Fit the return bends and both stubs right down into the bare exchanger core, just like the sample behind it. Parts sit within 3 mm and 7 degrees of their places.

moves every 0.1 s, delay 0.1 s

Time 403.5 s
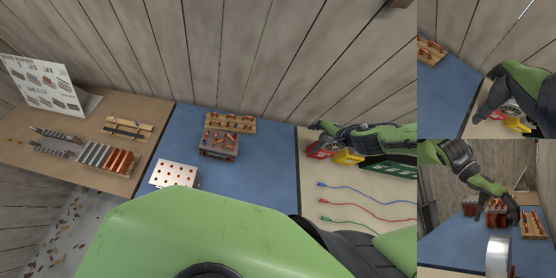C562 R614631319500600500525500597096t515488623i521606624m504606625r487607622e618520259

hold
Rm500498500
Ri498500500m500481499r500489501
Ri496500500m500456485r500458494
Ri495500500m502445462r502437467
Rm502459456r503449447
Ri498500500m502482469r502478457
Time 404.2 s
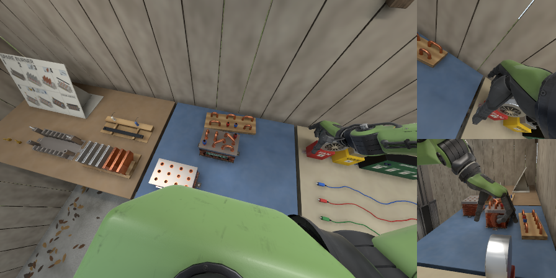C562 R614631319500600500525500597076t515488623i517605624m505553599r488550603e618520259

Rr501496479
Rm500499494r500499493
Rm500500495r500500495
R500497500e500497500
R500490500e500490500
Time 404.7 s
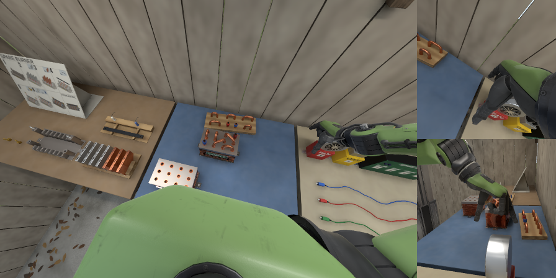C562 R614631319500600500525500597072t515488623i515605624m506543575r490539567e618520259

R500482500e500482500
R499478500e500478500
R499480499e500480500
R499487499e500487500
hold
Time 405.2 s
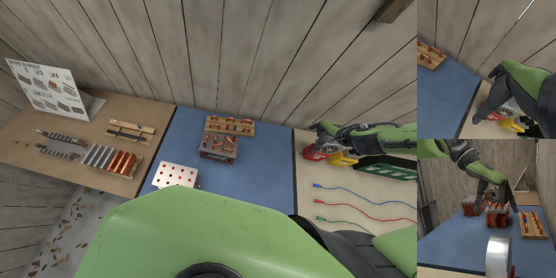C562 R614631319500600500525500597072t515488623i515605624m506543574r490540566e618521259

hold
hold
R500500501
hold
B498500504
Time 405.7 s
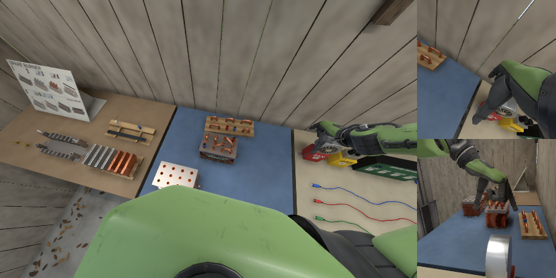C562 R614631319500600500525500597072t515488623i515605624m506543574r490540566e618520259

B494500514
B487500529
R499499500 B479499545
B473499559
R497498499 B469498568
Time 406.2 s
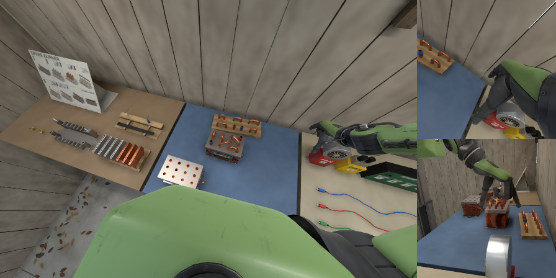C562 R614631319500600500525500597072t515488623i515605624m506543574r490540566e618520259

B466498574
B464497577
B465498575
R500500500 B468498570
B471498561
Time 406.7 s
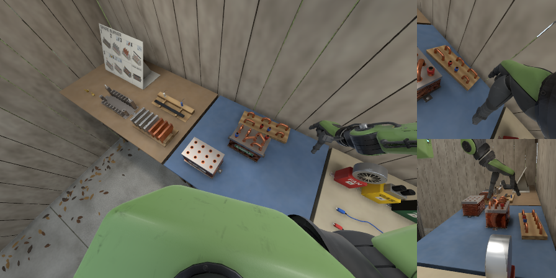C562 R613631320500600500525500597072t515488623i515605624m506543574r490540566e619520259

B476499552
B483499536
R502500500 B491499521
R502501500
R502501500
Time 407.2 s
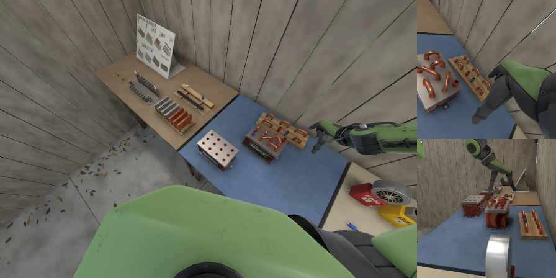C562 R614631320500600500525500597072t515488623i515605624m506543574r490540566e618520260

hold
hold
hold
R507491492507503500500t500503501i500497501 B500500500
R515484486515506501500t500511501i500489501
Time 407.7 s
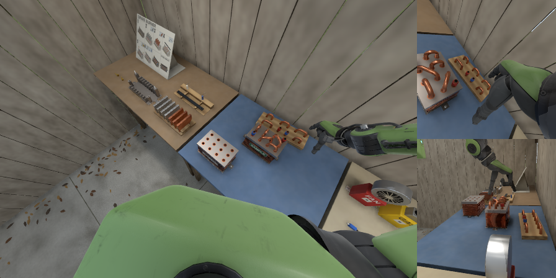C562 R615630318500600503526497597071t515488623i515605624m506543574r490540566e621521255

R518482484519508500500t500511501i500489501
R515485488519508499500t500513500i500487500
R511486495517509497500t500511500i500487500
R509488502516510497500t500513500i500487500
R509490506515512496500t500514500i500487500
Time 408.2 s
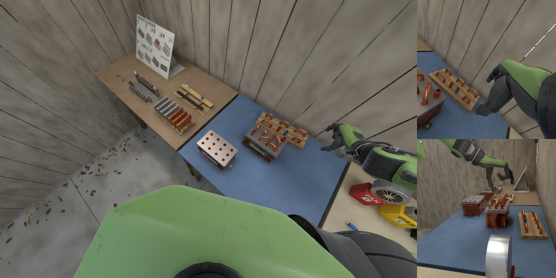C562 R621622316505595531538470587044t515506624i516585625m506543574r490540566e627541223

R511492507514514496500t500512500i500488500
R513495510512517496500t500510500i500495500
R513500516509519497500t500503500i500496500
R508508523503520500500t500502500i500497500
R504514528497519503500t500499500i500499500
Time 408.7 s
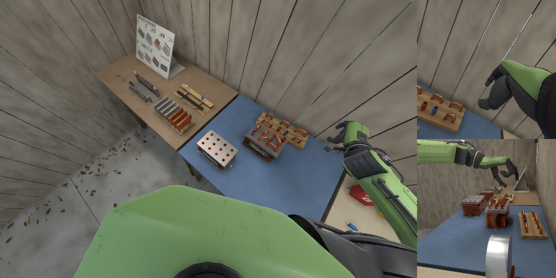C562 R629620322523587545560452564023t515520624i516572625m506543574r490540566e611594211

R503516532492517507500t501510498i501490498m500500499r500500499
R499522538486515512500t500503500i499499500m500500501r500501500
R493528543481513518500t500508499i500493499m500500499r500500499
R484530547477509522500t499497501i499504501m500500501r500500501
R480527545475506524500
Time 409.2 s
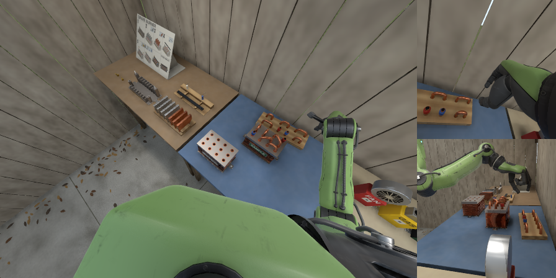C562 R626634341507599515582486555013t515527624i516567625m506543573r490540565e588615251

R479521537476504523500
R483515527478504521500
R488510517483503516500
R494505508491502509500
hold
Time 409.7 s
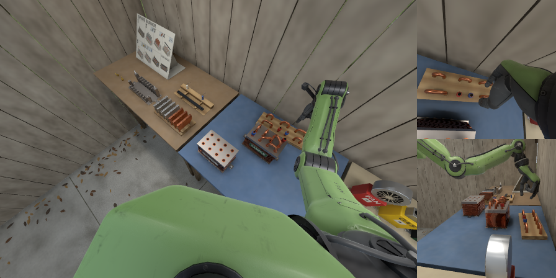C562 R616641352476595482583530547019t515523625i515571625m506543574r490540566e582602281

hold
hold
hold
R501511500
R501523500
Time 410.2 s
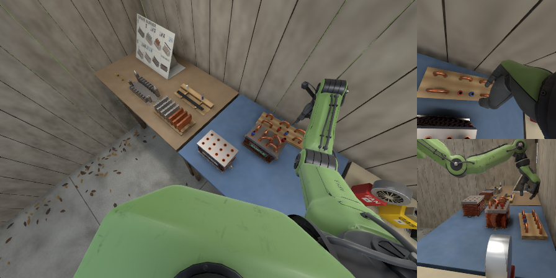C562 R617642353476595483583530547019t515523625i515571625m506543574r490540566e582602281

R501536500
R501540500501500500500
R500539500501500500500
R500533500501500500500
R500524500
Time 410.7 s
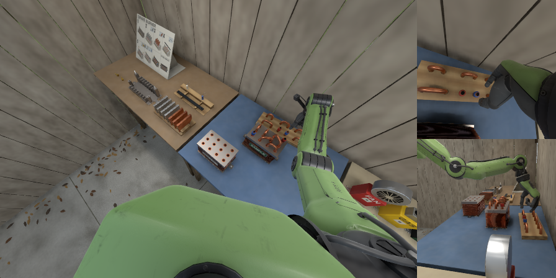C562 R617659353475595483583530547019t515523625i515571625m506543574r490540566e580604280

R500516500501500500500
R500508500
R500503500500500500500
hold
hold
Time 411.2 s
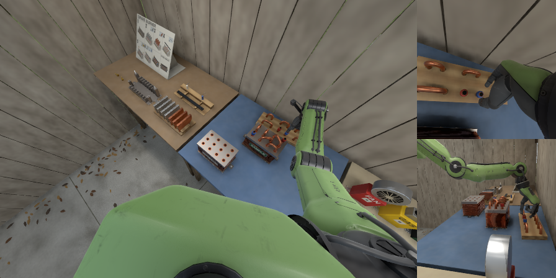C562 R617665353474595484582530548019t515523625i515571625m506543574r490540566e579604281

R500505500
R499511500500499500500
R499513500
R499512500t500506500i500496500
R499511499500500500500i500495500
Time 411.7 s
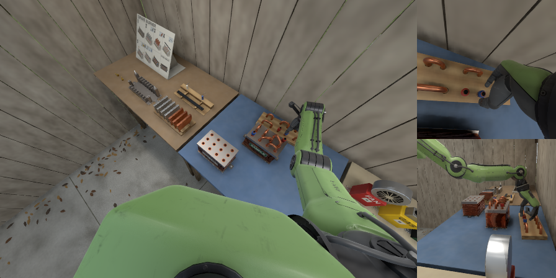C562 R617669353474595484582531549019t515523625i515571625m506543574r490540566e579604281

R498510499t500506500i500495500
R498507499500500500500t500505500i500495500
R498504499t500501500i500497500
Rt500504499i500495499m500500499r500500499
Rt501510497i501490497m500500497r500500497
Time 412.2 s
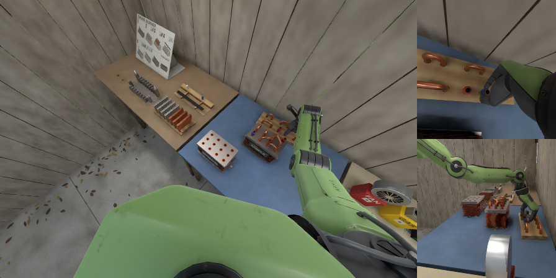C562 R616673352474595484582531549009t515530625i515564626m506543574r490540566e579604281

Rt502514496i502487496
Rt501512496m500500497r500500497
Rt501511497m500500497r500500497
R500500500m500500497
Rm500500497r500500497
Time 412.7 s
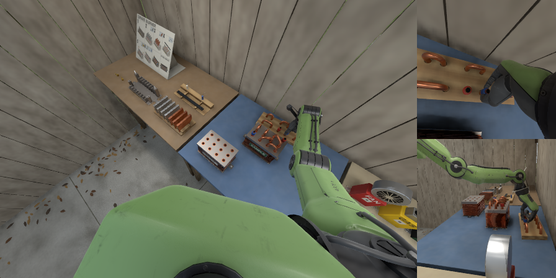C562 R616673352474595484582531549005t515533624i516563625m506543570r490540562e578604281

R500499500m500500497r500501497
R500497500
R500493500m500500497r500501497
R499489500
R499485500
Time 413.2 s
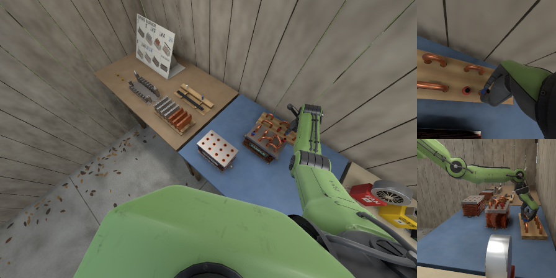C562 R616671352474595484582531549005t515533624i516563625m506543565r490541557e579604281

R499479500m500501498r500501499
R497471502500499499500
R483461510501491499500
R466454519502481498500
R447450527504471497500
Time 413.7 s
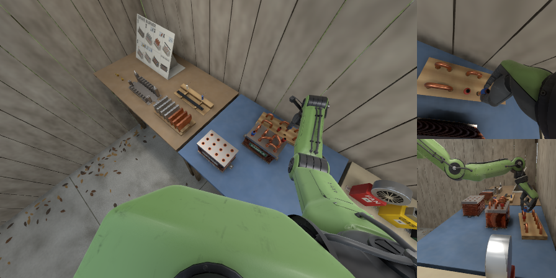C562 R612657355477596483578529555005t515533624i516563625m506544563r490542556e578606280

R437450530506465496500
R442455527506467496500
R457463520505475496500
R476479511503486498500
R491492504
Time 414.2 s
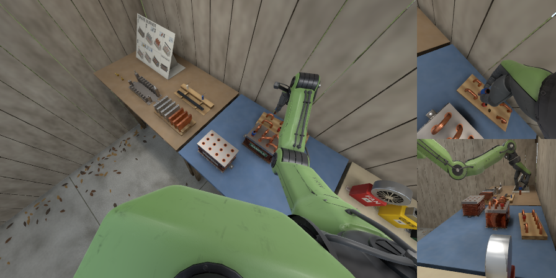C562 R588635366493598484543518589005t515533624i516563625m506544563r490542556e566607285

R498500501
hold
hold
hold
hold
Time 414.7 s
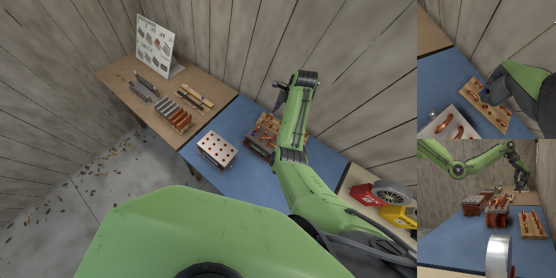C562 R587634367493598484541518589005t515533624i516563625m506544563r490542556e565607286

R499500500
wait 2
R500500500
hold
B497500503
B488500511
B474499522
R498498498 B460499534
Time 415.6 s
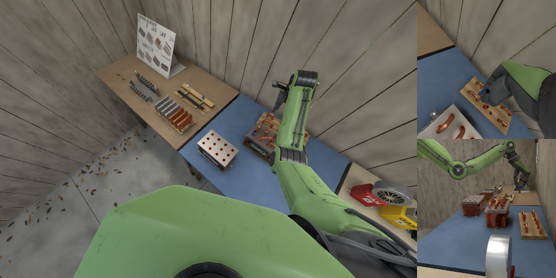C562 R586635367493598484541518589005t515533624i516563625m506544563r490542556e564607285

B449498543
R498497496501499499500 B441497551
B435497556
R500501500 B433497556
B435497555
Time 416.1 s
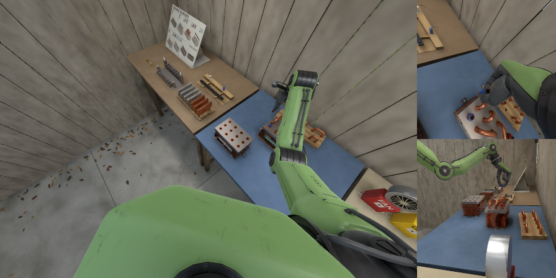C562 R587634367493599484540517590005t515533624i516563625m506544563r490542556e563607283

B440497553
B448498545
B458498535
R502501502 B471499525
B486499512
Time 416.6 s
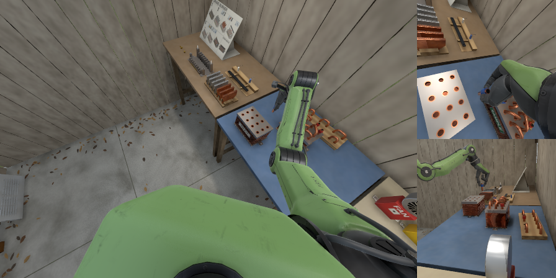C562 R587634368493599485540517590005t515533624i516563625m506544563r490542556e564607286

R502501502 B496500509
B500499522
R499502503 B499499543
B498499558
R496498500500500500500 B497499561
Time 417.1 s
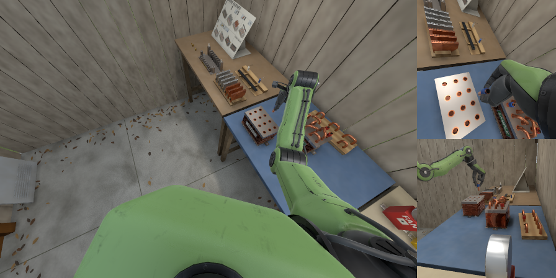C562 R586635367493598484540517590005t515533624i516563625m506544563r490542556e563607285

B497499553
R501500499 B498499537
R503501499 B500499517
hold
R501500499
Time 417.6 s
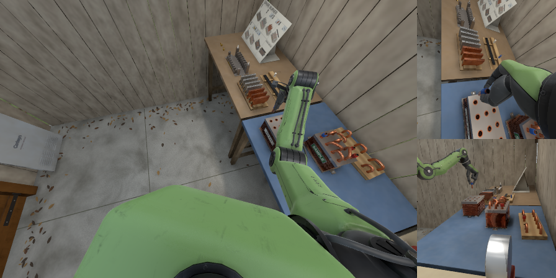C562 R587634367493598484540517590005t515533624i516563625m506544563r490542556e565607286

hold
hold
hold
hold
R503513492498499499500 B500500500
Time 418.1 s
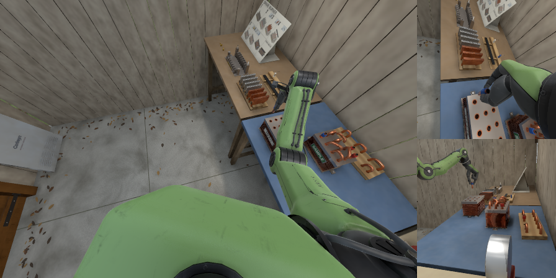C562 R587634367493599484541517590005t515533624i516563625m506544563r490542556e565607286

R505525484497499498500
R504529486
R501523494
R500517499
R500512501
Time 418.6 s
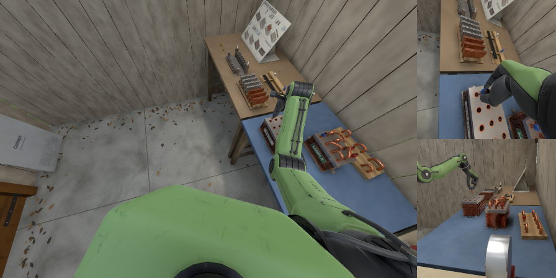C562 R588644363495598481540519590005t515533624i516563625m506544563r490542556e564611281

R500506501
hold
hold
hold
hold
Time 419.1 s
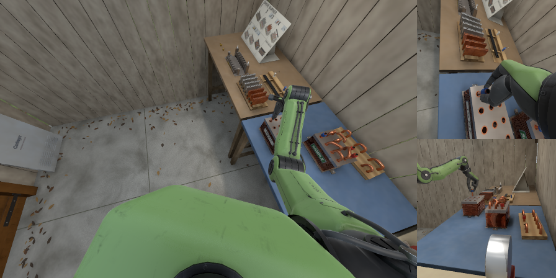C562 R588647363495598482540519590005t515533624i516563625m506544563r490542556e564611280

R499500500
R499501499
hold
R499501500
R500502500500499500500
R500503500
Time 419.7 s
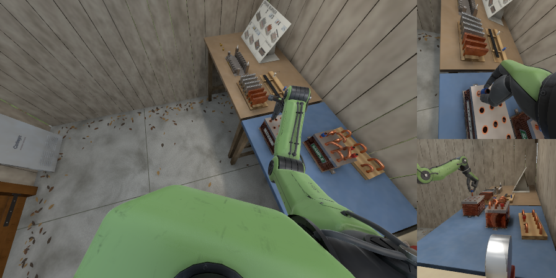C562 R588648362495598482540519590005t515533624i516563625m506544563r490542556e564612280

R500504500
R500504500
hold
R500501500
hold
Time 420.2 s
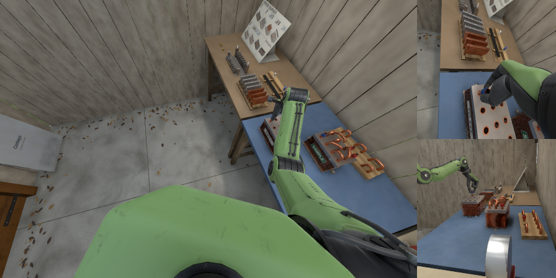C562 R588649362495598481539519590005t515533624i516563625m506544563r490542556e564612280

hold
R500503500
R500507500
R500508500
R499505500t501507498i501491497r500501500
R500502500t500502499i500497499r500501500
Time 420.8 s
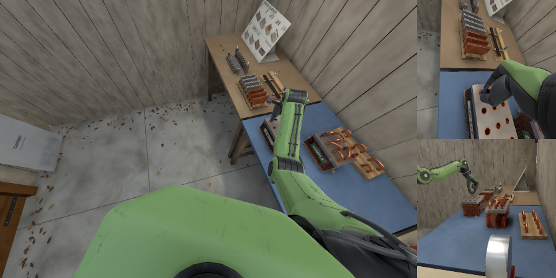C562 R588652362495598481539519590005t515533624i516563625m506544563r490542556e564612279

R500501500t500499500i500501500r500499500
Rt500498500i500502500r500499500
Rt500497500i500503500
Rt500496500i500504500
Rt500493500i500506500m500499505r500499504
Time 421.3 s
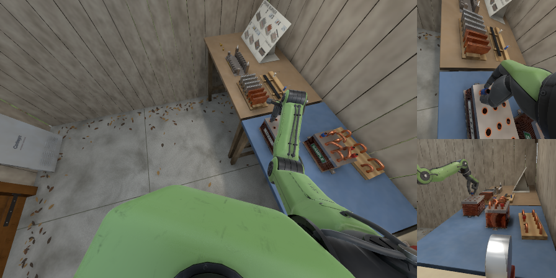C562 R588652362495598481539519590010t515530624i516565625m506544563r490542556e564612279

Rm500500506r500498506
Rm500501507r500498506
Rm500500506r500499506
R500499500i499500500m500499505r500500504
R500496501m500500502
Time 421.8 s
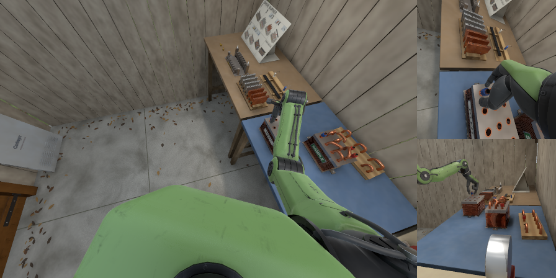C562 R588652362495598481539519590019t515524624i516571625m506544572r490540564e564612279

R500493501m500500502
R500489502
R500487501
R500484501t500499500
R500483500
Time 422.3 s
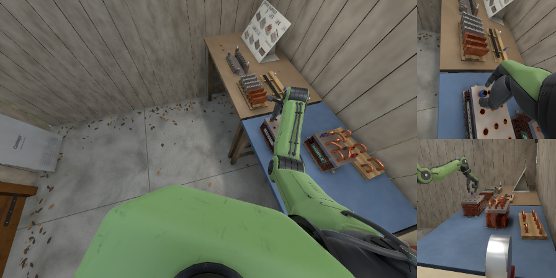C562 R588648363495598481539519590019t515523624i515571625m506543574r490540565e564611281

R500481500
R500481500
R500486500
hold
hold
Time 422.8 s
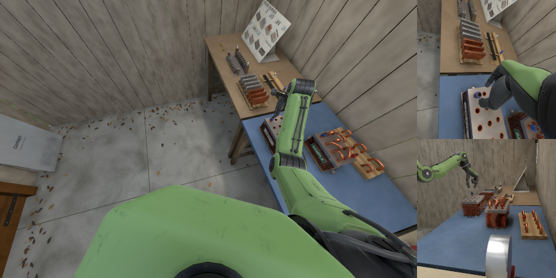C562 R588640363495598482539519590019t515523624i515571625m506543574r490540565e565610282

hold
B503500496
R500500500500500500500 B513500486
B528499470
R502502502 B542498455
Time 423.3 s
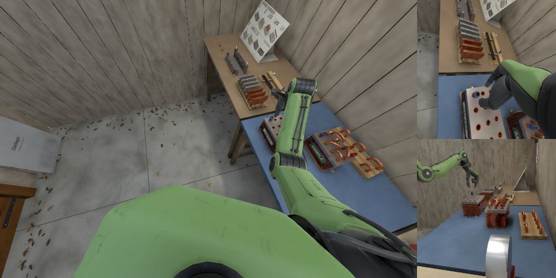C562 R588639363495598482539519590019t515523624i515571625m506543574r490540565e565610283

R503504504 B553498444
B561497437
R501501501 B564496431
R501500499500501500500 B564496429
B559497436
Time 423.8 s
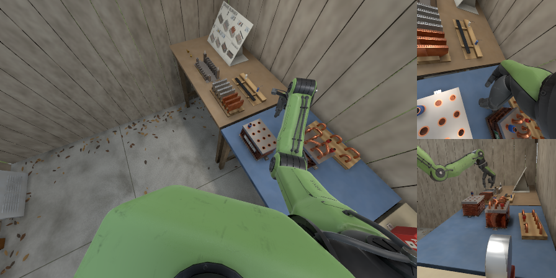C562 R589640363496598481539519590019t515523624i515571625m506543574r490540565e565610282

B552497444
R499499499 B541498454
B528499470
B513500488
R497497498500499500500
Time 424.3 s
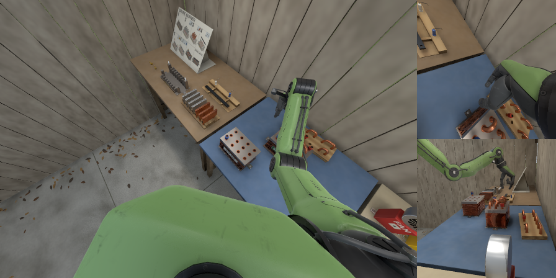C562 R588640362495598481540519590019t515523624i515571625m506543574r490540565e564610281

hold
hold
hold
hold
hold
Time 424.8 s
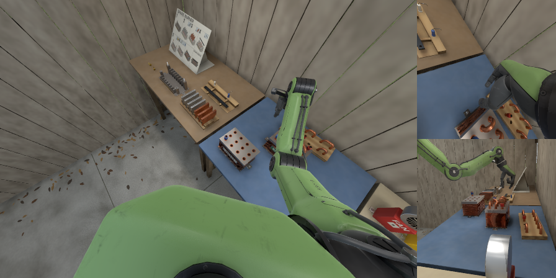C562 R588639363495598481539519590019t515523624i515571625m506543574r490540565e565610283

hold
hold
R500500500
hold
R508505500500503500500
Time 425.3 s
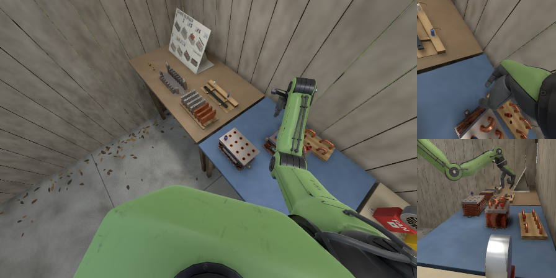C562 R588640363495598481539519590019t515523624i515571625m506543574r490540565e565609283

R525516500501509499500t501504500i501496500m500500499
R548528499503516498500t500501500i500498500m499500500
R570538496505522497500t500501500i500498500m499500500
R578539492506523497500t500506499i500494499m500500499r500500499
R571534488505520497500t500499500i500499500m501500500r500500501
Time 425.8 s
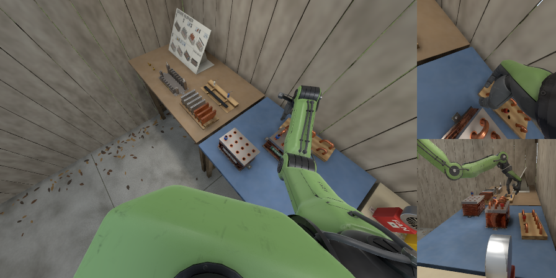C562 R605650363494599485557516581017t515524624i515569625m506543574r490540565e573608280

R550526489504514498500t500504499i500495499m500500499r500500499
R525518493503507499500t500498501i500501501m500500501r500500501
R507511498t500504500i500496499m500501500r500500499
R501505499t500498501i500502501m500500501r500500501
R500502499
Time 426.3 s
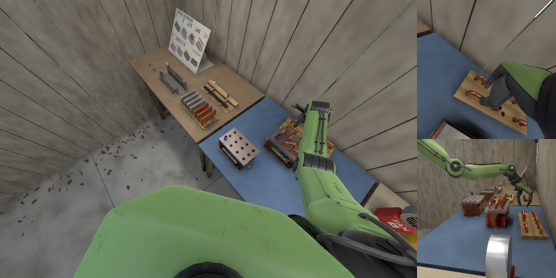C562 R626663359493599492573510568011t515528624i515565625m506543573r490540565e581604279

Rm500500501
Rt500499500
hold
R500500500
R500505500
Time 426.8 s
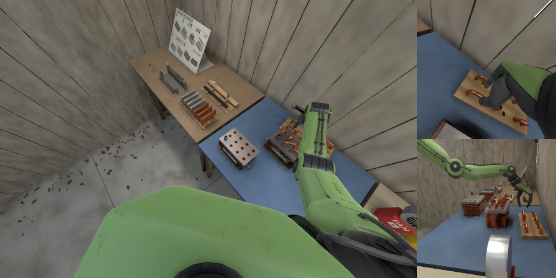C562 R626663359494600492573510568015t515526624i516567626m506543574r490540566e581604279

R501510499
R500513499
R500512500t500503500i500496499
R499511500500500500500t500505500i500494500
R499510500500500500500
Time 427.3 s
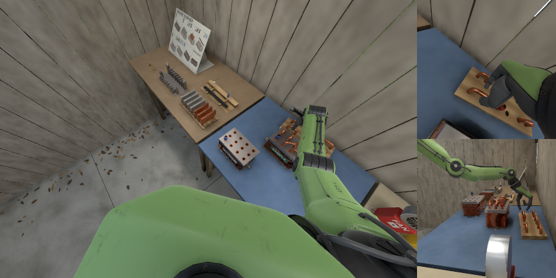C562 R626668359493599493572510568012t515527624i516565625m506543574r490540566e581604280

R499508500t500504500i500496500
R500505500500500500500t500503500i500496500
R500502500t500503500
Ri500499500
Rt500504499i501494498m500500499r500500499
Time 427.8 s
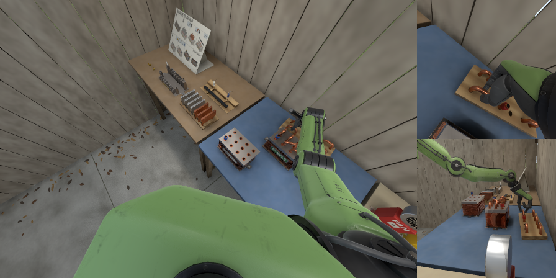C562 R626671359493599493572510569004t515533624i516559626m506543574r490540566e581603281

Rt501509497i502489496m500500497r500500497
Rt501513496i502487495
Ri502488496m500500497r500500497
Rm500500497r500500497
Rm500500497
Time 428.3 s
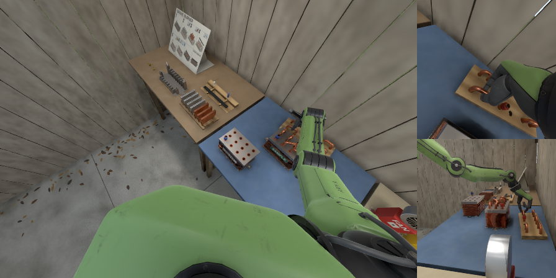C562 R626671359493599493572510568001t515534624i516557625m507544571r490540563e581603280

R500497500m500500497r500500497
R500494500
R499490500m500500497r500501497
R499486500
R499480500500500499500m500500497r500501498
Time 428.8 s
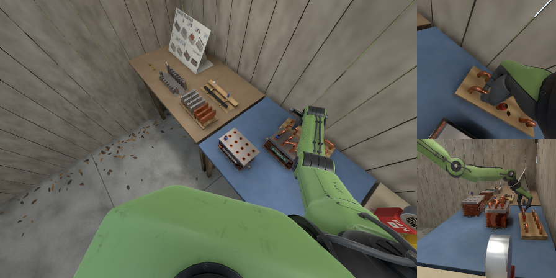C562 R626668359493599493572510568001t515534624i516557625m507544567r490541558e581604280

R500472500
R500462501499501499500i502489496m500501498r500501499
R499455501499501499500
R499450501
R496451501499500499500
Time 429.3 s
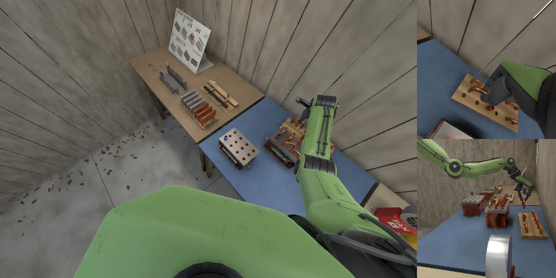C562 R626648359495600492573509567002t515534624i517557625m507545564r490542557e582604278

R482456510500496501500
R467465518501493502500
R470480516501493502500
R486492507
hold
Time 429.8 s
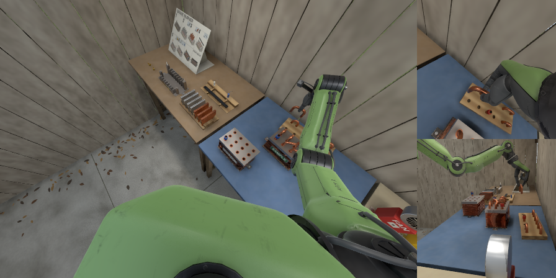C562 R616633364494600492568509573002t515534624i517557625m507545564r490542557e580603282

R501500500
hold
Rt502512496m500500499r500501499
hold
hold
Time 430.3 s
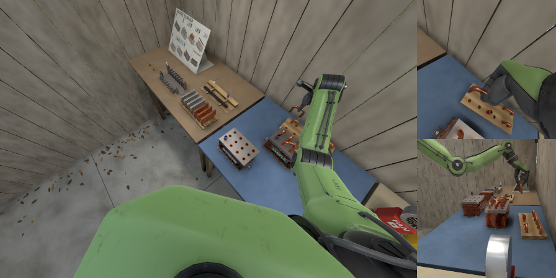C562 R616633364494600492568510573001t515534624i517557625m507545563r490543556e579602282

R500500500
hold
hold
hold
B492500499
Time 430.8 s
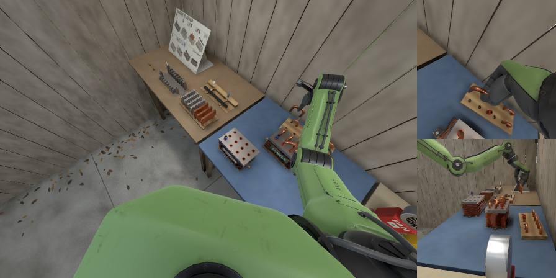C562 R616634364494600493568510573001t515534624i517557625m507545563r490543556e579602282

B477500496
B460500493
B449500491
B446500490
B450500491
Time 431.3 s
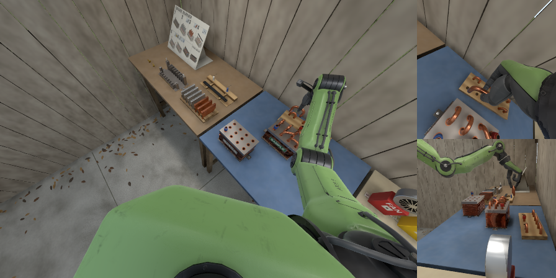C562 R616634364494600492568510573001t515534624i517557625m507545563r490543556e580602286

B461500493
B477500496
B490500501
B492500513
Rt503512496i501489496 B484500528
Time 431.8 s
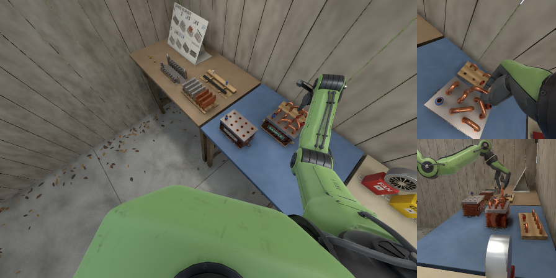C562 R616633364494600493568509573001t515534624i517557625m507545563r490543556e579602283

R498499500 B473499544
B464498557
R497496497 B457497568
R499498499500500500500 B453497574
R500500501 B451497577
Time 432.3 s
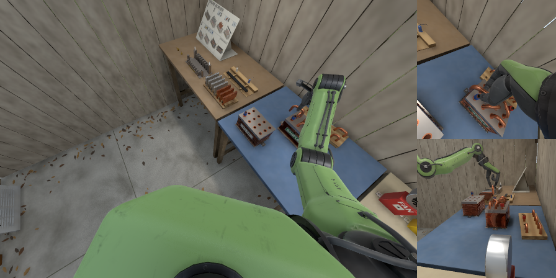C562 R616633365494600493568510573001t517534624i516557625m507545563r490543556e582602283

B451497577
B453497575
Rt500511496 B456497570
B462497560
R501501501 B470498548
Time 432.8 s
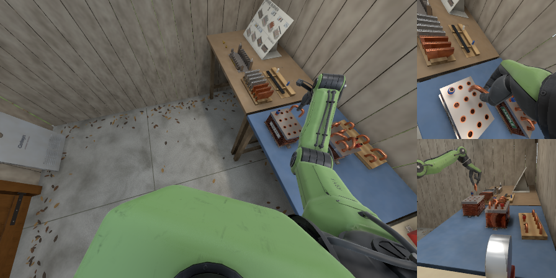C562 R616633365494600492568510573001t517534624i516557625m507545563r490543556e581602283

R502502501 B479499533
R502502501 B488499517
R502501501
hold
hold
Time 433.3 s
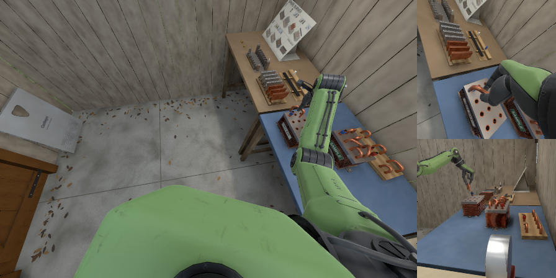C562 R616633364494600492568510573001t516534624i516557625m507545563r490543556e579602283

hold
hold
hold
R500500499
hold
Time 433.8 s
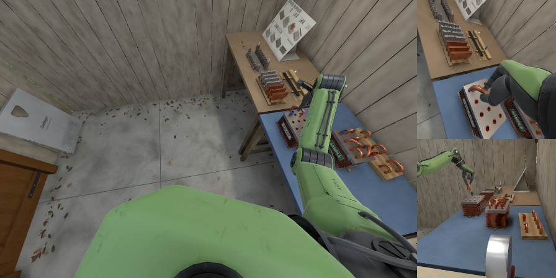C562 R616633364494600492568510573001t516534624i516557625m507545563r490543556e579602283

hold
hold
R507511492499501499500
R515523484498501497500
R520527478498501496500
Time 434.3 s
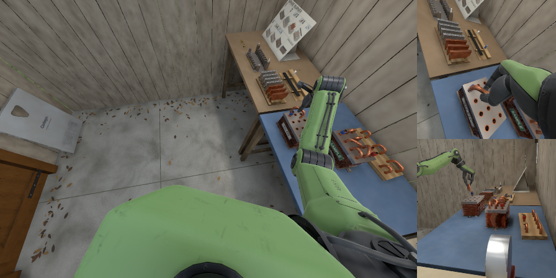C562 R618636362495599491568510572001t516534624i516557625m507545563r490543556e580603282

R518520481499501496500
R512514487499501498500
R504510495
hold
hold
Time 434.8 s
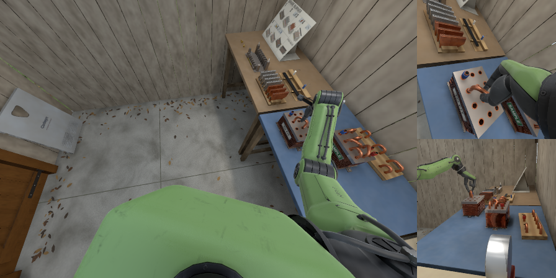C562 R624645356499599489570509571001t516534624i516557625m507545563r490543556e582607275

hold
hold
hold
Rt500511497
hold
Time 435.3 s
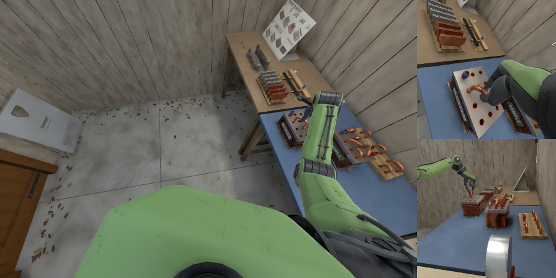C562 R624645356499599489570509571002t516534624i516557625m507545563r490543556e582607275

hold
R501499500
hold
R501500500
R500502500
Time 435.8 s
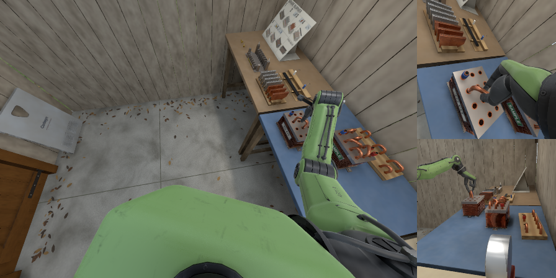C562 R624645356499599489570508571002t516534624i516557625m507545563r490543556e582607275

R500503500
R500504499
R500505499
R499506500
R499504500501500500500
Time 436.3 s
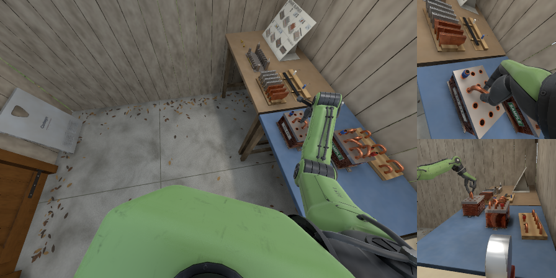C562 R625647356499599489570509571002t516534624i516557625m507545563r490543556e582607275

hold
hold
hold
R500502500
R500505500
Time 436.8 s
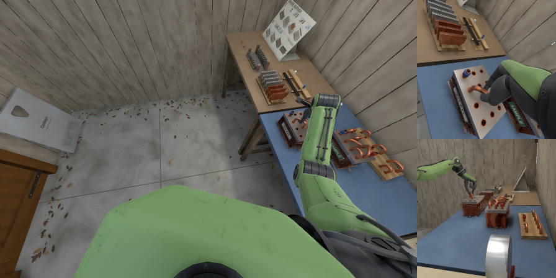C562 R624648356499600490570508571002t516534624i516557625m507545563r490543556e582608274

R500506500
R500505500t500509497i501492497
Rt500503499i500497499
Rt500499500i500501500
Rt500498500i500502500
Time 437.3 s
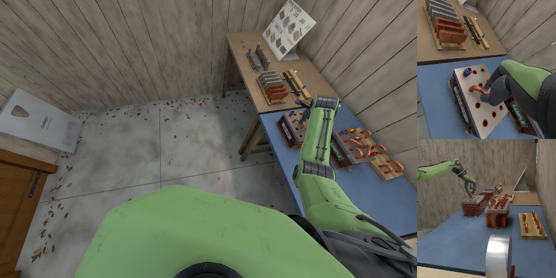C562 R624650356499600490570508571003t515534624i516557625m507545563r490543556e582608274

Rt500497500i499503500
Rt500496500i499504500
Rt500494500i499508500m500499505r500498504
Rm500499504r500499505
Rm500499507r500499506
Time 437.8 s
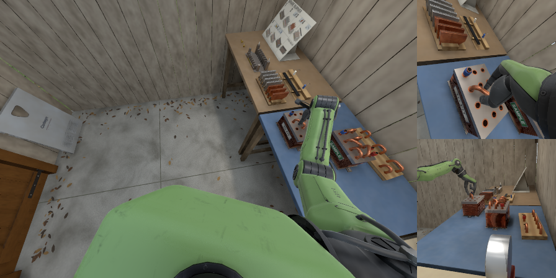C562 R624650356499600490570508571012t515528624i515565625m507544565r490542558e582608274

Ri500502500r500499506
Rm499501504
R500497501m499501503r500499503
R500493501m500500502
R500488501m500500502r500500501
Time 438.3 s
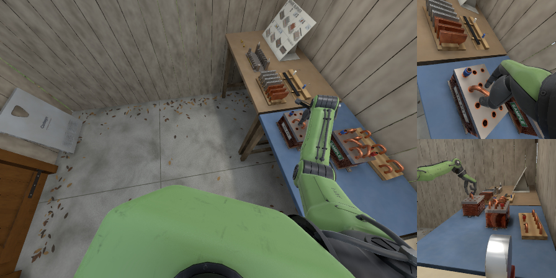C562 R624649356499600490570508571015t515526624i515568625m506544572r490540565e582607274

R500486501m500500502r500500501
R500486500m500500502
R500487500
R500486500499500500500
R500485500
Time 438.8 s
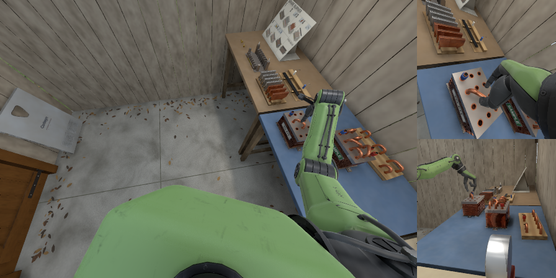C562 R624643356499599490570508571015t515526624i515568625m506544574r490540566e582607275

R500490500
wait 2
R500500500
hold
B501500496
B504500483
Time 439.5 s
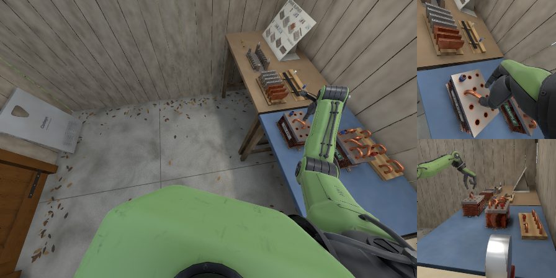C562 R625640356499599489570508571015t515526624i515568625m506544574r490540566e583605276

B508500464
R502500499 B512499448
R502501499500501500500 B514499440
B515499437
B514499439
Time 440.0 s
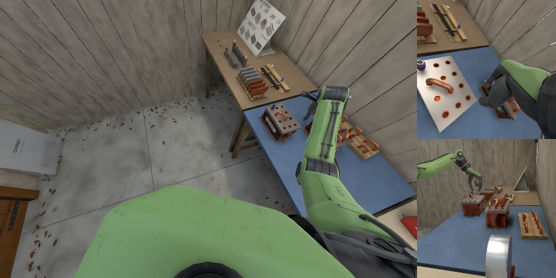C562 R625640356499599489570508571015t515526624i515568625m506544574r490540566e582605277

R499499500 B512499445
B509500457
R500499500 B505500474
R499500500 B503500487
R497499501500499500500 B508500487
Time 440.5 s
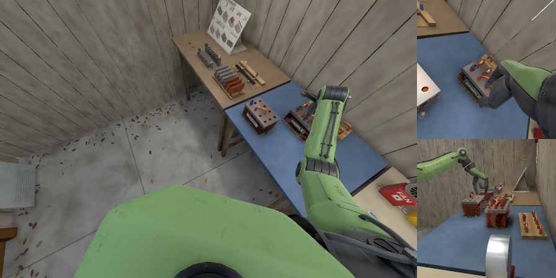C562 R625640356499599489570508571015t515526624i515568625m506544574r490540566e583605276

B519499477
R502501501500500500500 B532499466
R504503502 B543499460
B552498452
B560497441
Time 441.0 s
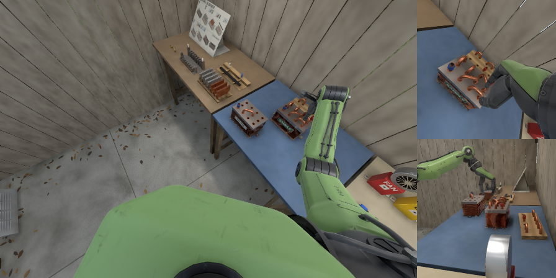C562 R625639356499599490570508571015t515526624i515568625m506544574r490540566e581606275

R501500500 B565497435
B569496431
R502501500 B570496427
R501501500500500500500 B570496426
B567496430
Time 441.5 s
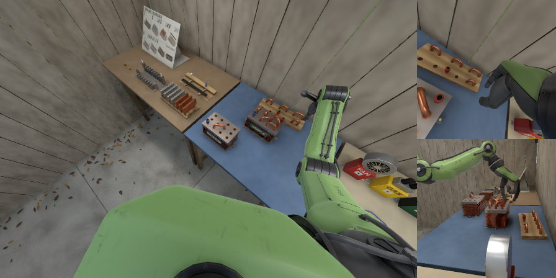C562 R625639356500599489570508571015t515526624i515568625m506544574r490540566e583605275

B563497433
B556497440
B548498449
B539499459
R499499498 B528499471
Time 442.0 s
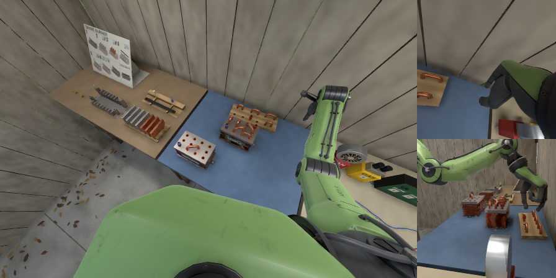C562 R625640355499599489570508571015t515526624i515568625m506544574r490540566e582605274

B516500482
R498498499
hold
hold
hold
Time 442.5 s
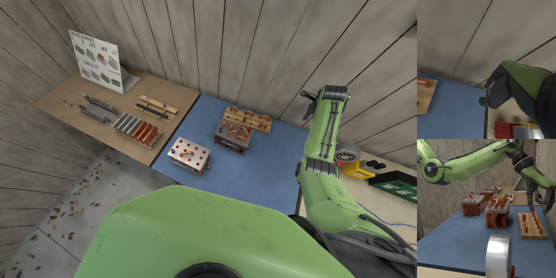C562 R625639356499599490570508571015t515526624i515568625m506544574r490540566e583605276

hold
R500501501
hold
hold
hold
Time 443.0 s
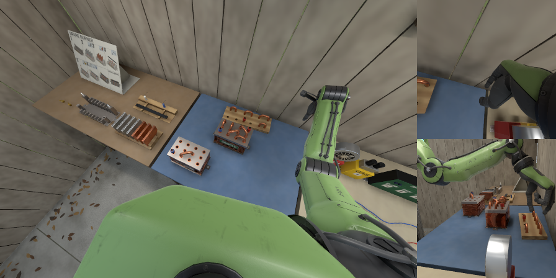C562 R624639356499599490570508571015t515526624i515568625m506544574r490540566e583606276

hold
R496502499496492498500
R491503498491483496500
R486504497486473493500
R484504497483466492500
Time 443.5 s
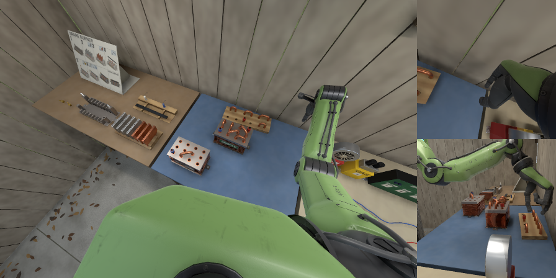C562 R622640355505598482559512580015t515526624i515568625m506544574r490540566e582606276

R482504497480461491500
R483503497480457491500
R482502498480455491500
R483501500481454491500
R483500502482454492500
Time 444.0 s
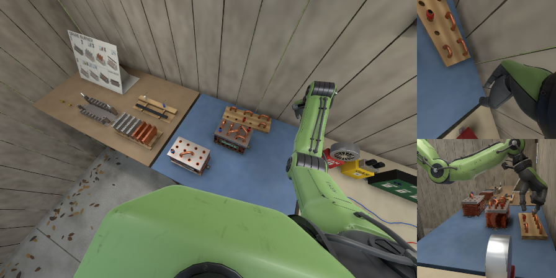C562 R615641353544584468490541591015t515526624i515568625m506544574r490540566e575606281

R484499504483453492500
R484498506484452493500
R484498507485452493500
R483498508486452493500
R481498510488452494500
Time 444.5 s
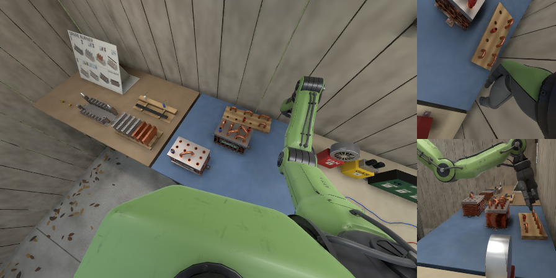C562 R607640357571570497437565543015t515526624i515568625m506544574r490540566e569605285

R480497512488451495500
R478499512488450495500
R475510508487450497500
R471523501485450500500
R470535496484452502500
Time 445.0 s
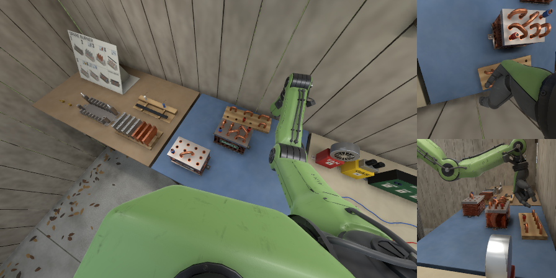C562 R595644363558571540436570468015t515526624i515568625m506544574r490540566e563605288

R471541496486455503500
R475539499490463503500
R480532503495472503500
R489523504498484501500
R496516502
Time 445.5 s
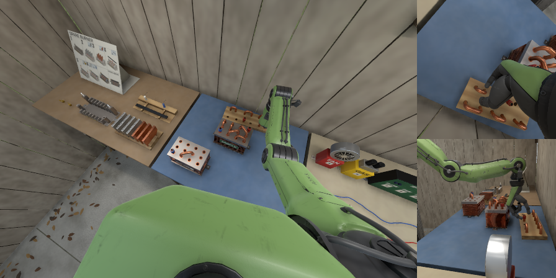C562 R583661363527580554464560429015t515526624i515568625m506544574r490540566e558606289

R499507500
R499502500
R499500500
R500500500500500500500
R500501500
R500506500
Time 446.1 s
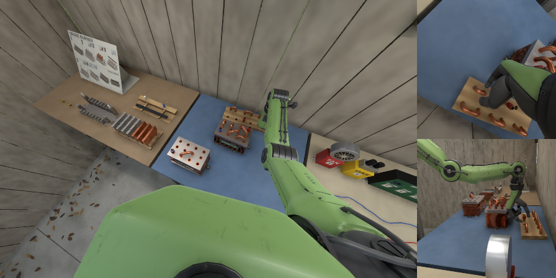C562 R582664364526580554466560428015t515526624i515568625m506544574r490540566e558606289

R500511501
R501513501
R501511503t500503500i500496500
R502509504t500509500i500495500
R502508504i500495500
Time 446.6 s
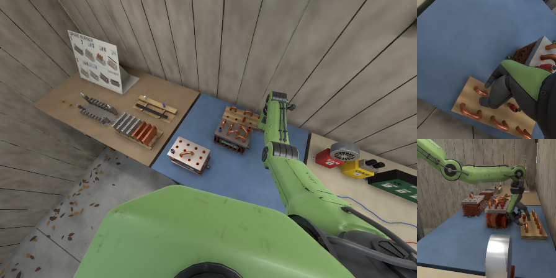C562 R583668364526580554466560428014t515526624i515567625m506544574r490540566e558604290

R502506503t500503500i500495500
R501504502t500502500i501495500
Ri500497499
Rt501507499i501493498m500500498r500500498
Rt500499500i500499500m499500500r501500500
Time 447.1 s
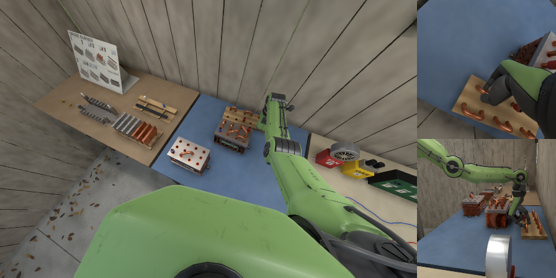C562 R584671366526580554466560428003t515534624i516560625m506544574r490540566e559602292

Rt500504499i501495499m500500499r500500499
Rt501508497i502490497m500500497r500500497
Rt501512496i502488496
Rm500500497r500500497
Rm500500497r500500497
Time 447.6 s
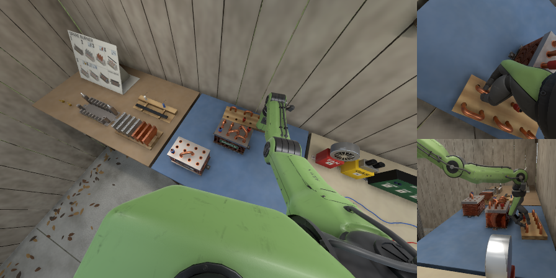C562 R584671366526580554466560428001t515535624i516558625m506544571r490540563e559602292

R500497500m500500497
R500494500m500500497r500500497
R500490500
R500486499500502500500m500500497r500501497
R501479498500510500500
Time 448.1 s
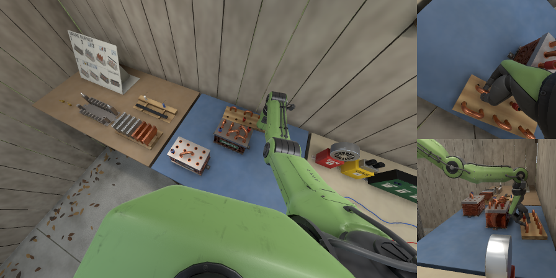C562 R584669366526580554466560428001t515535624i516558625m506544567r490540559e559602292

R501473496499519500500
R502463494499530500500m500501497r500501499
R502455494499538500500
R503451501503544499500
R504451508507547499500
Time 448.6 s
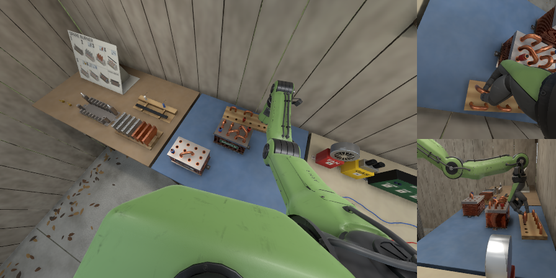C562 R585653363544580539441559446001t515535624i516558625m506545563r490542556e559602292

R503457511509549500500
R501467508508550501500
R497482502505550503500
R494493497501549504500
R490500494499549505500
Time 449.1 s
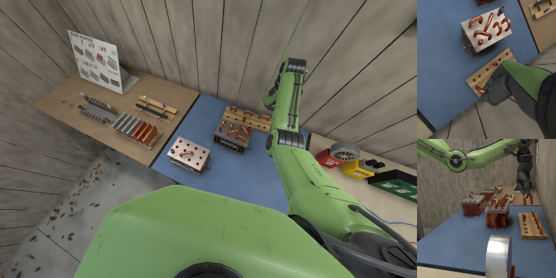C562 R587634365562579501422561516001t515535624i516558625m506545563r490542556e560596297

R489500495499549505500
R488501497499546504500
R489500499499542503500
R491500500499535503500
R493500501499527502500
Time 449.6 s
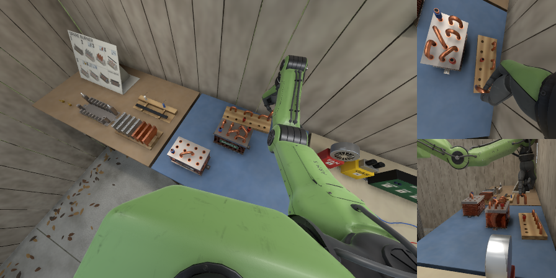C562 R581634361537582457454557568001t515535624i516558625m506545563r490542556e561593299

R496500501500516501500
R498499500
hold
hold
hold
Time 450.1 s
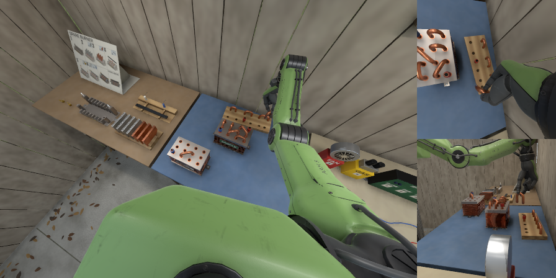C562 R578634361523582448472556578001t515535624i516558625m506545563r490542556e561592299

B497500506
Rt502511497r500501500 B491500517
B484500531
R498499499 B477499544
R497498499 B471498556
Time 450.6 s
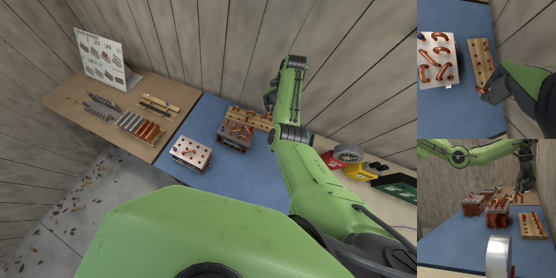C562 R578635361523582448471557577001t515535624i516558625m506545563r490543556e560592299

B466498566
B463497572
B459497578
R500500500 B457496582
B455496584
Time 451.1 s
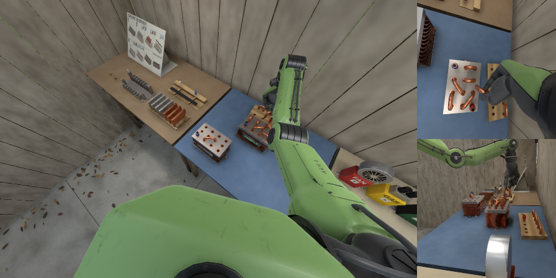C562 R578634361523583448471556577001t515535624i516558625m506545563r490543556e560592299

R499499499 B456496584
B457496580
B459496577
B462497570
B466497561
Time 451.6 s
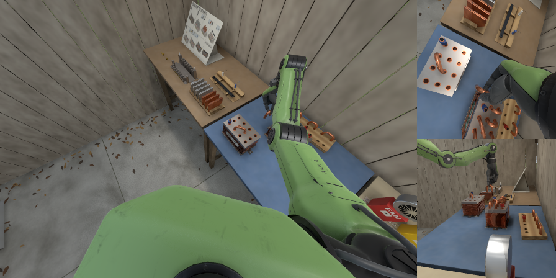C562 R578634361523583448471556577001t516535624i516558625m506545563r490543556e561592300

B471498551
B477498541
R501501500 B484499528
B491499517
R502501501
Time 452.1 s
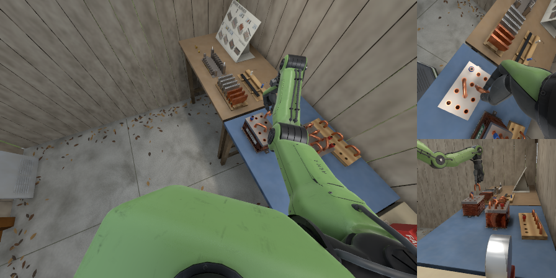C562 R578634361523583449471556578001t516535624i516558625m506545563r490543556e561592300

hold
hold
hold
hold
hold
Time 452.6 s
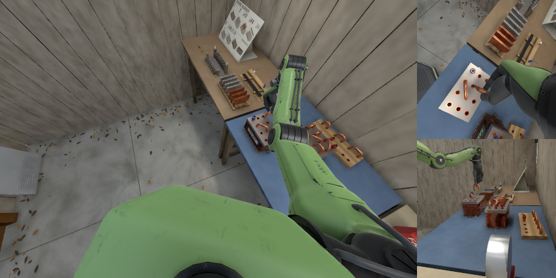C562 R578634361523582448471556577001t516535624i516558625m506545563r490543556e560592299

hold
hold
R503511496498507500500
R505521493497513500500
R505525494497511500500
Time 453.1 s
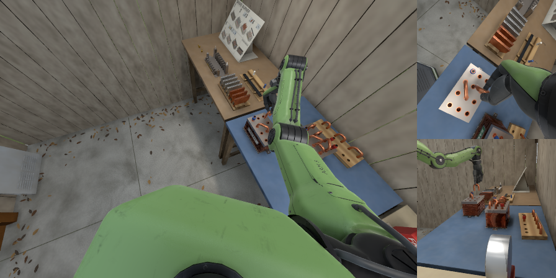C562 R578635361522582447474557578001t516535624i516558625m506545563r490543556e561592299

R503520498
R501514500
R500509500
R499504500
R500502500
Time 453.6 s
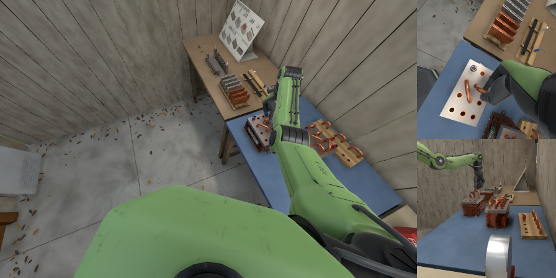C562 R579645359516581443481559578001t516535624i516558625m506545563r490543556e562593298

R500500500
hold
hold
R500501500
R500502500
R500503500
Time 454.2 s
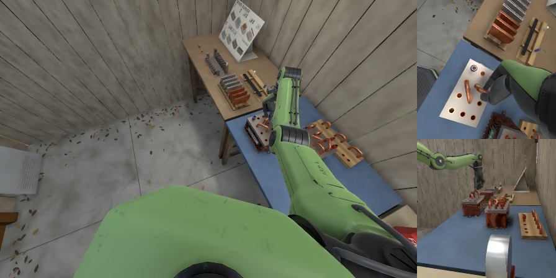C562 R579645359516581443481559579001t516535624i516558625m506545563r490543556e562594298

R500503500
R500504499
R500504499
hold
R500501500
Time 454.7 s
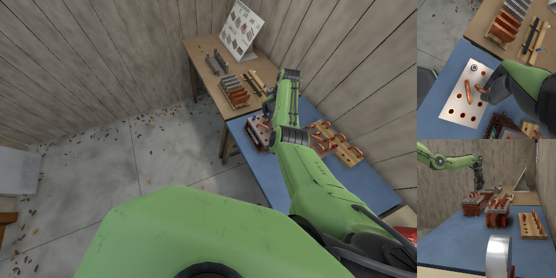C562 R580647359516581443481559579001t516535624i516558625m506545563r490543556e562594298

hold
hold
R499503500
R499507500
R499508500
R500505500t502508497i501492497
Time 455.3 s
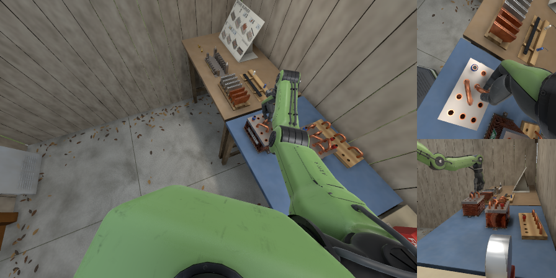C562 R579649359516581443481559579001t516535624i516558625m506545563r490543556e562594298

R500503500t500503499i500497499
R500501500t500499500i500501500
Rt500498500i500502500
Rt500497500i500503500
Rt500496500i500504500
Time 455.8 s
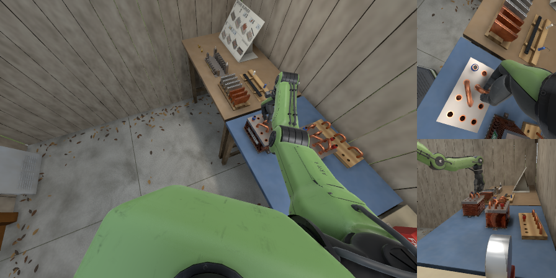C562 R579650359516581443481559579004t515533624i516560625m506545563r490543556e562594298

Rt500494500i499507500m500499505r500498504
Rt500495500m500499504r500499505
Rm500499508r500499505
Rm500500504r500499505
Ri500501500m500501504r500499505
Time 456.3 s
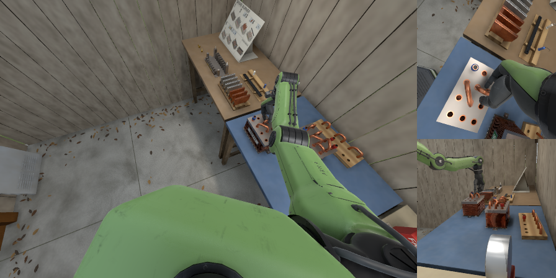C562 R579650359516581443481559579014t515527624i515567625m506544569r490542561e562594298

R499497502m500500502r500499504
R499494504t500499500m500500502
R498490505501500500500m500500502
R498488505m500500502
R499487503
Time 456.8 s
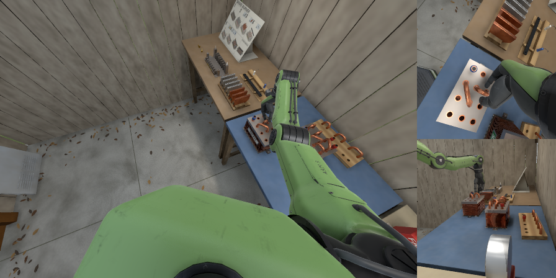C562 R579648360516581444481559579015t515526624i515568625m507544572r490540566e562593299

R500485500m500500502
R498484493
R497484488
R497489490
hold
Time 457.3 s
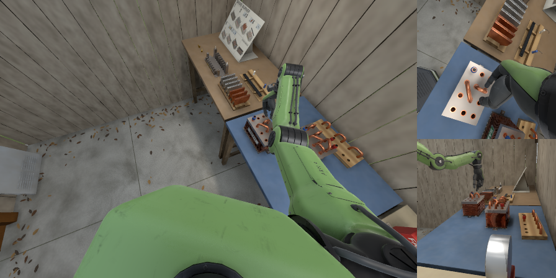C562 R578640358516581444481558579015t515526624i515568625m507544575r490540566e561596297

hold
hold
hold
hold
B500500495
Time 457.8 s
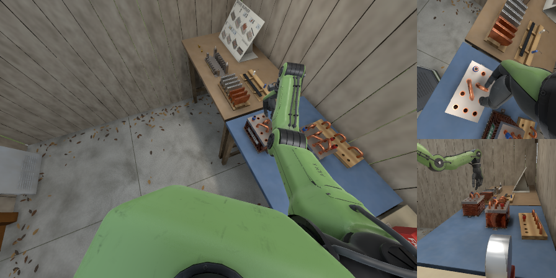C562 R578640357516581444481558579015t515526624i515568625m507544575r490540566e561596297

B500500483
B500500469
R502500499 B501500466
B501500477
R500500500 B503500489
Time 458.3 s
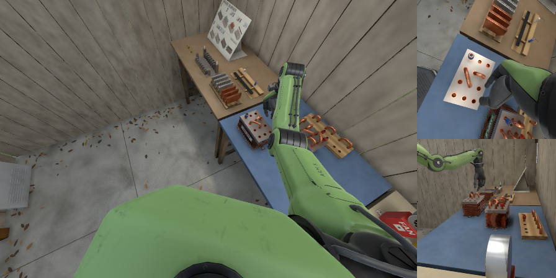C562 R578640357516581444481558579015t515526624i515568625m507544575r490540566e560596298

B509500488
B519500476
B530499465
B539499457
B546499448
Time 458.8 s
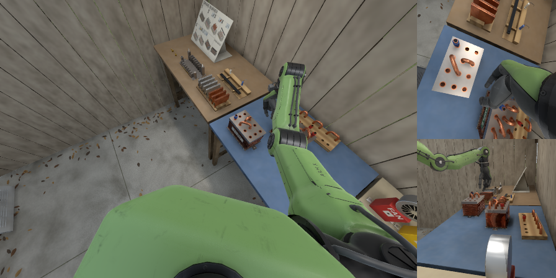C562 R579639358516581444481558579015t515526624i515568625m507544575r490540566e560596297

R500501501 B551498439
B556497430
R501500499 B559497424
B560497423
R502501501 B559497422
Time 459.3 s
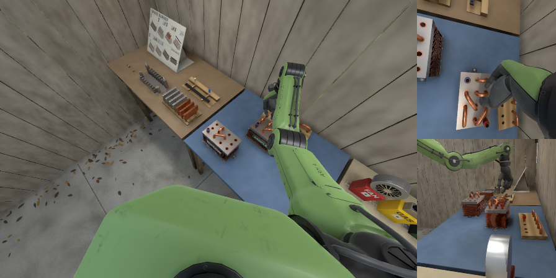C562 R579640357516581444481558579015t515526624i515568625m507544575r490540566e559596296

B558497423
B554497427
B549498434
B542498443
B534499454
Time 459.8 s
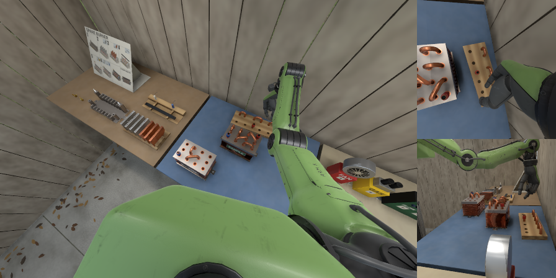C562 R578640357516581444481558579015t515526624i515568625m507544575r490540566e561596296

B525499465
B515500479
R498498498
R498499499
hold
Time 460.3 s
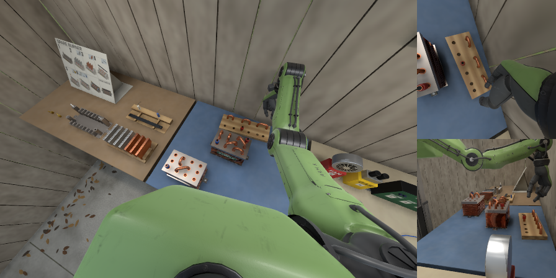C562 R578640357516581444481558579015t515526624i515568625m507544575r490540566e561596297

hold
hold
hold
hold
R499499499
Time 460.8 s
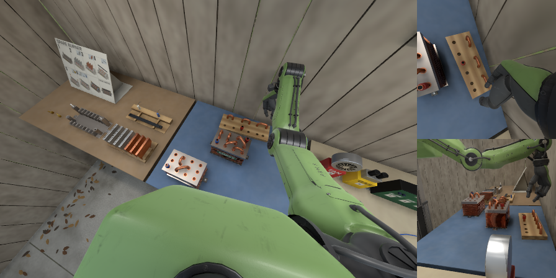C562 R578640357516581444481558579015t515526624i515568625m507544575r490540566e561596297

hold
hold
R500500500500499500500
R502500500500491500500
R503500499500482499500
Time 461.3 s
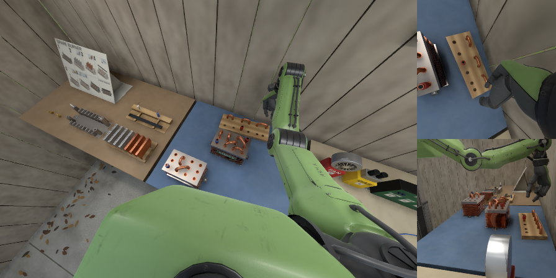C562 R578640357519581445478558578015t515526624i515568625m507544575r490540566e561596297

R505500499501472499500
R507500499501465498500
R509500500501460498500
R509501501501457497500
R508500503501455497500
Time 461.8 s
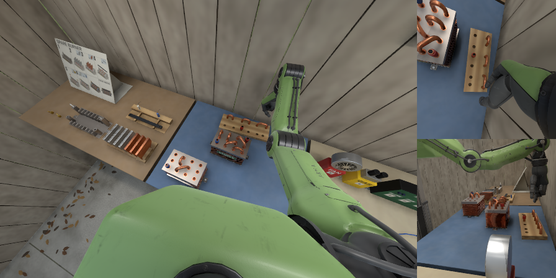C562 R583640358549581468438558553015t515526624i515568625m507544575r490540566e560598295

R507500504501455497500
R506499506501455496500
R506500507501455496500
R505498508501455496500
R502501507500455496500
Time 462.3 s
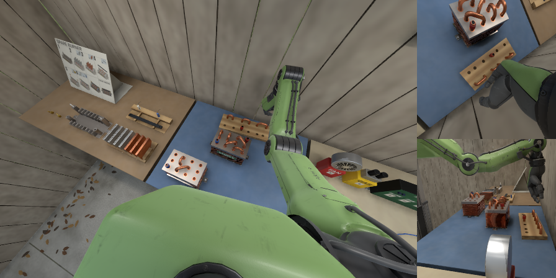C562 R587640363562578511422562501015t515526624i515568625m507544575r490540566e559600294

R499510503497455497500
R496523497494455498500
R494535492492457499500
R493542491492461501500
R494539495495468501500
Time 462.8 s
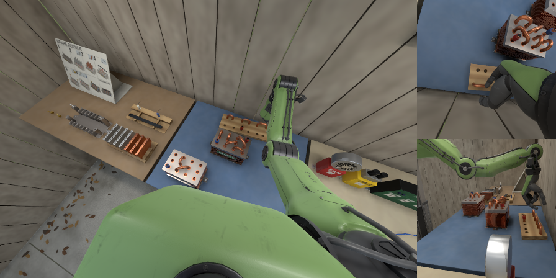C562 R584650363541579546446562443015t515526624i515568625m507544575r490540566e558604290

R495533500499475500500
R497524502501486500500
R499516501
R500508500500499500500
hold
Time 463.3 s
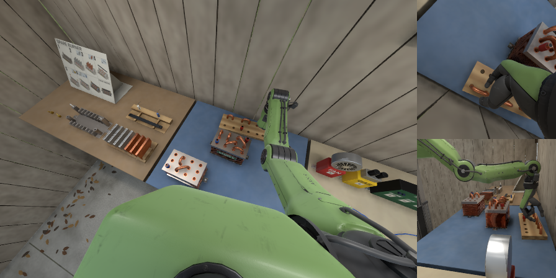C562 R582663363526580554465560428015t515526624i515568625m507544575r490540566e558607288

hold
hold
R500505500
R500511501500501500500
R501513501
R501511503t500503500i500497500
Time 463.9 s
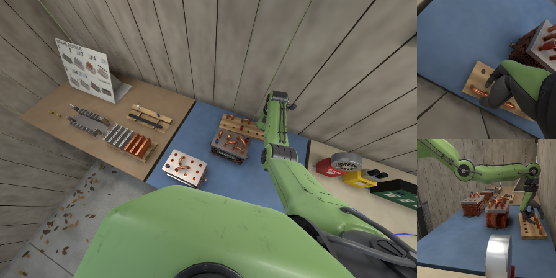C562 R582667364526580554465560428015t515526624i515568625m507544575r490540566e558606289

R502509504t500507500i500492500
R501508504t500503500i500497500m500500499r500500499
R501506503i500498500m499500500r500499500
R501504502t500502500i501496500r500500501
R501501502i500496500r500500501
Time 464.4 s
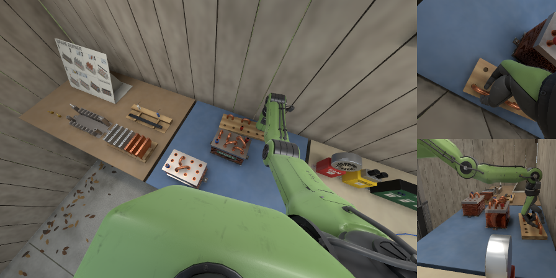C562 R583671365526580554465560428009t515530624i516563625m506544574r490540566e559603291

Ri500496500
Rt500503500
Rt500501500i500498500r500500499
Rt500506499i501493498m501500498r500500498
Rt501510497i502489496m501500497r500500497
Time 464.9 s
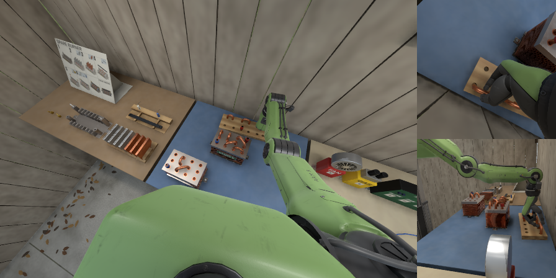C562 R583671365526580554465560428003t515533624i516558625m506544574r490540566e559603292

Rt501512497i502489496m500500497r500500497
Rt501512496i502489496m500500497r500500497
R500498500m500500497r500500497
R500495500m500500497r500500497
R500492500m500500497r500500497
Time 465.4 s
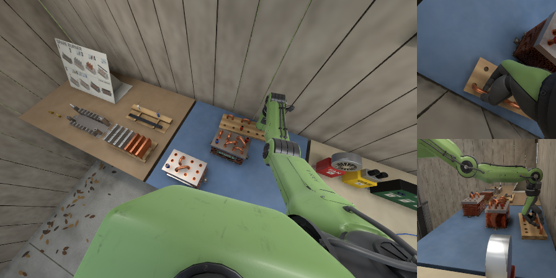C562 R583670365526580554465560428001t516535624i517557625m506544569r490540561e559603292

R499490499
R499485500m500500497r500501497
R500479500500501500500
R502469501500509500500m500500497
R503463500501518500500m500500497r500501499
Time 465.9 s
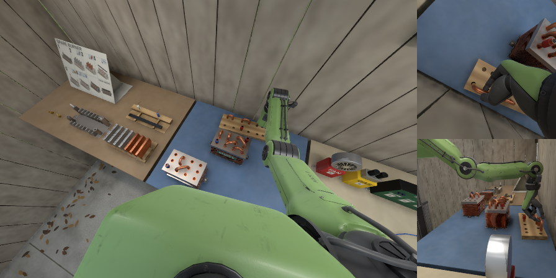C562 R583663365527580554464560429001t515535624i517557625m506544566r490541557e558604291

R504460500502528500500
R504465499502536500500
R504472499502542500500m500501499r500501499
R502480498502545501500
R500485498502546501500
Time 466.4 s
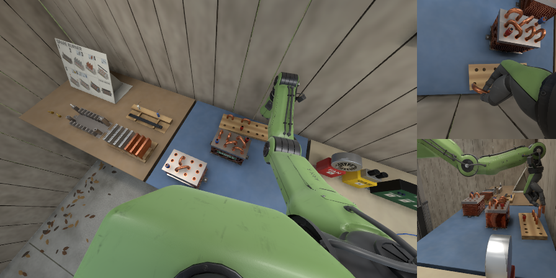C562 R586646364553579533431562462001t515535624i517557625m507545563r490543556e559601293

R498486498502547502500
R496485499502547502500
R495485500503546502500
R494486501503544502500
R494487501503541502500
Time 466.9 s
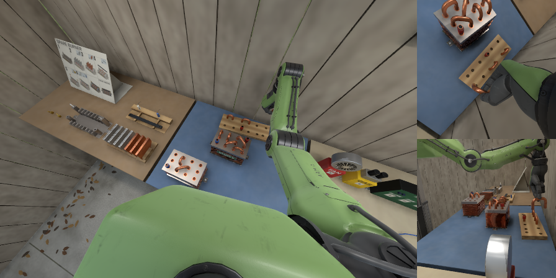C562 R585638362559580488424560526001t515535624i517557625m507545562r490543556e560597296

R494489501502534502500
R495492502502525502500
R496495502501514501500
hold
hold
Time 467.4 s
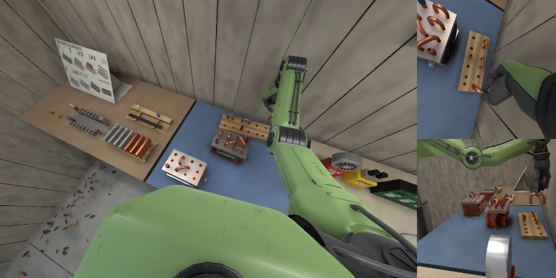C562 R582634362546582466442557559001t515535624i517557625m507545562r490543556e560594298

R500500499
R500500499500500500500
hold
Rt502511496
B496500506
B490500517
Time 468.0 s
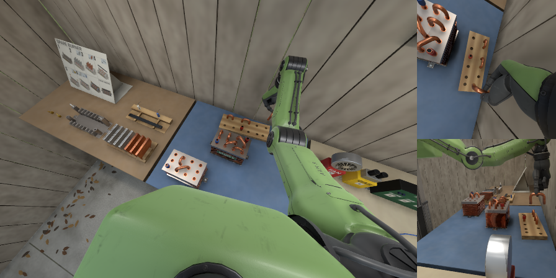C562 R582634362546582466442557559001t516535624i517557625m507545562r490543556e560594298

B482499532
R498498499 B475499546
R497498499 B468498557
B463498566
R499499499 B459497574
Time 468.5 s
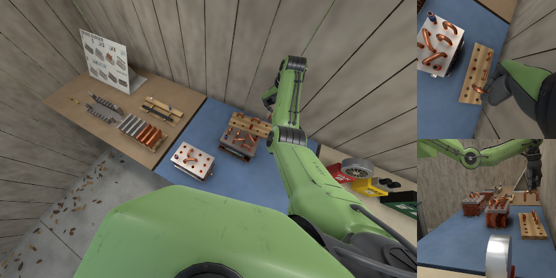C562 R582634362546582466442557559001t516535623i517557625m507545562r490543556e560594298

B455496579
B453496583
R499500500 B452496583
B452496582
R500500500 B453496580
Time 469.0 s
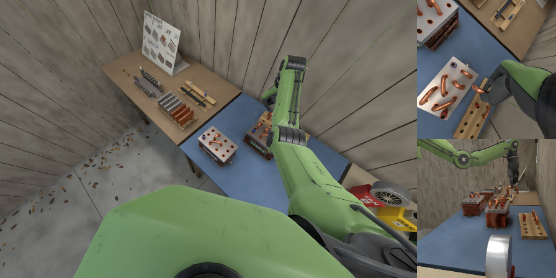C562 R582634362546582466442557559001t516535623i517557625m507545562r490543556e557594298

B457496574
B461497567
B466497556
R501501500 B472498546
R501500500 B479498535
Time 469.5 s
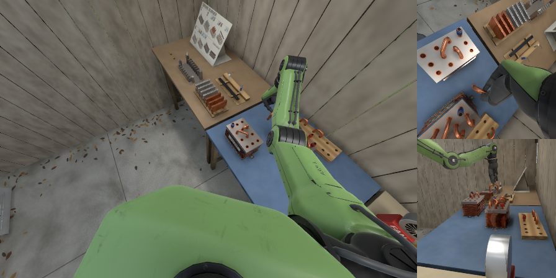C562 R582634362546582466442557559001t516535623i517557625m507545562r490543556e560594298

B486499521
R501501501 B493499509
R502501501 B491499497
B478499486
B461500474
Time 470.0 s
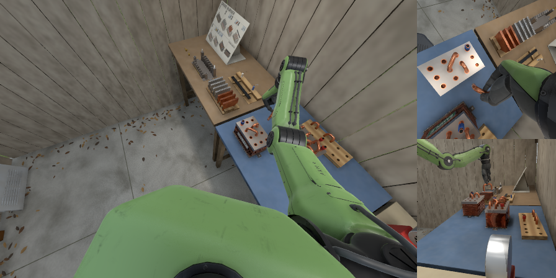C562 R582634362546582466442557559001t516535623i517557625m507545562r490543556e560594298

R498496493 B449501462
R499495491 B446501459
B450501463
B462501471
B478500481
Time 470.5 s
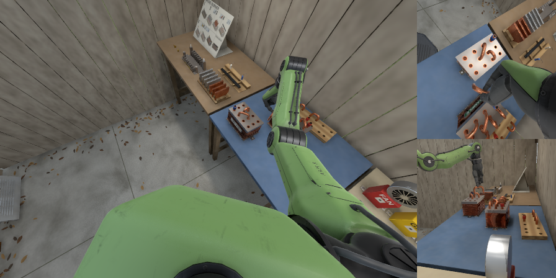C562 R582634362546582467443556559001t516535623i517557625m507545562r490543556e561595298

R499502506
hold
hold
hold
hold
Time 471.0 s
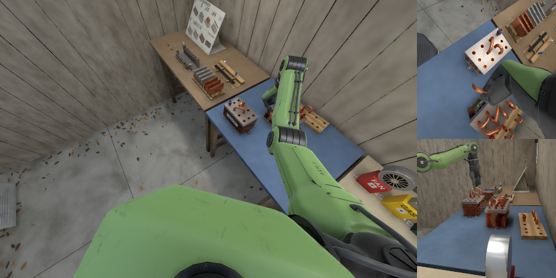C562 R582634361546582466442557559001t516535623i517557625m507545562r490543556e560594297

hold
hold
hold
R497500500500509501500
R493500499500519502500
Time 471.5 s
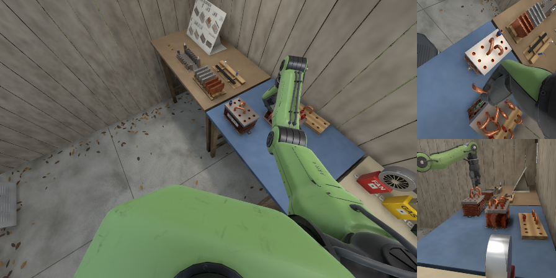C562 R582634362546582466443557559001t516535623i517557625m507545562r490543556e560594298

R488500500500530503500
R486500501500537504500
R484500503500543504500
R484500505500546504500
R484500507500547504500
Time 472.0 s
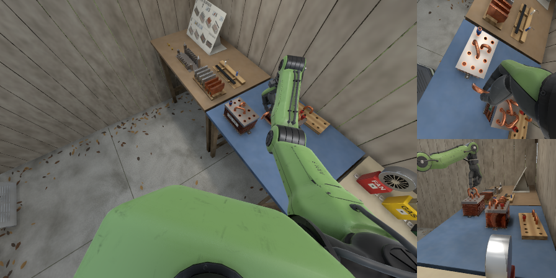C562 R576634361518584449477555581001t516535623i517557625m507545562r490543556e559594299

R485499508500548504500
R486499509500548504500
R487499510500548504500
R489500512499548504500
R491500512499548504500
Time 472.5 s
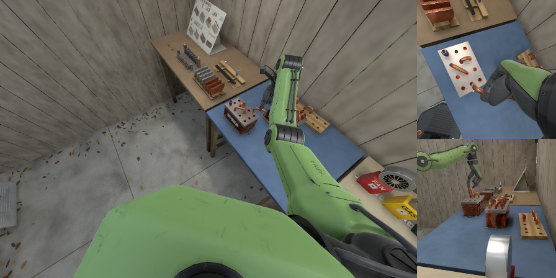C562 R565634366464583457547556568001t516535623i517557625m507545562r490543556e558593299

R494499513499548504500
R495501511499547503500
R496511506496545503500
R497522501494541503500
R499525501494534502500
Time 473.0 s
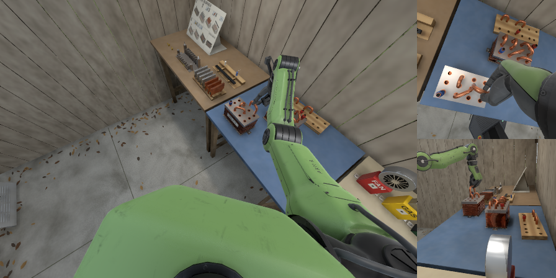C562 R562635373439579492577561518001t516535623i517557625m507545562r490543556e557593300

R500520503497526501500
R501514502499515500500
R501510501500506500500
R501505500
hold
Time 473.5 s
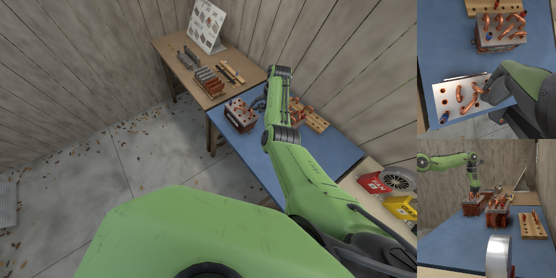C562 R561645374438578512576563485001t516535623i517557625m507545562r490543556e556594299

hold
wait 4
R500501499499500500500
R500502499
R500503500
R500504501
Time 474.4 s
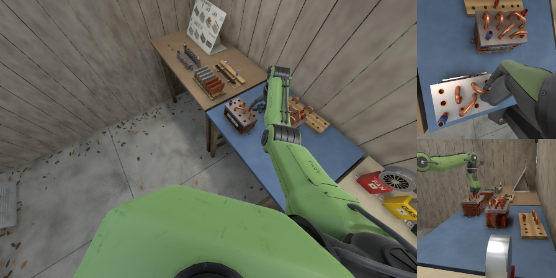C562 R561646374438578511576563484001t516535623i517557625m507545562r490543556e556594299

R500504500
hold
hold
hold
R499504500
R499507500
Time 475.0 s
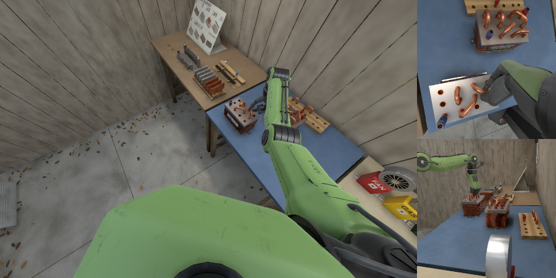C562 R561648374438578511576563484001t516535623i517557625m507545562r490543556e556594299

R500508500
R500506500t502508498i501492498
Rt501503499i500497499
Rt500499500i500501500
Rt500498500i500502500
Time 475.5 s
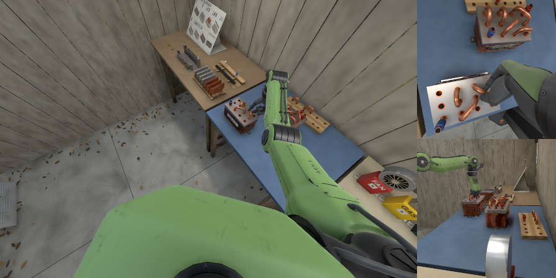C562 R561650374438578511576563484003t516534624i516558625m507545562r490543556e556594300

Rt500497500i500503500
Rt500496500i500504500
Rt499494500i499507500m500499505r500498504
Ri499506500m500499504r500497506
Ri499505500m500499508r500498508
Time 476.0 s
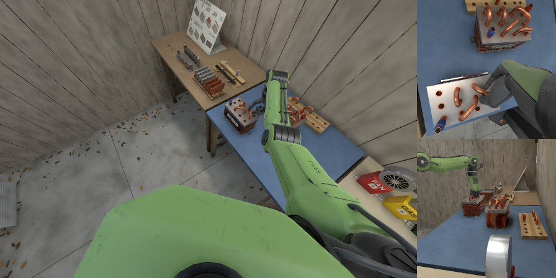C562 R561650374438578511576563484011t516528624i516564625m507544565r490542558e556594299

Rt500499501m500500505
Rt500499501r500500504
R502497500m500500502
R504494499m500500502
R506490499m500500502r500500501
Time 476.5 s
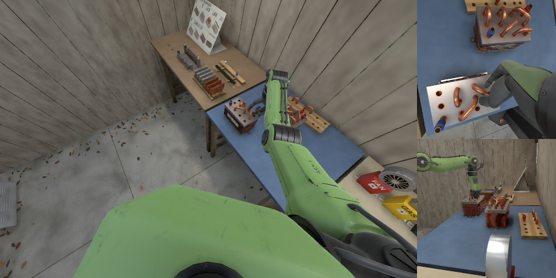C562 R562649374438578511576563484015t515526625i515568625m507544572r490540565e556594299

R505489499m500500502
R503487499500500500500
R501486500m500500502
R499484498501500500500
R499484498503500500500
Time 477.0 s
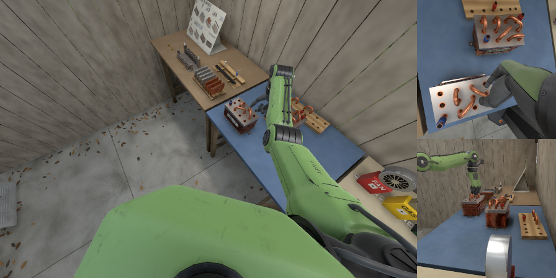C562 R564643374439578511577562484015t515526625i515568625m507544574r490540566e557594299

R498489498
R499496499501500500500
hold
hold
hold
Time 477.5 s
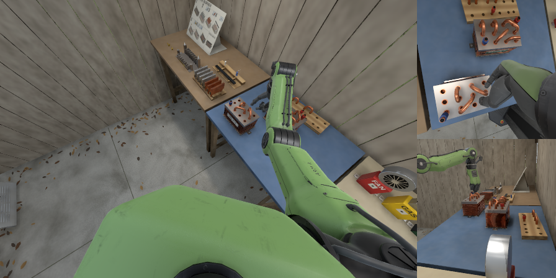C562 R563640373439578513577562486015t515526625i515568625m507544575r490540566e557596298

B501500500
B507500500
B518500499
B533500500
B546500503
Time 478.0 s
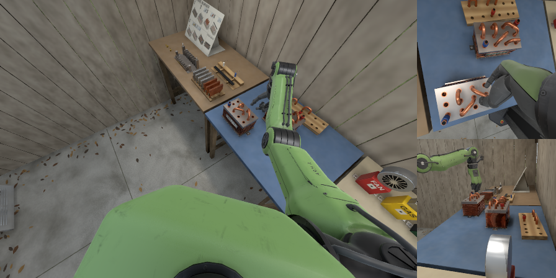C562 R564639374439578514577562486015t515526625i515568625m507544575r490540566e557596298

B556501504
B562501503
B566501502
B567501500
B564501499
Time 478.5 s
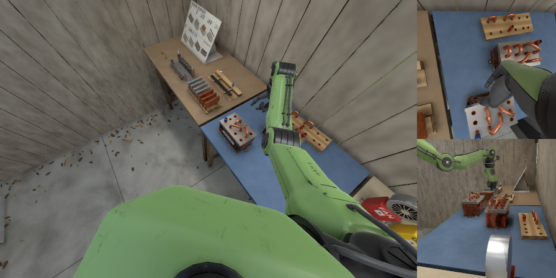C562 R563640373439578513577562486015t515526625i515568625m507544575r490540566e556596294

R500500500 B559501498
B550501498
B539501498
B525501498
B512501498
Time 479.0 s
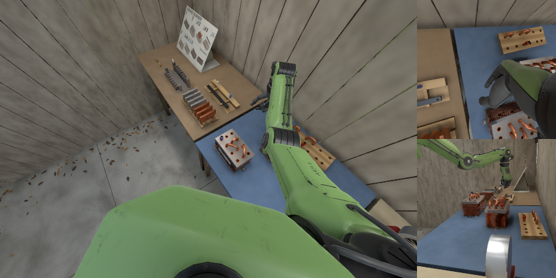C562 R563640372439578513577562486015t515526625i515568625m507544575r490540566e556596297

hold
hold
hold
hold
hold
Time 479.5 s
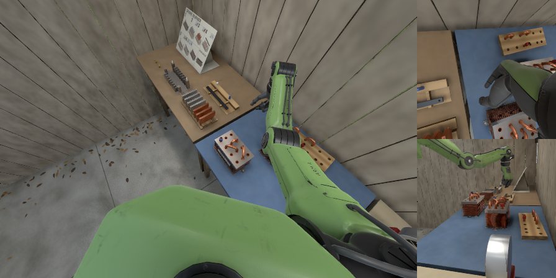C562 R563640373439578513577562486015t515526625i515568625m507544575r490540566e557596298

R521504493500502497500t500497500i500503500 B500500500
R544507483500503494500
R568510470500505491500
R581512462499505489500
R587517454494505489500
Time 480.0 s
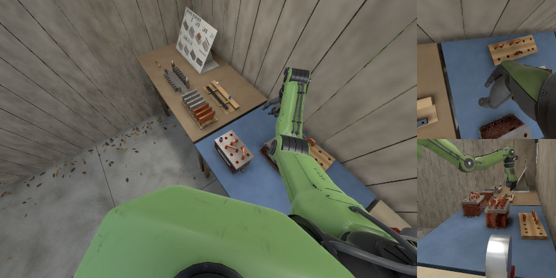C562 R583643365447583516581555482019t515523625i515571625m507544575r490540566e564600293

R585522450490505490500
R582531446491505490500
R577536447495504488500
R564533453498502488500
R549525463499500490500
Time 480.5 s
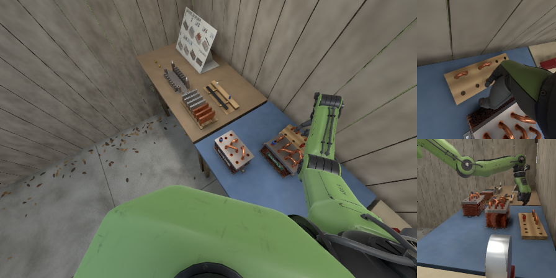C562 R625658339465593509588536470020t515523625i515571625m507544575r490540566e584604277

R527519479500500494500
R510515492
R500509499
R499504499500500500500
hold
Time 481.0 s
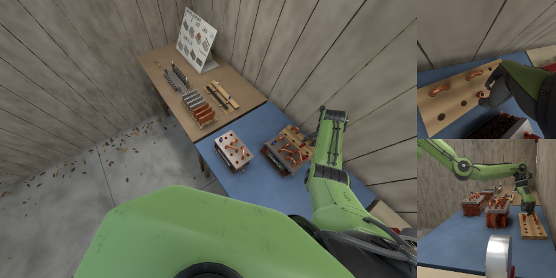C562 R635666332471595509590530470020t515523625i515571625m507544575r490540566e589606270

hold
R499503500
R498508500
R498511500
R498512500501500500500t500506500i500496500
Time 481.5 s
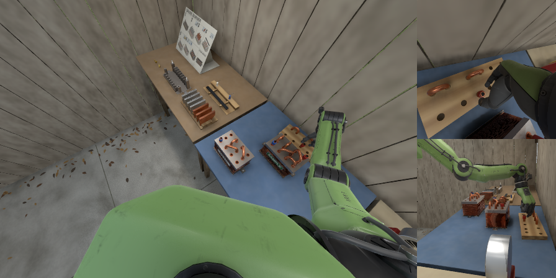C562 R634669331471595509590530470020t515523625i515571625m507544575r490540566e588606270

R498511501t500507500
R498510500500500501500t500507500i500495500
R498506501t500505500i500495500
R499504501500500500500i500495500
R499502500t500503499i500498499
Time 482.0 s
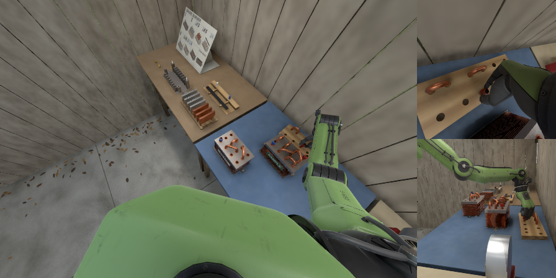C562 R634673332470595510590532470009t515531625i516565626m507544575r490540566e587606271

Rt501507498i501494498m500500498r500500499
Rt501512496i501490497m500500497r500500497
R500500501500500500500t501512496i502489497m500500497
Rm500500497r500500497
Ri502488497m500500497r500500497
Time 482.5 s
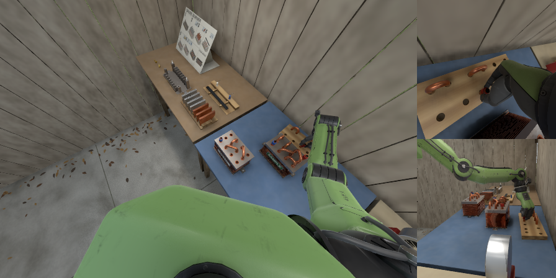C562 R634673332470595510590532470005t515534624i516564625m507544571r490540563e587606271

Rm500500497
Rm500500497r500500497
R500497500
R499494500m500500497r500501497
R499489500
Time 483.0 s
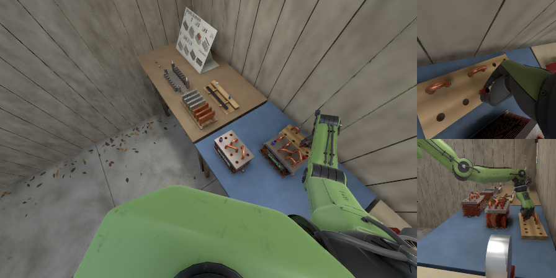C562 R633672332470595510590531470005t515534624i516563625m507544567r490540559e587606271

R499486500500500499500m500500497r500501498
R499479501499500499500
R497472502499499500500m500501498r500501499
R486464509498492501500
R471460516498482503500
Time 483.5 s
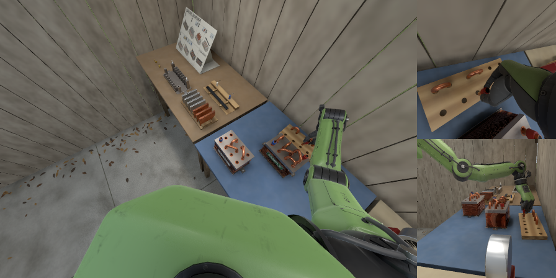C562 R633662332471595508591530471005t515534624i516563625m507545564r490542557e588607270

R454458521500469502500i501488496m500500499r500501499
R443460521504460499500
R437467518507455496500
R436475516508455496500
R435486518505456498500
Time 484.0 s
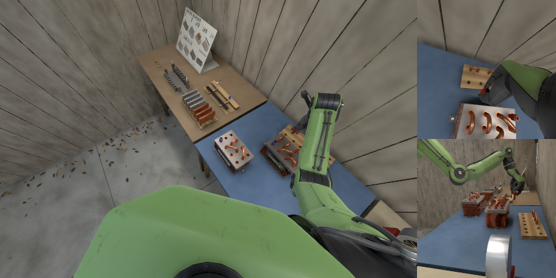C562 R608643341473596495591527530005t515534624i515563625m507545563r490543556e580612268

R436494521501457499500
R437497523500457499500
R438495521500458498500
R442492518502460497500
R448491515503464496500
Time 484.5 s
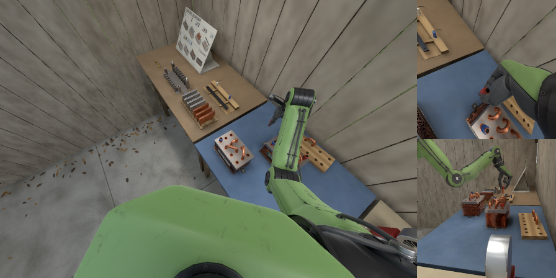C562 R577639350485597481546523586005t515534624i515563625m507545563r490543556e562617272

R458491512504470497500
R468492510503478497500
R482495506502488498500
hold
R499500500500499500500
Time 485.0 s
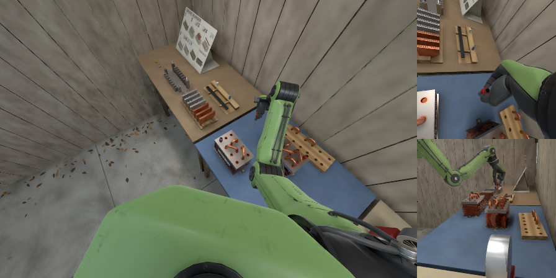C562 R562635355498598483510517598005t515534624i515563625m507545563r490543556e549617277

hold
R499500500
hold
hold
R500501499
hold
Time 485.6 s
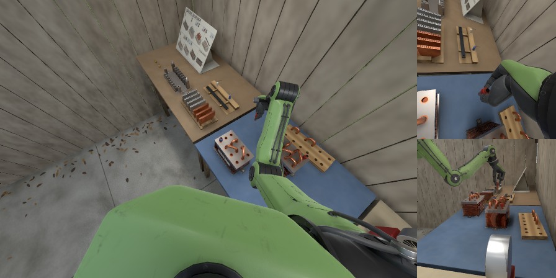C562 R562635355498598483509517598005t515534624i515563625m507545563r490543556e549617277

hold
hold
B496500500
B486500499
B471500498
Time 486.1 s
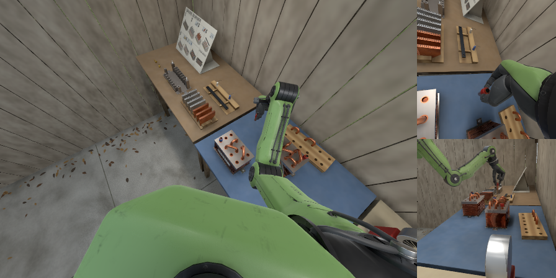C562 R562636355498598482509518598005t515534624i515563625m507545563r490543556e548617275

B457500497
B445500497
B439500496
R499499499 B437500496
B440500496
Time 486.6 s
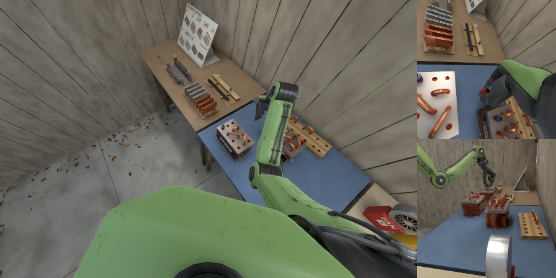C562 R562636355498598483510517598005t515534624i515563625m507545563r490543556e548617274

B447500497
B459500497
B474500498
hold
hold
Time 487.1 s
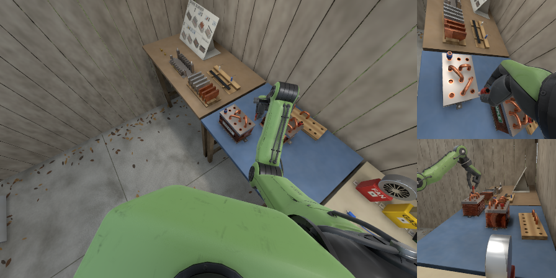C562 R562635356498599483510517598005t515534624i515563625m507545563r490543556e549617279

Rt502509498
hold
hold
hold
hold
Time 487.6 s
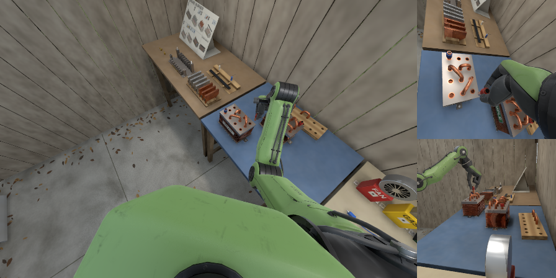C562 R562636355498598483509517598006t516533624i515562625m507545563r490543556e549617277

Rt501510497
hold
hold
R499501500
R494511506500498501500
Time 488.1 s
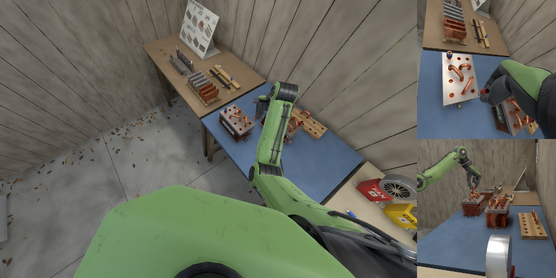C562 R562636355498598483509517598006t516533624i515562625m507545563r490543556e549617277

R490521512500497501500
R492524510
R497520504
R499515500
R500510499
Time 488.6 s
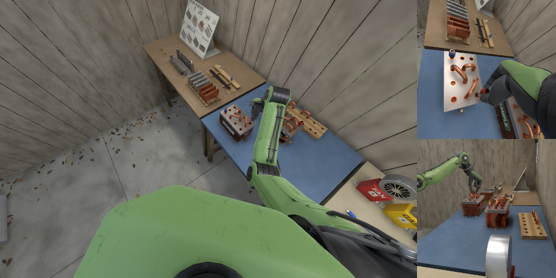C562 R559645358497598482507518598006t516533624i515562625m507545563r490543556e547618276

hold
Rt500510497
hold
hold
hold
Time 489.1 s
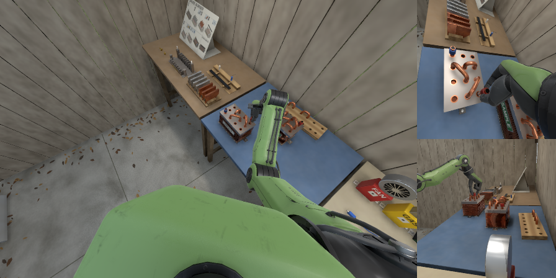C562 R559647359497598483507517598006t515533624i515562625m507545563r490543556e547618276

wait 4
R500500500
R500501500
R500502501
R500502501
R500503500
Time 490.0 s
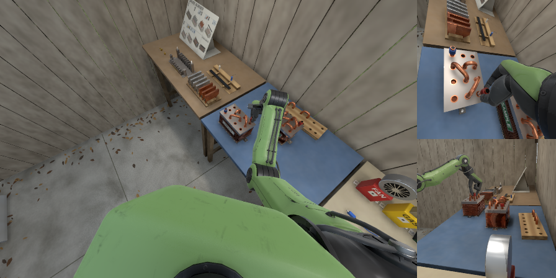C562 R559647359497598483507517598006t515533624i515562625m507545563r490543556e547618276

R500503500
R499504499
R499504500
hold
hold
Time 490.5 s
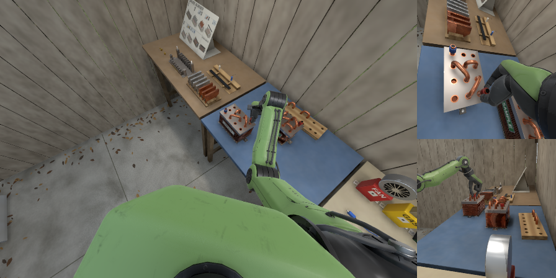C562 R559649359497598483507517598006t515533624i515562625m507545563r490543556e546618275

hold
R500503500
R500506500
R500508500
R500506500t501507498i502491497
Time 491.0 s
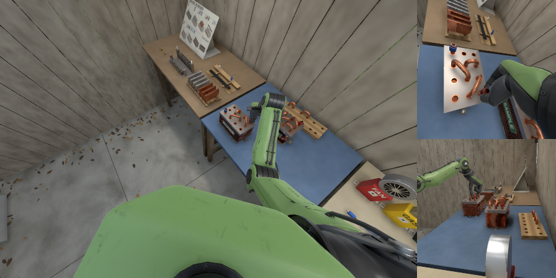C562 R559651359497598483507517598006t515533624i515562625m507545563r490543556e546618275

Rt500503499i500497499
Rt500499500i500501500
Rt500498500i500502500
Rt500497500i500503500
Rt500496500i500504500
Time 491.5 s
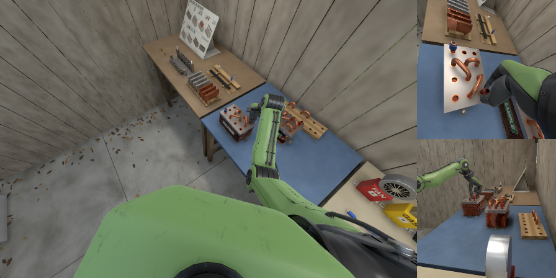C562 R559652359497598483507517598009t515531624i516565625m507545563r490543556e546619275

Rt500493500i499506500m500499505r500498504
Rm500499506r500499505
Rm499500506r500499505
Rt500498500m499500506r500499506
Rm500500502r500499505
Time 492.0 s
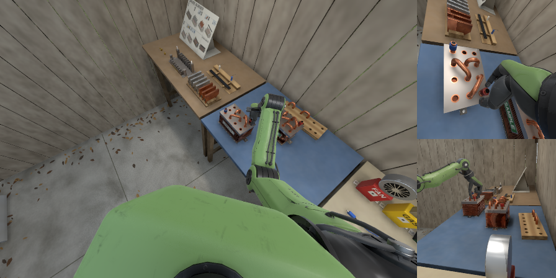C562 R559652359498598483507517598018t515524624i515571625m506544569r490541561e546619275

R500497500m500500502r500499504
R500493501m500500502
R500489502
R500487501m500500502
R500485501m500500502
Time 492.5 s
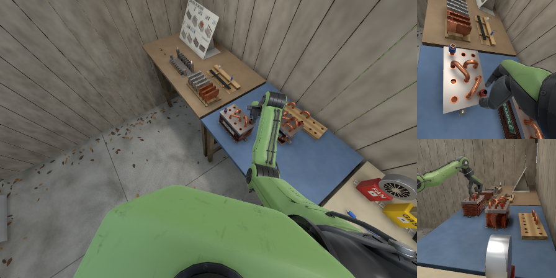C562 R559648359497598483507517598019t514523624i515571625m506543573r490540566e547618276

R500483500
R500481500500499500500
R500481500
R500487500
R499495500
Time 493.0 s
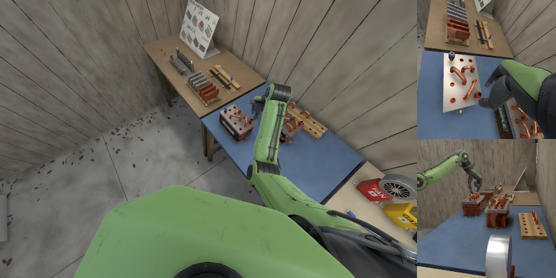C562 R559640359498599483506517598019t514523624i515571625m506543574r490540566e547616278

hold
hold
B501500501
B510500508
B525500521
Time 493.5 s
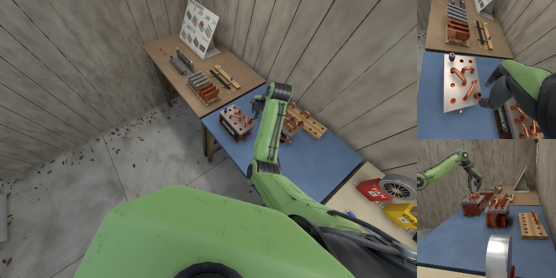C562 R559640359498598483506517598019t514523624i515571625m506543574r490540566e547616279

B540501534
B545502541
R500503506 B541502536
B527501522
B512500504
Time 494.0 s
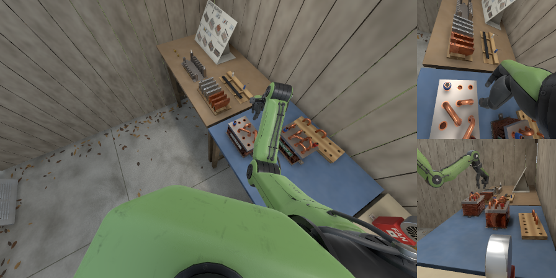C563 R559640358497598482506518598019t514523624i515571625m506543574r490540566e546616276

R500496492 B508500487
R501497494 B516500471
R502501500 B529499456
B539498444
B546497433
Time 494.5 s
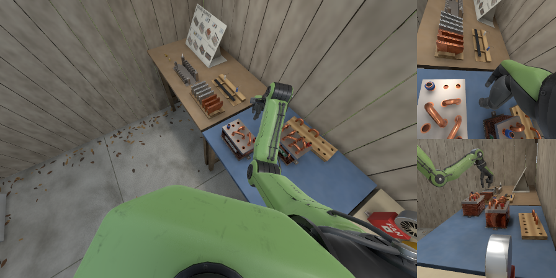C562 R560639360498599483506517598019t514523624i515571625m506543574r490540566e546616279

R501500500500501500500 B550497427
R502498497 B552497424
B553496424
B551497425
B547497432
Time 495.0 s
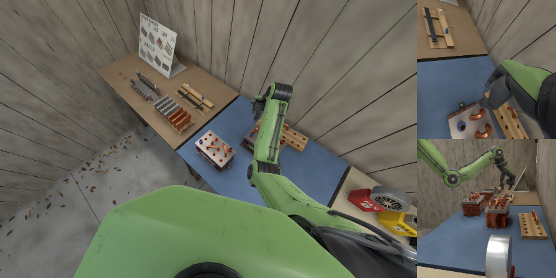C562 R560640359498599483507517598019t514523624i515571625m506543574r490540566e547616278

B540498443
B532498454
R499498497 B522499469
B511499484
R497499499500499500500
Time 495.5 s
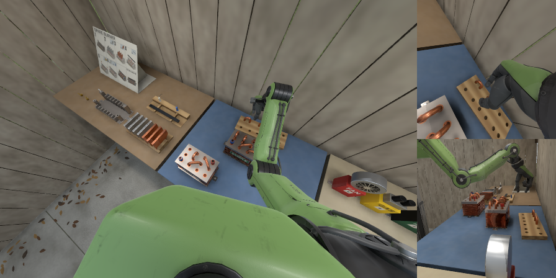C562 R559640359497598483507517598019t514523624i515571625m506543574r490540566e546616278

hold
R499499499
hold
hold
hold
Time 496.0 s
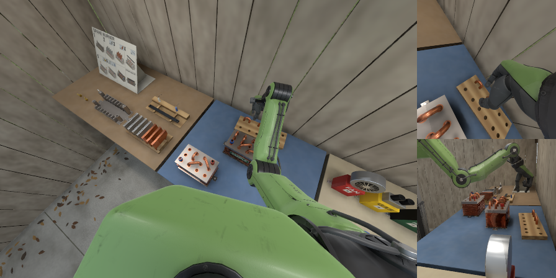C562 R559640359498598483506517598019t514523624i515571625m506543574r490540566e547616279

hold
hold
R503501498499493496500t500503500i500496500 B500500500
R506502496498484492500t501504500i501497500
R510503495497475487500t500502500i500498500
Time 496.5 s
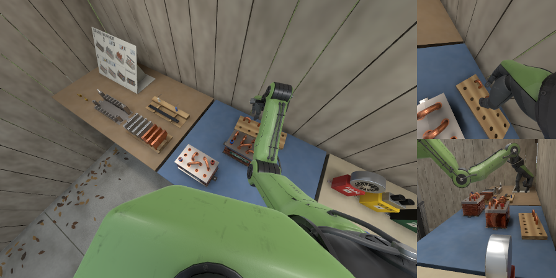C562 R560640359502598482500518598017t515524624i515570625m506543574r490540566e547616279

R513503494497469485500t500502500i500498500
R515503494496465483500t501506499i501493499m500500498r500500498
R516503494495462482500t500501500i500499500m500501500r500500501
R517502496495460482500t500498500m500500501r500500501
R517502497495460482500
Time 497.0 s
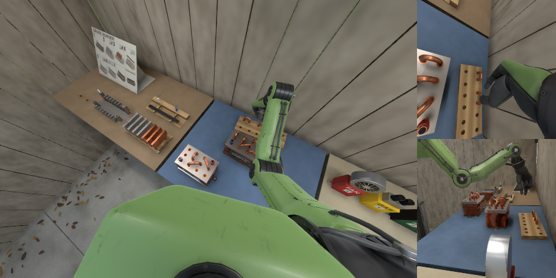C562 R568641356539591488453531582011t515529624i516566625m506544573r490540566e549616279

R517501499495460483500
R516500499494459483500
R515499501494459484500
R514500502494459485500
R513499504495459485500
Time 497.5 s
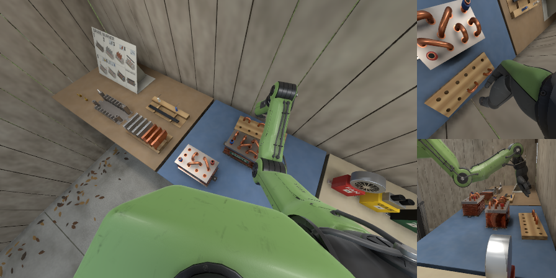C562 R578641357563575521423558525015t515526624i515568625m506543574r490540566e552615280

R511500504494458486500
R509509505490458488500
R508520506485458491500
R507531508480459495500
R505538507479461499500
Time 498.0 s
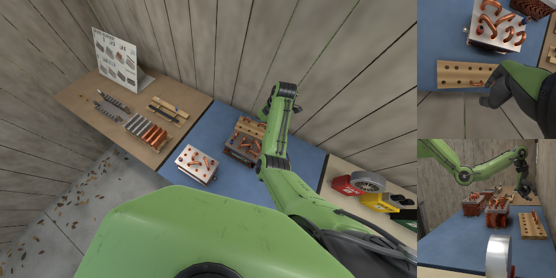C562 R582648361548573549440568458015t515526624i515568625m506543575r490540566e555611284

R503537505485468500500
R502532502493476500500
R500523500498486500500
R499516499
R499509500
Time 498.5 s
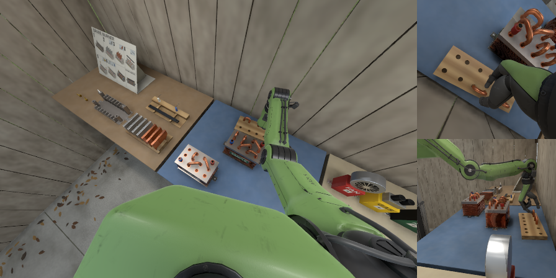C562 R582663363529580552461560430015t515526624i515568625m506543575r490540566e558607288

hold
hold
hold
R500505500
R500510500
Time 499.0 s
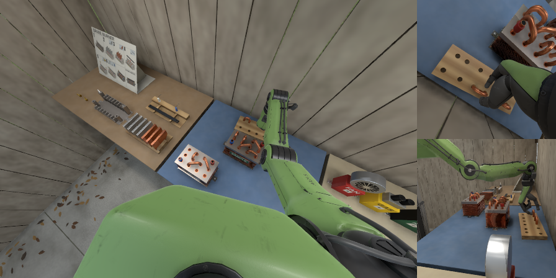C562 R582664363530580552460560431015t515526624i515568625m506543575r490540566e558607288

R501513501
R502512503t500503500i500497500
R502510504t500507500i500493500
R502507504t500504499i500497499m500500499r500500499
R502505503t500501500i500498500m500501500r500500499
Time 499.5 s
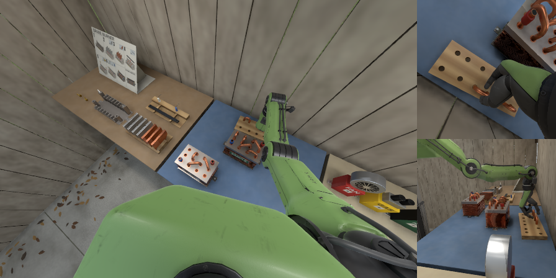C562 R583670364530580552460560431008t515530624i515563625m506543574r490540566e558605290

R501504502t500502501i500497501r499500500
Rt500501501i500498501r500500501
Rt500503500i500496500
Ri500496499m500499500
R500500500t500507498i501492498m500499498r500500498
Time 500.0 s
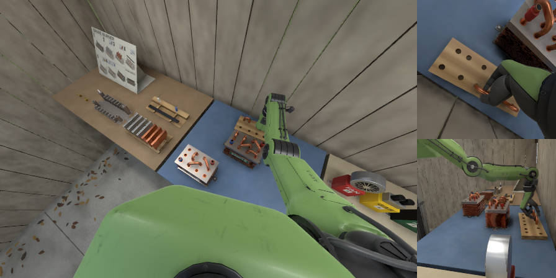C562 R583671365530580552461560431005t515532624i516560626m506544574r490540566e559603291

Rt500501500i500498500m500499500r500500499
Rt501505499i501495499m500500499r500500499
R500500500t501510497i502490496m500500497r500500497
Rt501512496i502489495
R500498500t501513496i502488496m500500497r500500497
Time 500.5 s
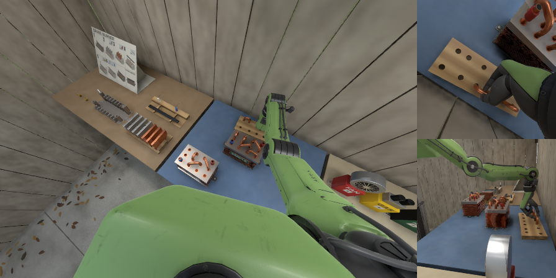C562 R583671365530580552461560431001t515534624i516557625m507543571r490540563e559603291

R500495500m500500497r500500497
R500492500m500500497
R500489500500501500500t501511497m500500497r500500497
R502479503501507500500
R504468506501515500500m500500497r500501497
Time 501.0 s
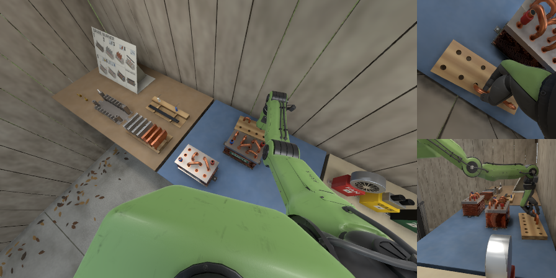C562 R584667365530580552460560431000t515535624i516557625m507543567r490540559e559604291

R505453509502523500500
R505443510502528500500
R505442510502531500500t502512496m500501498r500501499
R505449509502530500500
R503464506502526501500
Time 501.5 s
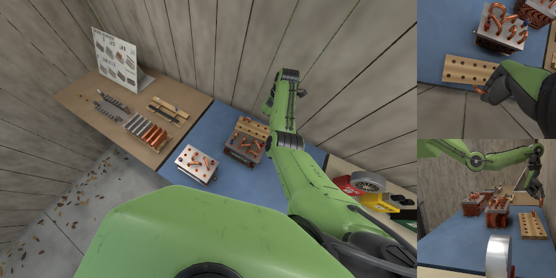C562 R587640369552578534432562461001t515535624i516557625m507544564r490542556e560595297

R502477505501520500500m500501499r500501499
R501490502501512500500
hold
hold
R500500500
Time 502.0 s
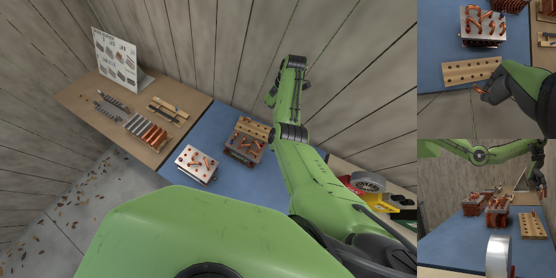C562 R588634370558578525426563476001t515535624i516557625m507545563r490543555e561592299

hold
B495500504
B487500512
B476500522
R498497498 B466499530
B456499538
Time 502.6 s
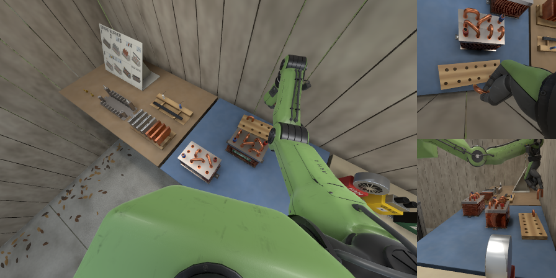C562 R588634369557578525426562475001t515535624i516557625m507545563r490543555e561592299

R498498498 B448498545
R499499498500500500500 B442497551
B436497557
R499499499 B432496559
B428496563
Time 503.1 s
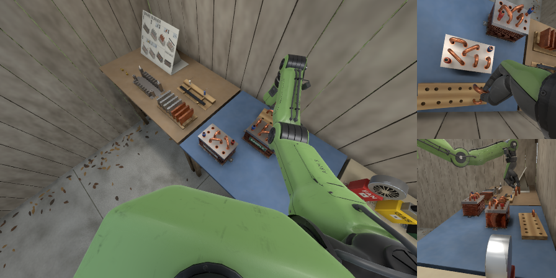C562 R588634370557578525426562475001t515535624i516557625m507545563r490543555e563592301

R499499499 B427496565
B427496564
B429495564
B431496562
B435496555
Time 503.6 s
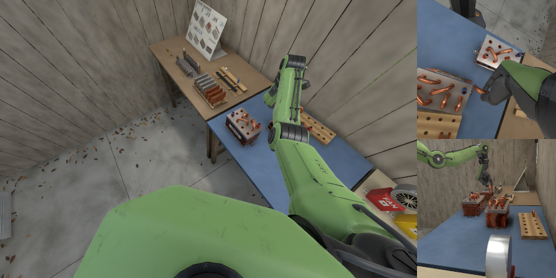C562 R588634370557578525426562475001t515535624i516557625m507545563r490543555e561592300

B441497550
R501500500 B448497546
B457498537
R501502502 B465498530
Rt503512496 B475499521
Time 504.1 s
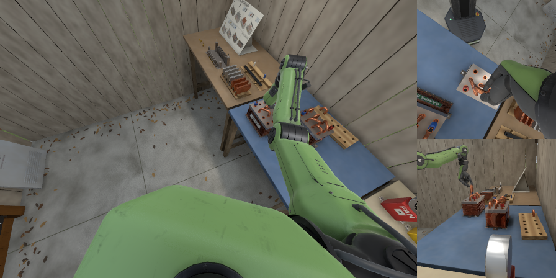C562 R588634370557578525426563476001t515535624i516557625m507545563r490543555e562592301

B484499513
R502501501
hold
hold
hold
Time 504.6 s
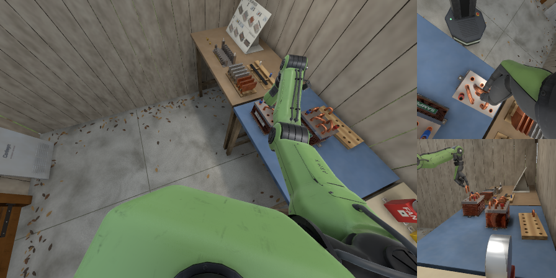C562 R588634370557578525426562475001t516535624i516557625m507545563r490543555e561592299

hold
hold
hold
hold
R500512495497502501500
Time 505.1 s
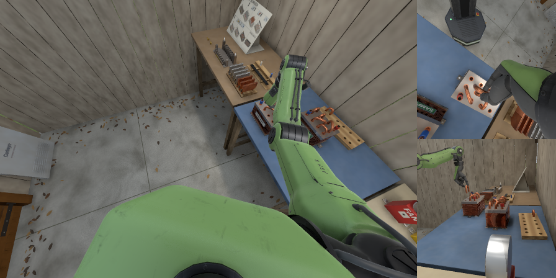C562 R588634370557578525426562475001t516535624i516557625m507545563r490543555e561592300

R499522490495503501500
R499525490496503501500
R500519495499503500500
R500514499
R500510500500501500500
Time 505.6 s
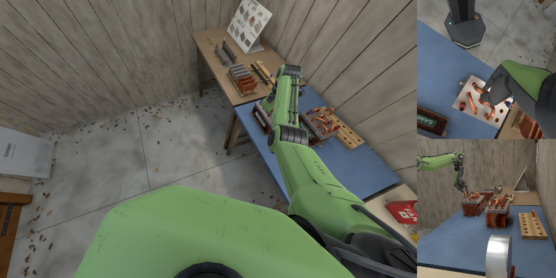C562 R588644366558580518424561476001t516535624i516557625m507545563r490543555e561594298

hold
hold
hold
hold
R499499499497500501500
R499498498495500501500
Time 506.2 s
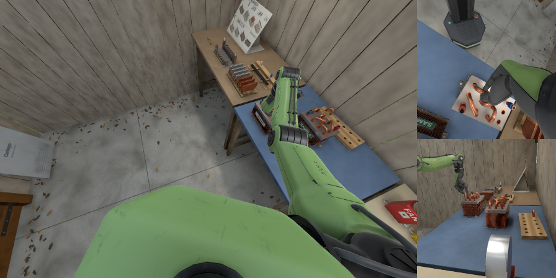C562 R588645366558580518424560476001t516535624i516557625m507545563r490543555e561594298

R499498499496500501500
hold
Rt501511496
hold
hold
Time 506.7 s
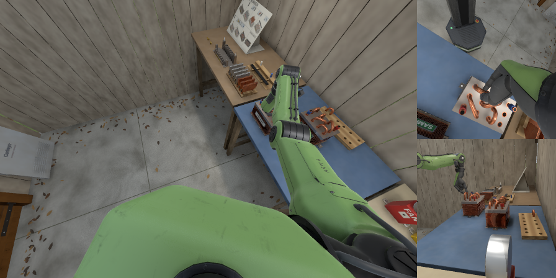C562 R588645366557581514423558474001t516535624i516557625m507545563r490543555e561590300

hold
R499501500501500500500
hold
R500502500501500500500
R500502500
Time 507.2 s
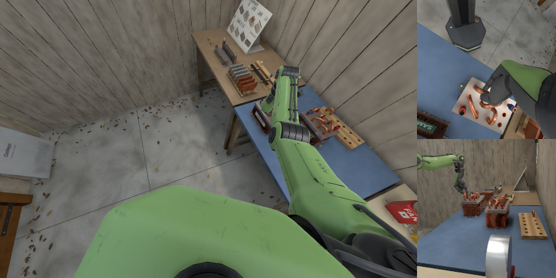C562 R587645366557581515423559474001t516535624i516557625m507545563r490543555e561591300

R500504500
R500504500
R500504500
hold
R500503500
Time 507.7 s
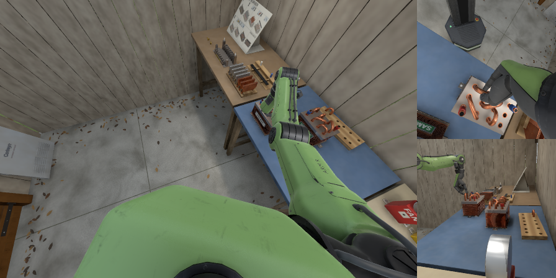C562 R588647366557581515423559474002t516534624i517556625m507545563r490543555e561591300

hold
hold
R500499500
R500497500
R500494500
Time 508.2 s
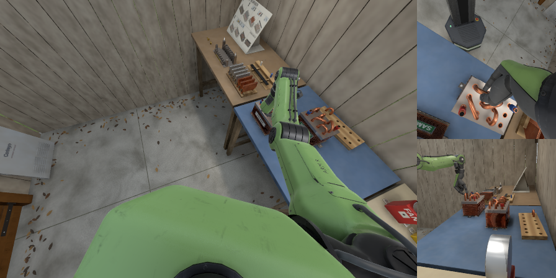C562 R588647366557581515423559474002t516533624i517556625m507545563r490543555e561591300

R500493500
R499494499
hold
R500500500
hold
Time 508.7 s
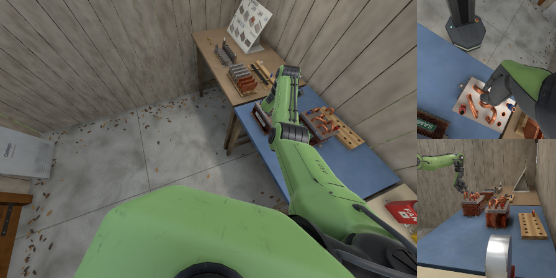C562 R587644366557581515423559474002t516534624i517556625m507545563r490543555e561592300

hold
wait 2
R500501500502501499500
R501503501504502499500
hold
R500502500
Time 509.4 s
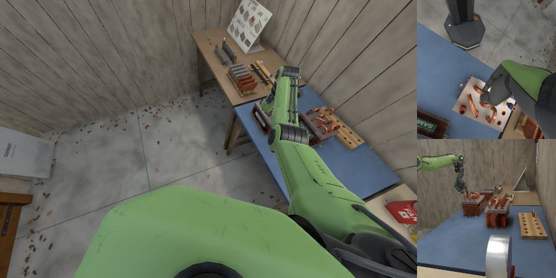C562 R588645366558580517423560477002t516534624i517556625m507545563r490543555e561593299

R500502500
R500504500
R500504500
R500504500
hold
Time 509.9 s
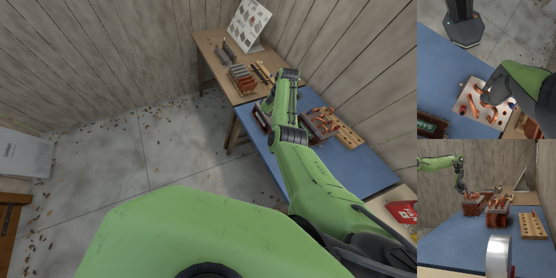C562 R588647366558580517424560478002t516534624i517556625m507545563r490543555e561594298

hold
hold
R499503500
R499507500
R500508500
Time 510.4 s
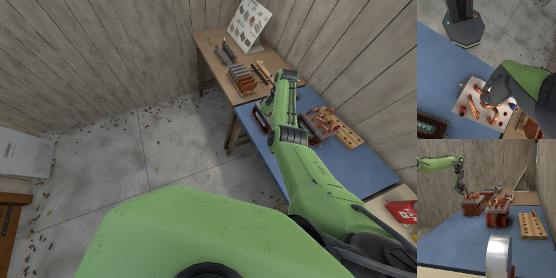C562 R588648366558580517423560478002t516534624i517556625m507545563r490543555e561594298

R500506500t501510497i501492497
R500503500t500503499i500497499
Rt500499500i500501500
Rt500498500i500502500
Rt500497500i500503500
Rt500496500i499504500
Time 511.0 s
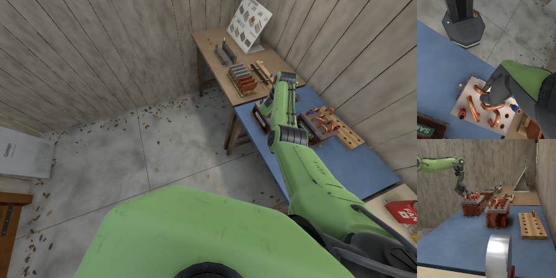C562 R588650366558580517424560478005t516532624i516557625m507545563r490543555e561594298

Rt500493500i499509500m500498503r500498505
Rt500496500m500499504r500499505
Rm500500506r500499505
Rm500500504r500499506
Rm500498505
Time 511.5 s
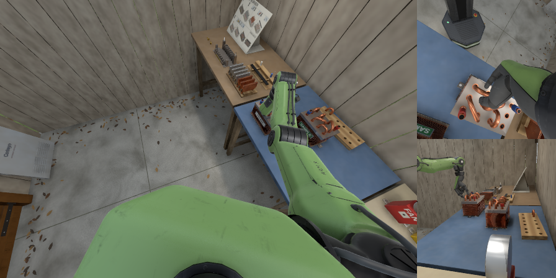C562 R588650366558580517424560478015t516526624i515567625m507544567r490541560e561594298

R498497499m499499505r500499504
R496494499
R495491498t499500500
R495488498m500501501
R497487499500500500500
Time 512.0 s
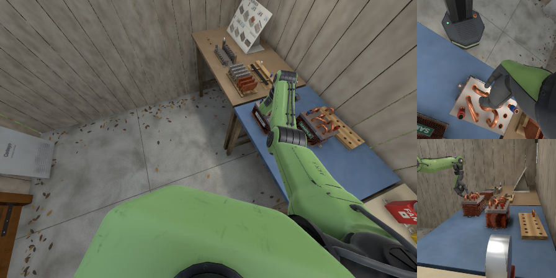C562 R587648366558580517423560478014t515526624i516568625m506543573r490540566e560595298

R499486500i499500500
R500484500
R500484500
R500489500
hold
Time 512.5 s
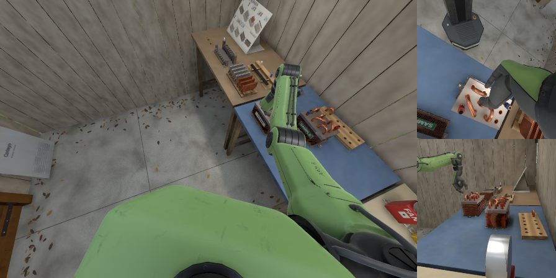C562 R586640366557580517423560478015t515526624i515568625m506544574r490540566e560595298

hold
hold
hold
B501500499
B505500496
B513500491
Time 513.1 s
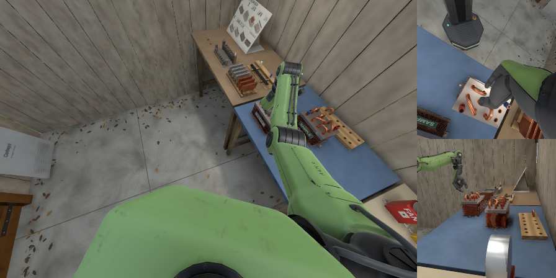C562 R586640366558580517423560478015t515526624i515568625m506544574r490540566e560595298

B523500486
B533500484
B543500481
B551500474
B557499467
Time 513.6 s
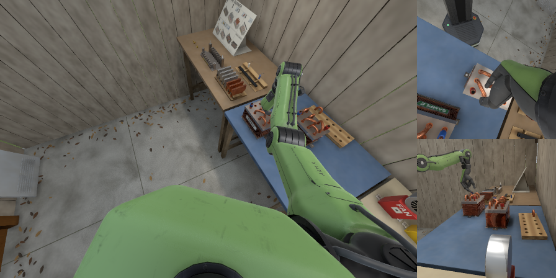C562 R586640366558580517423560478015t515526624i515568625m506544574r490540566e560595298

B562499462
R502500500 B567499458
B571499455
R501501501 B573498450
B573498448
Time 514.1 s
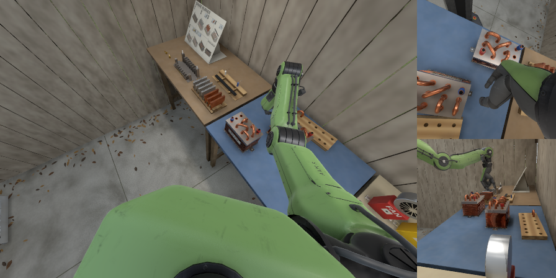C562 R586640365558580517423560478015t515526624i515568625m506544574r490540566e560595298

B572498449
B570498450
B567498451
B562498454
B556499460
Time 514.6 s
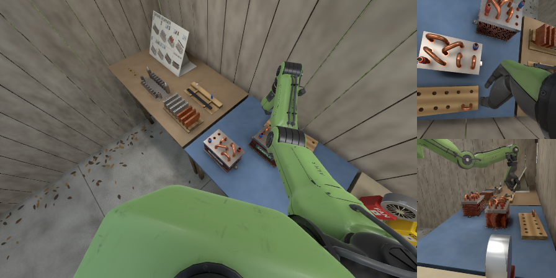C562 R586640365558580517423560478015t515526624i515568625m506544574r490540566e558595295

B548499465
B540499470
B531500476
B522500484
R498498499 B512500491
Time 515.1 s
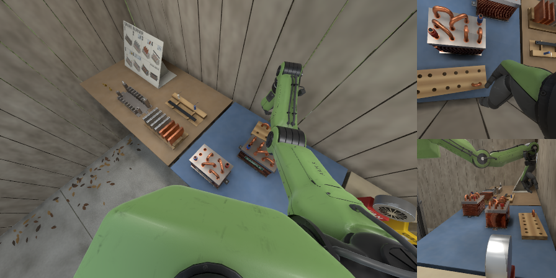C562 R586640365557580517423560478015t515526624i515568625m506544574r490540566e559595297

hold
hold
hold
hold
hold
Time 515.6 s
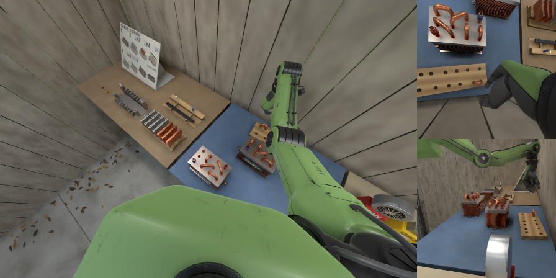C562 R586639366557580517423560478015t515526624i515568625m506544574r490540566e560594299

hold
hold
hold
R500501499503496499500
R500503499505492498500
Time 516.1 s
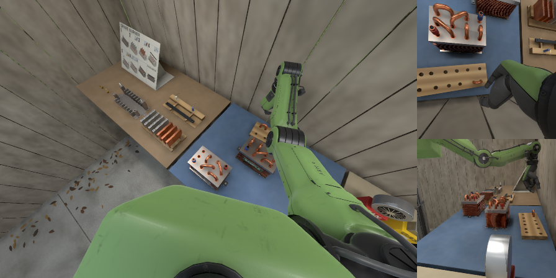C562 R586640366557580519424561477015t515526624i515568625m506544574r490540566e560595297

R500504498506486498500
R500504496506481497500
R499511493502477497500
R498520490497475498500
R498530491492475500500
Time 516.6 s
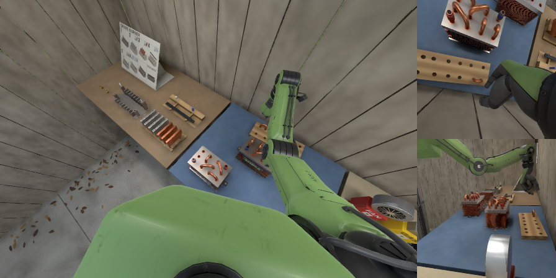C562 R585644364549576542437565457015t515526624i515568625m506544574r490540566e558605290

R498537492490477502500
R498537495493481501500
R498532497499486500500
R498524498502492500500
R499516499
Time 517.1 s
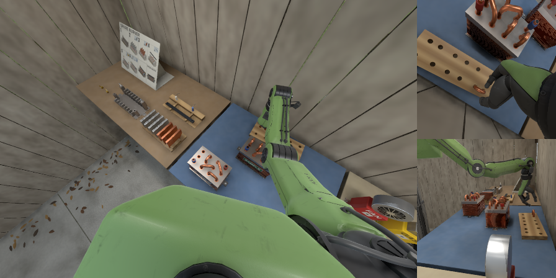C562 R583660361536580548452560435015t515526624i515568625m506544574r490540566e558606289

R499508500
R500503500500500500500
hold
hold
R500506500
R500512500
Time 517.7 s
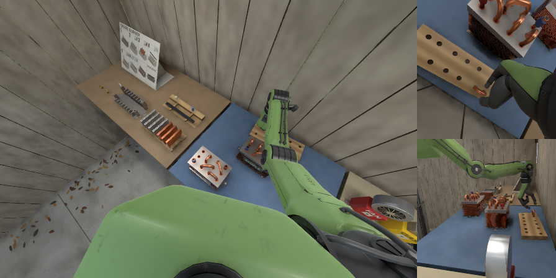C562 R583663362535580549454560435015t515526624i515568625m506544574r490540566e558607288

R500514501
R501512502t500503500i500496500
R502510503t500509500i500495500
R502508504i500495500
R502505504500500500500t500503500i500494500
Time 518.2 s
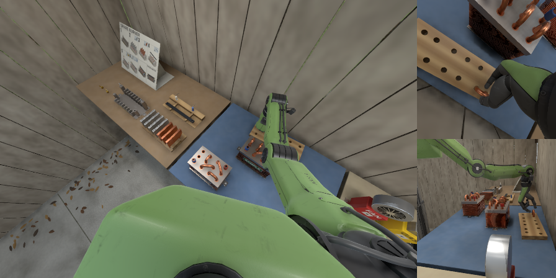C562 R584670362535580549454560435008t515531624i515564626m506544574r490540566e559605290

R501503502t500503500i500495500
R501502501i501495499
Rt501508498i501492497m500500497r500501498
R500500500t501513496i502488496r500500497
Rm500500497r500500497
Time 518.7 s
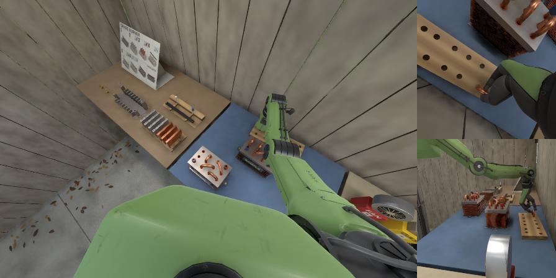C562 R585671363535580549454560435002t515534624i516558625m506544573r490540565e559603291

Rm500500497r500500497
Rm500500497r500500497
Rt502512496m500500497r500500497
Rm500500497r500500497
R500498500
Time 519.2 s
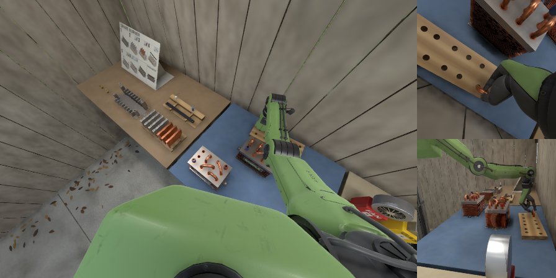C562 R585671363535580549454560435001t515535624i516558625m506544568r490540560e559603291

R500495500m500500497r500501497
R500492500
R500490500i502489496m500500497
R500485500r500501499
R500479500500502500500
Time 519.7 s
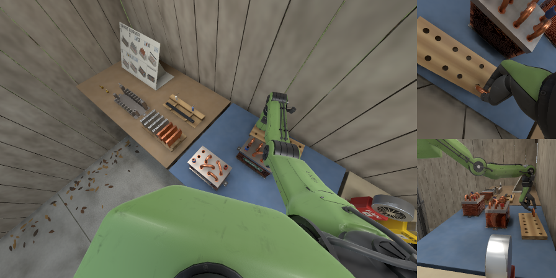C562 R585668363535580549454560435001t515535624i516558625m506544565r490541557e559604290

R501470500500509500500
R502464499500518500500
R502462499501529500500
R502466499501537500500
R501475499501542500500
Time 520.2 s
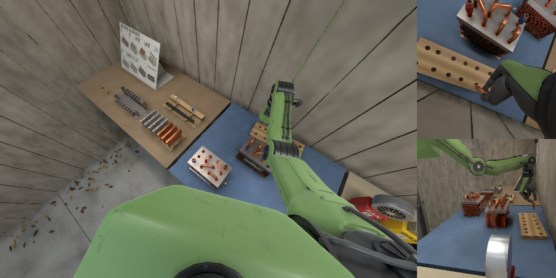C562 R586652362548579537436561453001t515535624i516558625m506544563r490542556e559602292

R500483498501545500500
R498487498501547501500
R496488498501548501500
R494488499502548501500
R492488500502547501500
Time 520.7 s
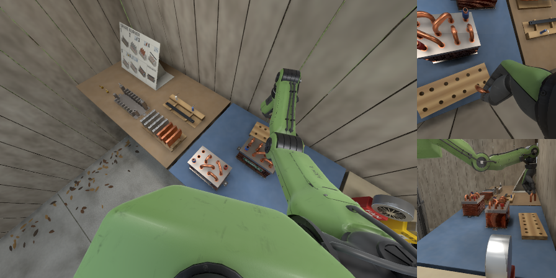C562 R586643360560580492422560514001t515535624i516558625m506544563r490542556e560598296

R491487503502547501500
R490487504501547502500
R490488505501545502500
R490488506502541502500
R492490505502534501500
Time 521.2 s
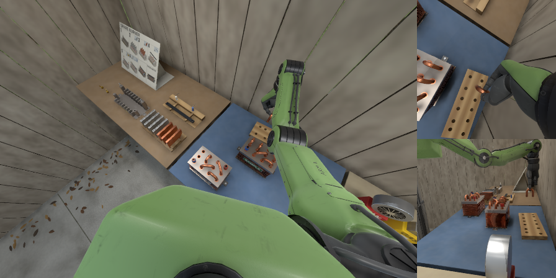C562 R581638360538581456451558565001t515535624i516558625m506544563r490542556e561593298

R494492504501526501500
R497496503500515501500
hold
hold
hold
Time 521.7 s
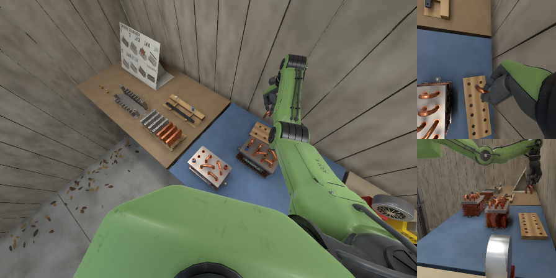C562 R578635361518582446478557579001t515535624i516558625m506544563r490542556e561591300

B497500503
B490500512
B480500527
R498498498 B468499542
B458498555
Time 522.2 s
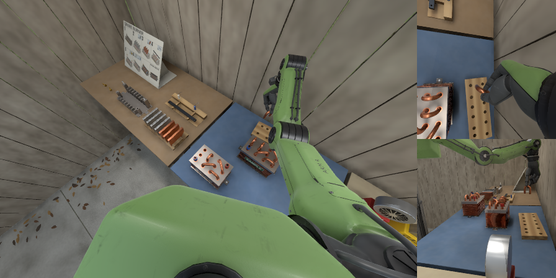C562 R577635361518582446478557579001t515535624i516558625m506544563r490542556e560591299

R497498498 B450497565
B444496573
B439496577
R500499499 B437495579
B437495579
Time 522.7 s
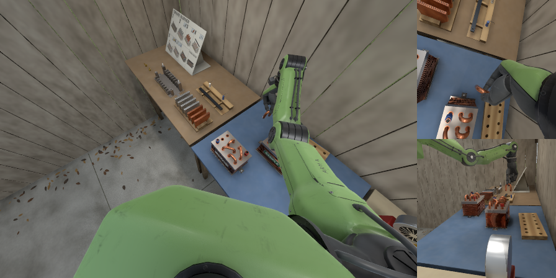C562 R577635361518582446478557579001t515535624i516558625m506544563r490542556e561591299

B440495577
B444496570
B451497562
R502501501t503512496m500501499r500501500 B459497551
R502501501 B469498539
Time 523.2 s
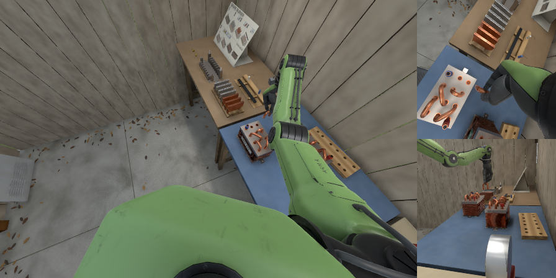C562 R577634362518582446478557579001t515535624i516558625m506544563r490542556e561591300

B479499525
hold
R502502501
hold
hold
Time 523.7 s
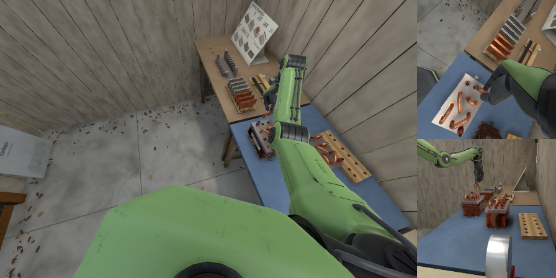C562 R578634362518582446478557579001t516535624i516558625m506545562r490543556e561592300

R499499500
hold
hold
hold
hold
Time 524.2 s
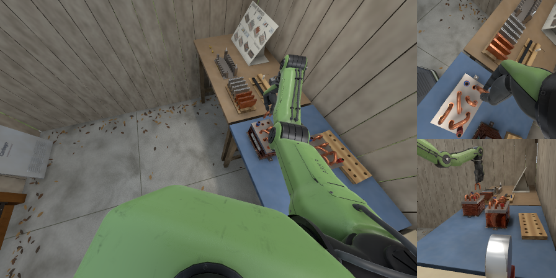C562 R578634361518582446478557579001t516535624i516558625m506545562r490543556e561591300

R502511497499503500500
R504521494498505500500
R506525494498506500500
R505520497499505500500
R503514499
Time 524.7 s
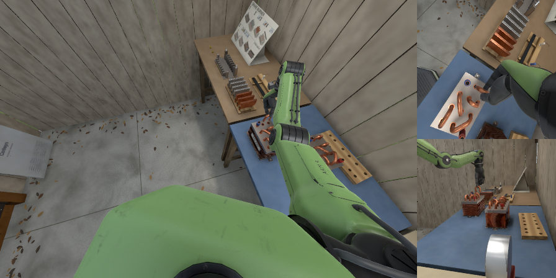C562 R579641360515581443482559579001t516536624i516558625m506545562r490543556e562593299

R502509499500501500500
R501504500
hold
R500500500
hold
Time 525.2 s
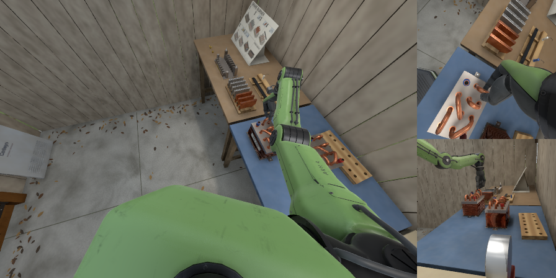C562 R580645359514581443485559579001t516536624i516558625m506545562r490543556e562593298

hold
R499500499501501500500
hold
R500501499501500500500
R500501499
R500503499
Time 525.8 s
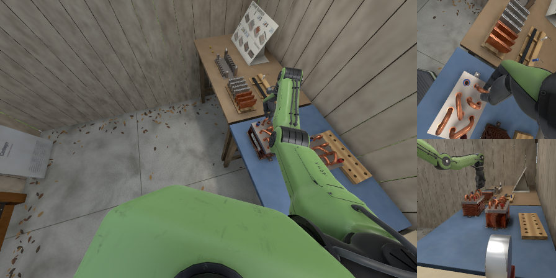C562 R580646359514581444485558580001t516536624i516558625m506545562r490543556e562594298

R500503500
R500504500
R500504500
hold
hold
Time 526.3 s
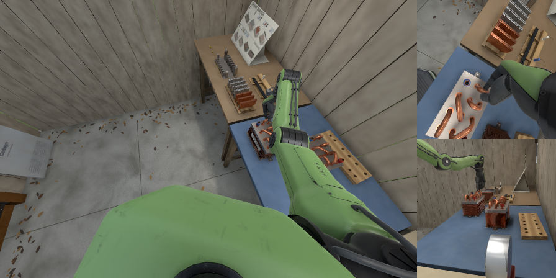C562 R580648359514581444485558580001t516536624i516558625m506545562r490543556e562595297

hold
R500503500
R500506500
R500507500t501511496
R500505500t501509497i501492497
R500503500t500503499i500497499
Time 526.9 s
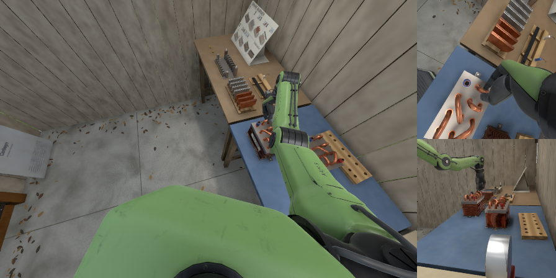C562 R580650359514581444485558580001t516536624i516558625m506545562r490543556e562595297

Rt500499500i500501500
Rt500498500i500502500
Rt501497500i500503500
Rt501496500i500504500
Rt500494500i499507500m500499505r500498504
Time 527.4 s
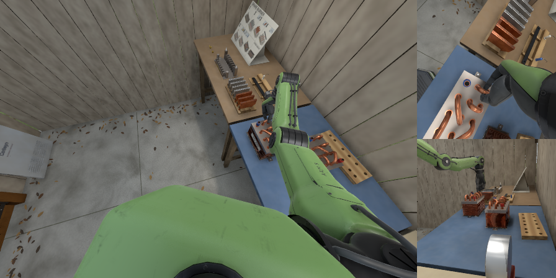C562 R580650359514581444485558580005t515533624i516560625m506545562r490543556e562595297

Rt499495500m500500505r500497506
Rm500499507r500497507
Rt500498500m500500504r500499506
Rm500501503
R499497502m500500502
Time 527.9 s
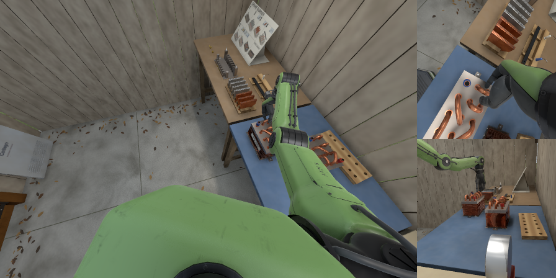C562 R580650359514581444485558580014t515527624i515568625m507544570r490540564e562595297

R499494504m500500502
R499490505m500500502r500500501
R499488504m500500502
R499483503
R499479502
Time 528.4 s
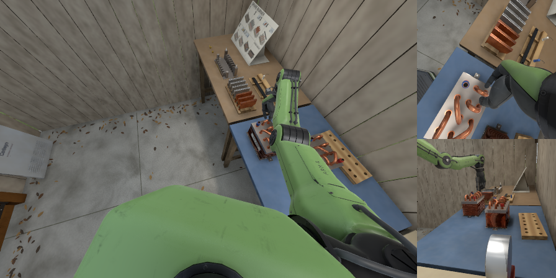C562 R579647360514582444485558580015t515526624i515568625m507544572r490540566e562593299

R499471500m500499501
R500463501
R502464505503500499500
R503471510505500499500
R502485508504500499500
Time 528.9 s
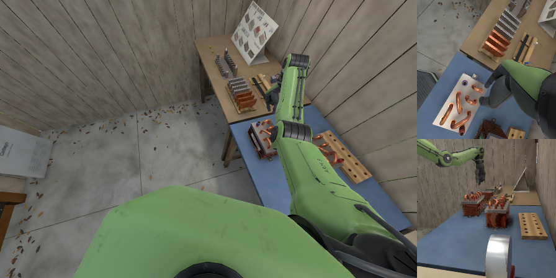C562 R580632362514583445485556581014t515526624i515568625m507543574r490540566e562590300

hold
R500500500
hold
hold
hold
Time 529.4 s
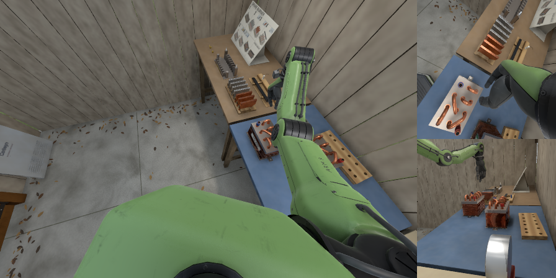C562 R580628364515584448486554583014t515526624i515568625m507543574r490540566e562589301

hold
hold
hold
hold
hold
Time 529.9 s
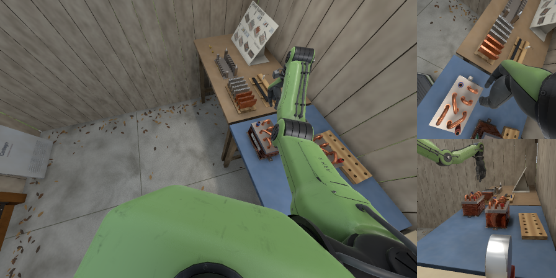C562 R580628364515584448486554583014t515526624i515568625m507543574r490540566e562589301

done
